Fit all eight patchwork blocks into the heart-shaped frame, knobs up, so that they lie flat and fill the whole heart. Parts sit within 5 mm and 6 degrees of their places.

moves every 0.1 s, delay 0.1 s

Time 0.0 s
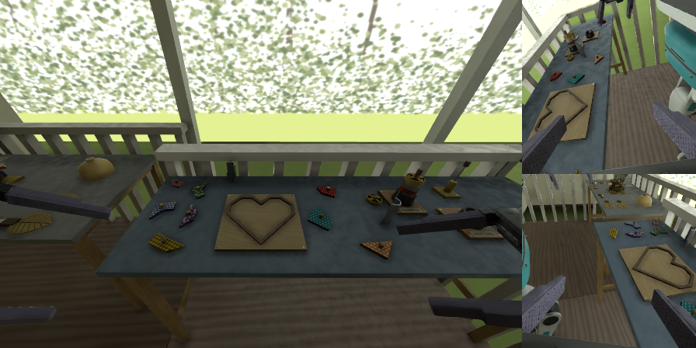C532 R562569292417551524532507594128e623582218 L435560290583552520512518402128e369569216 E490534

hold
R500497500 L500497500
R500490500e500491501 L500490500e500490500
R500482500e500482500 L500483500e500482500
R500479500e500479499 L500480500e500479500
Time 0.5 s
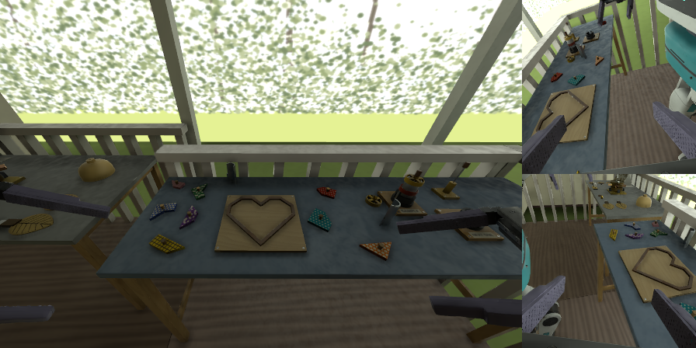C532 R562568292417551524532507594128e623583218 L435559290583552520512518402128e369570216 E490534

R500481500e500480499 L500481500e500481500
R500486500e499484498 L500486500e501485499
hold
hold
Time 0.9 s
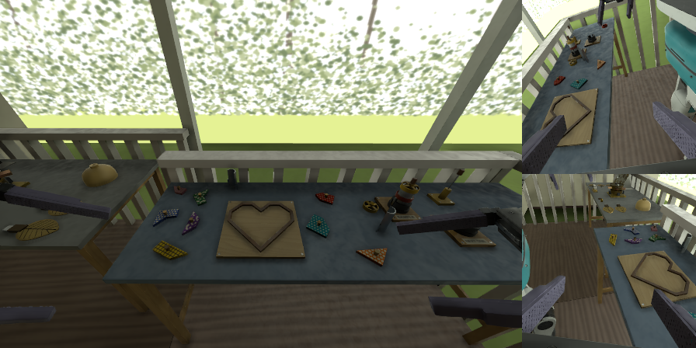C532 R562569292417551524532507594128e623583218 L435560290583553520512518402128e369569216 E490534

hold
hold
L500499500
L500499500500500500460
L500501501500499500460
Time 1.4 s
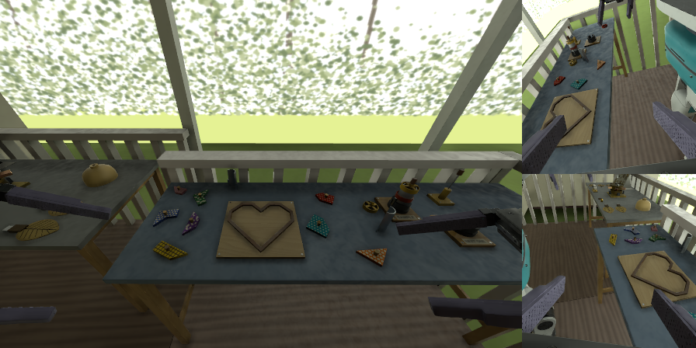C532 R562569292417551524532507594128e623582218 L435560290583552520512518402128e369569216 E490534

L499503502500498500460
L498508506499495500460
L497513510498491501462
L496518514498487501500
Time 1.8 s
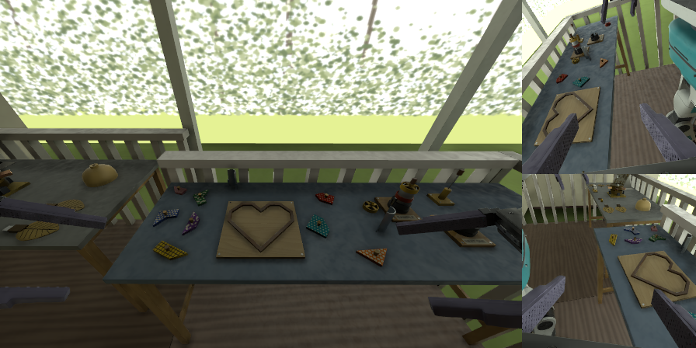C532 R562569292417551524532507594128e623582218 L435562291582553523516517403088e370570215 E490534

L494522518498485501500
L493524519497484501500
L494525519497483501500
L494525520497482501500
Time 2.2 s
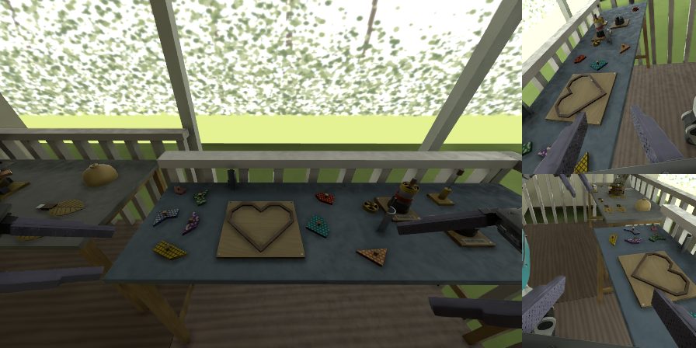C532 R562569292417551524532507594128e623582218 L433571298575555538536514408064e372575210 E490534

L494525520497482501500
L493525519497483501500
L493525519497483500500
L493525519497482500500
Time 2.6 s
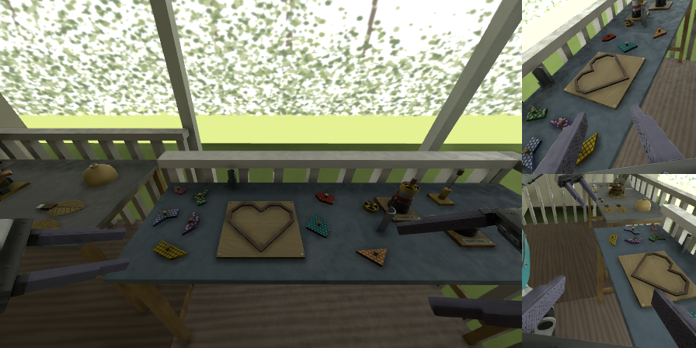C532 R562569292417551524532507594128e623582218 L430583307561558553560510420064e375578206 E490534

L494525519497482500500
L494525519497483500500
L493524519498483500500
L493524519498482499500
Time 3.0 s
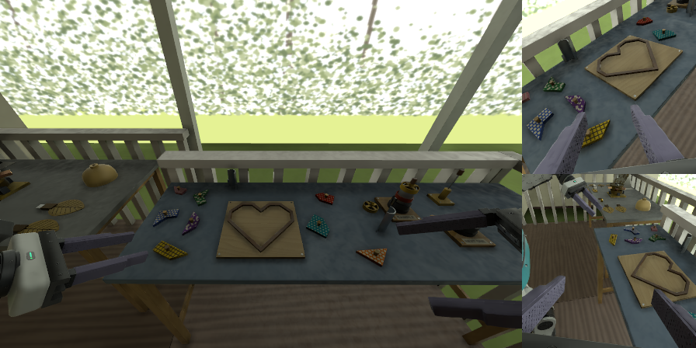C532 R562569292417551524532507594128e623582218 L427594316546561565579506439064e376581205 E490534

L493525519497482499500
L492525520497482499500e517524513
L492525519497482499500
L493524518498483499500
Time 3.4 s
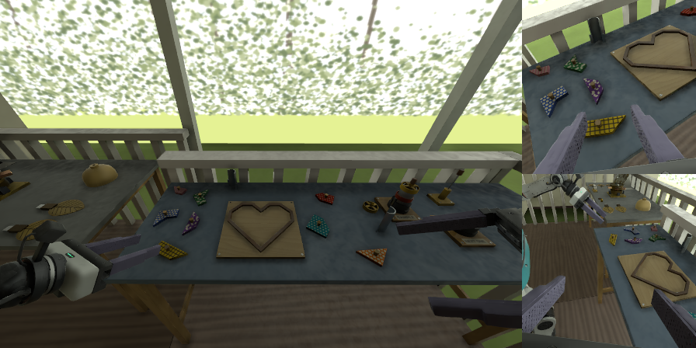C532 R562569292417551524532507594128e623582218 L424605324528563573593503462064e381589209 E490534

L493523517498484499500
L494519514498487499500
L496513510499490500500
L497508505499494500500
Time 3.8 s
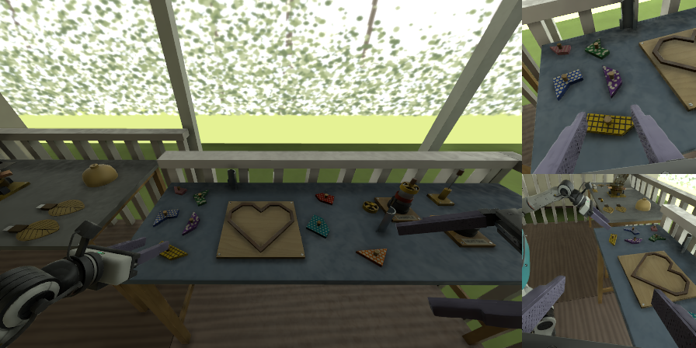C532 R562569292417551524532507594128e623582218 L421615332512565575599500485064e391599215 E490534

L498504502499497500500
hold
hold
L500501501500500500471
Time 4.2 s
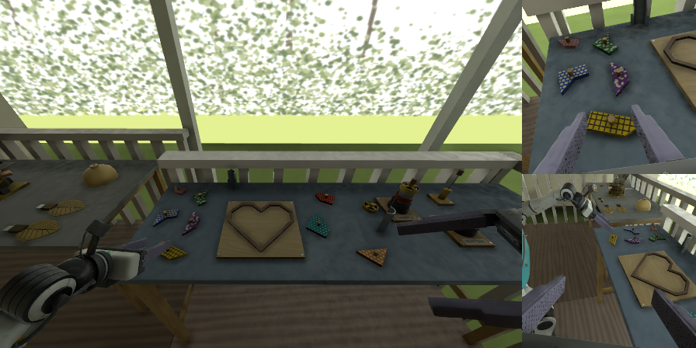C532 R562569292417551524532507594128e623582218 L420618333507566575600500491064e394601217 E490534

L501504502
L501509504
L501515507
L501520509
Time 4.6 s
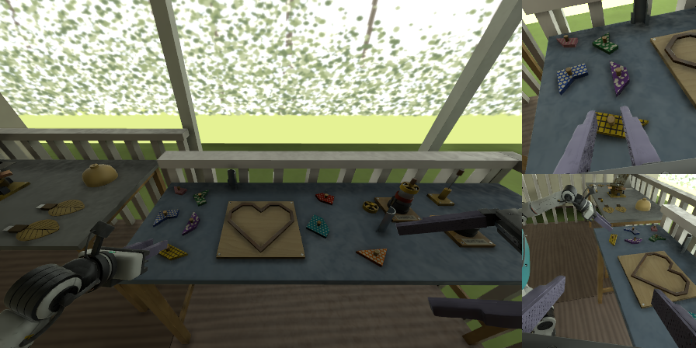C532 R562569292417551524532507594128e623582218 L421621335507566575600500491035e394602217 E490534

L501520511501500500500
L501520510
L501517508
L501513507
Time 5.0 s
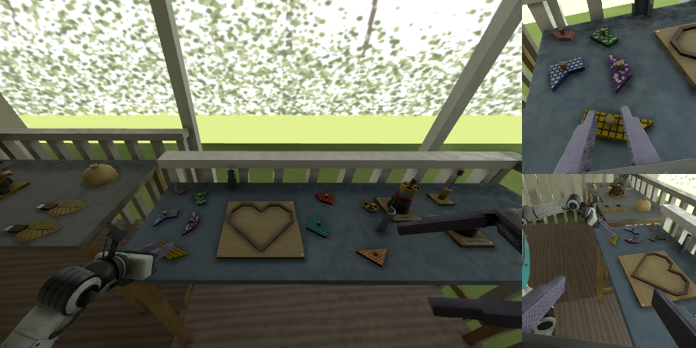C532 R562569292417551524532507594128e623582218 L421630339507565575600500491035e398604218 E490534

L501509504
L500505502
hold
hold
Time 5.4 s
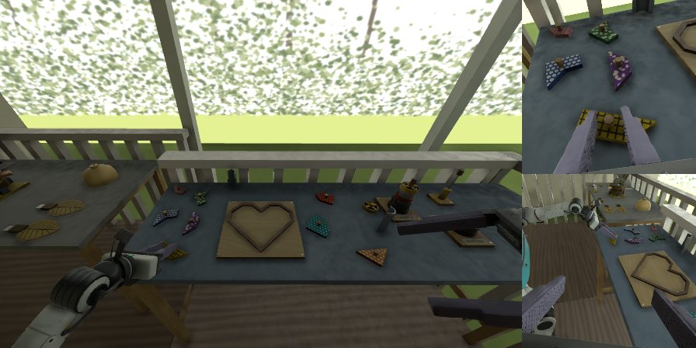C532 R562569292417551524532507594128e623582218 L421633341507565575600500491035e399605219 E490534

L500500500500500500472
hold
hold
hold
hold
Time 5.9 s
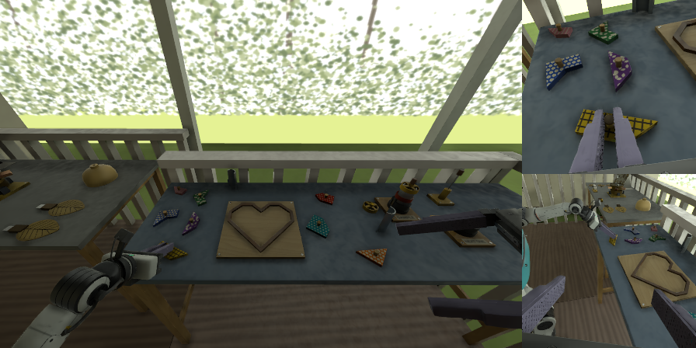C532 R562569292417551524532507594128e623582218 L421633341507565575600500491013e399605219 E490534

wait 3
L500496500
L500491500
L501480501500501500500
L504470502500502500500
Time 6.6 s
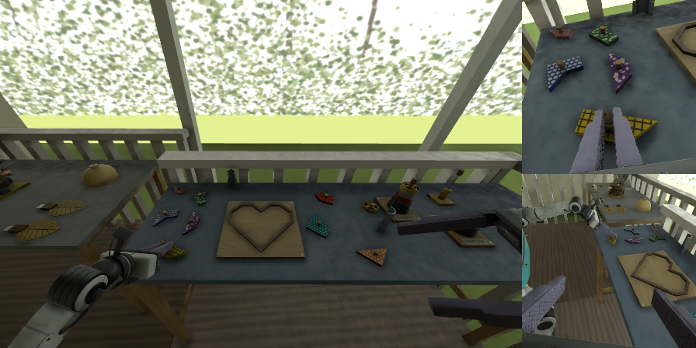C532 R562569292417551524532507594128e623582218 L422630341507566575600500491013e399605219 E490534

L510469505500505500500
L518473508500509500500
L527483512500514500500
L533491515500517500500
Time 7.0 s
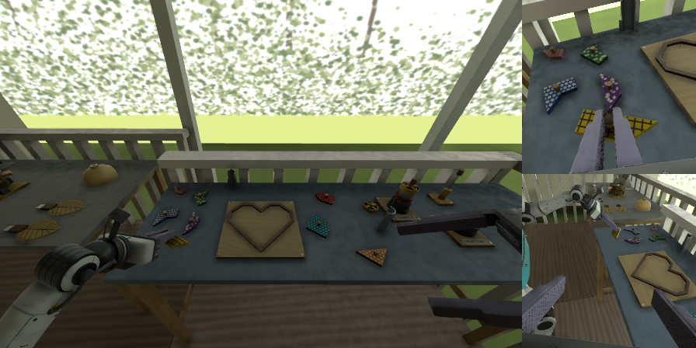C532 R562569292417551524532507594128e623582218 L428618344515566574598500480013e396602226 E490534

L536496516500518500500
L537497515500518499500
L537498515500519499500
L537499516500519500500
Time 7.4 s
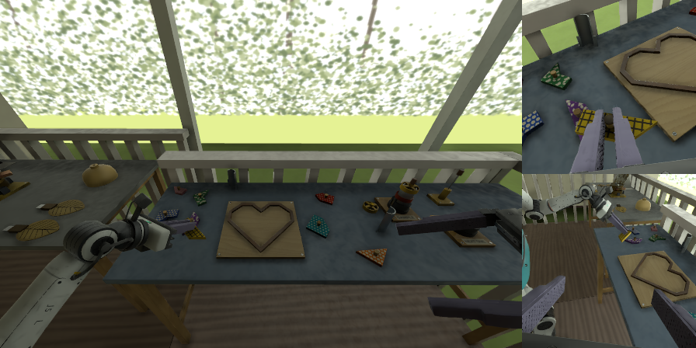C532 R562569292417551524532507594128e623582218 L444616351535566567589500454013e396599238 E490534

L537500516500518500500
L536500515501518500500
L536499515501519500500e518493531
L536500515500519500500
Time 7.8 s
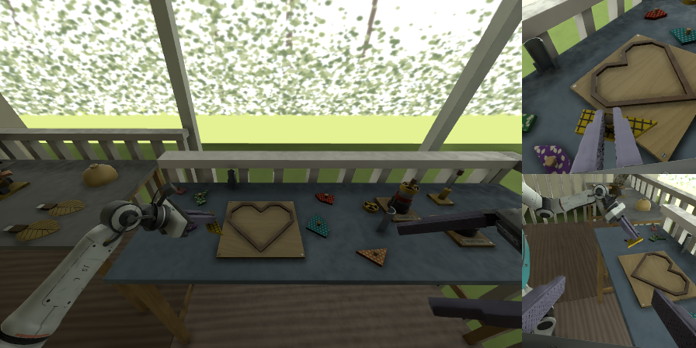C532 R562569292417551524532507594128e623582218 L460616358552566554572500430013e400595252 E490534

L537501516500518500500
L536501516500518500500
L534502515500517500500
L532504513500516500500
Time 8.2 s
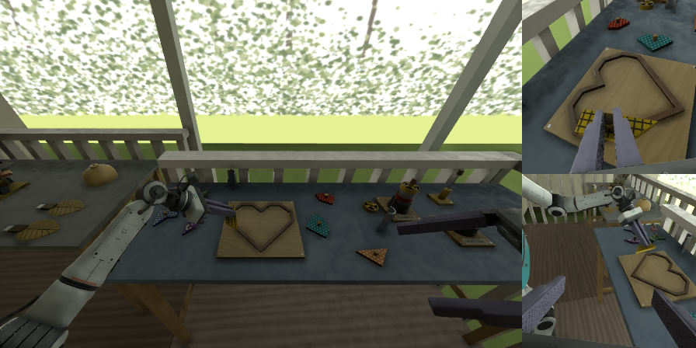C532 R562569292417551525532507594128e623582218 L476616365566566537549499413013e411589267 E490534

L525507510501513500500
L517510508501509501500
L509511504500504501500
L504509502500501500500
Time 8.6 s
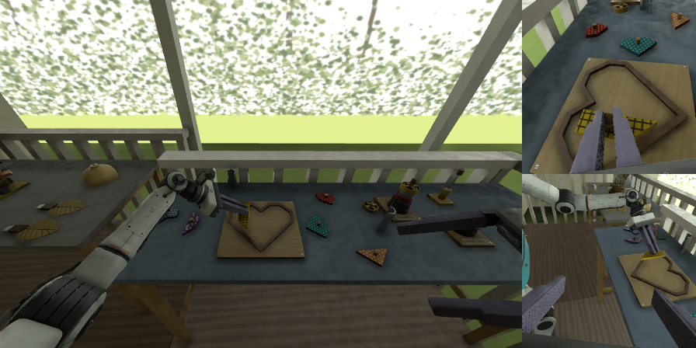C532 R562569292417551524532507594128e623582218 L487619369572566524532500405013e422581278 E490534

L500507501
hold
L500501500
hold
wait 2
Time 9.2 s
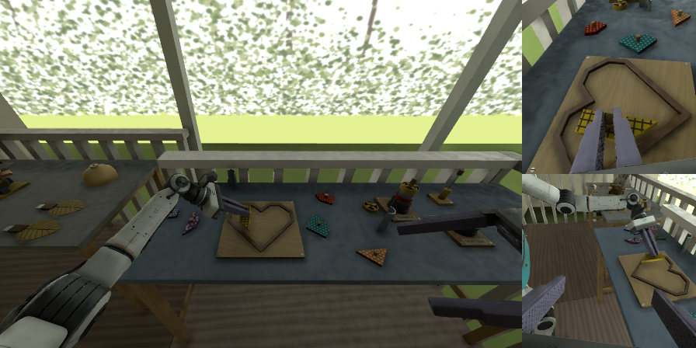C532 R562569292417551524532507594128e623582218 L487622369572566524532500405013e424581279 E490534

L500502499
L500505499
L500508500
L501510500
L500511499
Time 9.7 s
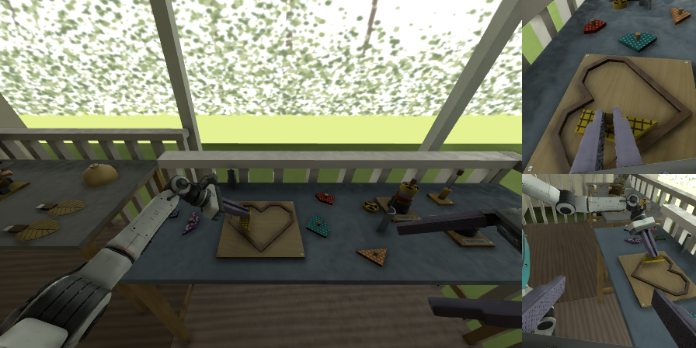C532 R562569292417551524532507594128e623582218 L487624369572565524532500405013e424582279 E490534

L500511500
L499509500
L499507499
L499504499
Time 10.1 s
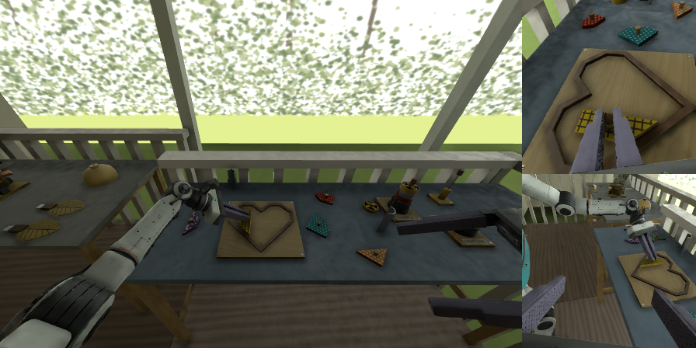C532 R562569292417551524532507594128e623582218 L487629369572565524532500405013e425583278 E490534

L500502499
hold
L499501500
hold
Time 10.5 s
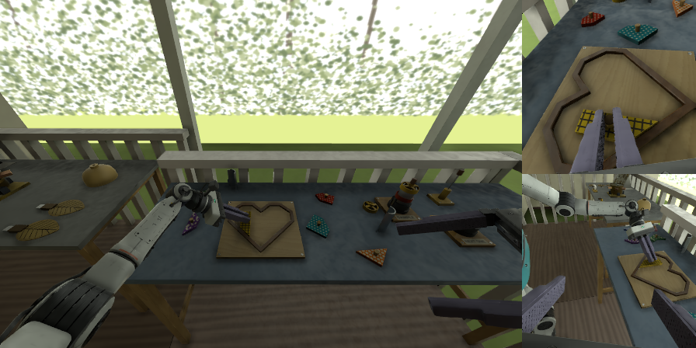C532 R562569292417551524532507594128e623582218 L487630368572565524532500405013e425583278 E490534

hold
L500500499500501500522
hold
hold
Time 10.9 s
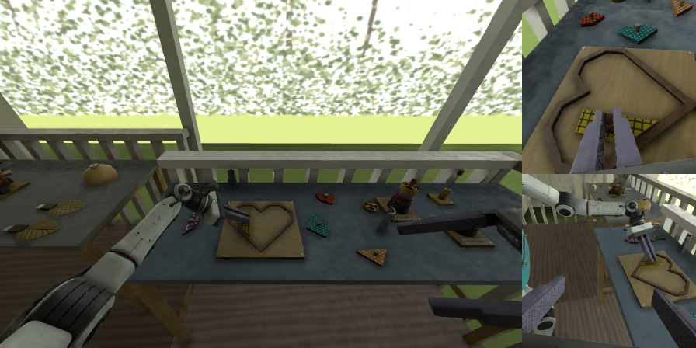C532 R562569292417551524532507594128e623582218 L487630368572565524532500405013e426583278 E490534

hold
hold
hold
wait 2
L500496501
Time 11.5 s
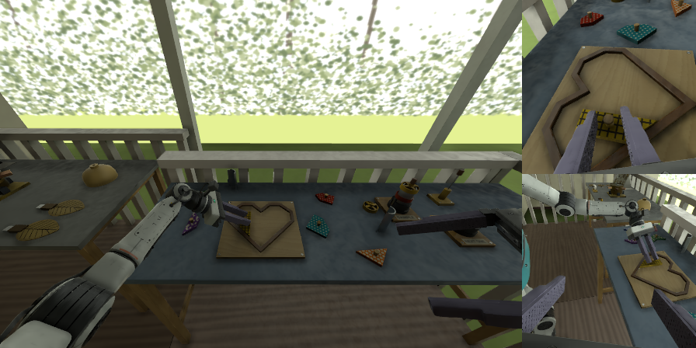C532 R562569292417551524532507594128e623582218 L487630368572565524532500405035e426583278 E490534

L500490500
L499480500500499501500
L498472500500497501500e493500498
L497472499500493501500
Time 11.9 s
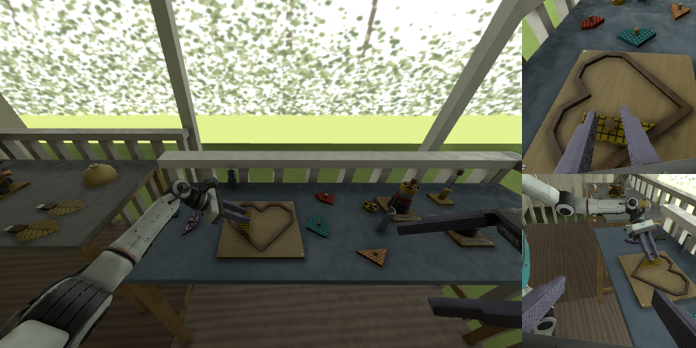C532 R562569292417551524532507594128e623582218 L487625368571566524532500405035e424582278 E490534

L496477498499490502529
L494483498498486502500
L493488498498483502500
L492490497498482503500
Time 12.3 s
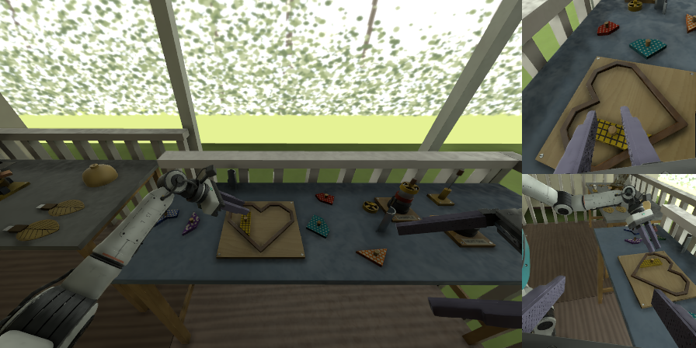C532 R562569292417551524532507594128e623582218 L485615368565568534547500412043e419585275 E490534

L492490498498482503500
L492490498497482503500
L492491497497482502500
L493492497498485502500
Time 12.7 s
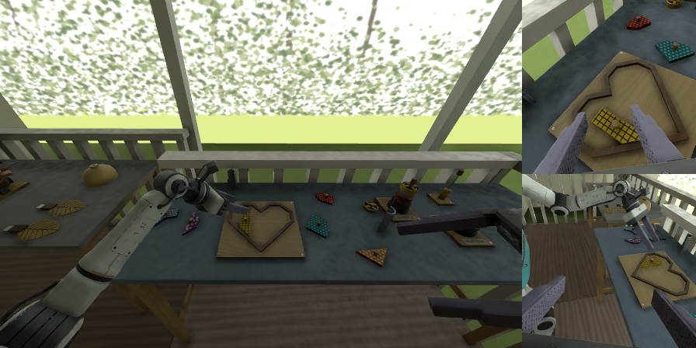C532 R562569292417551524532507594128e623582218 L481610367550572548569500428064e415587272 E490534

L495494498498489501500
L497496499498493501500
L499499500499496501500
L500500500
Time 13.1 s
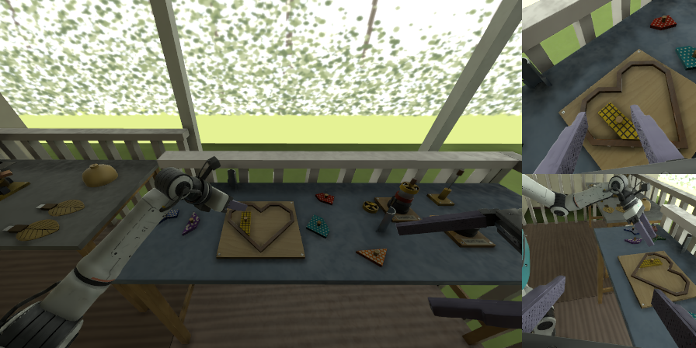C532 R562569292417551524532507594128e623582218 L479608366539575554581500442064e415587271 E490534

hold
hold
hold
B500500498
B500500491
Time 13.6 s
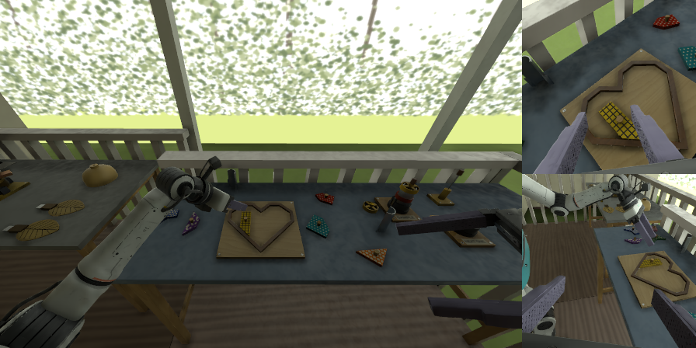C532 R562569292417551524532507594128e623582218 L479608366538575554582500443064e415587272 E490534

B500500481
B500500471
R501500500 L501500500 B500500462
B500500453
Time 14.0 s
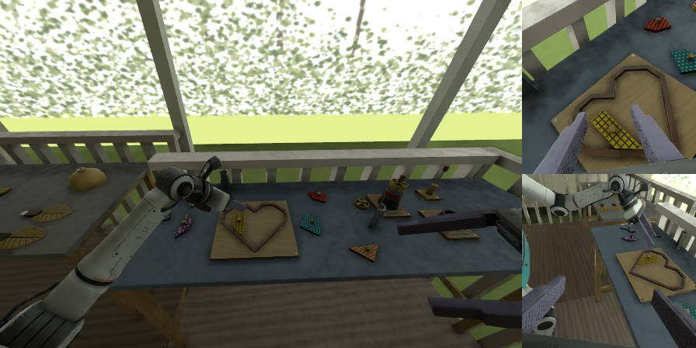C532 R562569292417551524532507594128e623582218 L479608366538575554582500443064e415587271 E490534

L501499500 B500500446
L501499500 B500500439
L501500500 B500500433
R501500499 B500500429
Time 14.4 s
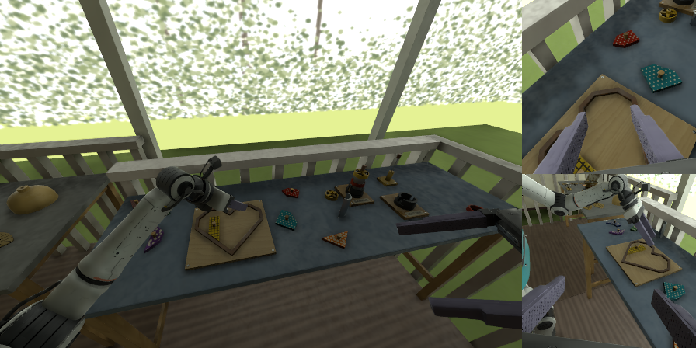C532 R562569292417551525532507594128e623582218 L479607366538575554582500443064e416587272 E490534

L501500500500501500500 B500500426
R500500500 B500500423
B500500422
B500500422
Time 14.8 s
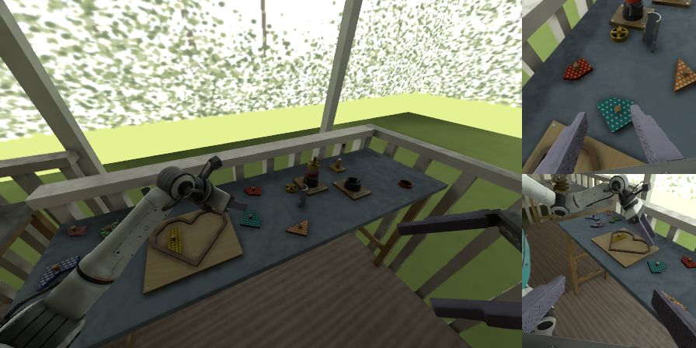C532 R563569292417551525532507594128e623582218 L479608366538575554581500442064e416587272 E490534

B500500424
B500500427
B500500431
B500500436
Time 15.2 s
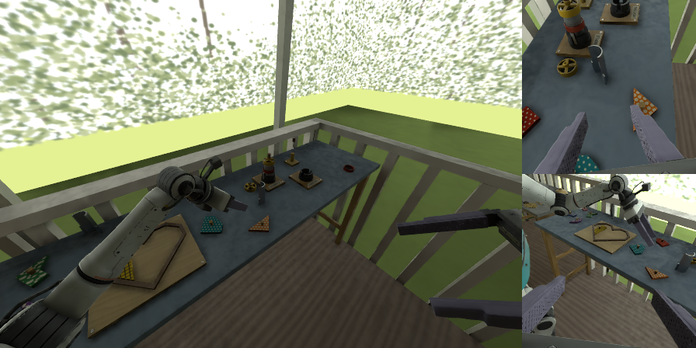C532 R563569292417551525532507594128e623582218 L479608366538575554581500442064e416587272 E490534

L499500500 B500500442
B500500449
B500500458
R499500500 B500500467
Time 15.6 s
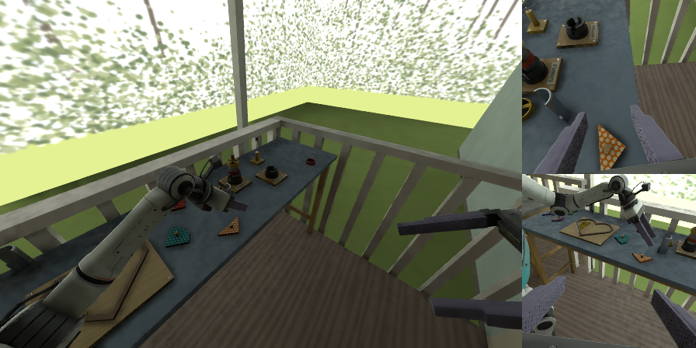C532 R563569292417551525532507594128e623582218 L479608366538575554581500442064e416587272 E490534

L499500500 B500500476
B500500485
R499500501 L498500500500499499500
hold
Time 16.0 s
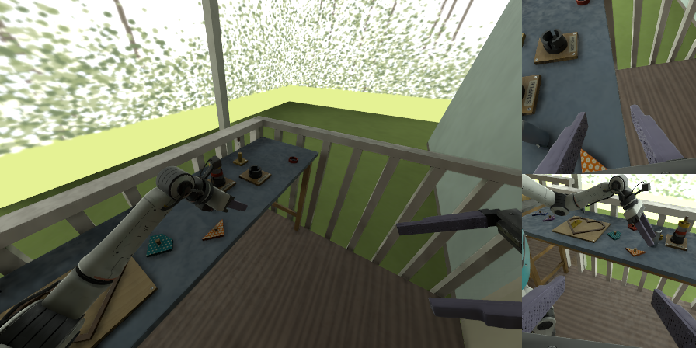C532 R562569292417551525532507594128e623582218 L479608366538575554581500442064e415587272 E490534

L500500500500500500500
hold
hold
hold
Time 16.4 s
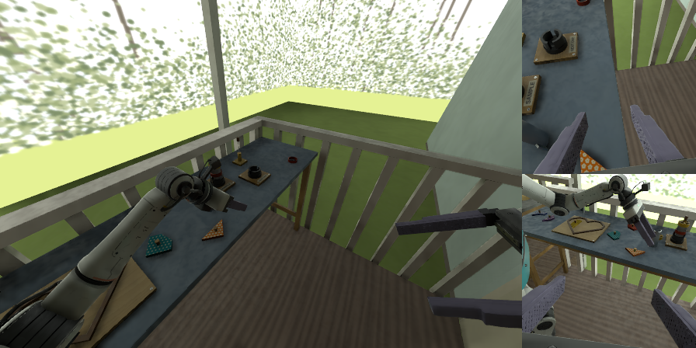C532 R562569293417551524532507594128e623582218 L479608366538575554582500443064e415587272 E490534

E503500
E520500
E550500
E584500
E610500
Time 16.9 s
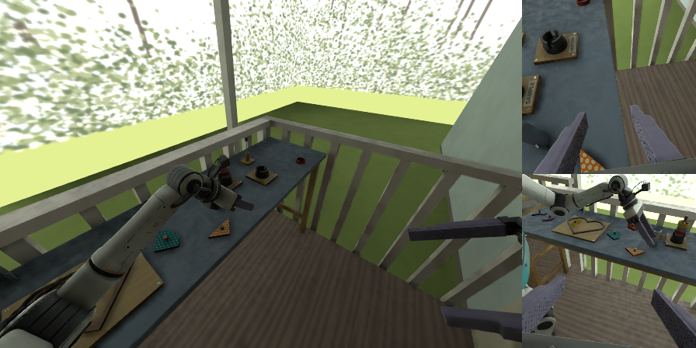C532 R567569287420551531540507592128e621582208 L490608367542575551577500436064e419587278 E495534

E623500
E618500
E596500
E562500
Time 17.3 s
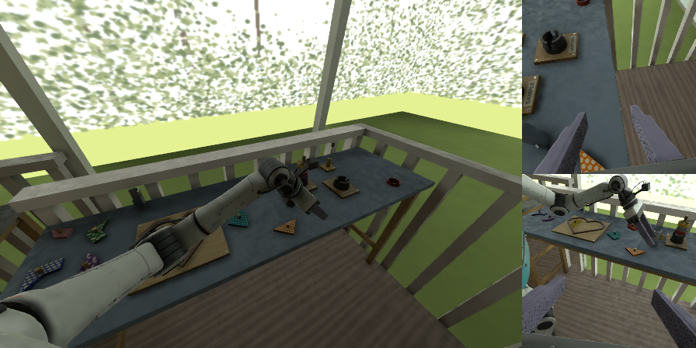C532 R586569248444551566579507561128e596582153 L556607355562575524537500407064e452587311 E524534

hold
hold
hold
hold
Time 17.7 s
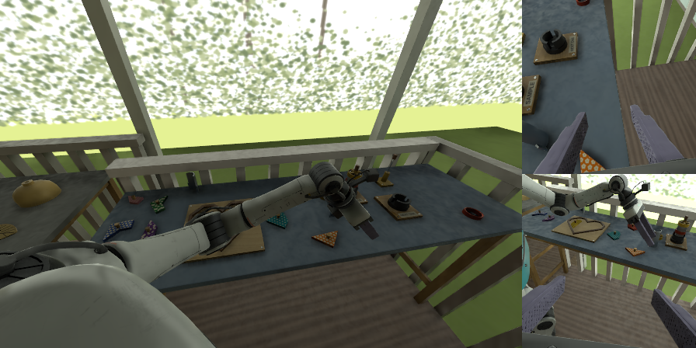C532 R588569230459551576590507543128e577582134 L581608341565575511516500401064e470587320 E536534

hold
hold
L499500500500499500500
L499501501500498500500
L497502502500494501500
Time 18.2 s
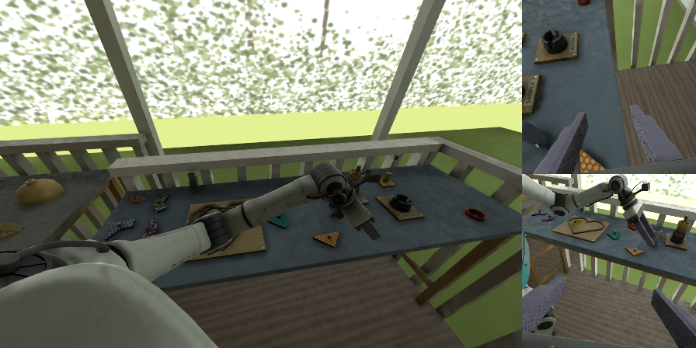C532 R588569229460551576590507543128e577582134 L582608340565575511517500401064e470587320 E536534

L496502502500490502500
L494503502499486503500
L493504503499483504500
L492505504498482504500
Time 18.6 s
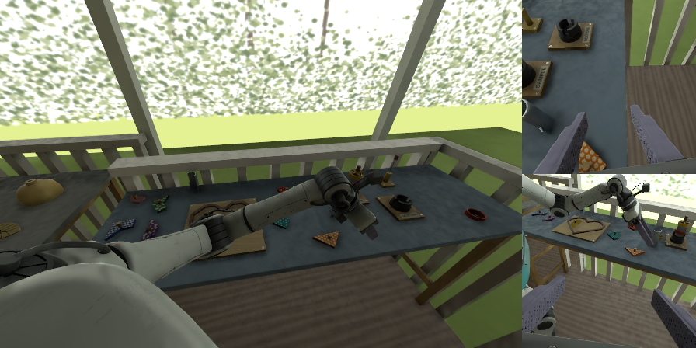C532 R588569229460551576590507543128e577582134 L579609341560577521534500406064e471588319 E536534

L492505504498481503500e506494502
L491505504498481503500e504487509
L491505504498481503500e506484510
L491505503498481503500e508484509
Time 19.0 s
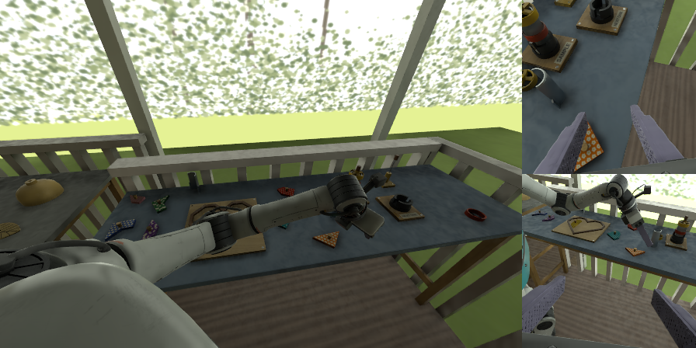C532 R588569229460551576590507543128e577582134 L576611343547581535560500420064e474586319 E536534

L492505503497482503500e509483508
L492505503497482503500e511482507
L491505503497481503500e511482506
L491505503496481502500e511482505
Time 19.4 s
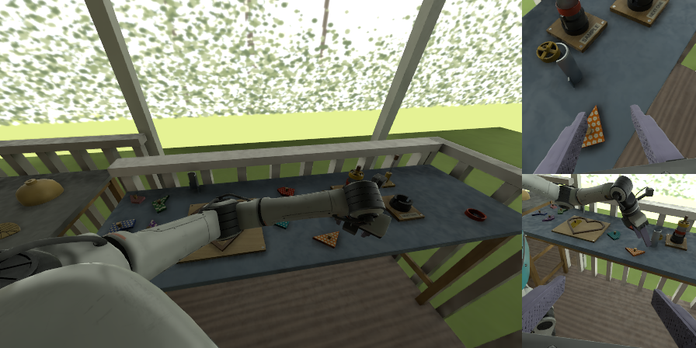C532 R588569229460551576590507543128e577582134 L572613344532584543580500440064e478578323 E536534

L491505503496482502500e511482504
L491505503496482502500e511482504
L492504503496481501500e511482503
L492504503496481501500e511482502
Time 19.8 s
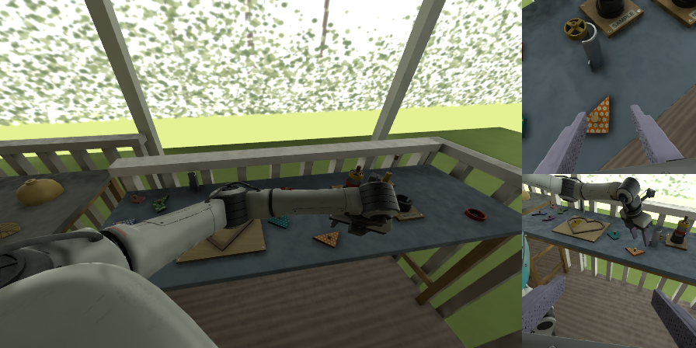C532 R588569229460551576590507543128e577582134 L568616346517587546594500465064e483570325 E536534

L491505503496482501500e510484501
L491505502496482501500e510488499
L492504502497482500500e510490498
L494504502497485500500e507492498
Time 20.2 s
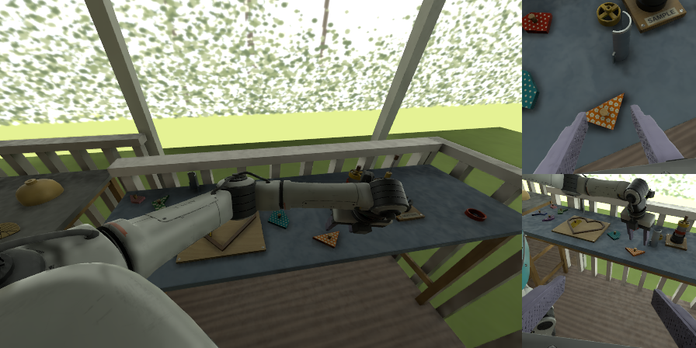C532 R588569229460551576590507543128e577582134 L564618347503590543600500494064e487563325 E536534

L495503501497489500500
L496502501498493500500
hold
L499500500500499500500
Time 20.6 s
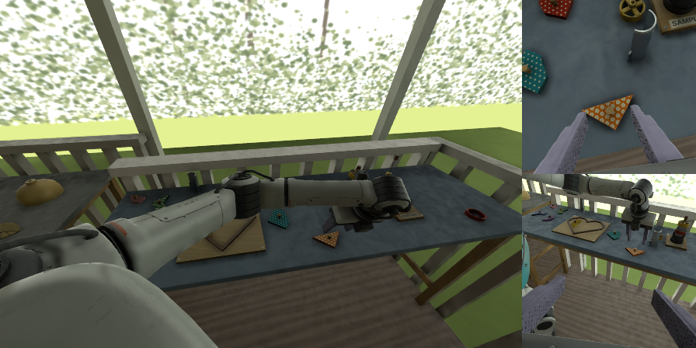C532 R588569229460551576590507543128e577582134 L562619348497591540600500509064e489562324 E536534

L500500500
hold
hold
L500504501500500500471
L500510502
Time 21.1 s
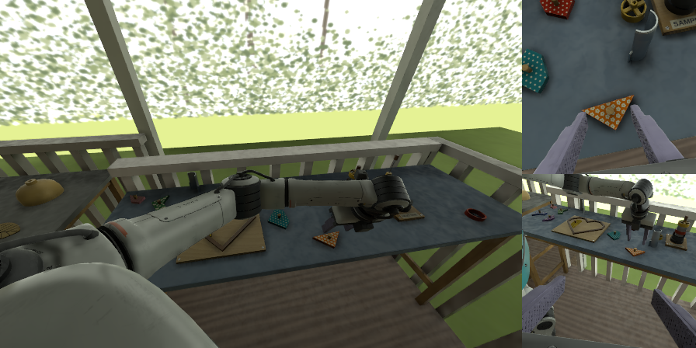C532 R588569229460551576590507543128e577582134 L562619348496591540600500509064e490562324 E536534

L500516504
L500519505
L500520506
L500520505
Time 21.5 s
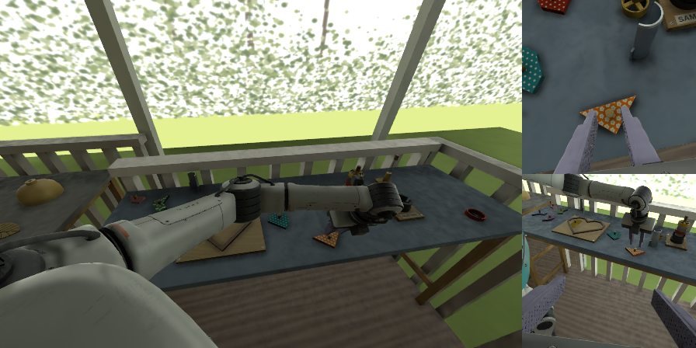C532 R588569229460551576590507543128e577582134 L562625349496591540600500510035e489564323 E536534

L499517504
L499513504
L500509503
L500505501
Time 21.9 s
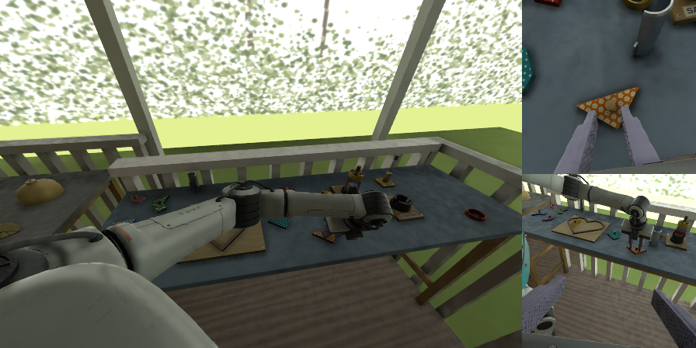C532 R588569229460551576590507543128e577582134 L562633352496591540600500510035e489567322 E536534

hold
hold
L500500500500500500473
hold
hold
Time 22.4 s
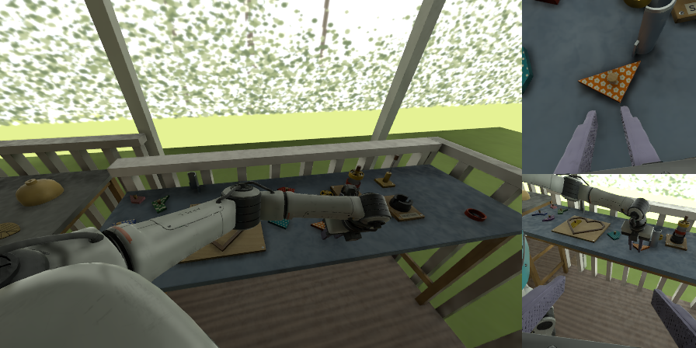C532 R588569229460551576590507543128e577582134 L562634352496591540600500510035e489568322 E536534

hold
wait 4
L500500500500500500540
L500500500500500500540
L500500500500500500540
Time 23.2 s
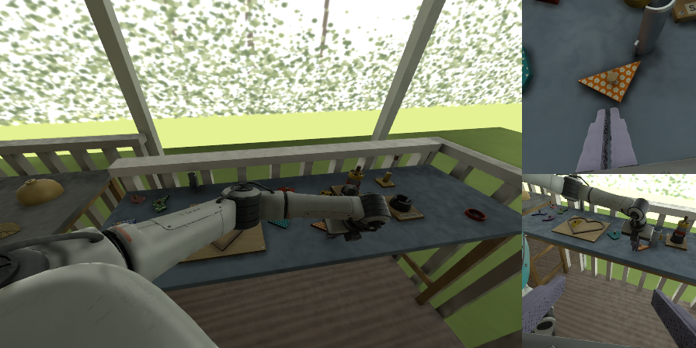C532 R588569229460551576590507543128e577582134 L562634352496591540600500509006e489568322 E536534

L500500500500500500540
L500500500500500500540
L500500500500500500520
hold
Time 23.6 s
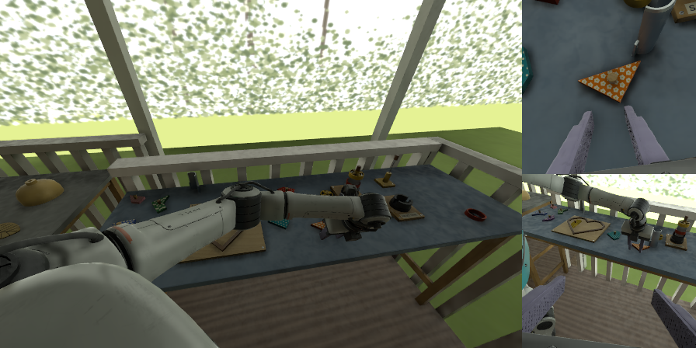C532 R588569229460551576590507543128e577582134 L562634352496591540600500509046e489568322 E536534

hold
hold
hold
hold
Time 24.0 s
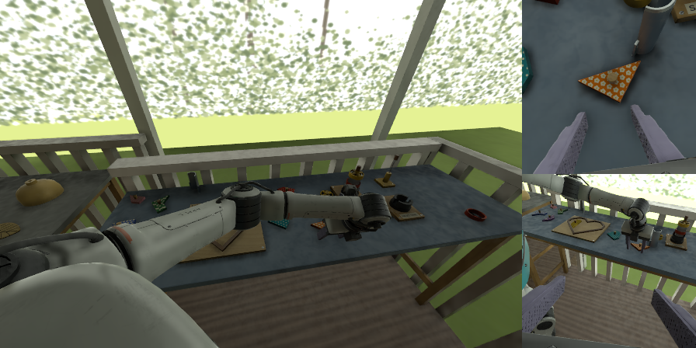C532 R588569229460551576590507543128e577582134 L562634352496591540600500509064e489568322 E536534

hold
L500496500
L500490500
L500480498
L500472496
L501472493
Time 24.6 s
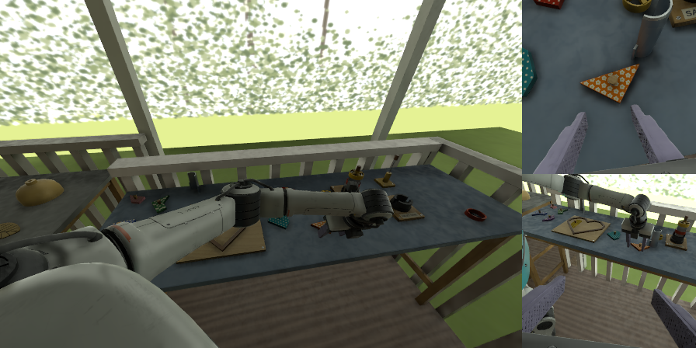C532 R588569229460551576590507543128e577582134 L562630351496591540600500509064e489566323 E536534

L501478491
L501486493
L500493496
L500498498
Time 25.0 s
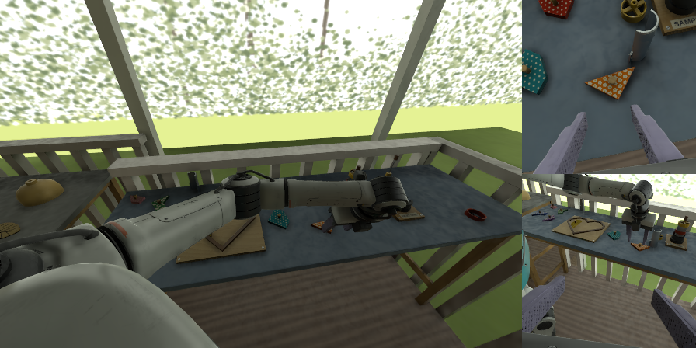C532 R588569229460551576590507543128e577582134 L562620348496591540600500509064e489562324 E536534

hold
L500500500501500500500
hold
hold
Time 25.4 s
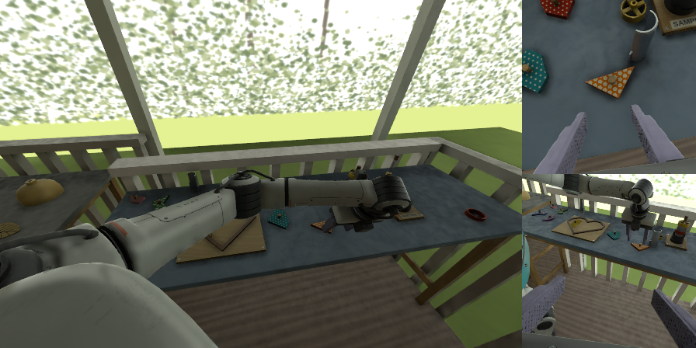C532 R588569229460551576590507543128e577582134 L562619348496591541600500509064e490562324 E536534

L500500502500500500471
L501500505
L502501512
L502503519499500500500
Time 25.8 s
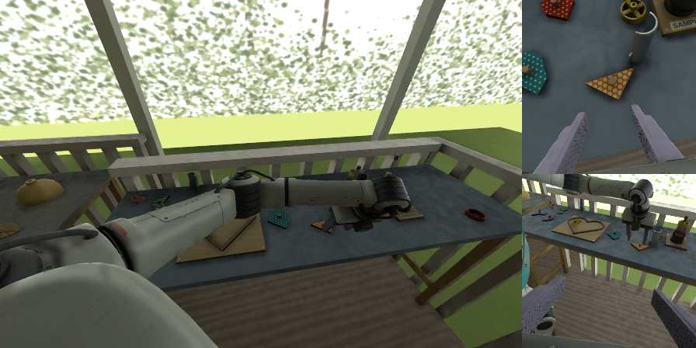C532 R588569229460551576590507543128e577582134 L562619349496591541600500509064e490561324 E536534

L503508527
L503513530
L502517526
L501519520
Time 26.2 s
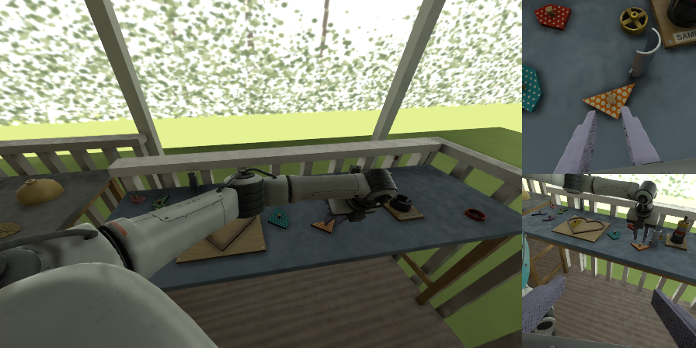C532 R588569229460551576590507543128e577582134 L563622360496592540600500510035e491560323 E536534

L501519513
L500517507
L500514504
L500511503500500500500
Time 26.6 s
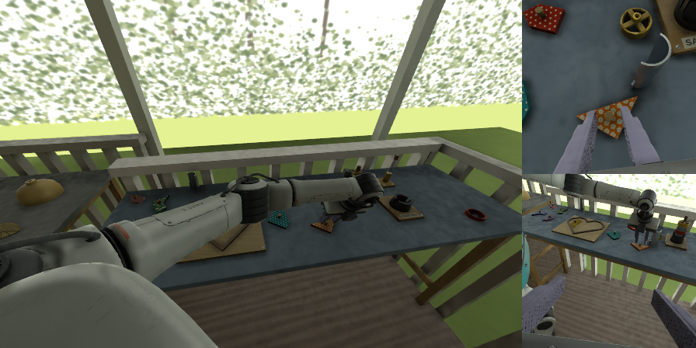C532 R588569229460551576590507543128e577582134 L563631366496592540600500510035e493562321 E536534

L500507502
L500504501
hold
hold
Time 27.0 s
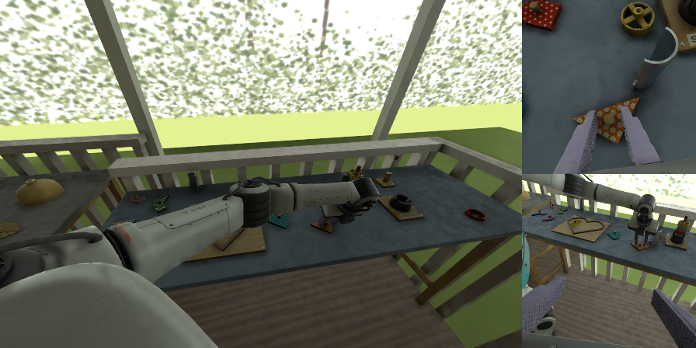C532 R588569229460551576590507543128e577582134 L563634367496592540600500509035e494564320 E536534

L500500500500500500472
hold
hold
hold
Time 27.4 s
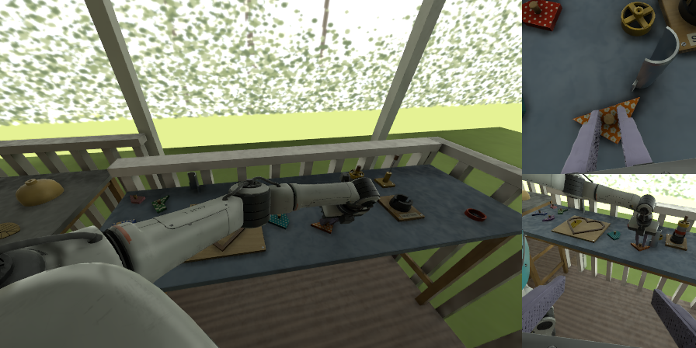C532 R588569229460551576590507543128e577582134 L563634367496592540600500509015e494564320 E536534

hold
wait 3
L500496500
L500490500
L499480500500501500500
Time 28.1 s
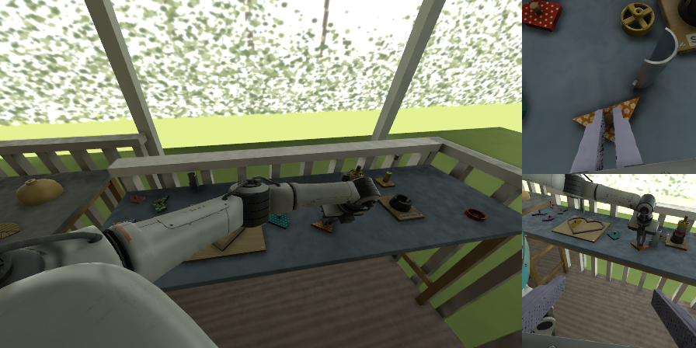C532 R588569229460551576590507543128e577582134 L563633367496592540600500510013e494563320 E536534

L498471500500502500500
L494471500500505500500
L490475500500509500500
L484485501500513501500
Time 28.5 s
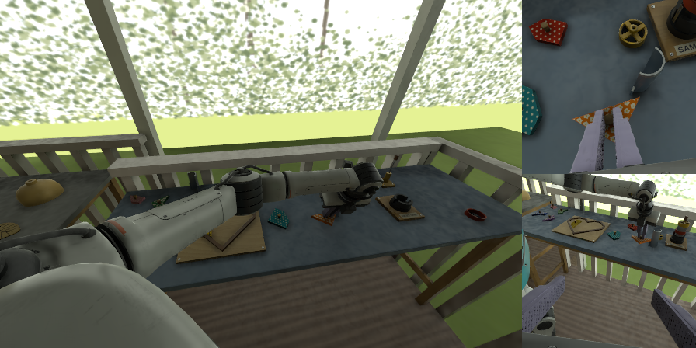C532 R588569229460551576590507543128e577582134 L562621367499591541600500503013e490559325 E536534

L481494501499516501500
L479498500499518500500
L478499500500519500500
L478499500500518500500
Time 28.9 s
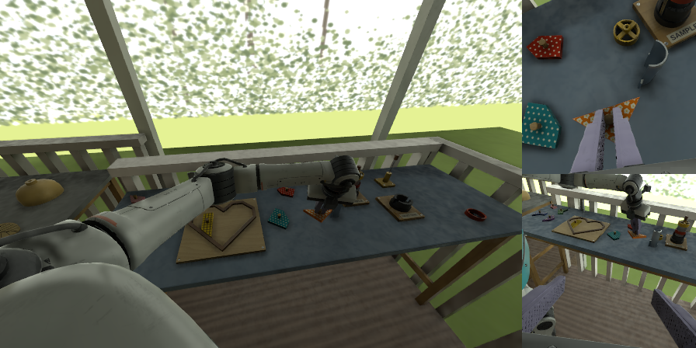C532 R588569229460551576590507543128e577582134 L553618367509591540597500478013e475559333 E536534

L479499500499518500500
L479498500499519501500
L479499500500519501500
L479499500500518500500
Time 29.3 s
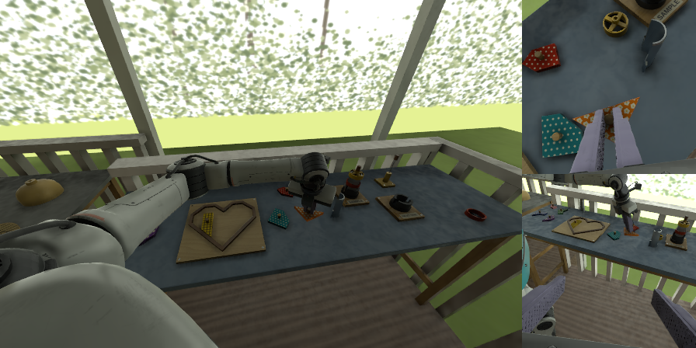C532 R588569229460551576590507543128e577582134 L543617367520591535587501451013e457560337 E536534

L479498500500518500500
L479498500500519500500
L479499500499519500500
L478499500499518500500
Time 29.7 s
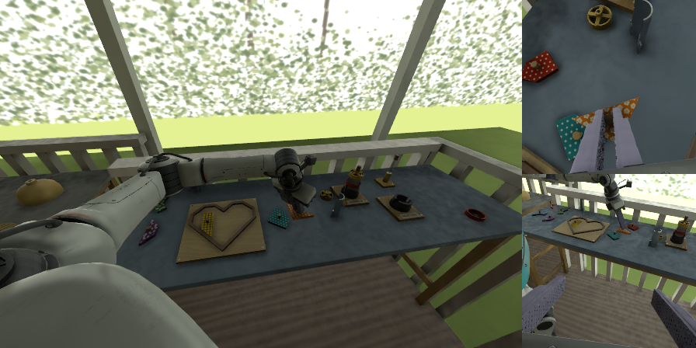C532 R588569229460551576590507543128e577582134 L534617367529591529569501428013e442558337 E536534

L478500500500518500500
L479500500500519500500
L479500500500519500500
L478500500500519500500
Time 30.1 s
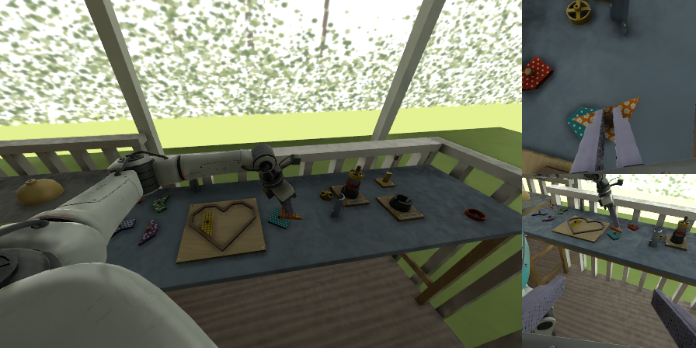C532 R588569229460551576590507543128e577582134 L524617367536591519546500411013e429557335 E536534

L478500500500519501500
L478500500500518501500
L478500499500518500500
L478500499500519500500
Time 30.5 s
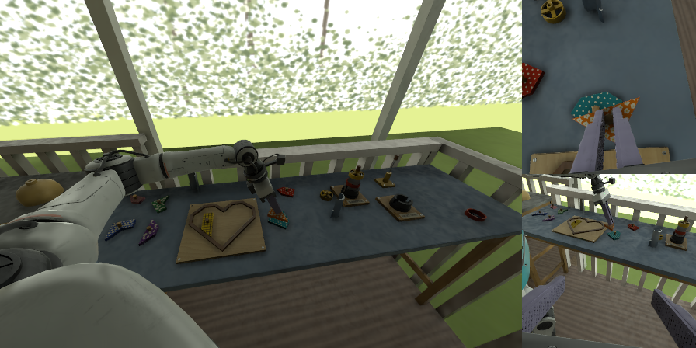C532 R588569229460551576590507543128e577582134 L514617367540591508519501402013e419555333 E536534

L478501500500519500500
L478502500500519500500
L478501500500519501500
L478501499500519501500
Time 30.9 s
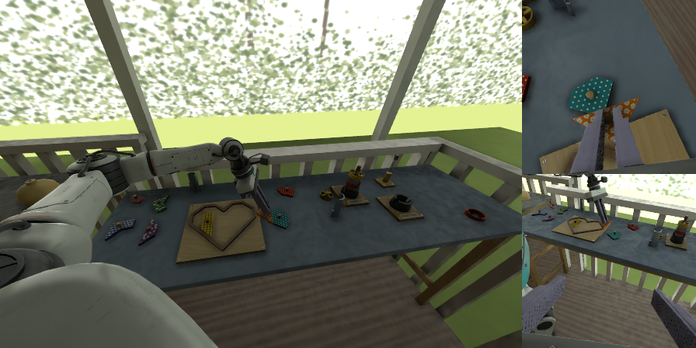C532 R588569229460551576590507543128e577582134 L504617367541591496490501401013e413553330 E536534

L478502499500519500500
L478502500500519500500
L478501500500519501500
L478501500500518501500
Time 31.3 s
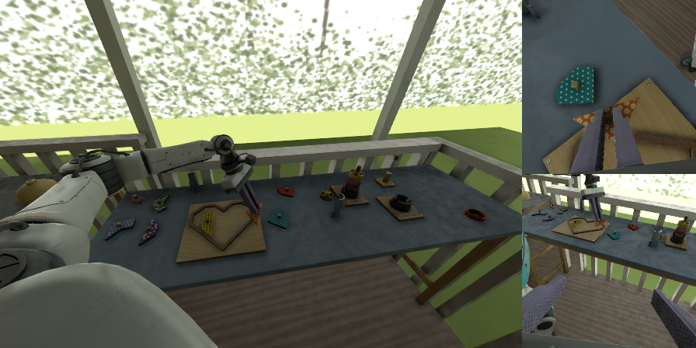C532 R588569229460551576590507543128e577582134 L495618367538591485462500408013e411553329 E536534

L478501500500518500500
L478502499500518500500
L480504499500517500500
L484506500500514500500
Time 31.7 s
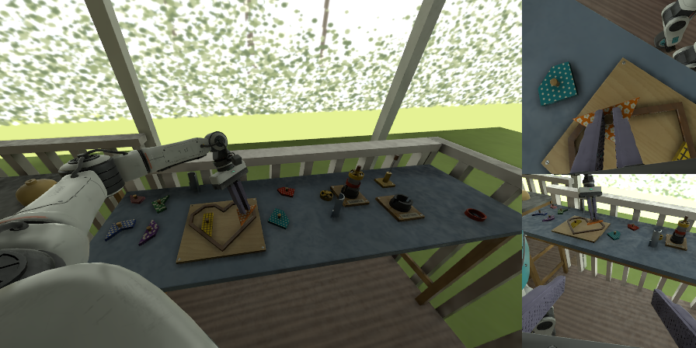C532 R588569229460551576590507543128e577582134 L485618366532591475438500422013e411553329 E536534

L489509500500510501500
L494510500500505501500
L497509500500502500500
L499507500
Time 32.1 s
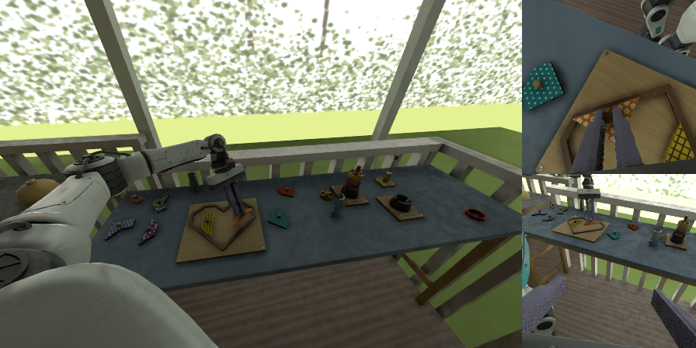C532 R588569229460551576590507543128e577582134 L481622366528591471428500430013e412554329 E536534

L500504500
hold
hold
L500502500
L500504501
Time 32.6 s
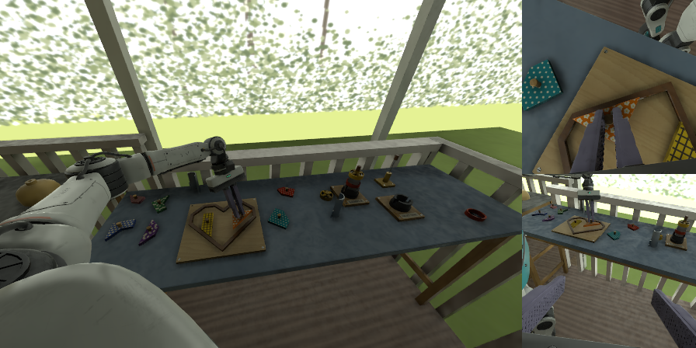C532 R588569229460551576590507543128e577582134 L480624366528591471428500430013e412555329 E536534

L499507501
L499510501
L500511501
L500511500
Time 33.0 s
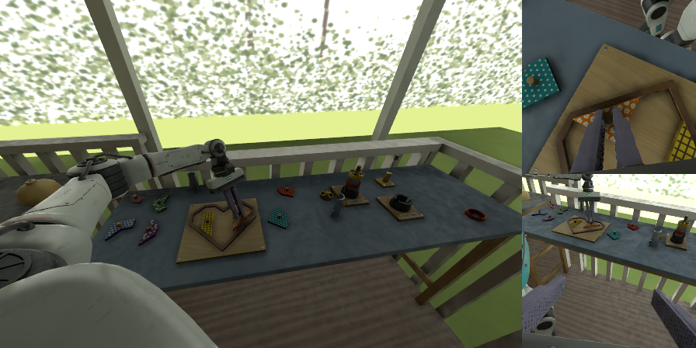C532 R588569229460551576590507543128e577582134 L480627367529591471428500430013e413556329 E536534

L501509499
L501506500
L501504500
hold
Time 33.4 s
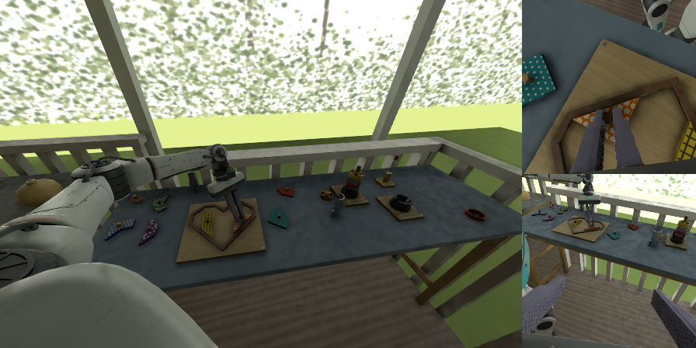C532 R588569229460551576590507543128e577582134 L480631367528591471428500431013e414557329 E536534

L500501499
hold
hold
hold
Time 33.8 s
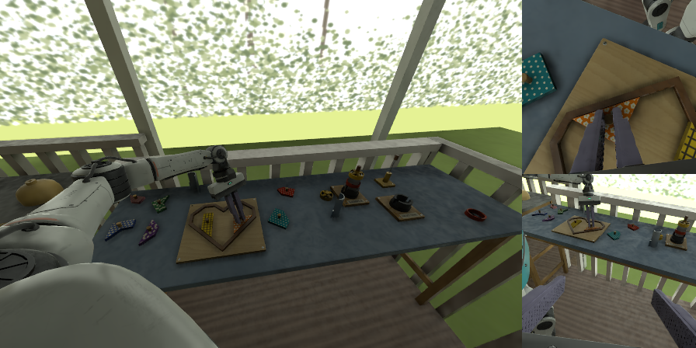C532 R588569229460551576590507543128e577582134 L481631366528591471428500430013e414557329 E536534

L500500500500500500522
hold
hold
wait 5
L500497500
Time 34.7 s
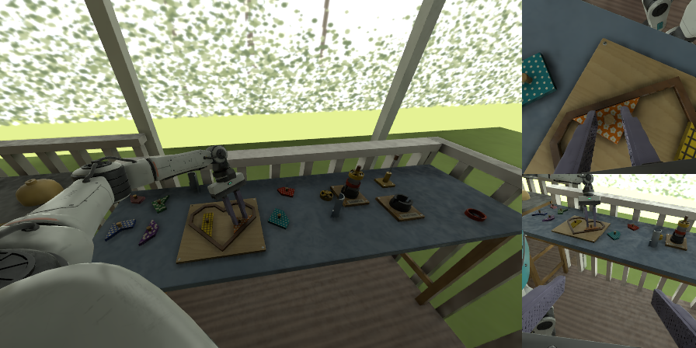C532 R588569229460551576590507543128e577582134 L481631366528591471428500430035e414557329 E536534

L500492500
L500481501
L502473502500498500500
L506473505499495499500
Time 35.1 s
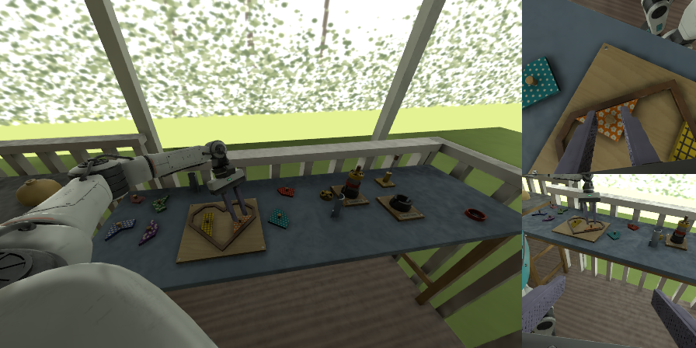C532 R588569229460551576590507543128e577582134 L481625367529591471428501430035e413556329 E536534

L510479509498492498529
L514486513497488497500
L517491517497485496500
L519494518498483496500
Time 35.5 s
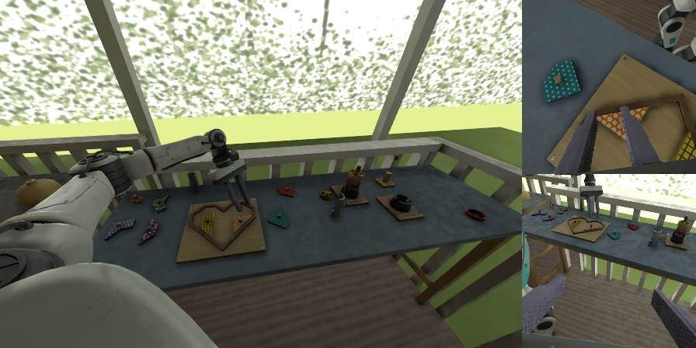C532 R588569229460551576590507543128e577582134 L486617371536589473440500420035e414554330 E536534

L519495518498482496500
L519495518498483495500
L519495519498483495500
L519497519499483495500
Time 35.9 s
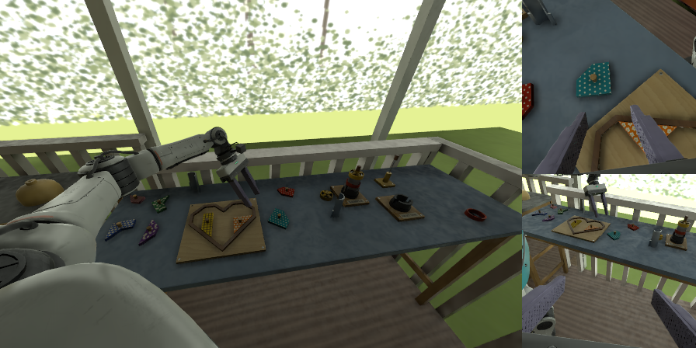C532 R588569229460551576590507543128e577582134 L494615380548586481463500407064e417555332 E536534

L519498519499483495500
L519498519499482495500
L519499519500482495500
L518500519500483495500e500499500
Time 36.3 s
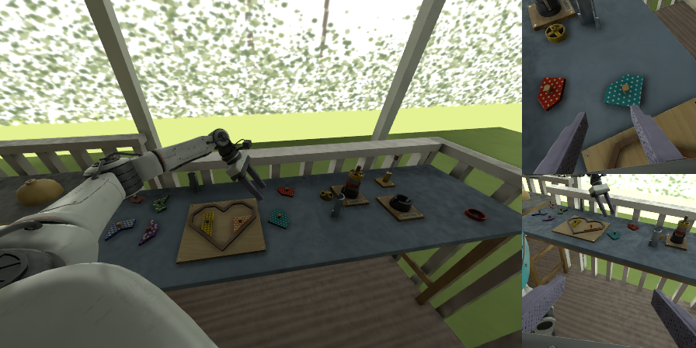C532 R588569229460551576590507543128e577582134 L503614388558582494490500401064e419556332 E536534

L518500519500483495500e502500501
L518499519501482495500
L519500518501483495500
L519501519501483495500
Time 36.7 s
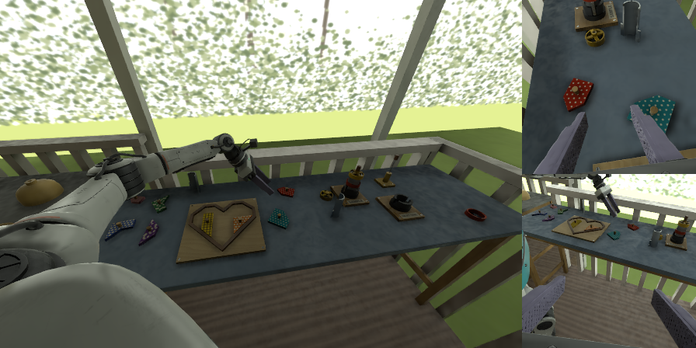C532 R588569229460551576590507543128e577582134 L511613397563577511517500401064e420557332 E536534

L518503519502482495500
L517505519502482495500
L518506519502483495500
L518506519503483496500
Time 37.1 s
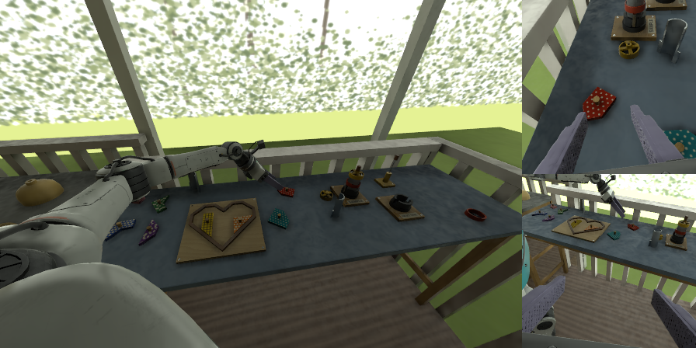C532 R588569229460551576590507543128e577582134 L519615405563572529542500409064e423559333 E536534

L516505518503484496500
L514504514502486496500
L511504511502489497500
L506502507502493498500
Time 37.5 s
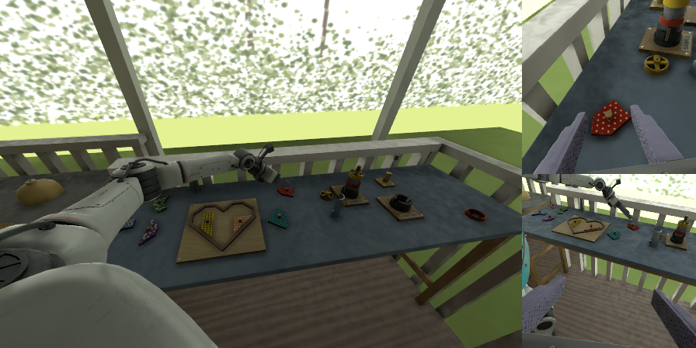C532 R588569229460551576590507543128e577582134 L526617412559567545561500421064e428561334 E536534

L502502503
L500501501500499500500
hold
hold
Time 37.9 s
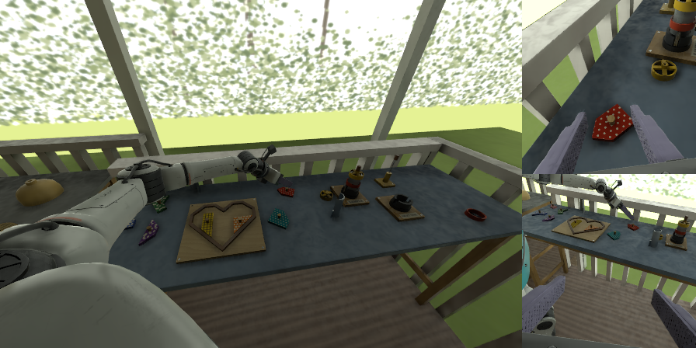C532 R588569229460551576590507543128e577582134 L527618414557566549565500424064e430562334 E536534

L502504501500500500471
L504509503
L506516505
L507519506
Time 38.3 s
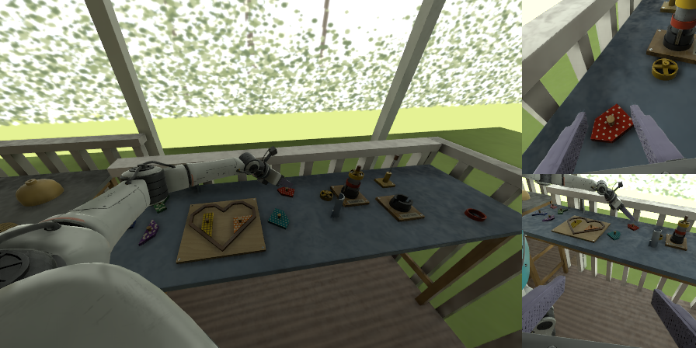C532 R588569229460551576590507543128e577582134 L529621414557566549565500424064e432563335 E536534

L508520506
L507520507
L506518506
L505513505
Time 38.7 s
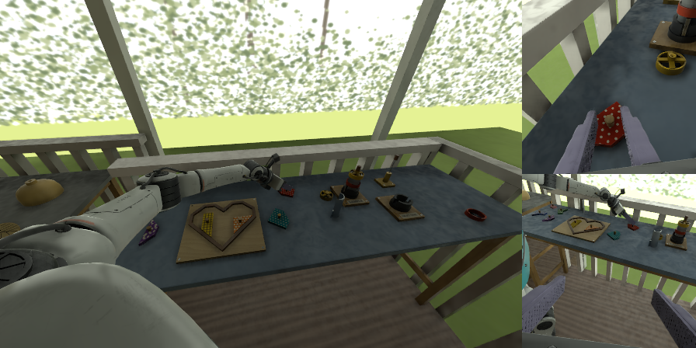C532 R588569229460551576590507543128e577582134 L532630417557566549565500424035e439567334 E536534

L503508503
L502504501
hold
hold
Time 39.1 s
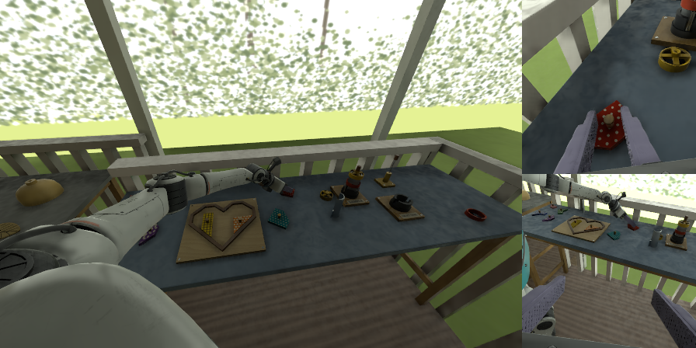C532 R588569229460551576590507543128e577582134 L533633418557566549565500424035e443569334 E536534

L500500501
L500500501500500500473
hold
hold
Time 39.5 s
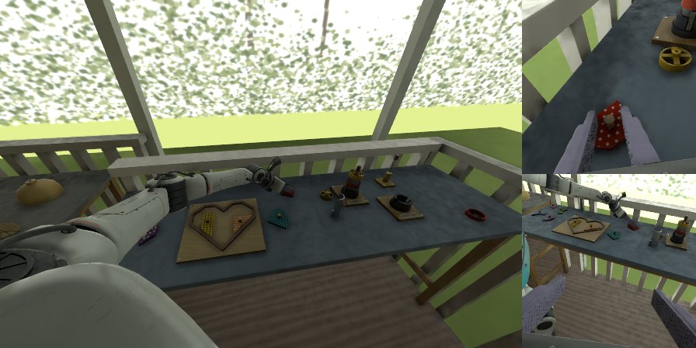C532 R588569229460551576590507543128e577582134 L533633419557566549565500424035e443569334 E536534

hold
hold
hold
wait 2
L500497500
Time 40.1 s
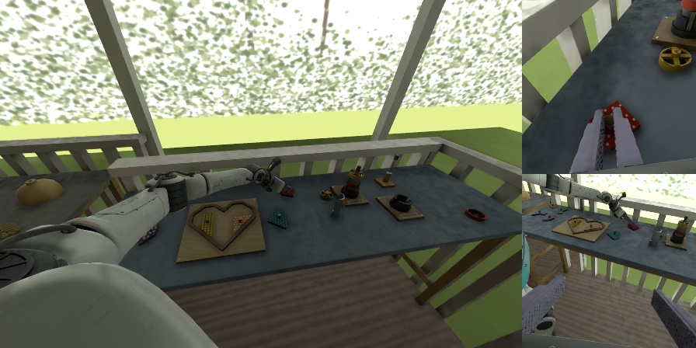C532 R588569229460551576590507543128e577582134 L533633419557566549565500424013e443569334 E536534

L500492499
L499480498
L498470496
L496463488499501500500
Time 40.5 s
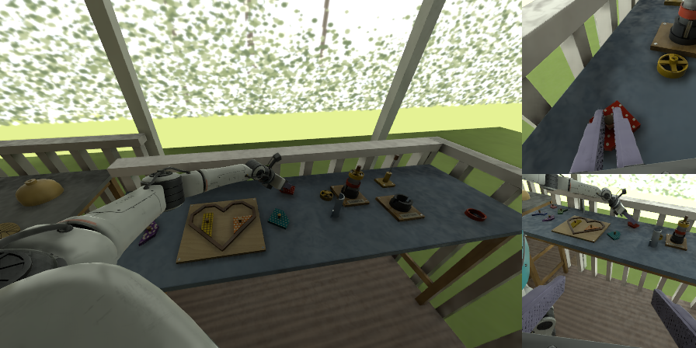C532 R588569229460551576590507543128e577582134 L533627418557566549565500424013e441567335 E536534

L492462479499502500500e470480501
L487468468500504500500
L483475460500505500500
L479481456499505500500
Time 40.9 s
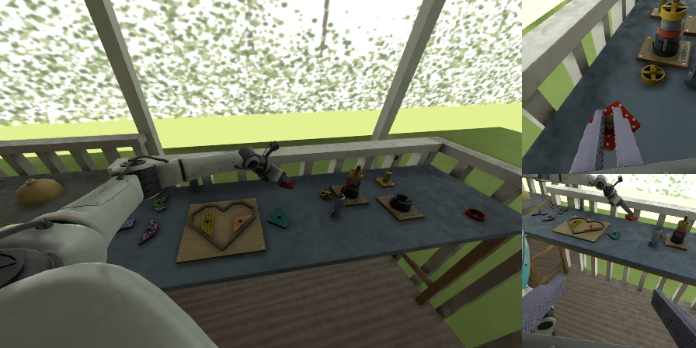C532 R588569229460551576590507543128e577582134 L528611407559566547562501422013e428559335 E536534

L476486455499505500500
L473492457499505500500
L471496459499505500500
L469499461499505500500
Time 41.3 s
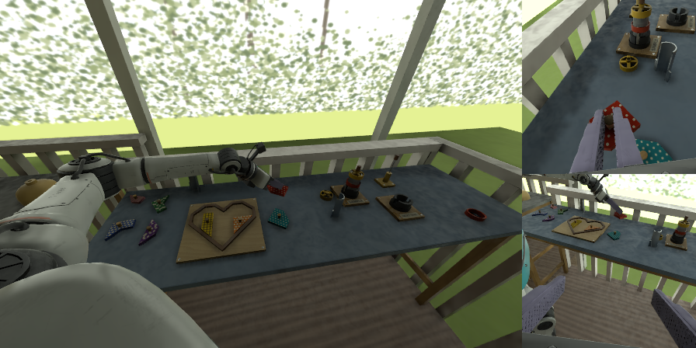C532 R588569229460551576590507543128e577582134 L517606388562566543557500418013e410554328 E536534

L467500463500505500500
L465501466500505500500
L463501468499506500500
L461502470499506500500
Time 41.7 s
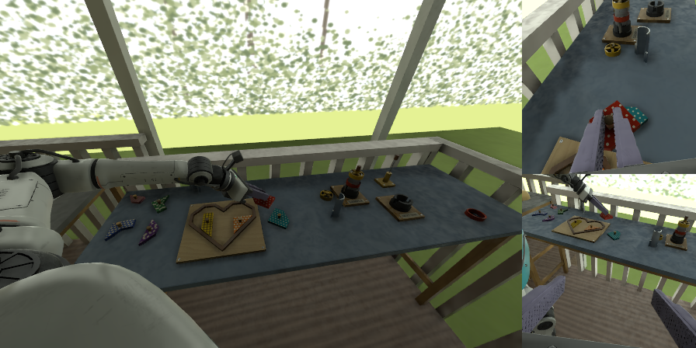C532 R588569229460551576590507543128e577582134 L502605372565566539551500414013e394546317 E536534

L459503472499505500500
L458508475499505500500e477474465
L458512479500505500500e482481467
L459517483500504500500e485489470
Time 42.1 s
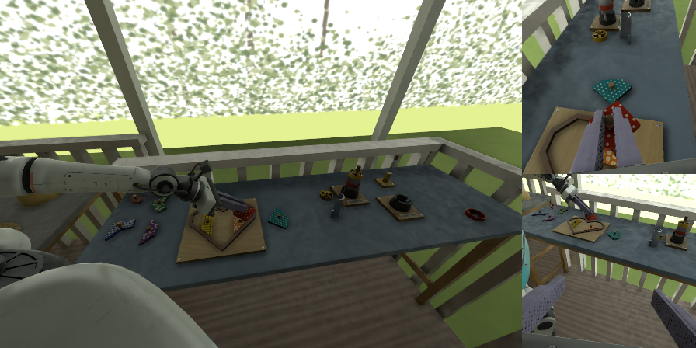C532 R588569229460551576590507543128e577582134 L484608360568566533544499410013e382534302 E536534

L461522485500504500500e487501472
L468523489e490510478
L477522492500502500500
L486518496500502501500
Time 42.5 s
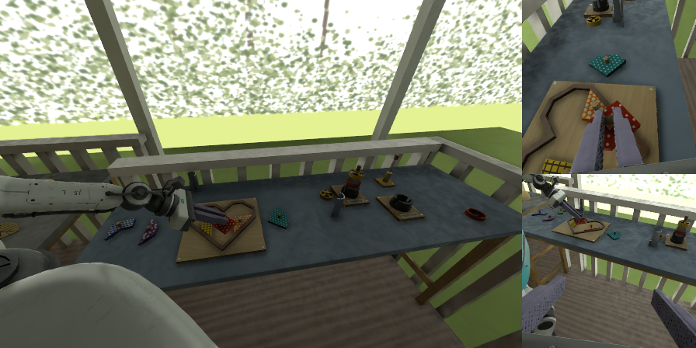C532 R588569229460551576590507543128e577582134 L468617354569565530540499408013e376533290 E536534

L494514498
L498508499
L500504500
L500501500
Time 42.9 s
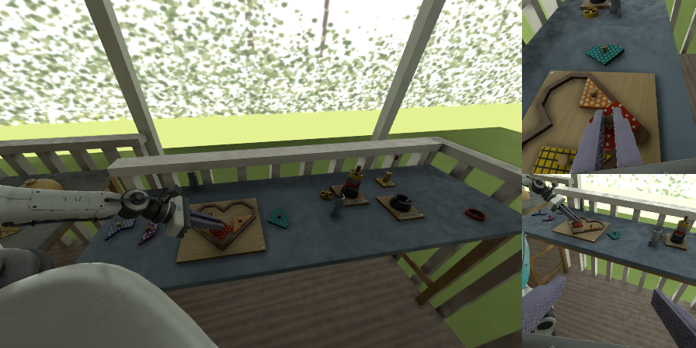C532 R588569229460551576590507543128e577582134 L465622354569566529539500408013e375536288 E536534

hold
hold
L500502500
L500505501
L500508502500501500500
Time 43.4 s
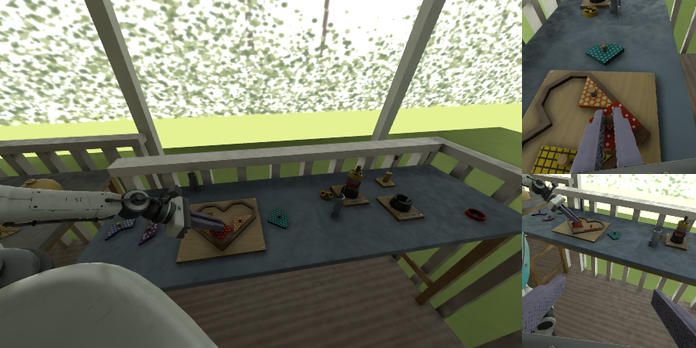C532 R588569229460551576590507543128e577582134 L465622354569566529539500408013e375536289 E536534

L500510502
L500510501
L500510500
L500509499
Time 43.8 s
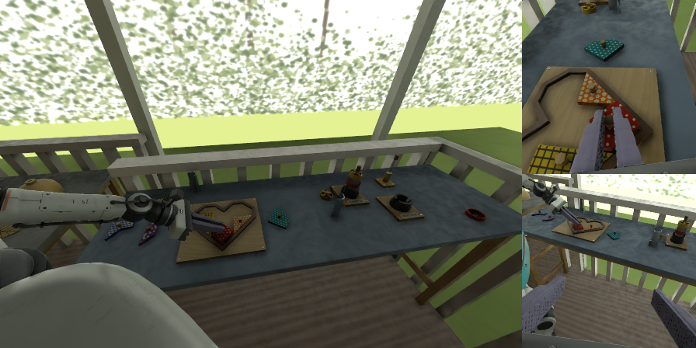C532 R588569229460551576590507543128e577582134 L465627354570566528538500407013e376538291 E536534

L500507498
L500504498500499500500
L500503499
hold
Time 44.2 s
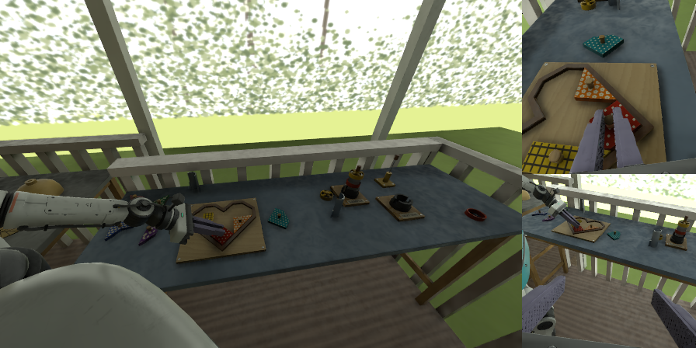C532 R588569229460551576590507543128e577582134 L466630354569566529538500408013e376540292 E536534

hold
L499500500500500500522
hold
L500500500
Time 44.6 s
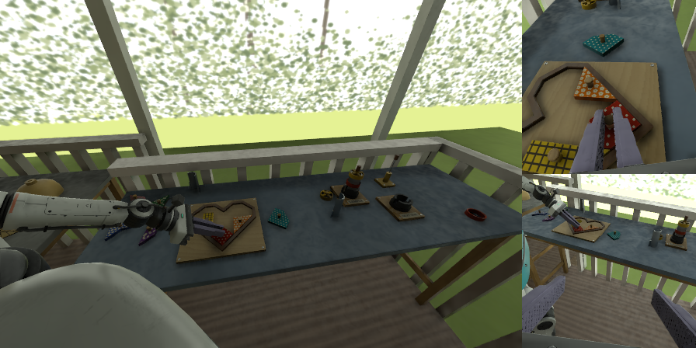C532 R588569229460551576590507543128e577582134 L465630354569566529539500408013e376540292 E536534

hold
hold
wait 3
L500497500
L500491500
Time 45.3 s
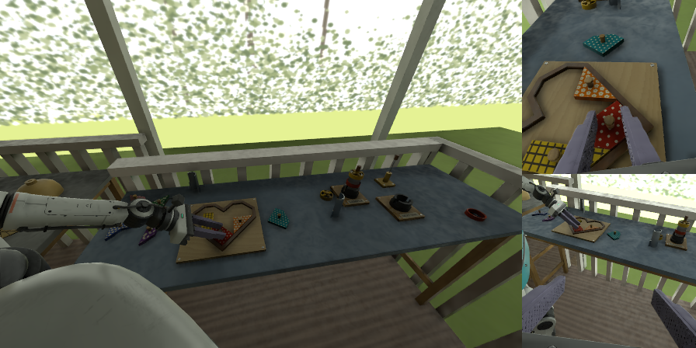C532 R588569229460551576590507543128e577582134 L465630354569566529539500408035e376540292 E536534

L501479502
L503467506
L508462514499501501500
L514462524499501501529
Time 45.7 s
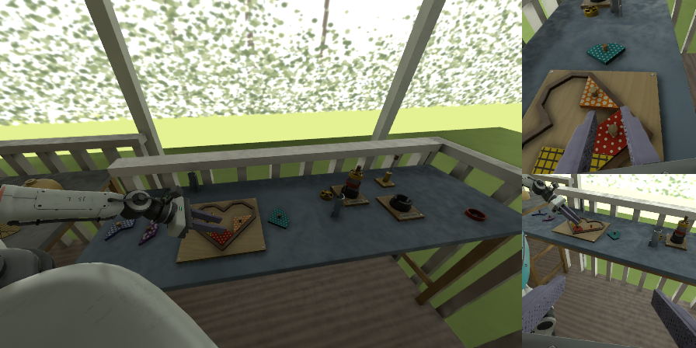C532 R588569229460551576590507543128e577582134 L466621355569566529539500408035e376535290 E536534

L522468532499501502500
L529475536
L535483533499500502500
L538490527499500503500
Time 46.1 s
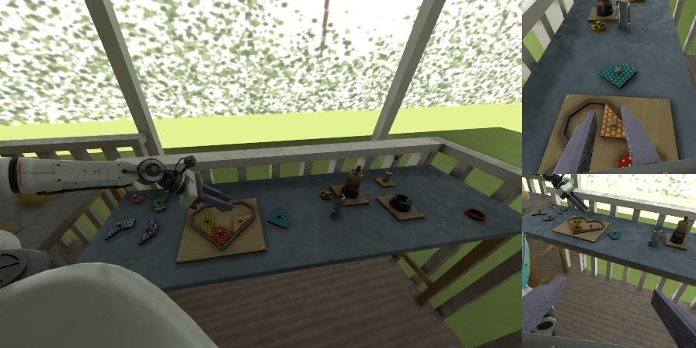C532 R588569229460551576590507543128e577582134 L475607368568568527537499407046e380534299 E536534

L542500519499501503500
L545507511500501502500
L546516503500500502500
L546522497500500502500e531515528
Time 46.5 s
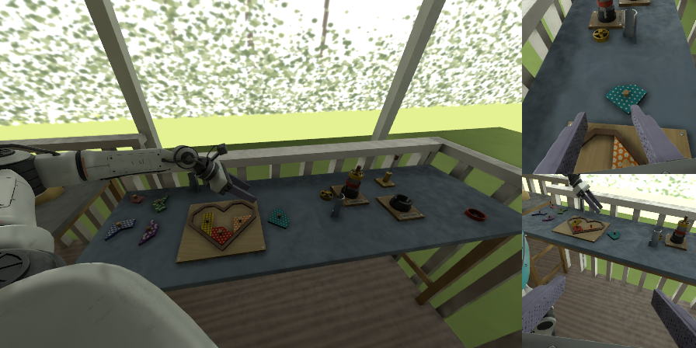C532 R588569229460551576590507543128e577582134 L494606376565572524536499407064e391543315 E536534

L540524493500501502500
L532521492500501502500
L519516493
L508507496
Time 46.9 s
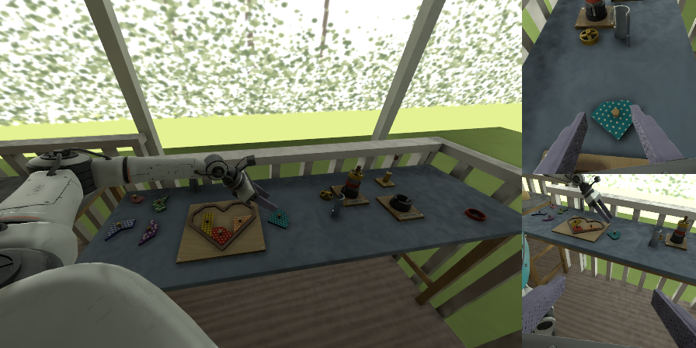C532 R588569229460551576590507543128e577582134 L512616374563574523535500406064e404549325 E536534

L502503498
hold
hold
hold
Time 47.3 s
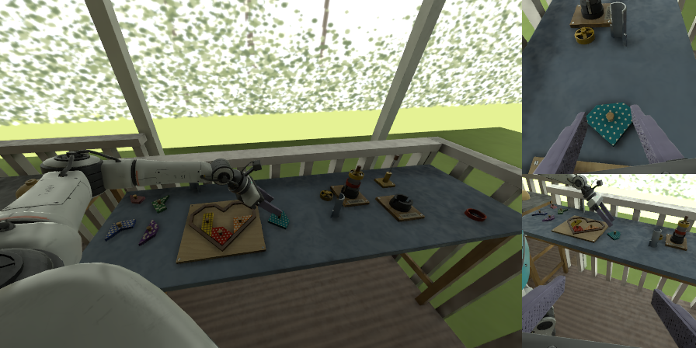C532 R588569229460551576590507543128e577582134 L514618373563574523535500406064e406551326 E536534

L501504501500500500471
L504509502
L507515503
L508519503
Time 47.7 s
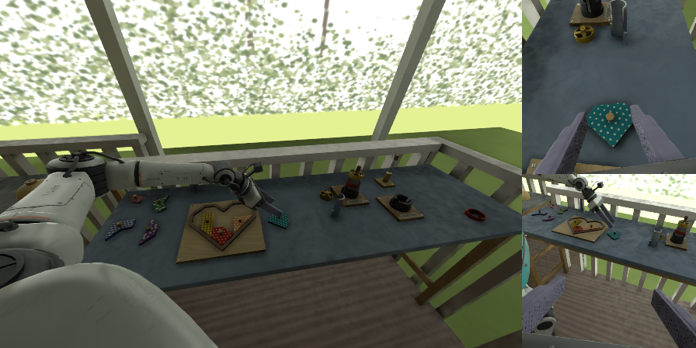C532 R588569229460551576590507543128e577582134 L515621374563574523535500406056e407552327 E536534

L508520503
L508519504
L506517503
L505513502
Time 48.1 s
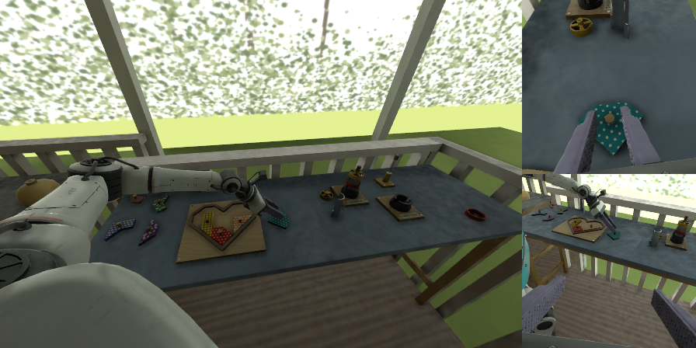C532 R588569229460551576590507543128e577582134 L519630375563575523535500406035e412556329 E536534

L503508501
L502504500
hold
hold
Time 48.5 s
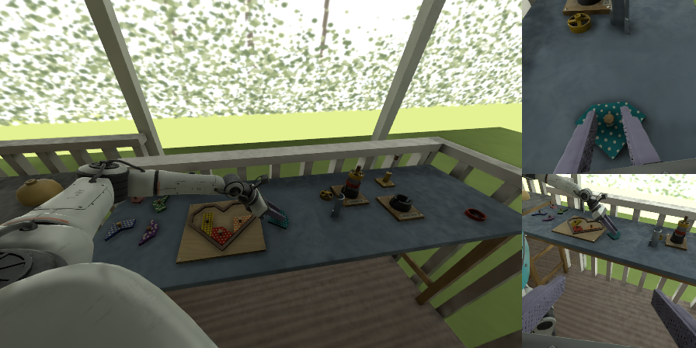C532 R588569229460551576590507543128e577582134 L520633375563574523535500406035e414558329 E536534

L500500500500499500472
hold
hold
hold
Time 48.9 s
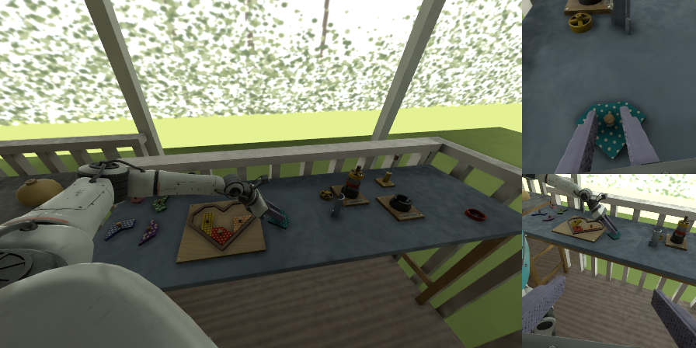C532 R588569229460551576590507543128e577582134 L520633375562574524535500406023e414558329 E536534

hold
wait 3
L500497500
L500492500
L499482501
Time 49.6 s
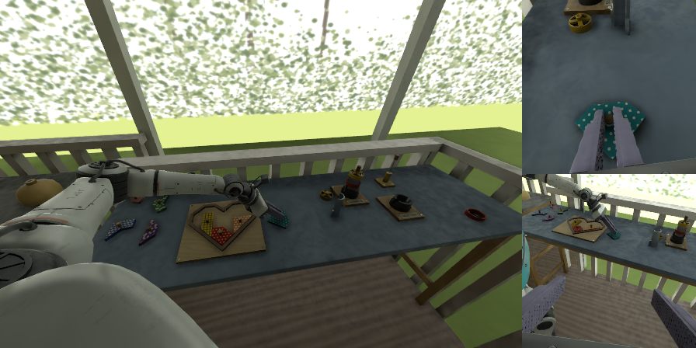C532 R588569229460551576590507543128e577582134 L520632375562574524535500406013e414558329 E536534

L497473501500499500500
L492469502500496500500
L484472503500493500500
L476481505500489499500
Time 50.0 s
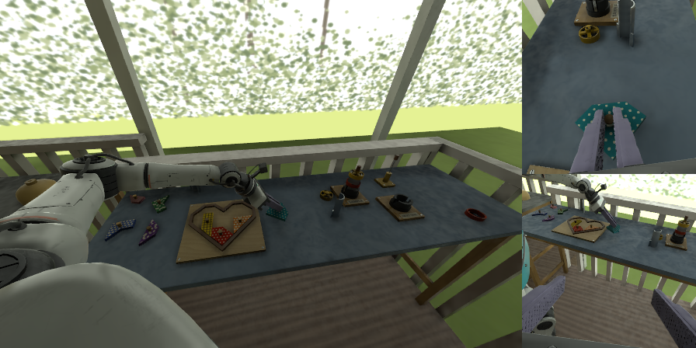C532 R588569229460551576590507543128e577582134 L517620376561574527540500408013e410554328 E536534

L469491507499486500500
L465497509499484500500
L462499510500483500500
L461500509500483500500
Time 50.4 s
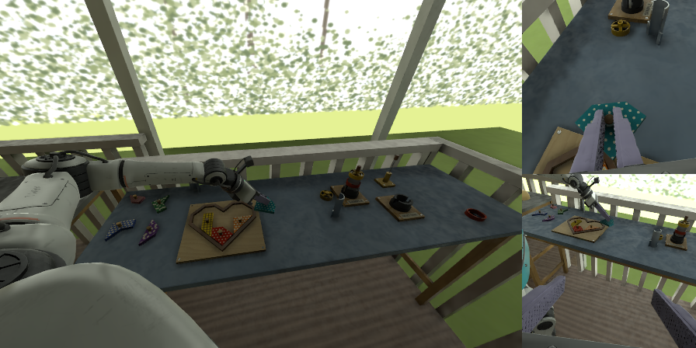C532 R588569229460551576590507543128e577582134 L503617380554574539559499419013e401549323 E536534

L462501508500483500500
L465502508500484500500
L469504508500486500500
L476507506500489500500
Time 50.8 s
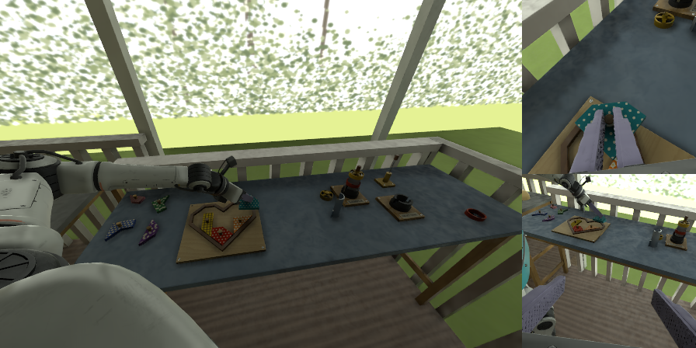C532 R588569229460551576590507543128e577582134 L487617383543574551577499436013e394546317 E536534

L484509504500492500500
L492510502
L496509501500499501500
L499506500
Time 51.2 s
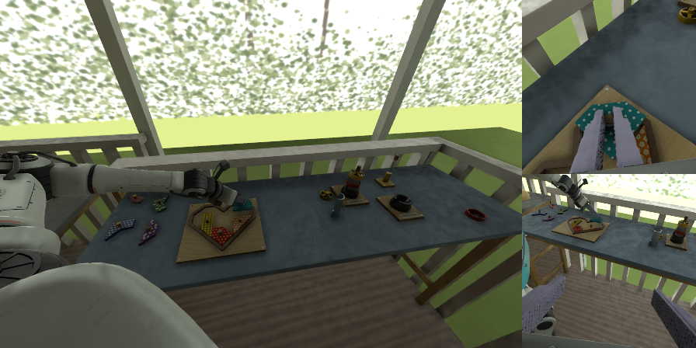C532 R588569229460551576590507543128e577582134 L480621385538574555583499444013e392545315 E536534

L500503499
hold
hold
hold
L500502500
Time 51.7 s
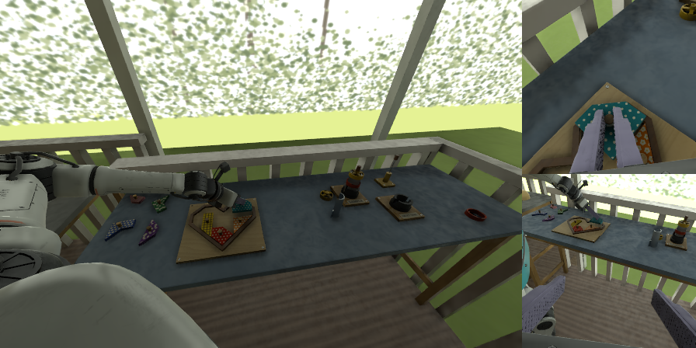C532 R588569229460551576590507543128e577582134 L480622385537575555583500444013e392546316 E536534

L500505500500499500500
L501508500
L501510500
L500510499
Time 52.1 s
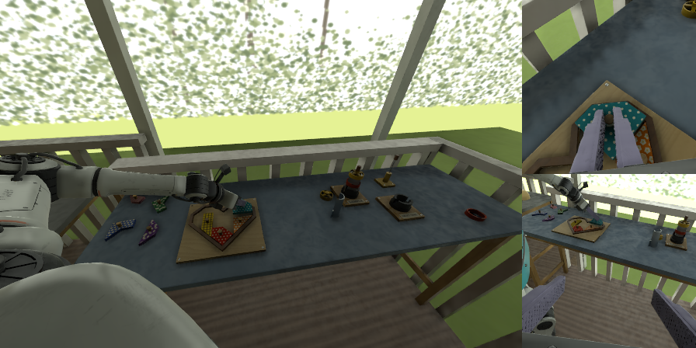C532 R588569229460551576590507543128e577582134 L481625385537575556583500445013e393546316 E536534

L499510500
L500509500
L501507501
L501504500
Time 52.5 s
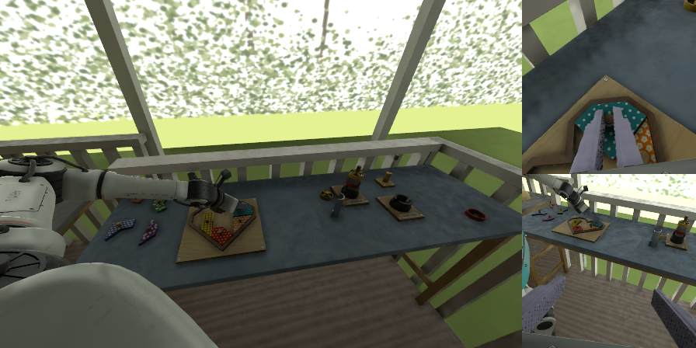C532 R588569229460551576590507543128e577582134 L480629385537575556583500445013e394548317 E536534

L500502500
hold
hold
L500500500500500500522
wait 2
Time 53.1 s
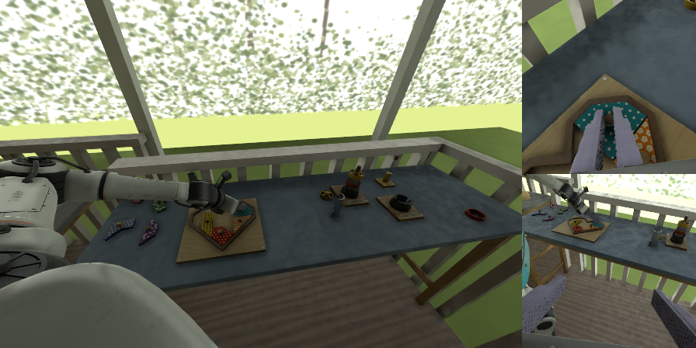C532 R588569229460551576590507543128e577582134 L481630385537575556583500445013e394549317 E536534

hold
hold
hold
L500497500
L500492500
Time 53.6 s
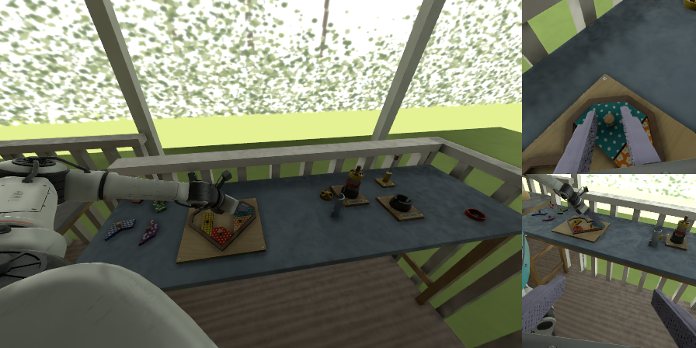C532 R588569229460551576590507543128e577582134 L481630385537575556583500445035e394549317 E536534

L501482500
L502472500500498500500
L504468502500495500500
L507469503499492500529
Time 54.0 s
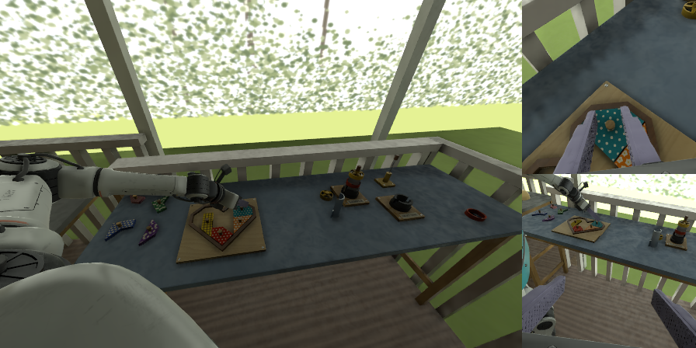C532 R588569229460551576590507543128e577582134 L481622385536574556584500446035e393546316 E536534

L511473504498489500500e512501512
L514476504498486501500e520504518
L516478505499484501500e528507522
L516480505499483501500
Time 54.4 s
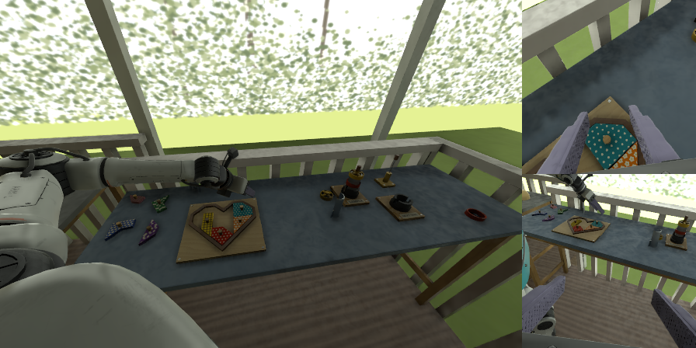C532 R588569229460551576590507543128e577582134 L485610386526576560592499461064e398547321 E536534

L515481506499483501500
L514481505499484500500
L511484504499487500500
L508488503499490500500
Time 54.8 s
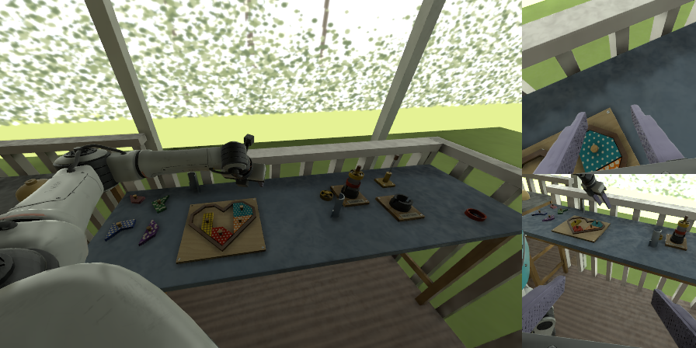C532 R588569229460551576590507543128e577582134 L492601389510577563599499485064e412550330 E536534

L505493502499494500500
L503497501
hold
hold
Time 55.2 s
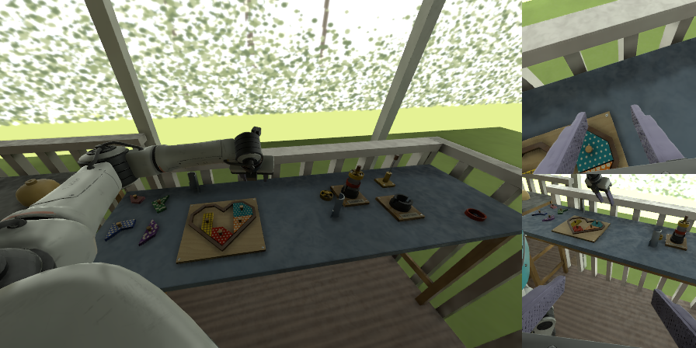C532 R588569229460551576590507543128e577582134 L495597389504578562600499495064e419550333 E536534

B501500501
B506500508
B516500522
L500502501 B528501537
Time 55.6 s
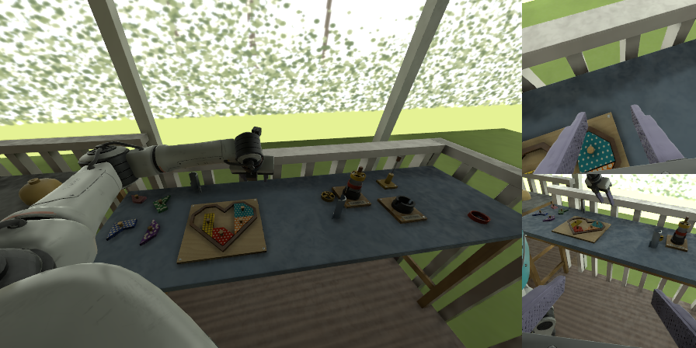C532 R588569230460551576590506543128e576582133 L495597390504578563600499495064e420550334 E536534

R501501503 L500502502 B539502550
L499502501500499500500 B547502560
R500500502 L499501501 B551503566
B552504569
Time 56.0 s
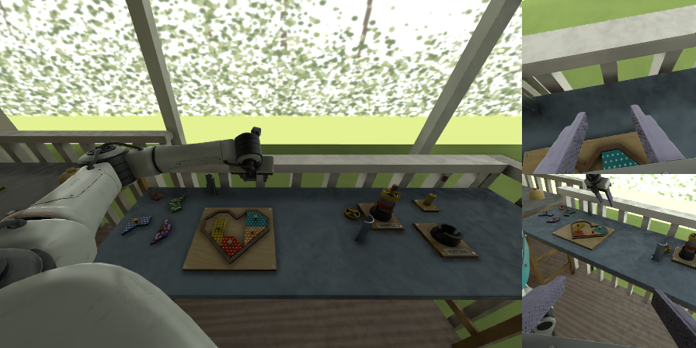C532 R588569230460551576590507543128e573582130 L494597389503578563600499496064e420550333 E536534

B551504568
L499500500 B548503563
B542502555
B533501544
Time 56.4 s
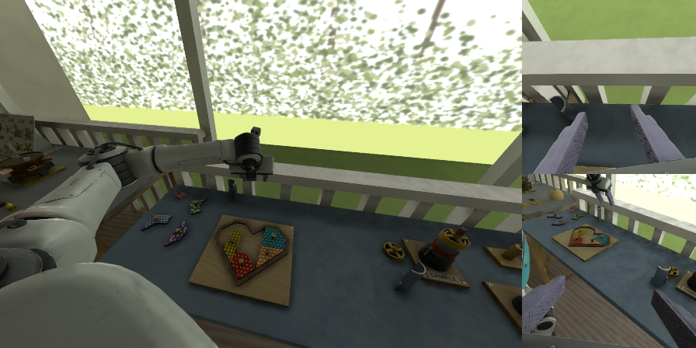C533 R588569230460551576590507543128e574582130 L494598389503578563600499496064e419550332 E536534

L500499499 B523501530
R499499498 B511500515
R500499497 L501499499 B502500509
B499500518
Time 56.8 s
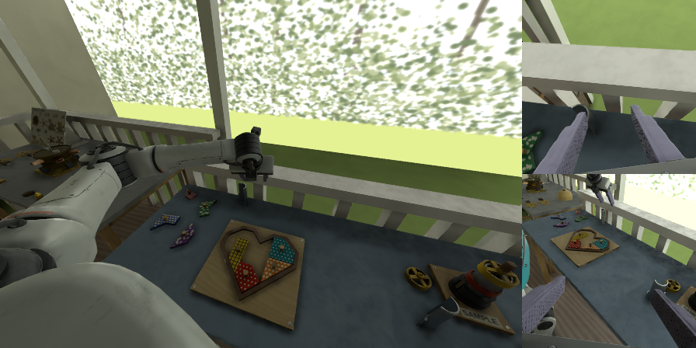C533 R588569230459551576590507543128e577582133 L495598389503578563600499496064e419550333 E536534

R499500500 B499500534
L499501501 B500500550
L498500501 B501500560
B501500564
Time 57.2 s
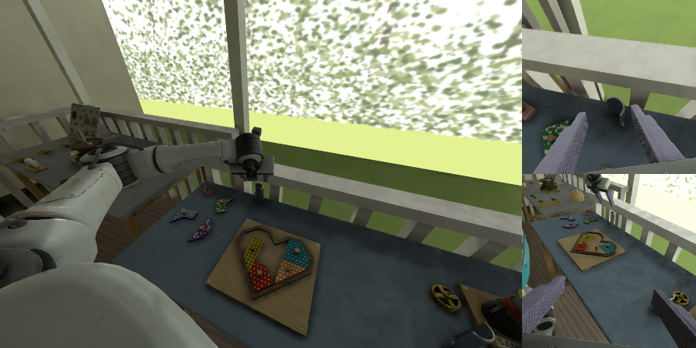C532 R588569230460551576590507543128e575582132 L495597389503578563600499496064e422550335 E536534

B500500561
B500500553
B500500541
L501500499 B500500526
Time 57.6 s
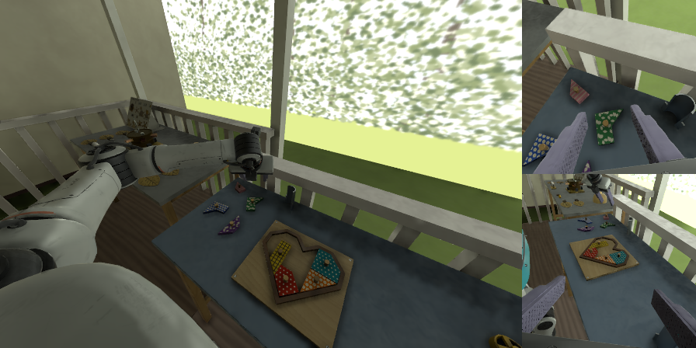C532 R588569230460551576590507543128e576582133 L494597390503578563600499496064e421550334 E536534

hold
R501500499 L502500500
hold
hold
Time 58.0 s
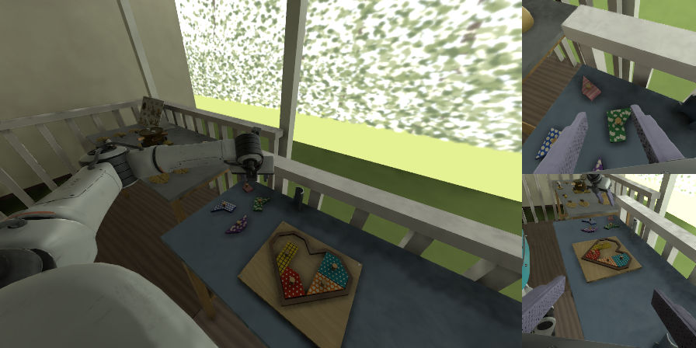C532 R588569229460551576590507543128e577582134 L495597389503578563600499496064e419550333 E536534

hold
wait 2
L500500500500499500471
L501500499
L503500497501497500500
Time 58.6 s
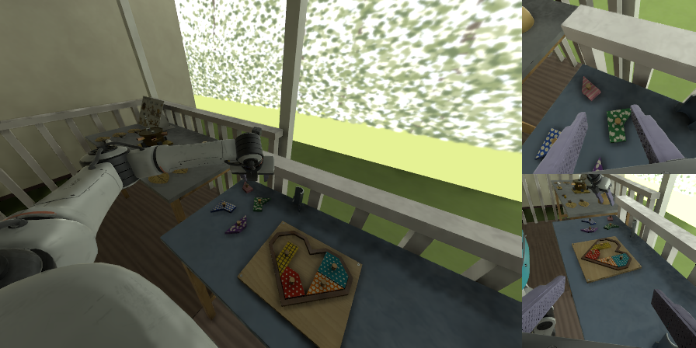C532 R588569229460551576590507543128e577582134 L495597389503578563600499496064e419550334 E536534

L505500495502494500500
L507500494504491500500
L509500492504488501500
L510502492504487501500
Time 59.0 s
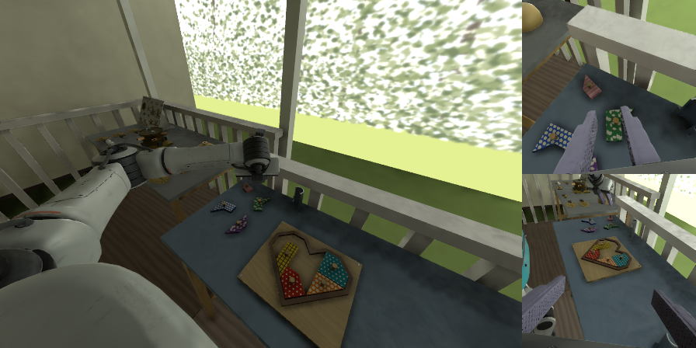C532 R588569229460551576590507543128e577582134 L497597388498576565600499505035e424551335 E536534

L509507494504488501500
L506520500504489501500e525504504
L503531507503490501500e523498504
L500539514502492501500e517501502
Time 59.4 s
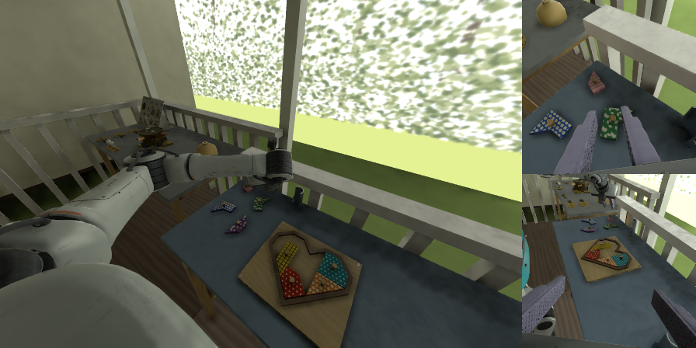C532 R588569229460551576590507543128e577582134 L501602385484571568597500524035e437554338 E536534

L497544517502495500500
L495545518
L494542517
L495534515
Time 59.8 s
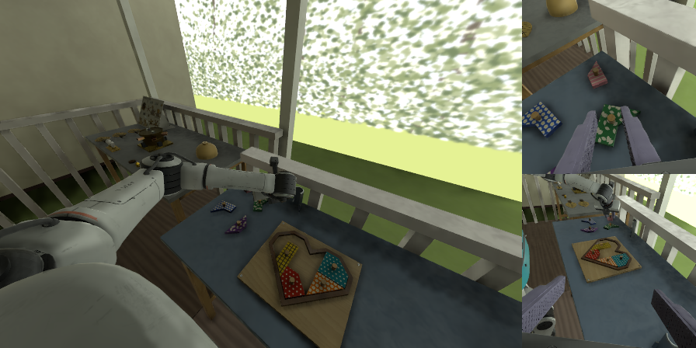C532 R588569229460551576590507543128e577582134 L500620393477569568595500532035e442558337 E536534

L496525512
L498516507
L499509503
hold
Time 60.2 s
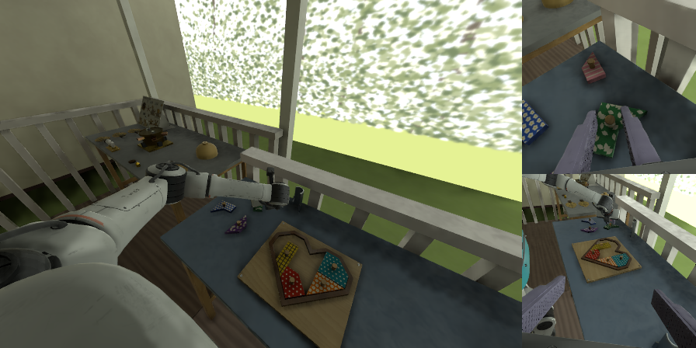C532 R588569229460551576590507543128e577582134 L498632398477569568595500532035e443563336 E536534

hold
L500500500500500500472
hold
hold
hold
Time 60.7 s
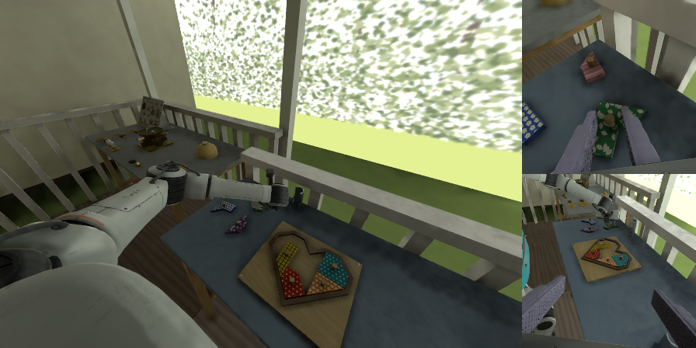C532 R588569229460551576590507543128e577582134 L498633398478569568595500531035e443563336 E536534

hold
hold
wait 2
L500496500
L500491500
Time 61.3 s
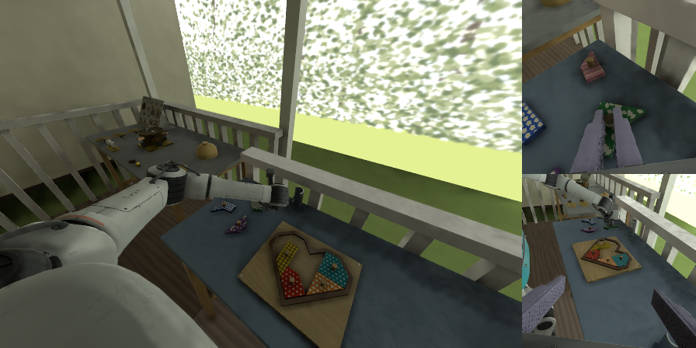C532 R588569229460551576590507543128e577582134 L498633398478569568595500531013e443563336 E536534

L501480500500501500500
L501471498500502500500
L502470493500505500500
L505475489500509500500
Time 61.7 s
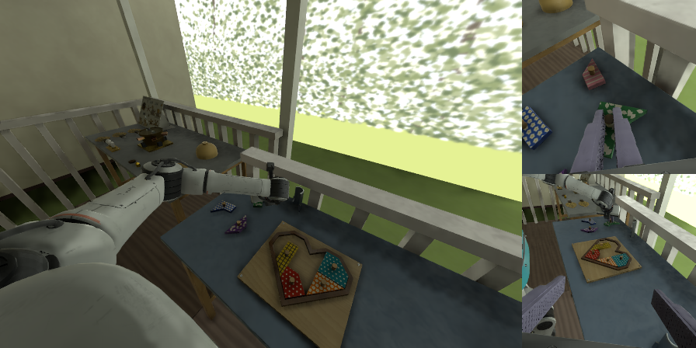C532 R588569229460551576590507543128e577582134 L498625398479569569595500530013e441560337 E536534

L507485485500513501500
L510493481500516501500e482490499
L511498478500517500500e482492498
L511498477499518500500e479496496
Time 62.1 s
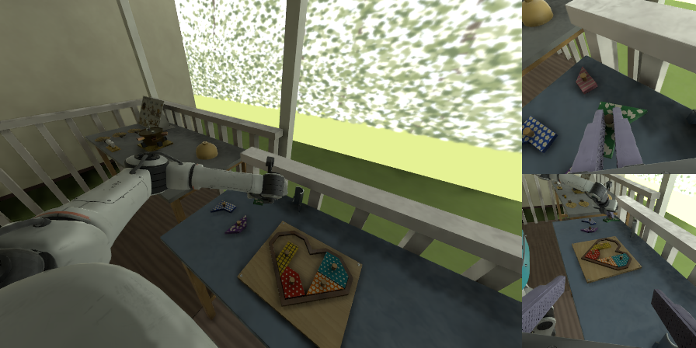C532 R588569229460551576590507543128e577582134 L501617391492569572599500511013e433555337 E536534

L511498477499519500500e479497495
L511498477500519500500e481495495
L511498477500518500500
L511498478500518500500
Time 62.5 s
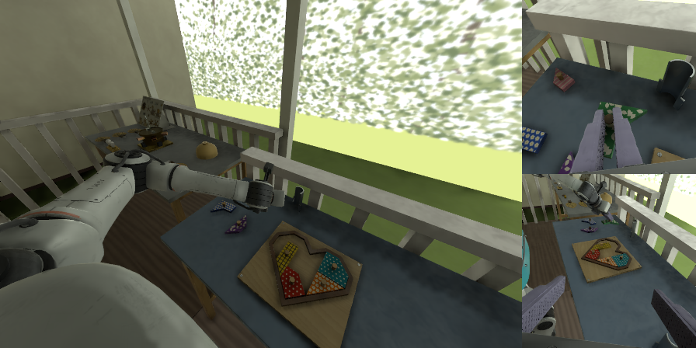C532 R588569229460551576590507543128e577582134 L506616381513570571598500482013e425553335 E536534

L511499477500519500500
L511499477500519500500
L510499477499518500500
L510500477499518500500
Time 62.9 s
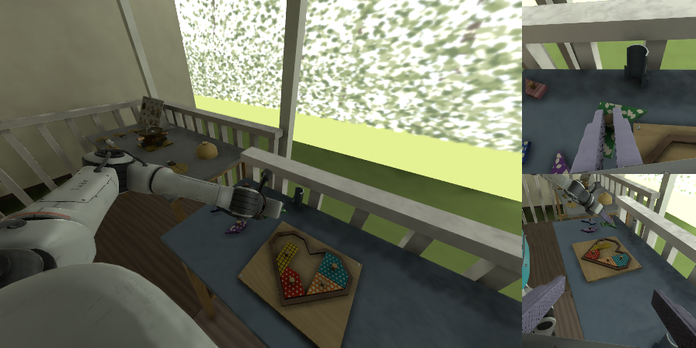C532 R588569229460551576590507543128e577582134 L511616370532569565589501455013e417552332 E536534

L511500477500519500500
L511500476500519499500
L510500476500519499500
L510500477500519500500
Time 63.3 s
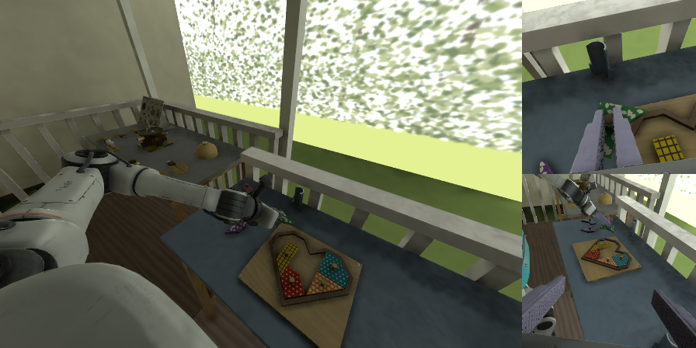C532 R588569229460551576590507543128e577582134 L516616360549569552573500431013e410550329 E536534

L510500477500518500500
L511500476500518500500
L511500476500519500500e496492499
L510500477499519500500
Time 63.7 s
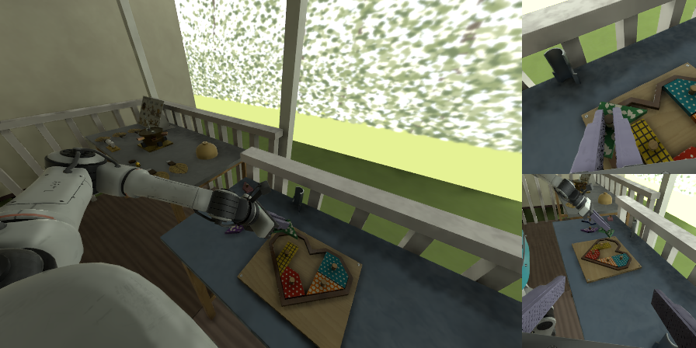C532 R588569229460551576590507543128e577582134 L521616349562569536550500414013e406549327 E536534

L510501477499518500500
L510502476500518500500
L510501476500519500500
L510501476500519500500
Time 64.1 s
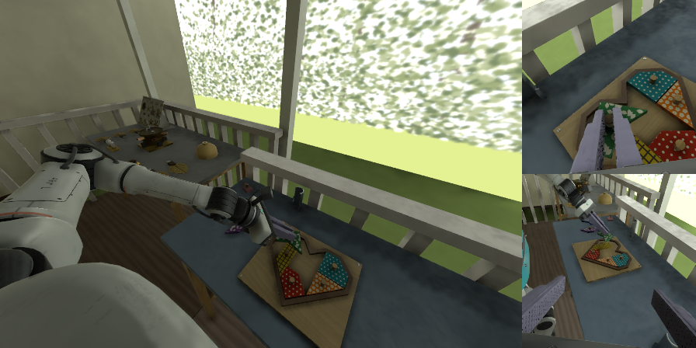C532 R588569229460551576590507543128e577582134 L525616339570569517524500403013e406546327 E536534

L510501476501519500500
L510502476500519500500
L509503477500518500500e516492509
L508504479500517500500e514495508
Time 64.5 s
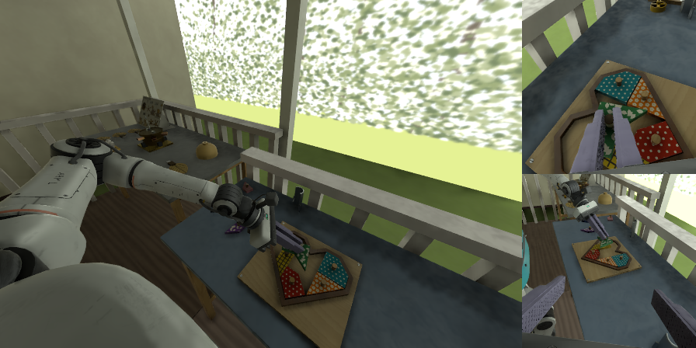C532 R588569229460551576590507543128e577582134 L530617328572569496495500400013e411544330 E536534

L507505483500514500500
L505508487500510500500
L502510492500505500500
L500509497500502500500
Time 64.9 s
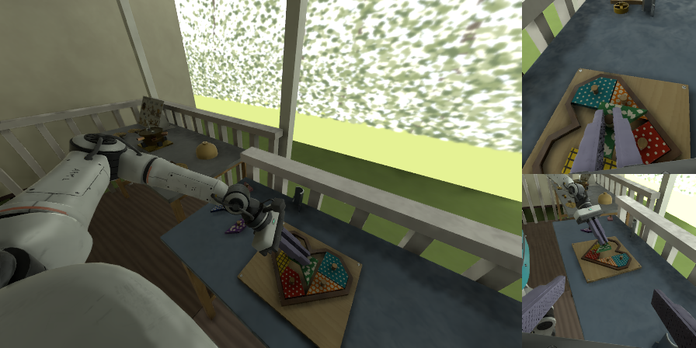C532 R588569229460551576590507543128e577582134 L533619320570569481474500403013e416543333 E536534

L500507499
hold
L500501500
hold
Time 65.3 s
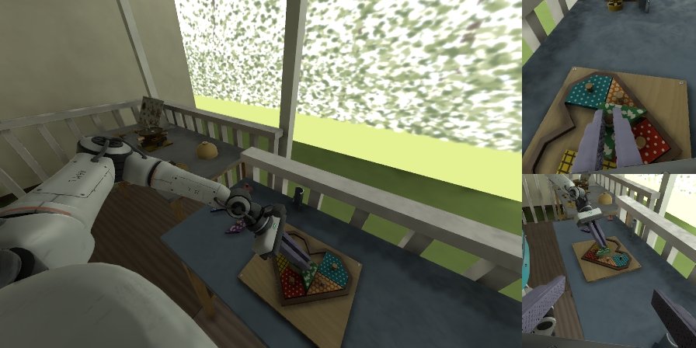C532 R588569229460551576590507543128e577582134 L533622319569569480472500404013e418545333 E536534

hold
L500502500
L500505500
L500508501
L500510501
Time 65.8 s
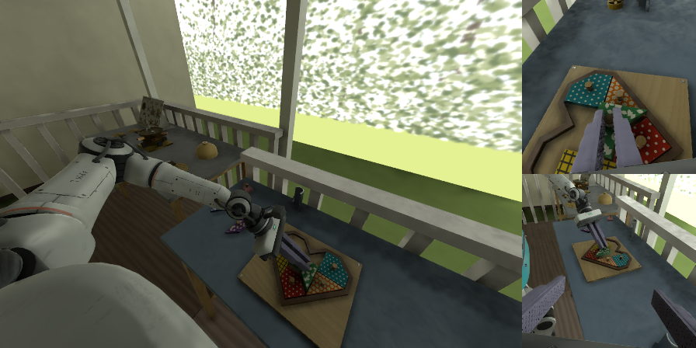C532 R588569229460551576590507543128e577582134 L533624319569569480472500404013e418545333 E536534

L500511501
L500511500
L500509499
L499507499
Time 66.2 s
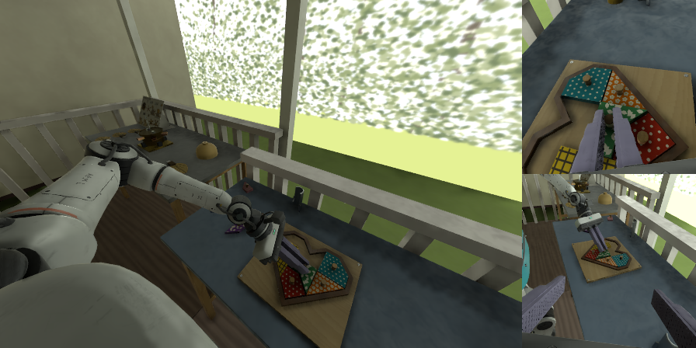C532 R588569229460551576590507543128e577582134 L533629320569569480472500404013e419547334 E536534

L499505499
hold
hold
L499501500500500500522
hold
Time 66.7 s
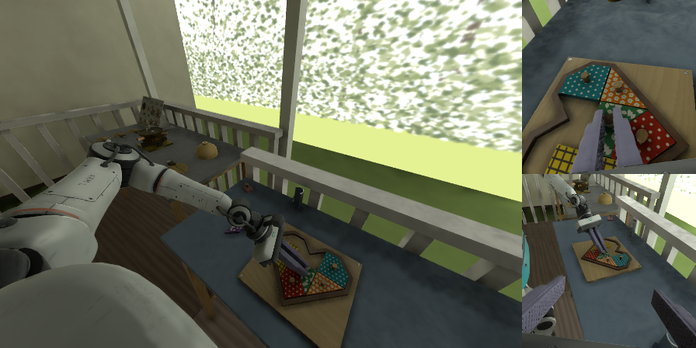C532 R588569229460551576590507543128e577582134 L533630319569569480472500404013e420548334 E536534

hold
hold
hold
hold
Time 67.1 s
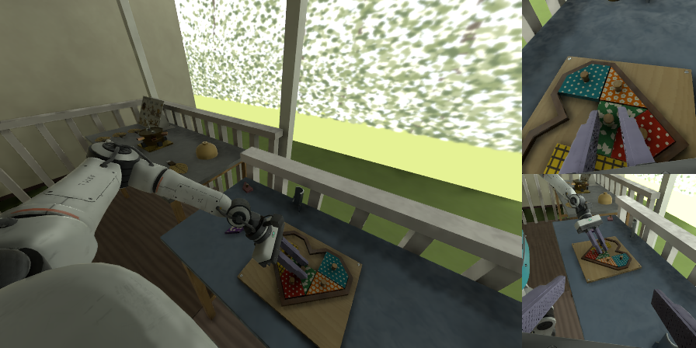C532 R588569229460551576590507543128e577582134 L533630319569569480472500404035e419548334 E536534

L501499500
hold
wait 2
L500496500
L500491501
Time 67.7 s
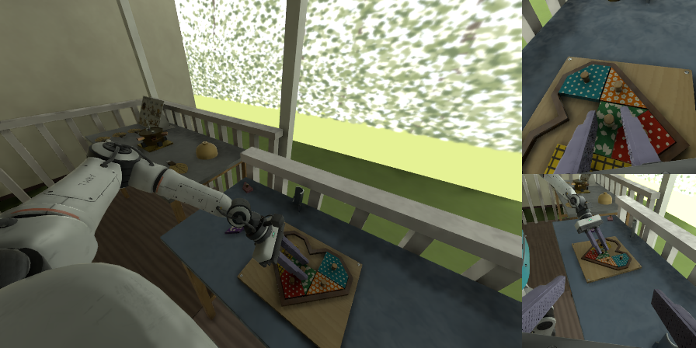C532 R588569229460551576590507543128e577582134 L533630319569569480472500404035e420548334 E536534

L500482502
L500474504500498500500
L501475510500494500500e493486498
L502481517500490500529
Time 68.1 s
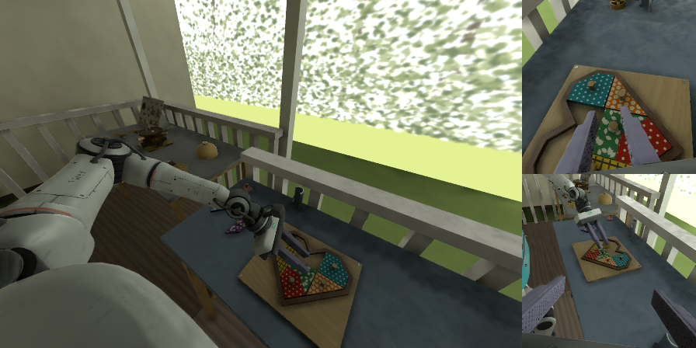C532 R588569229460551576590507543128e577582134 L533621321570569482475500403035e417546333 E536534

L501488524500486500500
L500494529500484501500
L500496531500482500500
L500497531500481500500
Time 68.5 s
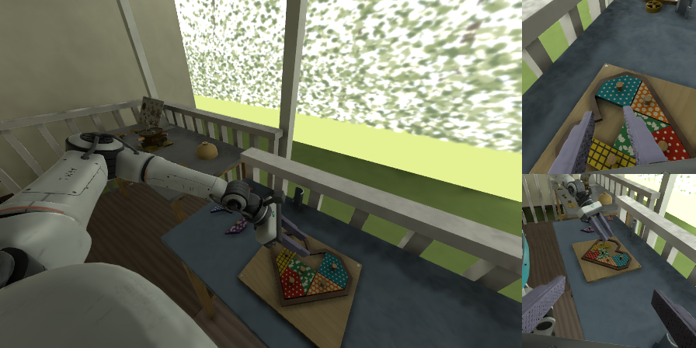C532 R588570229460551576590507543128e576583134 L533617332572570498497500400054e415543332 E536534

L498496530500481500500
L497496530500481500500
L496496528500481499500
L495496527500481500500
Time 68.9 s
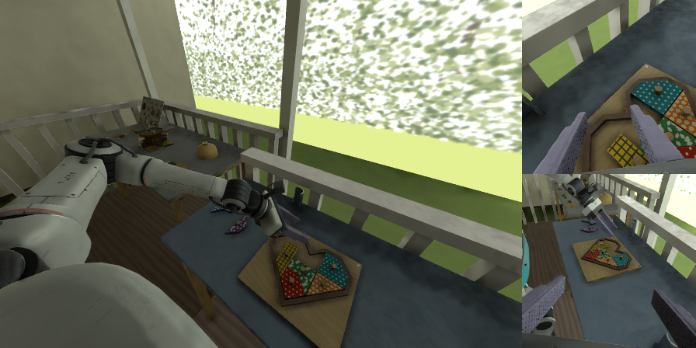C532 R588570229460551576590507543128e576583134 L532616345569570518525500403064e414545332 E536534

L494496526500481500500e504502502
L493496525500481500500
L492496524500481500500
L491497523500481500500
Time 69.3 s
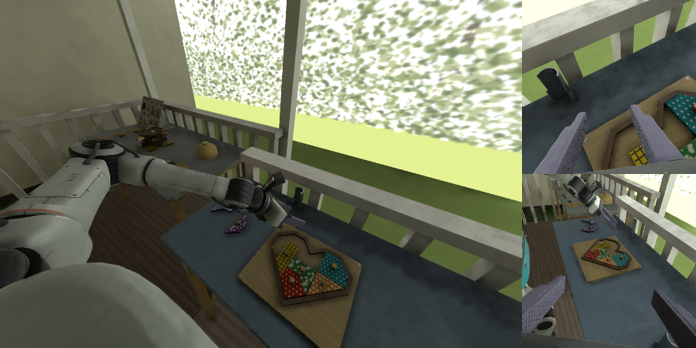C532 R588569229460551576590507543128e577582134 L529613357561570537552500415064e415546332 E536534

L490497522500482500500
L489497521500482500500
L488498520500481500500
L487499519501481500500
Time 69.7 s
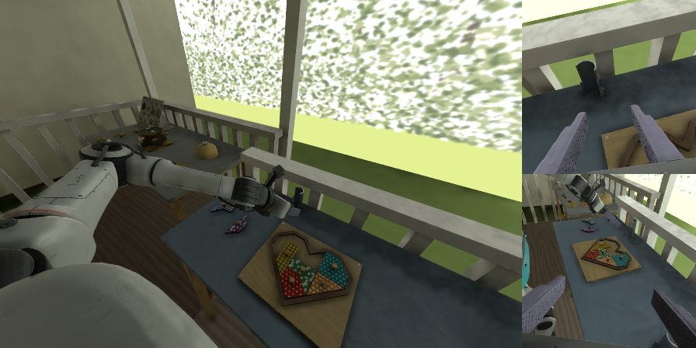C532 R588569229460551576590507543128e577582134 L525612366548570553574499433064e418548333 E536534

L486499518501481500500e513500505
L485500517500482501500e513499505
L484500516500482501500
L482501515500481500500
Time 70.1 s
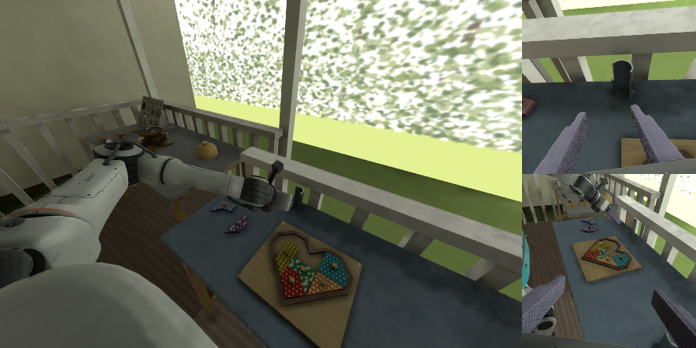C532 R588569229460551576590507543128e577582134 L518611375531570565590500457064e423549335 E536534

L482500514500481500500
L481500513500482500500
L481501512500482500500
L479502511500481500500
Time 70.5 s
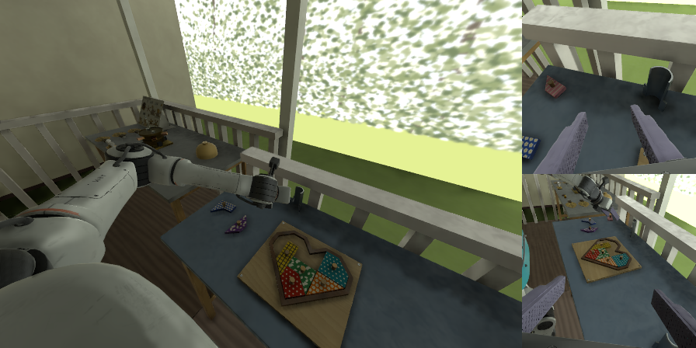C532 R588569229460551576590507543128e577582134 L510611381512570571599500484064e428550336 E536534

L478503510500481500500
L477504509500482501500
L477504508500482501500
L476504507500481500500e507501501
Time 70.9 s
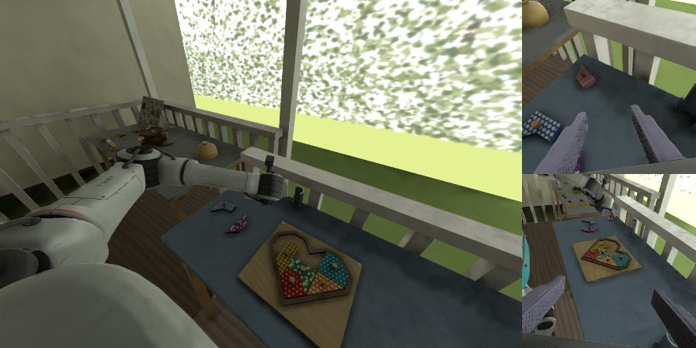C532 R588569229460551576590507543128e577582134 L500613385491570571599500513064e432552337 E536534

L474504506500481500500e506500501
L473504505500482500500
L473504504500482500500
L472504503500481500500
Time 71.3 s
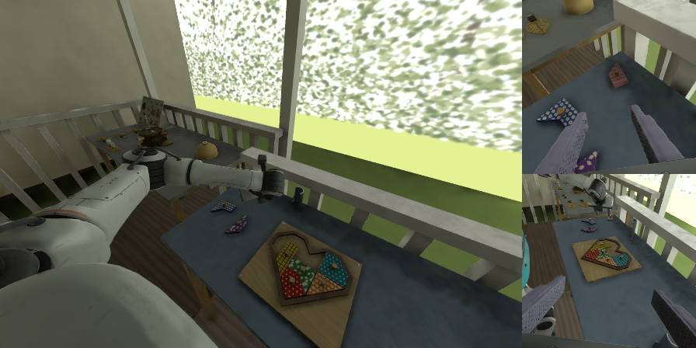C532 R588569229460551576590507543128e577582134 L488615388471570565591500541064e434553337 E536534

L471504502500481501500
L470504501500482501500
L470504500500482500500e499494501
L470504500500483500500e498492501
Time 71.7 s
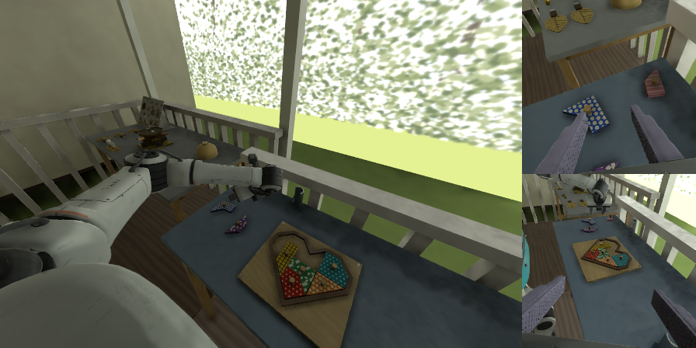C532 R588569229460551576590507543128e577582134 L475617388453570554576500565064e435555337 E536534

L474502499500486500500
L480503498500489500500
L488502499500493500500
L494501500500496500500
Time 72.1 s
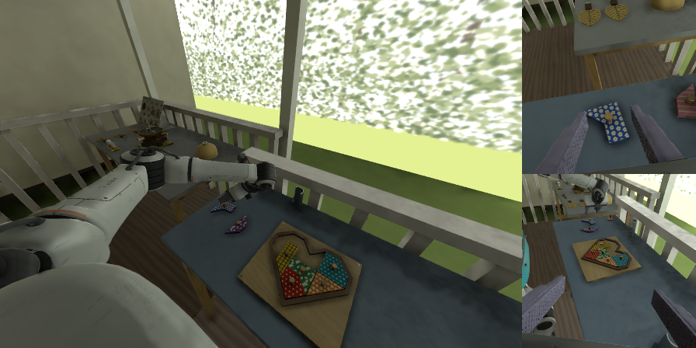C532 R588569229460551576590507543128e577582134 L465618388444570544561500579064e433553337 E536534

L498500500
hold
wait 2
L499504501500501500471
L497509503
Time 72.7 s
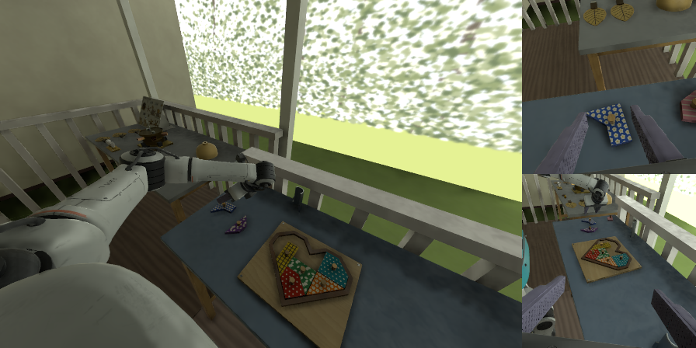C532 R588569229460551576590507543128e577582134 L464618388443570543560500580064e433554337 E536534

L494515505500500501500
L493519506
L493520506
L493519505
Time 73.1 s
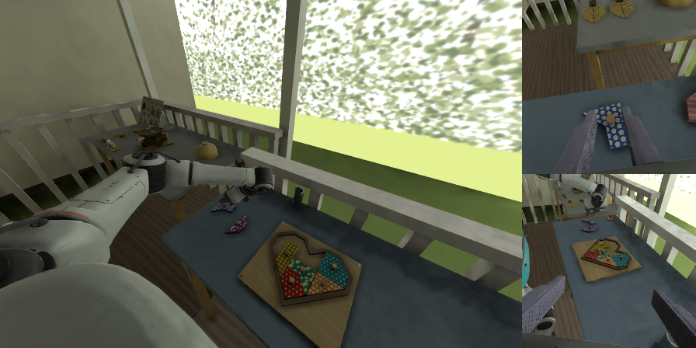C532 R588569229460551576590507543128e577582134 L462624390442569543560501580035e433556337 E536534

L494517504
L495513504
L497509503
L498504501
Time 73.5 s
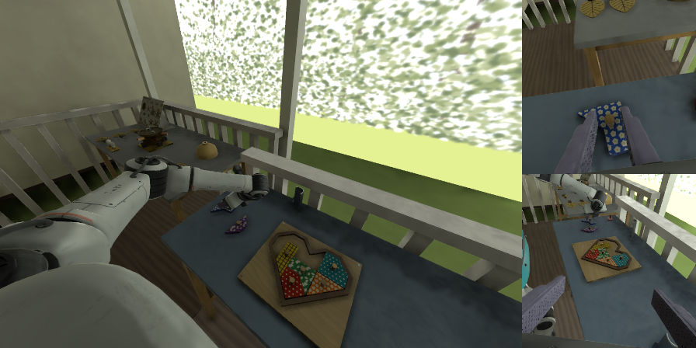C532 R588569229460551576590507543128e577582134 L459632392442569543560500580035e433559336 E536534

hold
hold
hold
L500500500500500500473
hold
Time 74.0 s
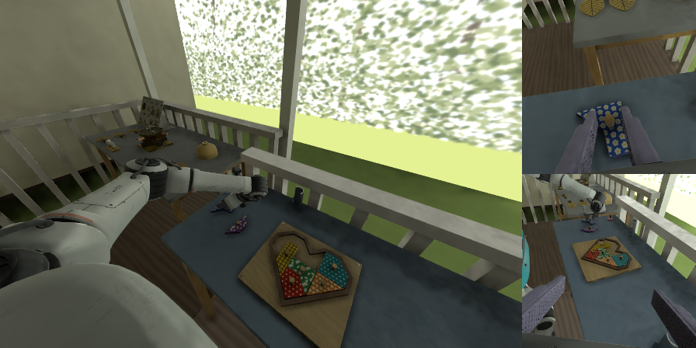C532 R588569229460551576590507543128e577582134 L458633392442569543560500580035e433559336 E536534

hold
hold
hold
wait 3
L500497500
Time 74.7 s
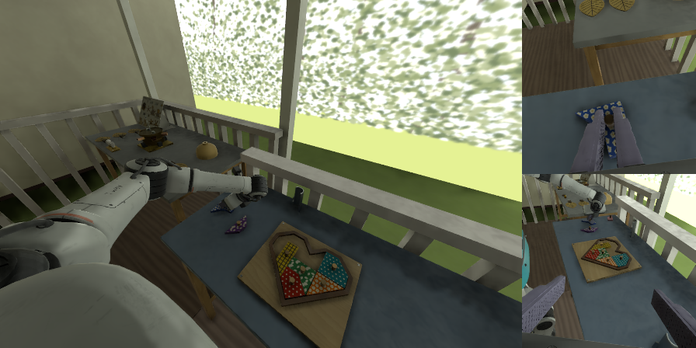C532 R588569229460551576590507543128e577582134 L458633392442569543560500580013e433559336 E536534

L500492500
L501481500500501500500
L502472500500502500500
L506471499500505500500
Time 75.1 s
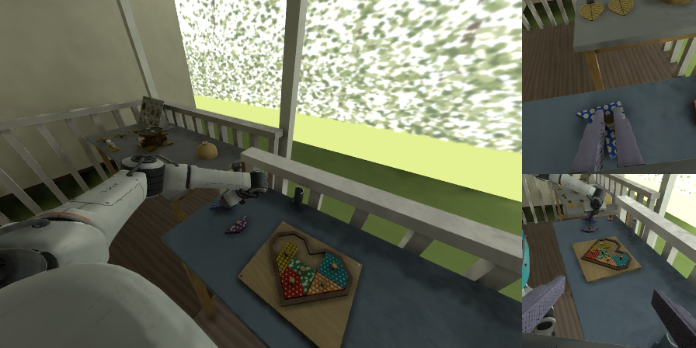C532 R588569229460551576590507543128e577582134 L459627392443569544561500579013e432557336 E536534

L510475499500508500500
L515485498500512500500
L519494497500516500500
L521498496500518500500
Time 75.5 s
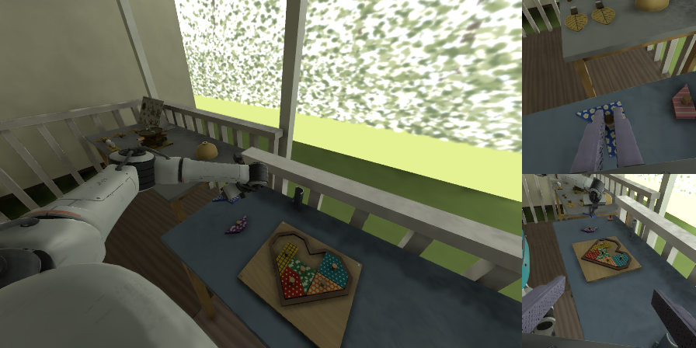C532 R588569229460551576590507543128e577582134 L464618391451570552573500569013e428553336 E536534

L521498495500518500500e493494499
L521499495500518500500
L521499495500518500500
L520499494500518500500
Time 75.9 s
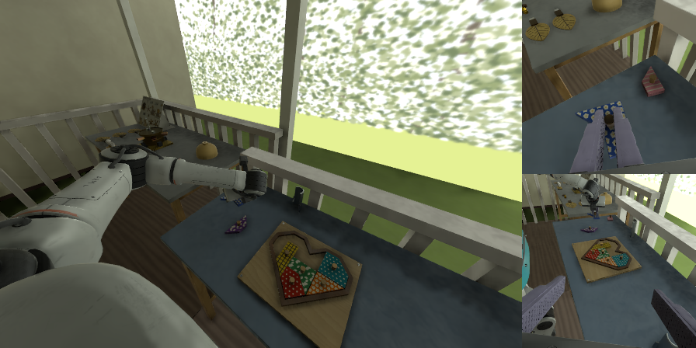C532 R588569229460551576590507543128e577582134 L474617389467570564589500546013e425551335 E536534

L520499494500519500500
L520499494500519500500
L520498493500518500500
L519498492500518500500
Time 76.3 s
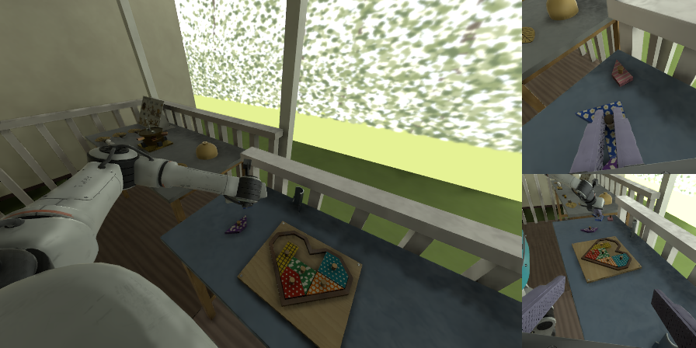C532 R588569229460551576590507543128e577582134 L483617386486569571598500518013e420550334 E536534

L519499492500518500500
L519499492500518500500
L519499491500518499500
L518498491500519499500
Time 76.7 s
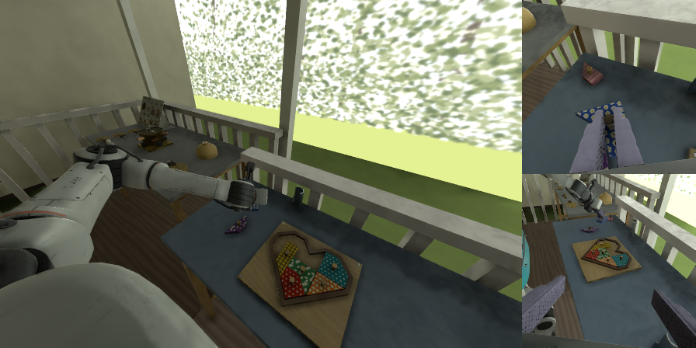C532 R588569229460551576590507543128e577582134 L491616383507569572600500490013e415549332 E536534

L518499490500519500500e489492495
L519499490500518500500e491493496
L518499490500518500500
L517499489499518500500
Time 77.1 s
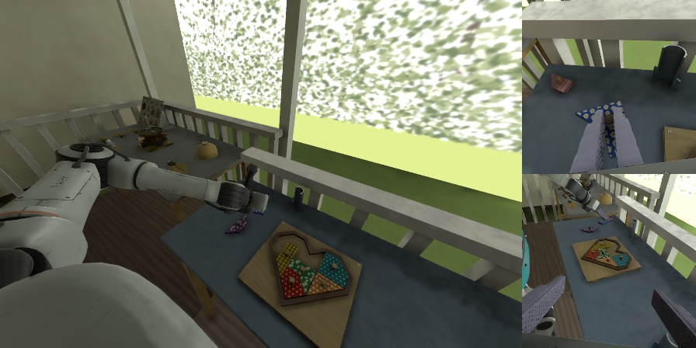C532 R588569229460551576590507543128e577582134 L500616378527569567593500463013e410547330 E536534

L517499489499518500500
L517500488500519500500
L516500488500519500500
L516500488500518499500
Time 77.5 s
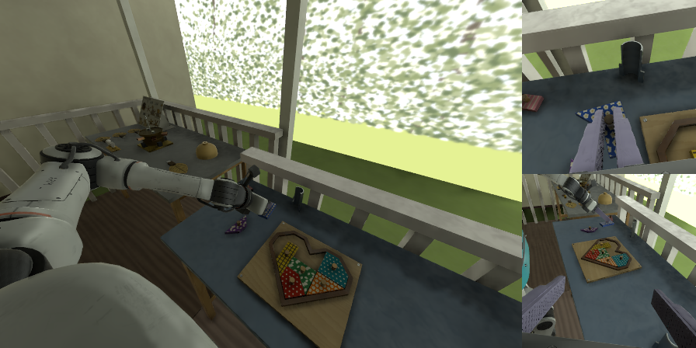C532 R588569229460551576590507543128e577582134 L507616373544570556578500438013e406546327 E536534

L516500487500518499500
L515500487500518500500
L515500487500518500500
L515500485500519500500
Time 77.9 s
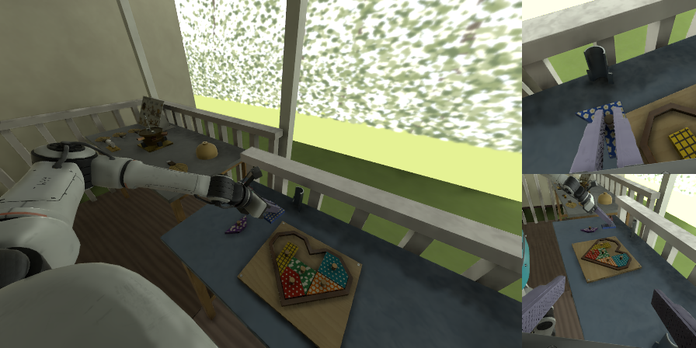C532 R588569229460551576590507543128e577582134 L514616367559569542558500419013e405545326 E536534

L515500485500519500500
L515501485500519500500e507490506
L514501485500518501500e510491507
L513500485500518501500e510494507
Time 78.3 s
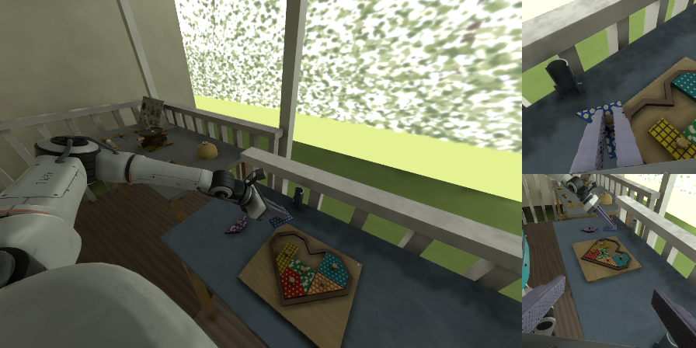C532 R588569229460551576590507543128e577582134 L521616361568569523532500405013e406542327 E536534

L513501484500519500500
L513501484500519500500
L513501482500519500500
L513501481500519500500
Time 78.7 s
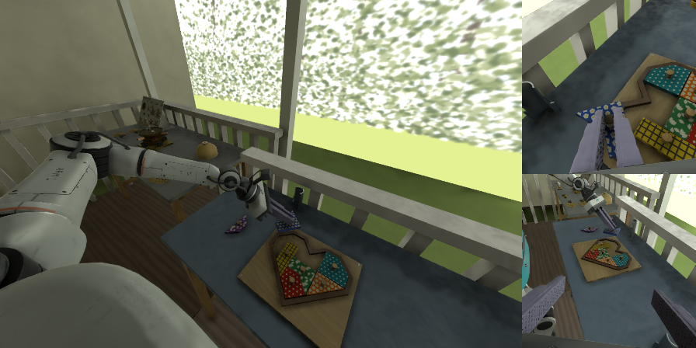C532 R588569229460551576590507543128e577582134 L527616354572570503505500400013e411541330 E536534

L512501482500519500500
L511500482500519499500
L511500481500518499500
L511501481500518500500
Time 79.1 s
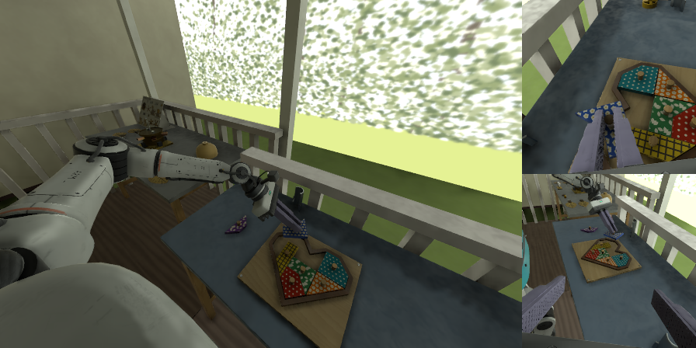C532 R588569229460551576590507543128e577582134 L532616346570569482476500403013e417545333 E536534

L511501481501518500500
L511500481501518500500
L510501481500518500500
L509502482500518500500
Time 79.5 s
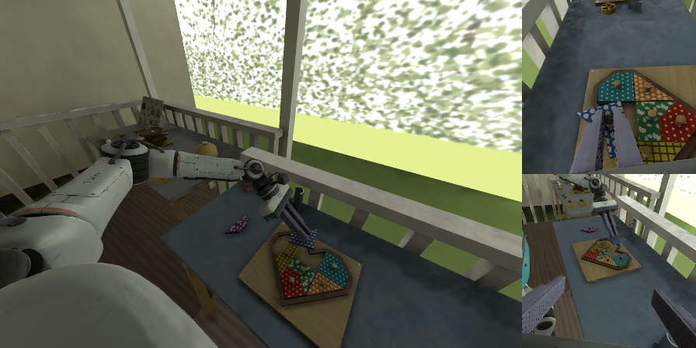C532 R588569229460551576590507543128e577582134 L537617337562569464450500413013e426548336 E536534

L508503483500516500500
L506506486500513500500
L504508490500509500500e515502502
L502509495500505500500
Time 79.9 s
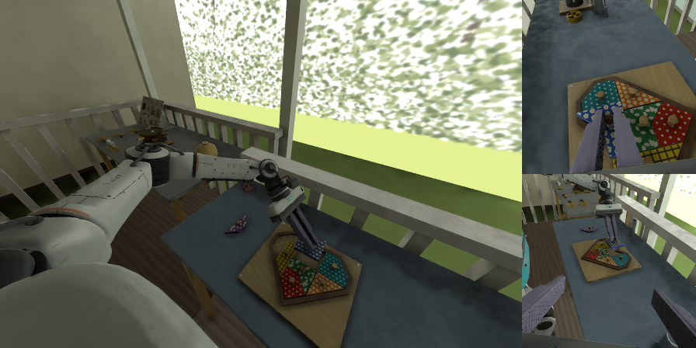C532 R588569229460551576590507543128e577582134 L540619330553569451432500427013e436551338 E536534

L501509499
L500507500
L500503500
L500501500
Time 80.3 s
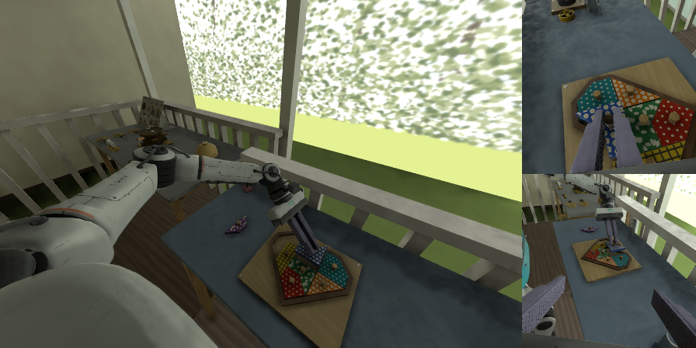C532 R588569229460551576590507543128e577582134 L541622329551569449430500429013e439552338 E536534

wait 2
L500502500
L500505500
L499508500
L499510500
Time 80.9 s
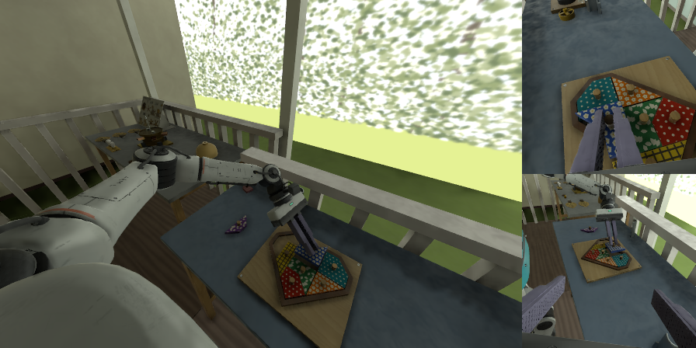C532 R588569229460551576590507543128e577582134 L541623329551569449430500429013e439553338 E536534

L500511500
L501510500
L500508500
L500507499
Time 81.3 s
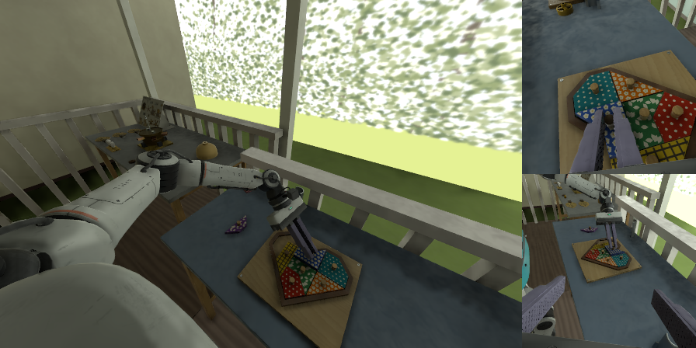C532 R588569229460551576590507543128e577582134 L540628329551569449430500429013e440556338 E536534

L499505499
hold
hold
L500500500
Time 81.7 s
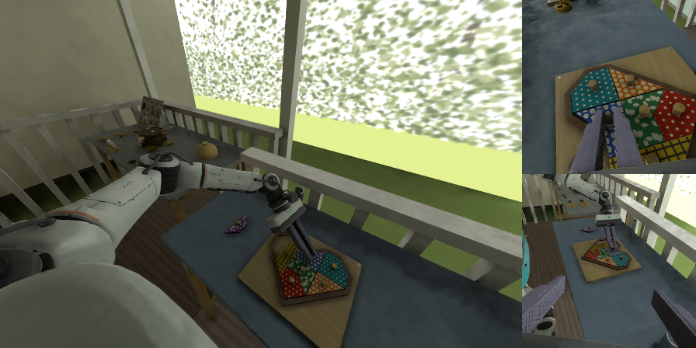C532 R588569229460551576590507543128e577582134 L540630329551569449430500429013e440557338 E536534

hold
hold
L500501500500500500521
hold
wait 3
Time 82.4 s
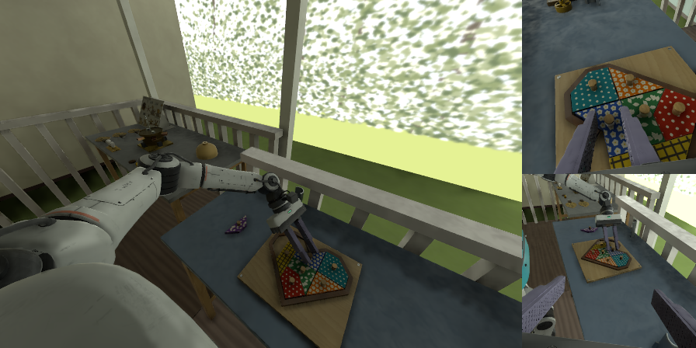C532 R588569229460551576590507543128e577582134 L540630329551569449430500429034e440557338 E536534

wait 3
L500496500
L500491500
L500481501
L500473503500498500500
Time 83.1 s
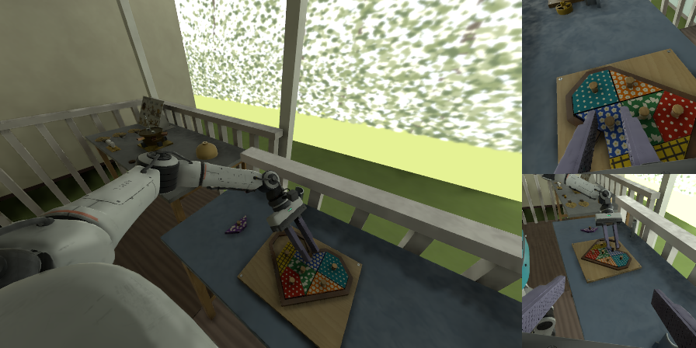C532 R588569229460551576590507543128e577582134 L540627329551569449430500429034e440556338 E536534

L500472508500495500500
L499477513500491500530
L498483518500487500500
L497488523500484501500
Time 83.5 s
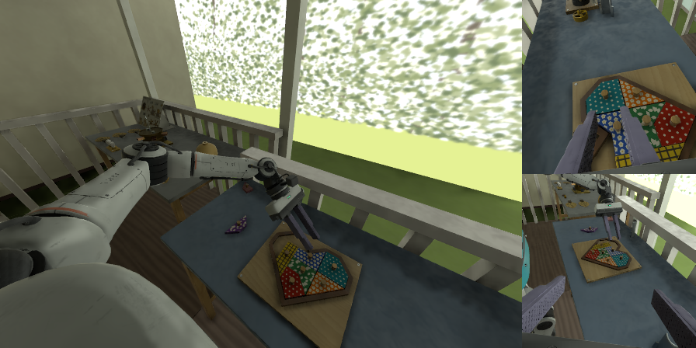C532 R588569229460551576590507543128e577582134 L540616334556570455438500422034e435550338 E536534

L497491525500483501500e485488498
L497491525500482500500
L496491524500482500500
L495491525500482500500
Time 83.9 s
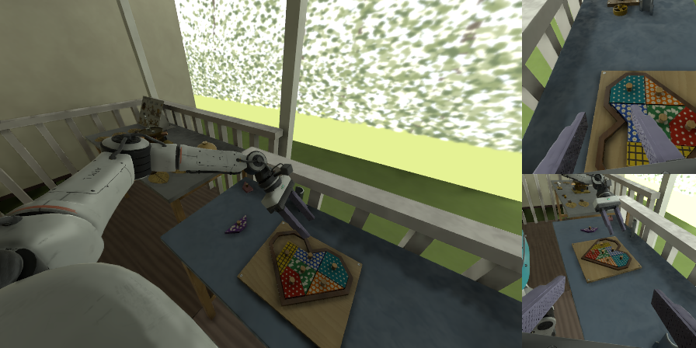C532 R588569229460551576590507543128e577582134 L538611345566570472461500408064e428545337 E536534

L495492524500482501500
L495491524500482501500
L494491524500482500500
L493491524500482500500
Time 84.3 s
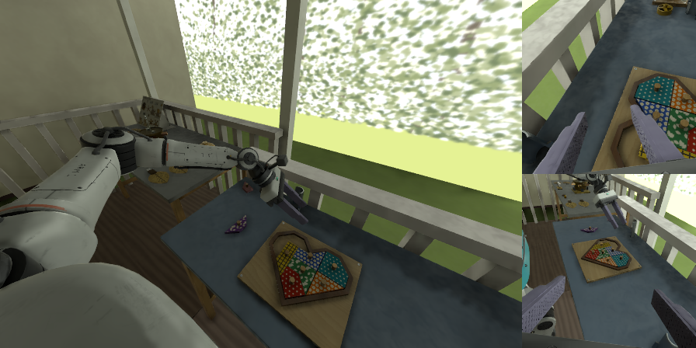C532 R588569229460551576590507543128e577582134 L536608356570571491488500401064e422541335 E536534

L492491523500482501500
L492491522500482501500
L491492523500482500500
L491492523500482500500e498485498
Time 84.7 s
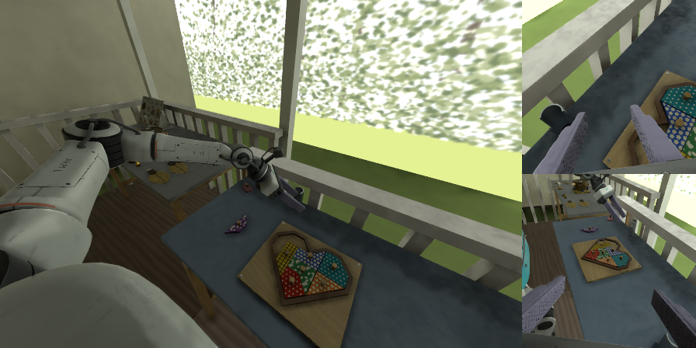C532 R588569229460551576590507543128e577582134 L533603366570571511516500401064e418536334 E536534

L491493522500482501500e500487499
L490494522500481501500
L489497521499481501500
L488499522499481500500
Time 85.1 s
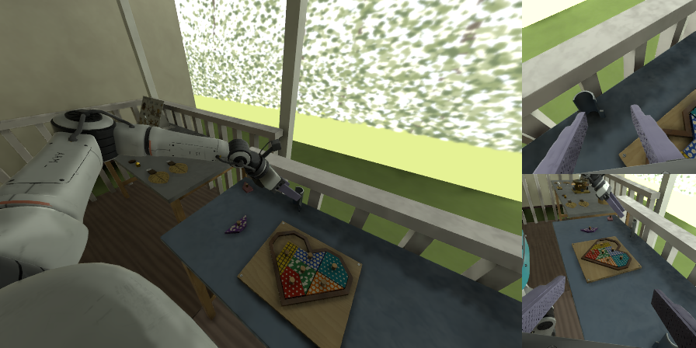C532 R588569229460551576590507543128e577582134 L528601376563572530542500409064e417532333 E536534

L488500521500482500500
L488500520500482501500
L488500520500481500500
L487500520500481500500
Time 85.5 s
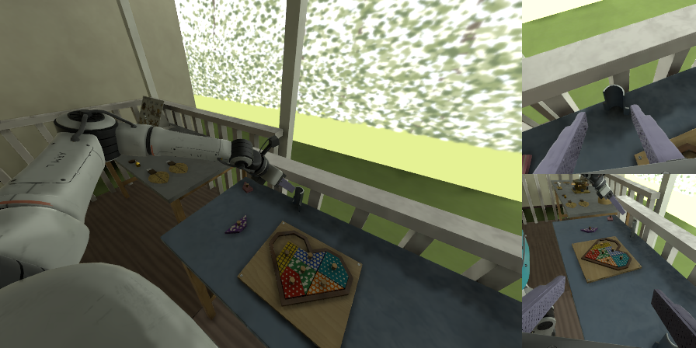C532 R588569229460551576590507543128e577582134 L523600385552572545566500425064e418532333 E536534

L486501520499482500500
L486502519499482500500e511498504
L485505519500482501500
L484506519500482501500
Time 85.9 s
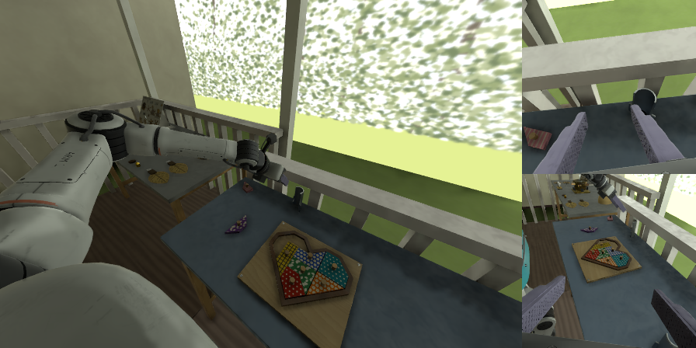C532 R588569229460551576590507543128e577582134 L517601394537573558584499446064e421532335 E536534

L483509518500482500500
L484510518500482500500
L483510517499481500500
L483510516499481500500
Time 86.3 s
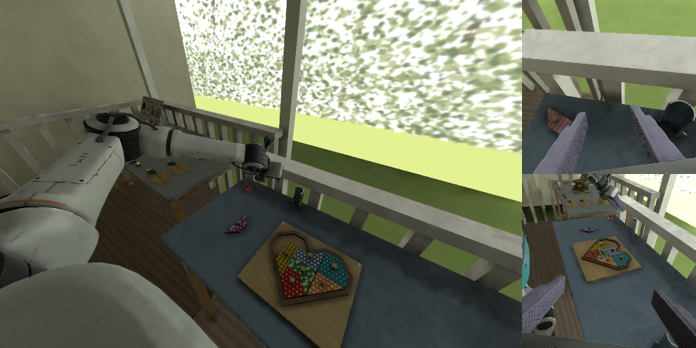C532 R588569229460551576590507543128e577582134 L509605402520573565596499472064e426534336 E536534

L482510516500482501500e516502504
L482510516500482501500e518501504
L481510516500482500500
L481511516500482500500
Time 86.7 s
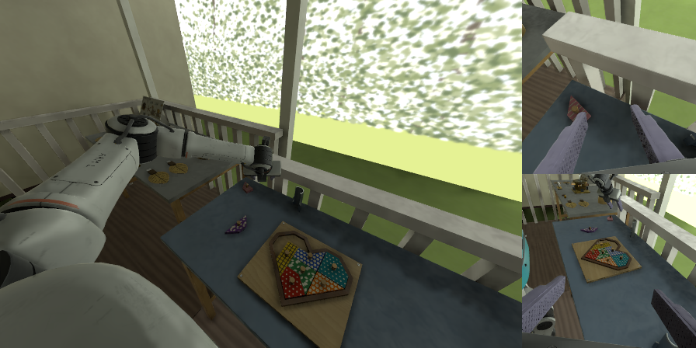C532 R588569229460551576590507543128e577582134 L501610409500574568600500500064e434535338 E536534

L480510515500482500500
L480509514499482500500
L480510514499483500500
L481509514500484500500
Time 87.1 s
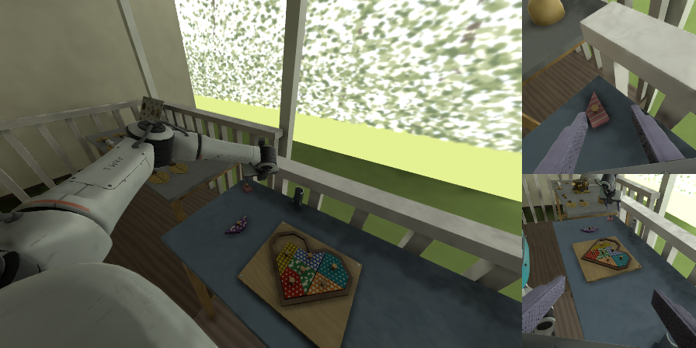C532 R588569229460551576590507543128e577582134 L492615416482574564596500528064e441539340 E536534

L483508511500486500500
L488505508500489500500
L492503504500494500500
L496501502500497500500
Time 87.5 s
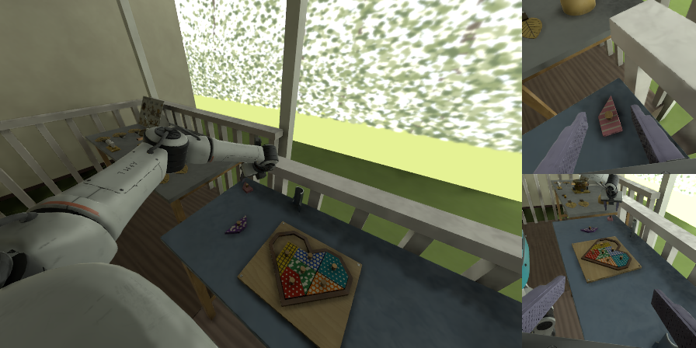C532 R588569229460551576590507543128e577582134 L486618420470575559589500546064e448542340 E536534

hold
hold
hold
L499505502501501500470
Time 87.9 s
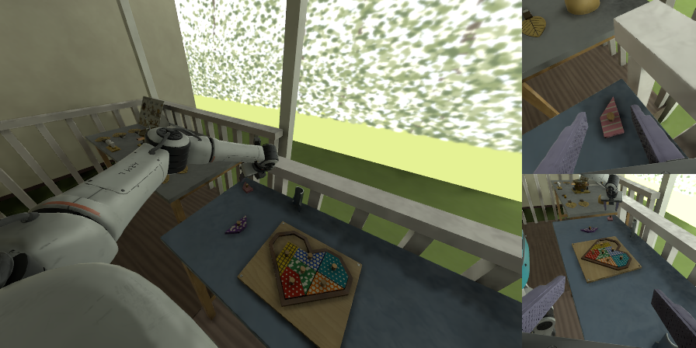C532 R588569229460551576590507543128e577582134 L485618420469575558588500547064e448543340 E536534

L498510504
L496515506
L496519507500500501500
L496521508
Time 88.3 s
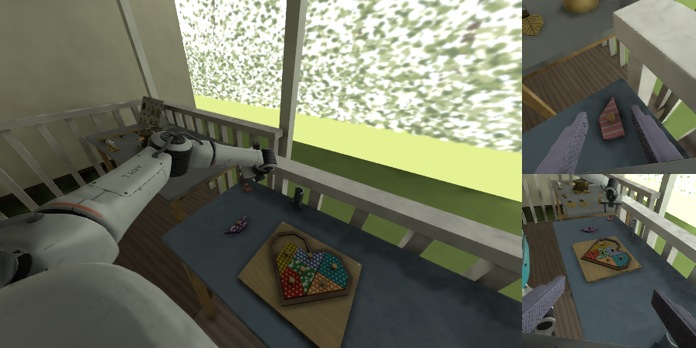C532 R588569229460551576590507543128e577582134 L484623423469574559588500547052e449545340 E536534

L496520508
L496517507
L498513505
L499509503
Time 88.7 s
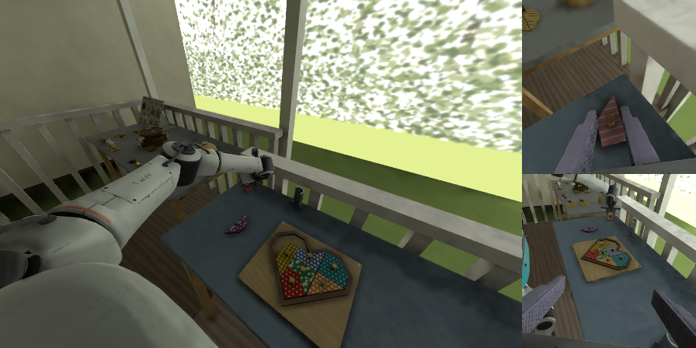C532 R588569229460551576590507543128e577582134 L482632426468574559588500547034e453550339 E536534

L499505502
hold
hold
L500499500500500500473
hold
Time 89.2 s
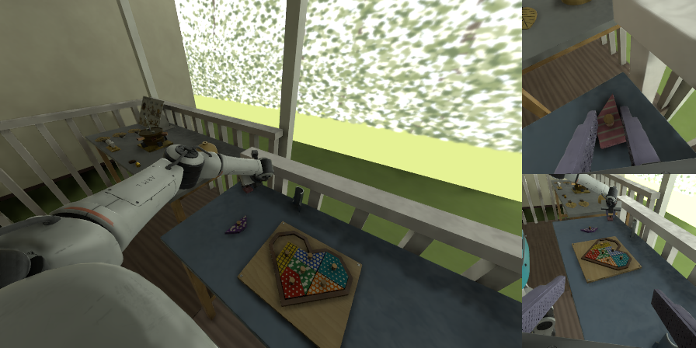C532 R588569229460551576590507543128e577582134 L482634426468574559588500547034e454552339 E536534

L500500500
hold
hold
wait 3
L500497500
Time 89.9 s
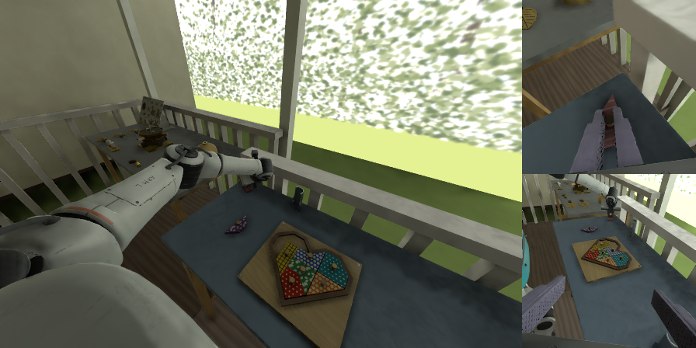C532 R588569229460551576590507543128e577582134 L482633426468574559588500547013e454552339 E536534

L500492500
L500480500
L501472498500502500500e488480503
L503470495500505500500
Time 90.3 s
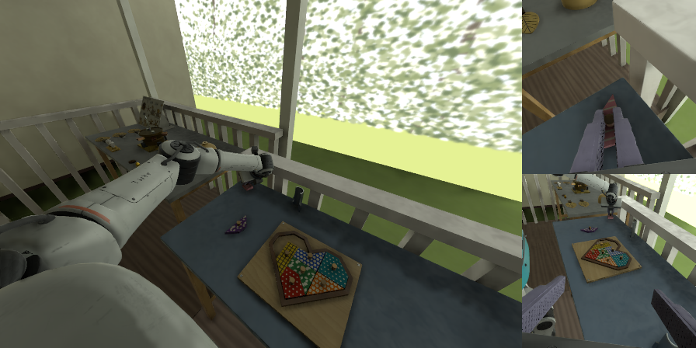C532 R588569229460551576590507543128e577582134 L482627426469574560589500546013e453550339 E536534

L505475491500508500500
L508485488500513500500
L510494485500516500500
L512498483500517500500
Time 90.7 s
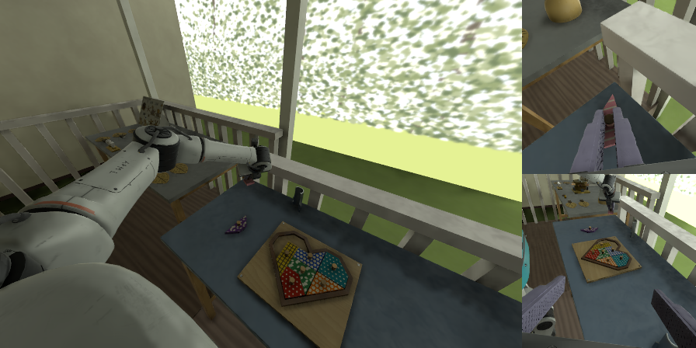C532 R588569229460551576590507543128e577582134 L485618422479574564595500531013e443541340 E536534

L513499483500518500500
L513498483499519500500
L512499482499518500500
L512499482500518500500
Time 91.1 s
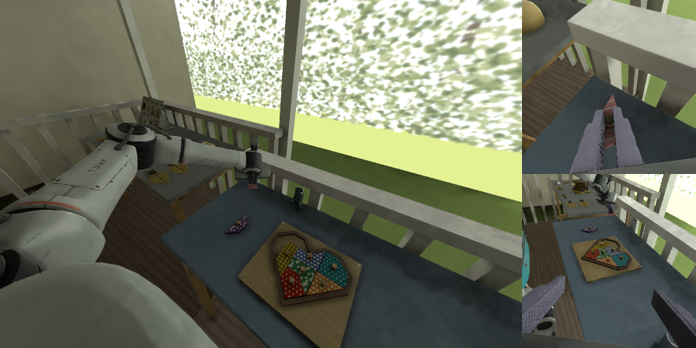C532 R588569229460551576590507543128e577582134 L491617414497574567600500504013e431539338 E536534

L513499482500518500500e479495493
L512498482500518500500e482496494
L512498482500519500500e481498493
L512499482499519500500e483497493
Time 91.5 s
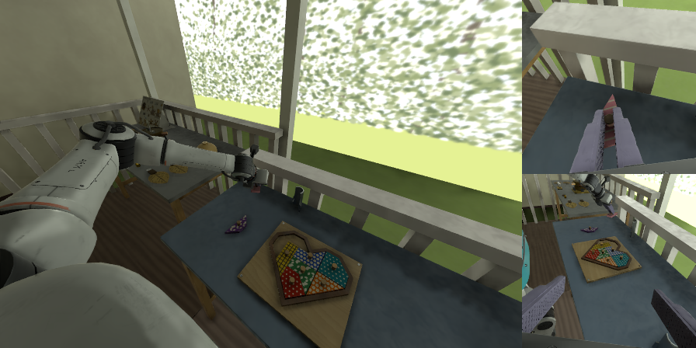C532 R588569229460551576590507543128e577582134 L496616406516574566597501476013e422538335 E536534

L512499482499518500500
L513498482500518499500
L513499482500518499500
L512499482500518500500
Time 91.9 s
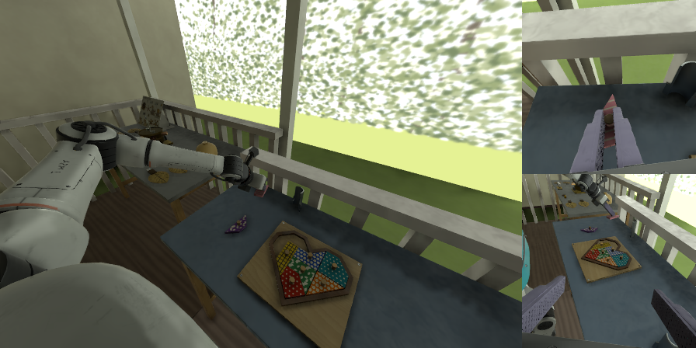C532 R588569229460551576590507543128e577582134 L502616398534574558586500449013e415537332 E536534

L512499482500519500500
L512500481499519500500
L512500481499518500500
L512500482500518500500
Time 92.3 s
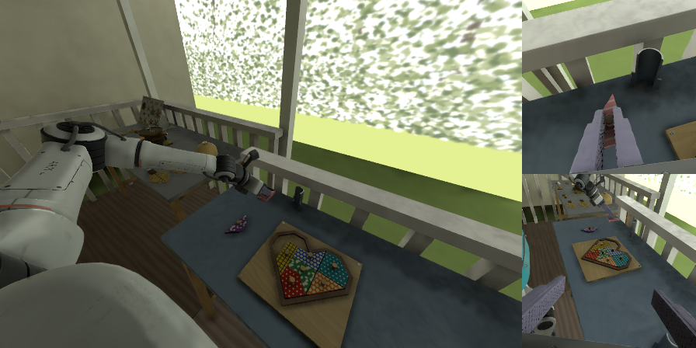C532 R588569229460551576590507543128e577582134 L507615389549574546568500427013e411536330 E536534

L512500481500519500500
L512500481500519500500
L512500481500518500500
L512500481500519500500
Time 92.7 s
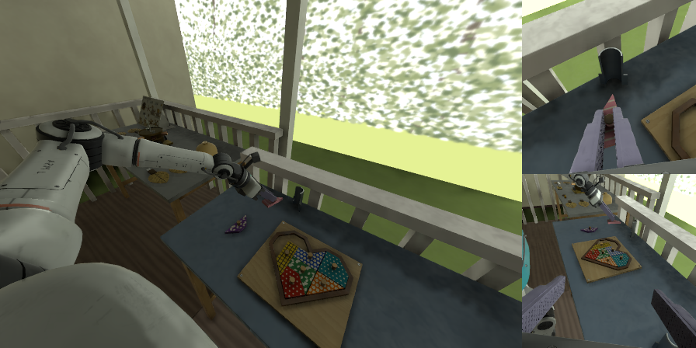C532 R588569229460551576590507543128e577582134 L512615381560574530545500411013e410535330 E536534

L512500480500519500500
L512501480500519500500
L512501480500519500500
L511501481500519500500
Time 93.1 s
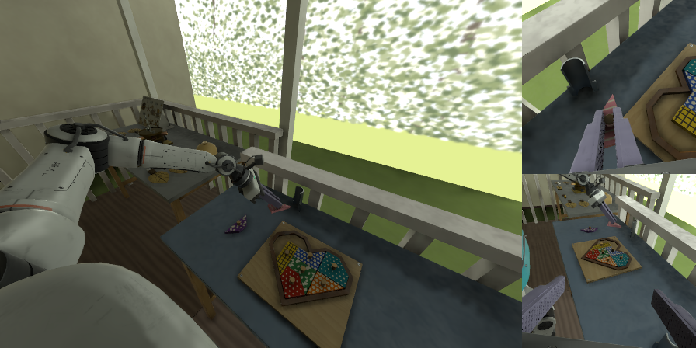C532 R588569229460551576590507543128e577582134 L518615372566574512518500402013e411537331 E536534

L511501481500519500500
L511501481500519500500
L511501481501518500500
L512501480501518500500
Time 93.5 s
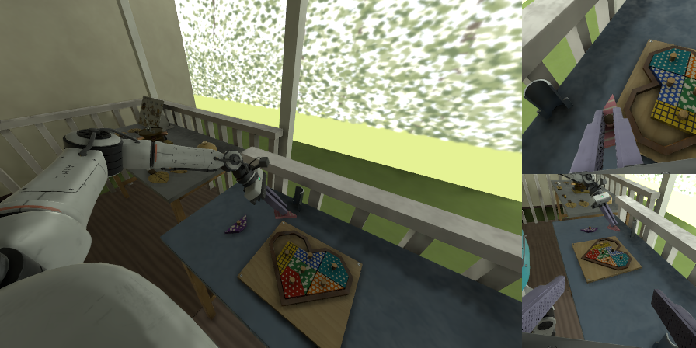C532 R588569229460551576590507543128e577582134 L523616364567574492489499401013e416541333 E536534

L511502481500519500500
L511502482500519500500
L511501481500518500500
L510501481500518500500
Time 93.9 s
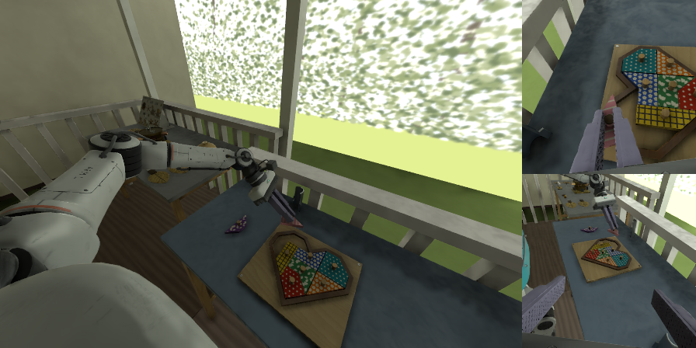C532 R588569229460551576590507543128e577582134 L528616355562574474461500408013e423544336 E536534

L510501481500518500500
L510502482500517500500
L510503484500516500500
L508506487500513500500
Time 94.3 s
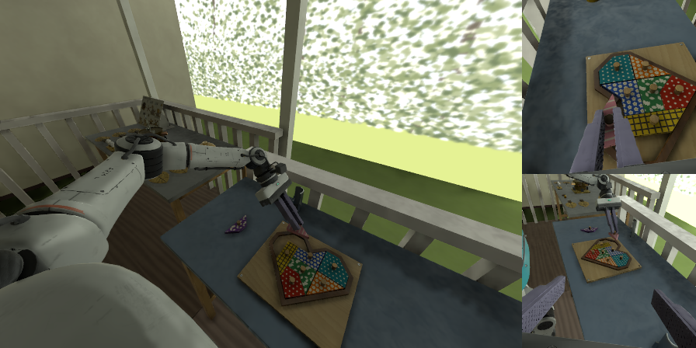C532 R588569229460551576590507543128e577582134 L532617347553574458438500421013e433546338 E536534

L505509491500509500500
L502510495500504500500
L501509498501501500500
L500506500e503499501
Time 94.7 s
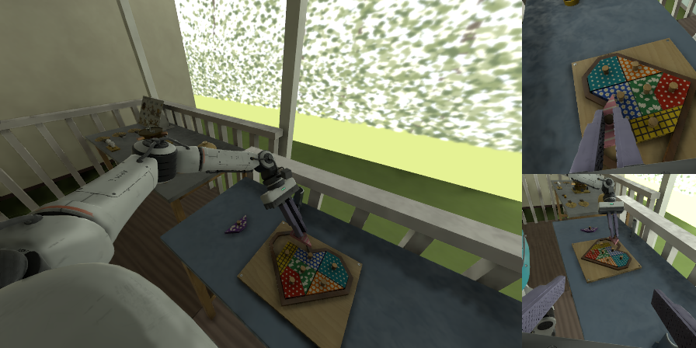C532 R588569229460551576590507543128e577582134 L534621344548574452429500429013e440549339 E536534

L500503500
L500501501500500500500
hold
hold
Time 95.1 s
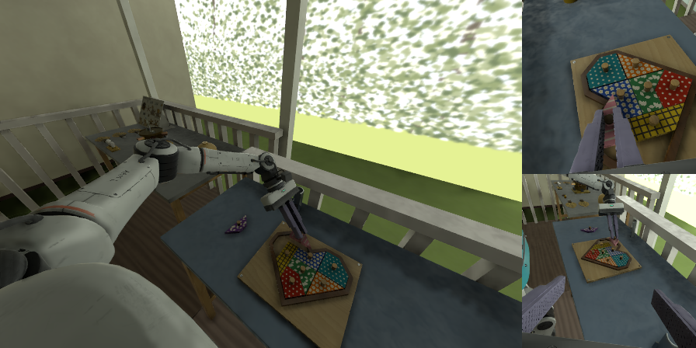C532 R588569229460551576590507543128e577582134 L534622344548574453429500429013e441549339 E536534

hold
L500502500
L500504500
L500508500500501500500
L500510500
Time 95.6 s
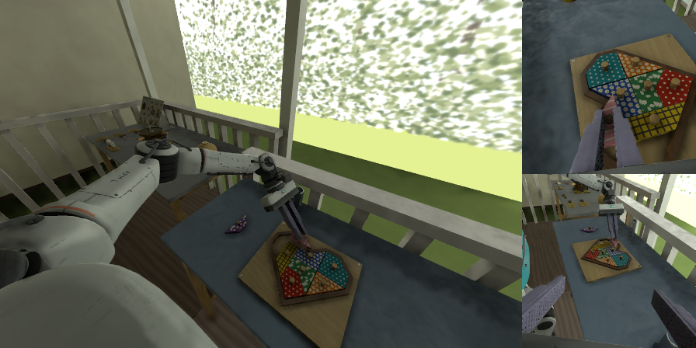C532 R588569229460551576590507543128e577582134 L534624344548574453429500429013e441549339 E536534

L500511500
L500510500
L500508500
L501507499
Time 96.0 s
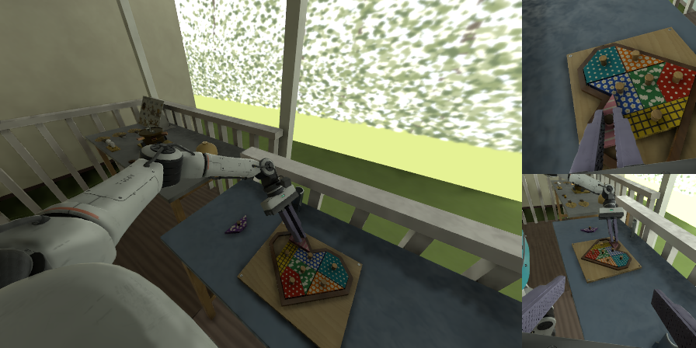C532 R588569229460551576590507543128e577582134 L534628344547574452429500430013e443552339 E536534

L501505499
hold
hold
L500500500
hold
hold
L500500500500500500522
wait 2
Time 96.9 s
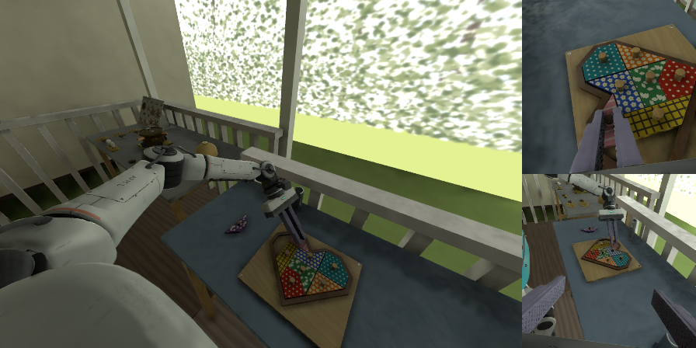C532 R588569229460551576590507543128e577582134 L534630343547574452429500430013e443553339 E536534

hold
hold
hold
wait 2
L500497500
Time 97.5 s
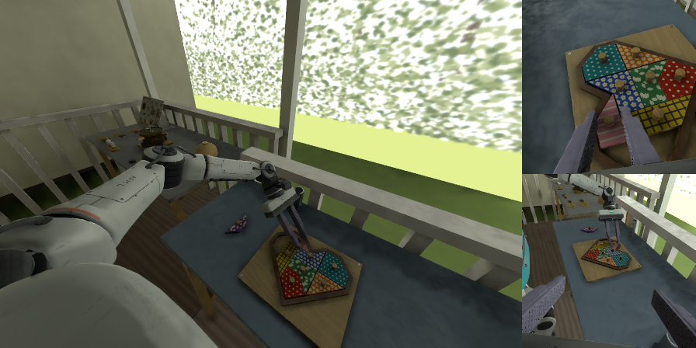C532 R588569229460551576590507543128e577582134 L534630343547574452429500430035e443553339 E536534

L500491500
L498480501
L494471502500500501500
L484471506501500502500
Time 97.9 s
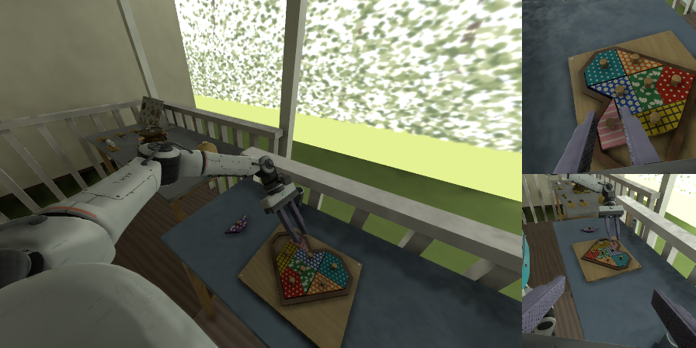C532 R588569229460551576590507543128e577582134 L534624344547574452429500430035e442551339 E536534

L474475511503501503529
L463484515504501504500e478483498
L456492518504501505500
L452497520505500506500
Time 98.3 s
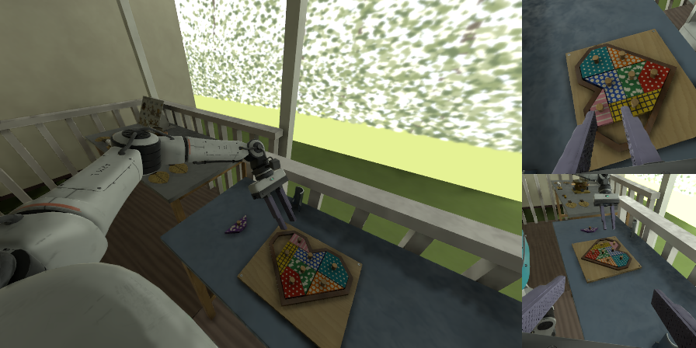C532 R588569229460551576590507543128e577582134 L521614349543579456428500430048e433543338 E536534

L451500520505501506500
L451501520505501506500
L451501521506501506500
L451503520506501506500
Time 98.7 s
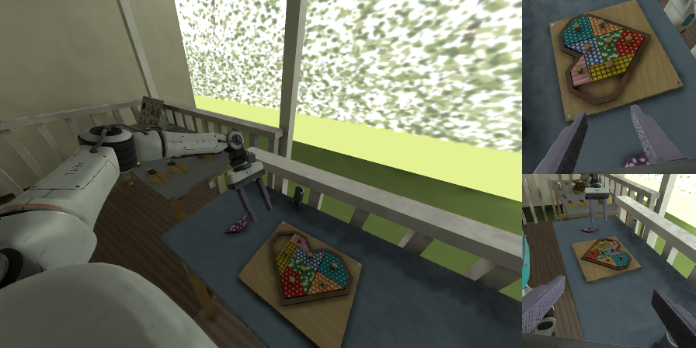C532 R588569229460551576590507543128e577582134 L499614358536586463428500431064e421540335 E536534

L454506519505500505500e484495492
L462509516504500504500
L471510512504501504500
L481509507
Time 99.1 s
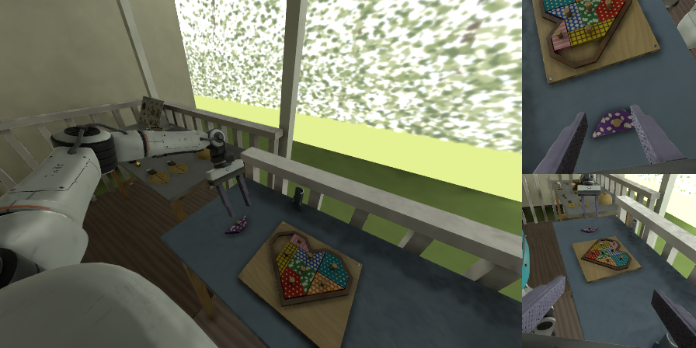C532 R588569229460551576590507543128e577582134 L480617366530590469427500431064e413539332 E536534

L492505504
L497502502
hold
hold
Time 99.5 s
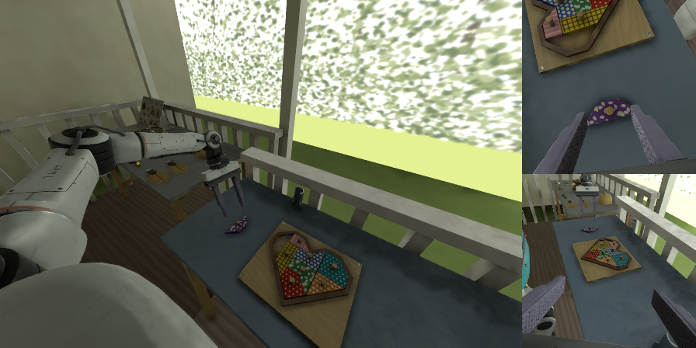C532 R588569229460551576590507543128e577582134 L476619368528591470427500432064e412539331 E536534

L501504499501500501471
L502509498
L503515497500499500500
L504519496
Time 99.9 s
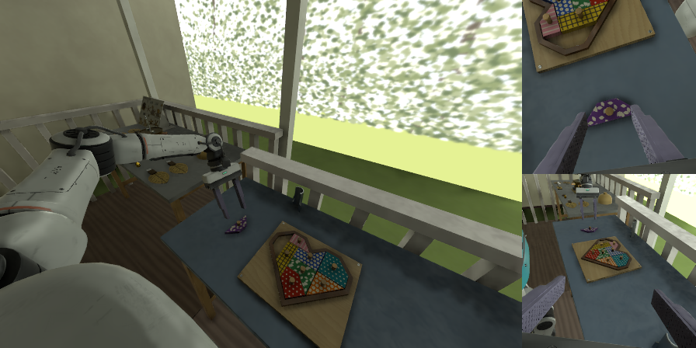C532 R588569229460551576590507543128e577582134 L477622367527592471427500432062e412540331 E536534

L505520496
L504520496
L503517497501500500500
L502513497
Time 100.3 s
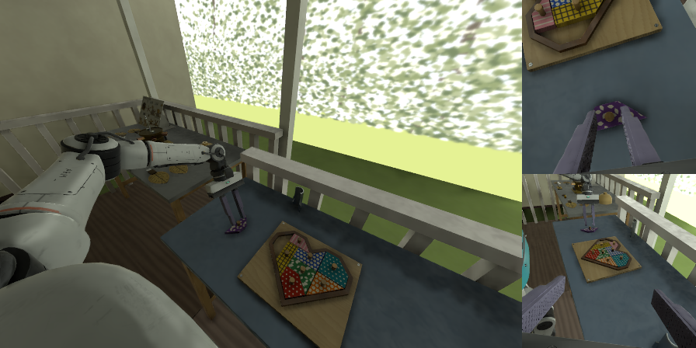C532 R588569229460551576590507543128e577582134 L479631365527592470428499431035e414543332 E536534

L502508498
L501505499
hold
hold
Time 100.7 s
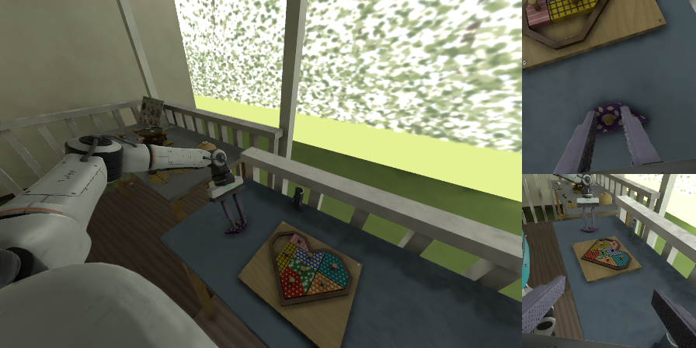C532 R588569229460551576590507543128e577582134 L479634364527592471428500431035e414544332 E536534

L500499500500500500472
hold
hold
hold
hold
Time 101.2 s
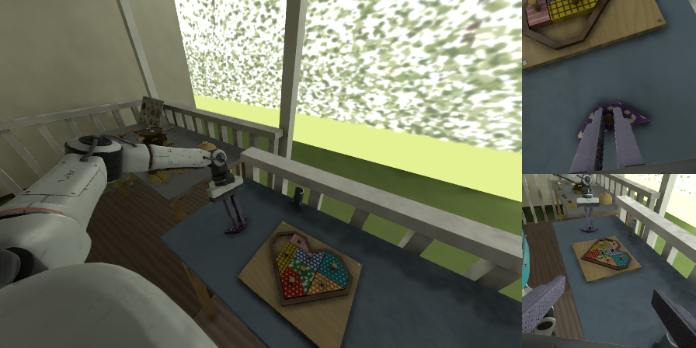C532 R588569229460551576590507543128e577582134 L479634365527592471427500431013e414544332 E536534

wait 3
L500497500
L500491500
L501480501500499500500
L502472502500498500500
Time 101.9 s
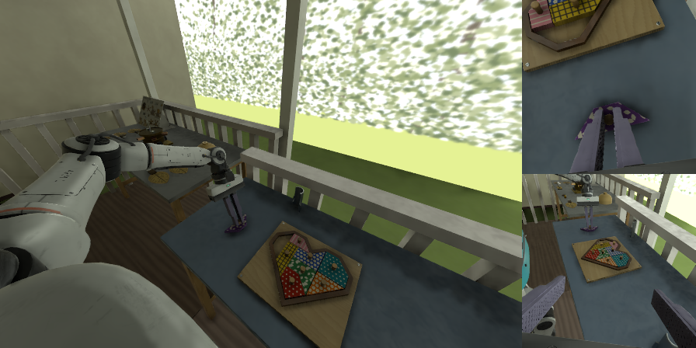C532 R588569229460551576590507543128e577582134 L479631365527592471428500431013e414543332 E536534

L505472504500495500500
L509477507499491500500
L513486511499487500500
Re500500500 L516494513500484500500e505495502
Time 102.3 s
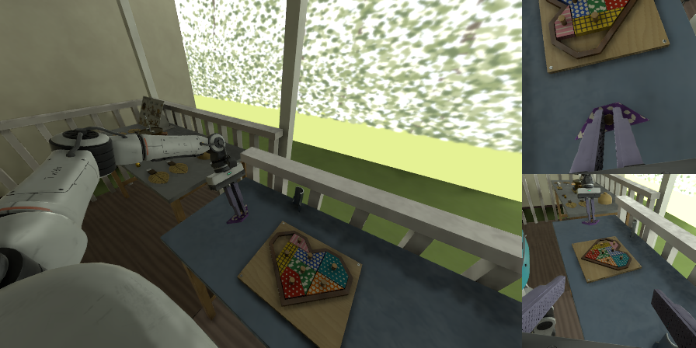C532 R588569229460551576590507543128e577582134 L482620367530592474436500424013e412540331 E536534

L518498513501482500500
L518499513500481500500
L516500512500481500500
L515500511501481500500
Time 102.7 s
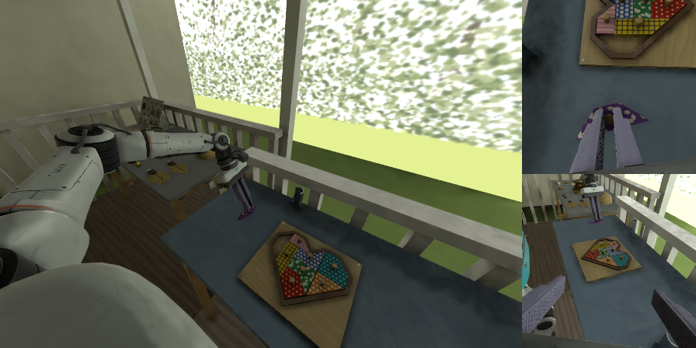C532 R588569229460551576590507543128e577582134 L490619373536592483459499409013e414539332 E536534

L515499510501481499500
L515499509500482499500
L514499508500482500500
L514499507500481500500
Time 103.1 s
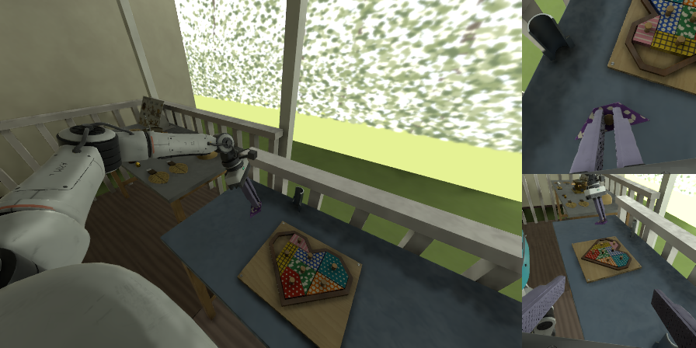C532 R588569229460551576590507543128e577582134 L497619377540592495487500401013e415538332 E536534

L513498507500481500500
L512499506500481500500e505494502
L512499505500481500500e505493502
L512499503500482500500e504494501
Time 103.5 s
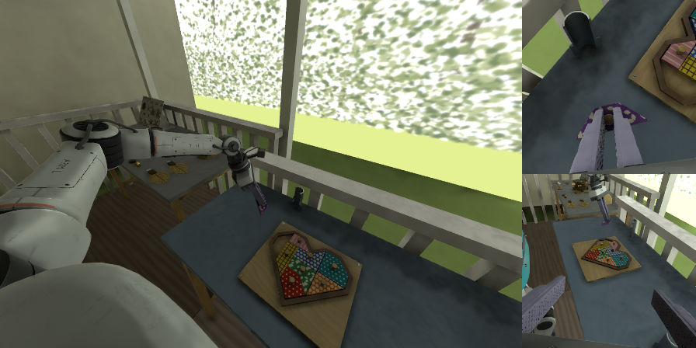C532 R588569229460551576590507543128e577582134 L502618380539592506516500401013e417537333 E536534

L511499502500482500500e506494502
L510499502500481500500
L510499501500481500500
L510499500500481500500
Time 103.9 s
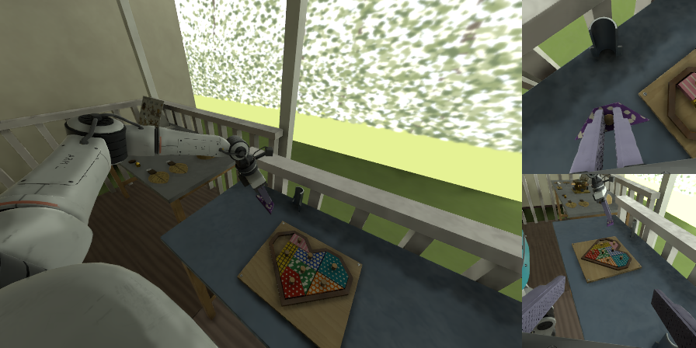C532 R588569229460551576590507543128e577582134 L507617381536592517543500410013e420534334 E536534

L509500500500481500500
L509500498500481500500
L508500497500481499500
L507500496500481500500
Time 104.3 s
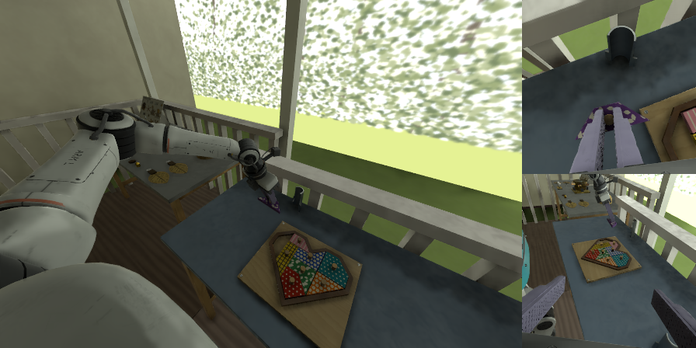C532 R588569229460551576590507543128e577582134 L512617380530592527567500426013e425532336 E536534

L506500495500481500500
L506500495500481500500e516492503
L506500494500481500500e517492503
L506499492500481500500
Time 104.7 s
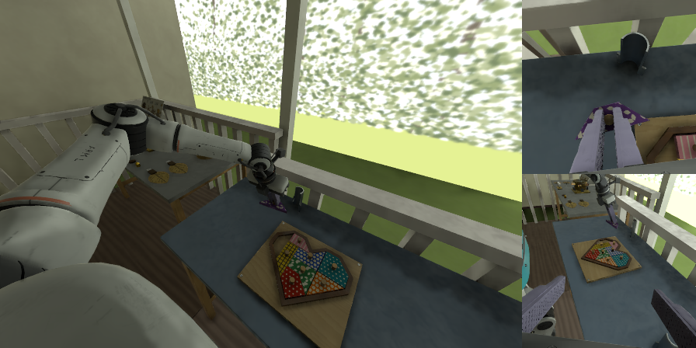C532 R588569229460551576590507543128e577582134 L514617378521592534586500448013e431530337 E536534

L505500491500481500500
L504501491500481500500
L504501490499481500500
L503500489500481500500
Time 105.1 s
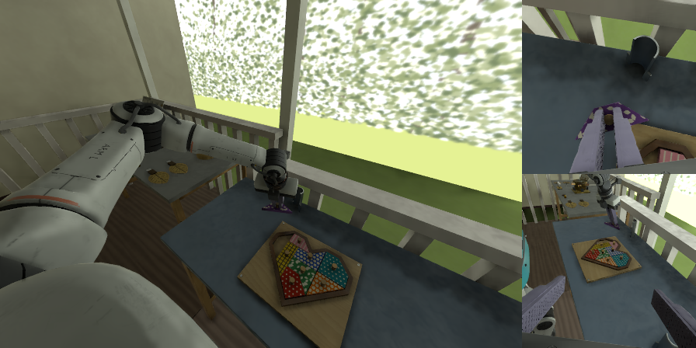C532 R588569229460551576590507543128e577582134 L516618374510592539597500476013e439529339 E536534

L503500488500481500500
L503500487500482500500
L502500486500482500500
L501500485500481500500e520497499
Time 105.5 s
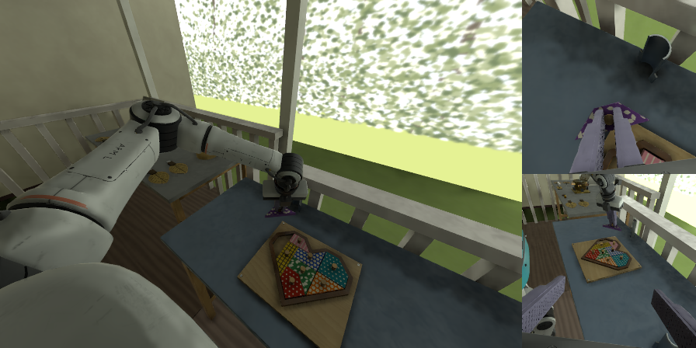C532 R588569229460551576590507543128e577582134 L518618369498592540600500504013e448529339 E536534

L501501484499481500500
L501500483500481500500
L500500482500481500500
L500500481500482500500
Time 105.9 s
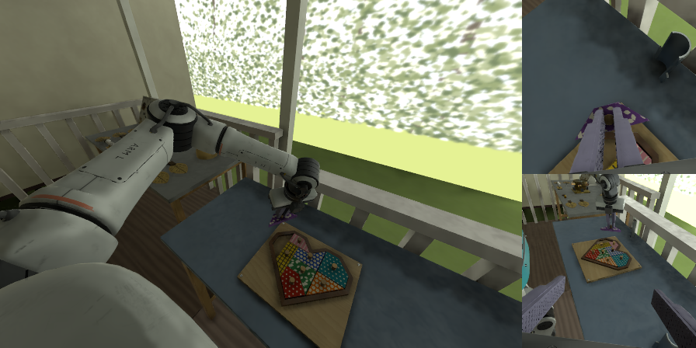C532 R588569229460551576590507543128e577582134 L518618361487592538594500533013e456528339 E536534

L500501480500482500500
L499501479500481500500
L498501479499482500500
L498502480499483500500
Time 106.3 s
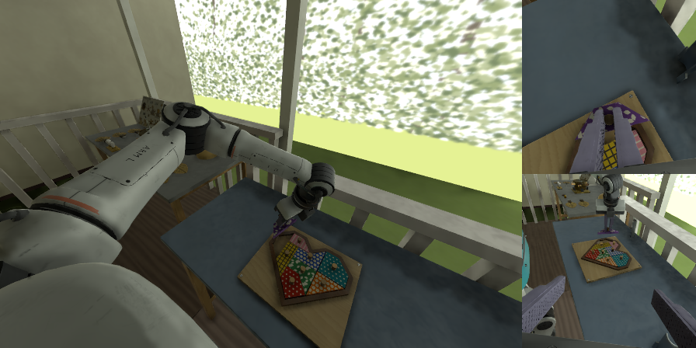C532 R588569229460551576590507543128e577582134 L518618352477592533581500558013e463529338 E536534

L498506484500487500500
L499509488500491500500
L500509493500495500500
L500509498500498500500
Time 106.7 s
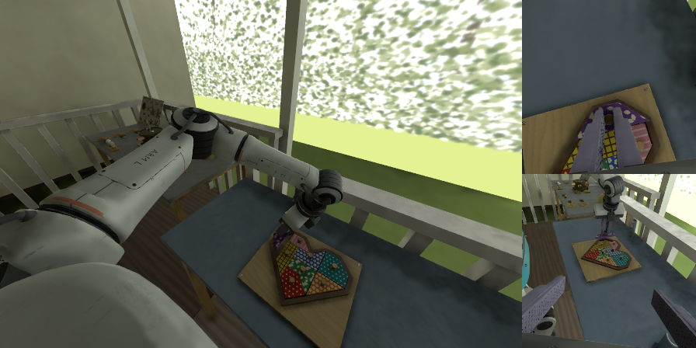C532 R588569229460551576590507543128e577582134 L517621346471592528569500572013e467532337 E536534

L500507499
L500503500
hold
hold
L500503500
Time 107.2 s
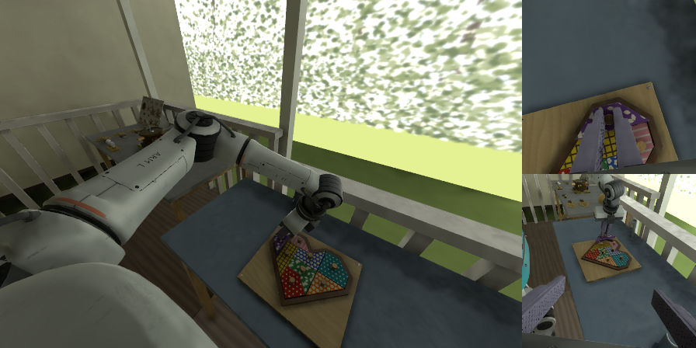C532 R588569229460551576590507543128e577582134 L517623346471592527569500573013e468533337 E536534

L500505500
L500508499
L500510499
L500511500e504501499
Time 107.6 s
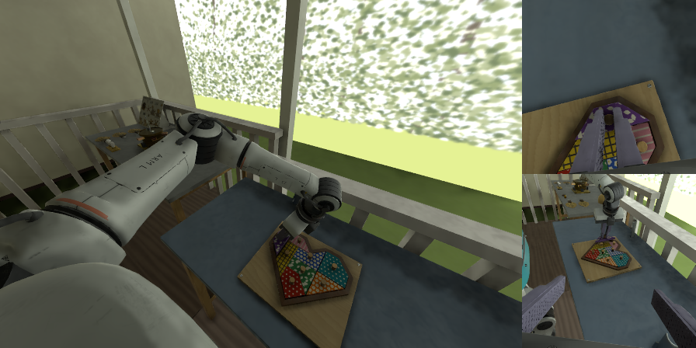C532 R588569229460551576590507543128e577582134 L517626345471592527569500573013e468534337 E536534

L501510500e504501499
L501508500e501505500
L500507500e501505500
L500504501
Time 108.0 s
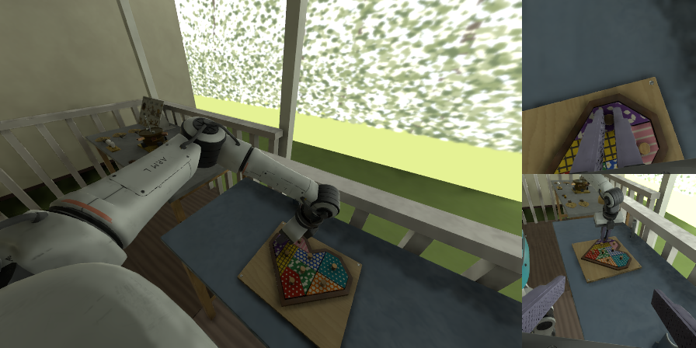C532 R588569229460551576590507543128e577582134 L517630345471592527569500573013e469537337 E536534

L500502500
hold
hold
L500501500500500500522
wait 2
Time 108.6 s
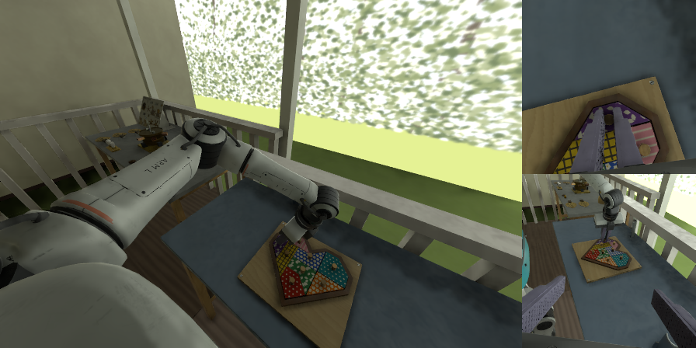C532 R588569229460551576590507543128e577582134 L517631346471592528569500573013e470537337 E536534

hold
hold
hold
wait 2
L500496500
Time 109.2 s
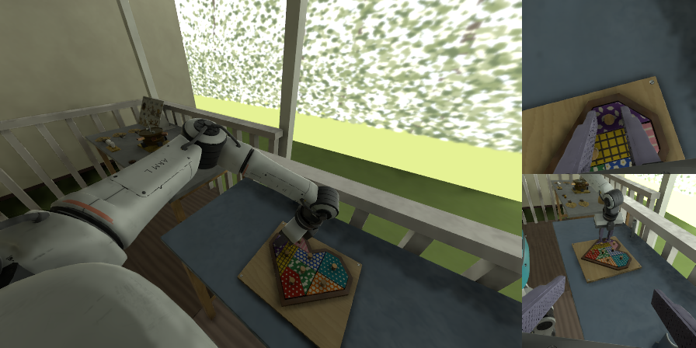C532 R588569229460551576590507543128e577582134 L517631346471592528569500573035e470537337 E536534

L499491499
L498481498
L497471496500500500540
L491463490500499500540
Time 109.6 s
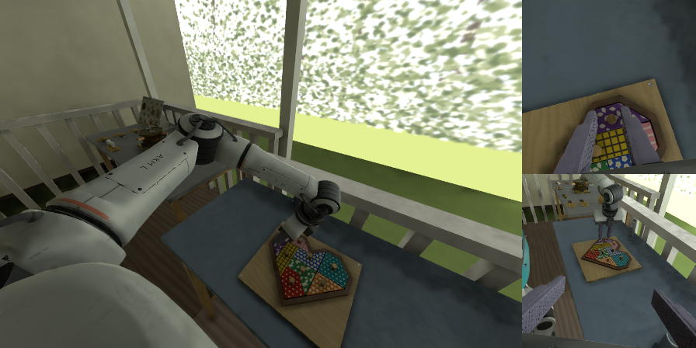C532 R588569229460551576590507543128e577582134 L517625345471592528569500573035e468535337 E536534

L485461482500499500540
L480463476500500500540
L477467473500500501527
L478473475
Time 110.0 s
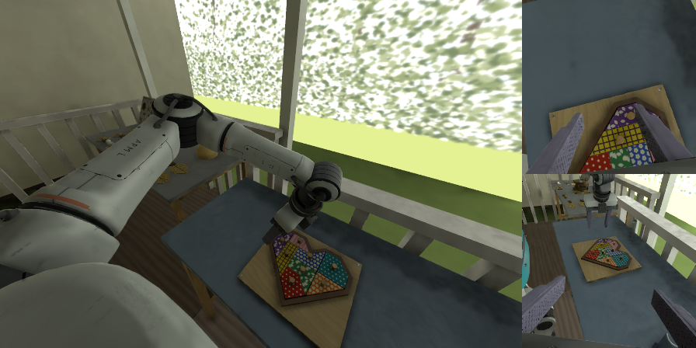C532 R588569229460551576590507543128e577582134 L510609336472592528568499573075e461526338 E536534

L482479480e487485498
L489487487
L495494493
hold
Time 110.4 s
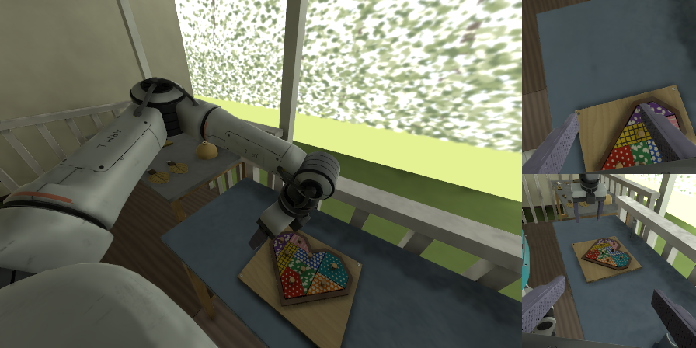C532 R588569229460551576590507543128e577582134 L503600329471592528568499573090e455519337 E536534

L499500500
hold
hold
hold
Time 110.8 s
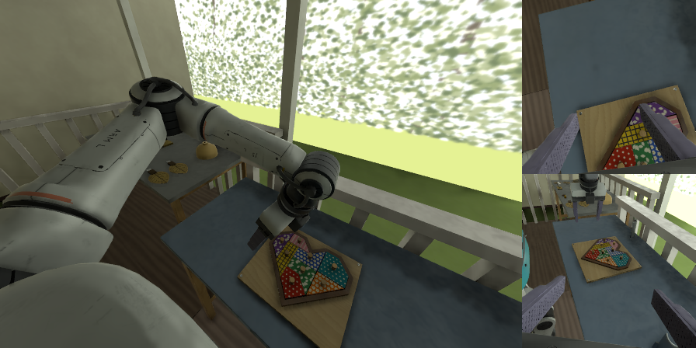C532 R588569229460551576590507543128e577582134 L503600328471592528568500573090e455519337 E536534

hold
hold
hold
hold
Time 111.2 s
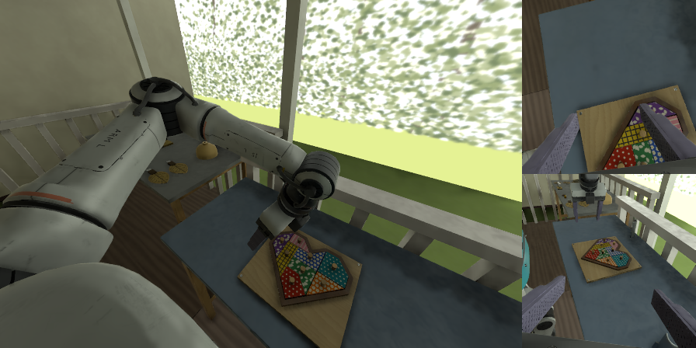C532 R588569229460551576590507543128e577582134 L502600328471592528568500573090e455519337 E536534

done
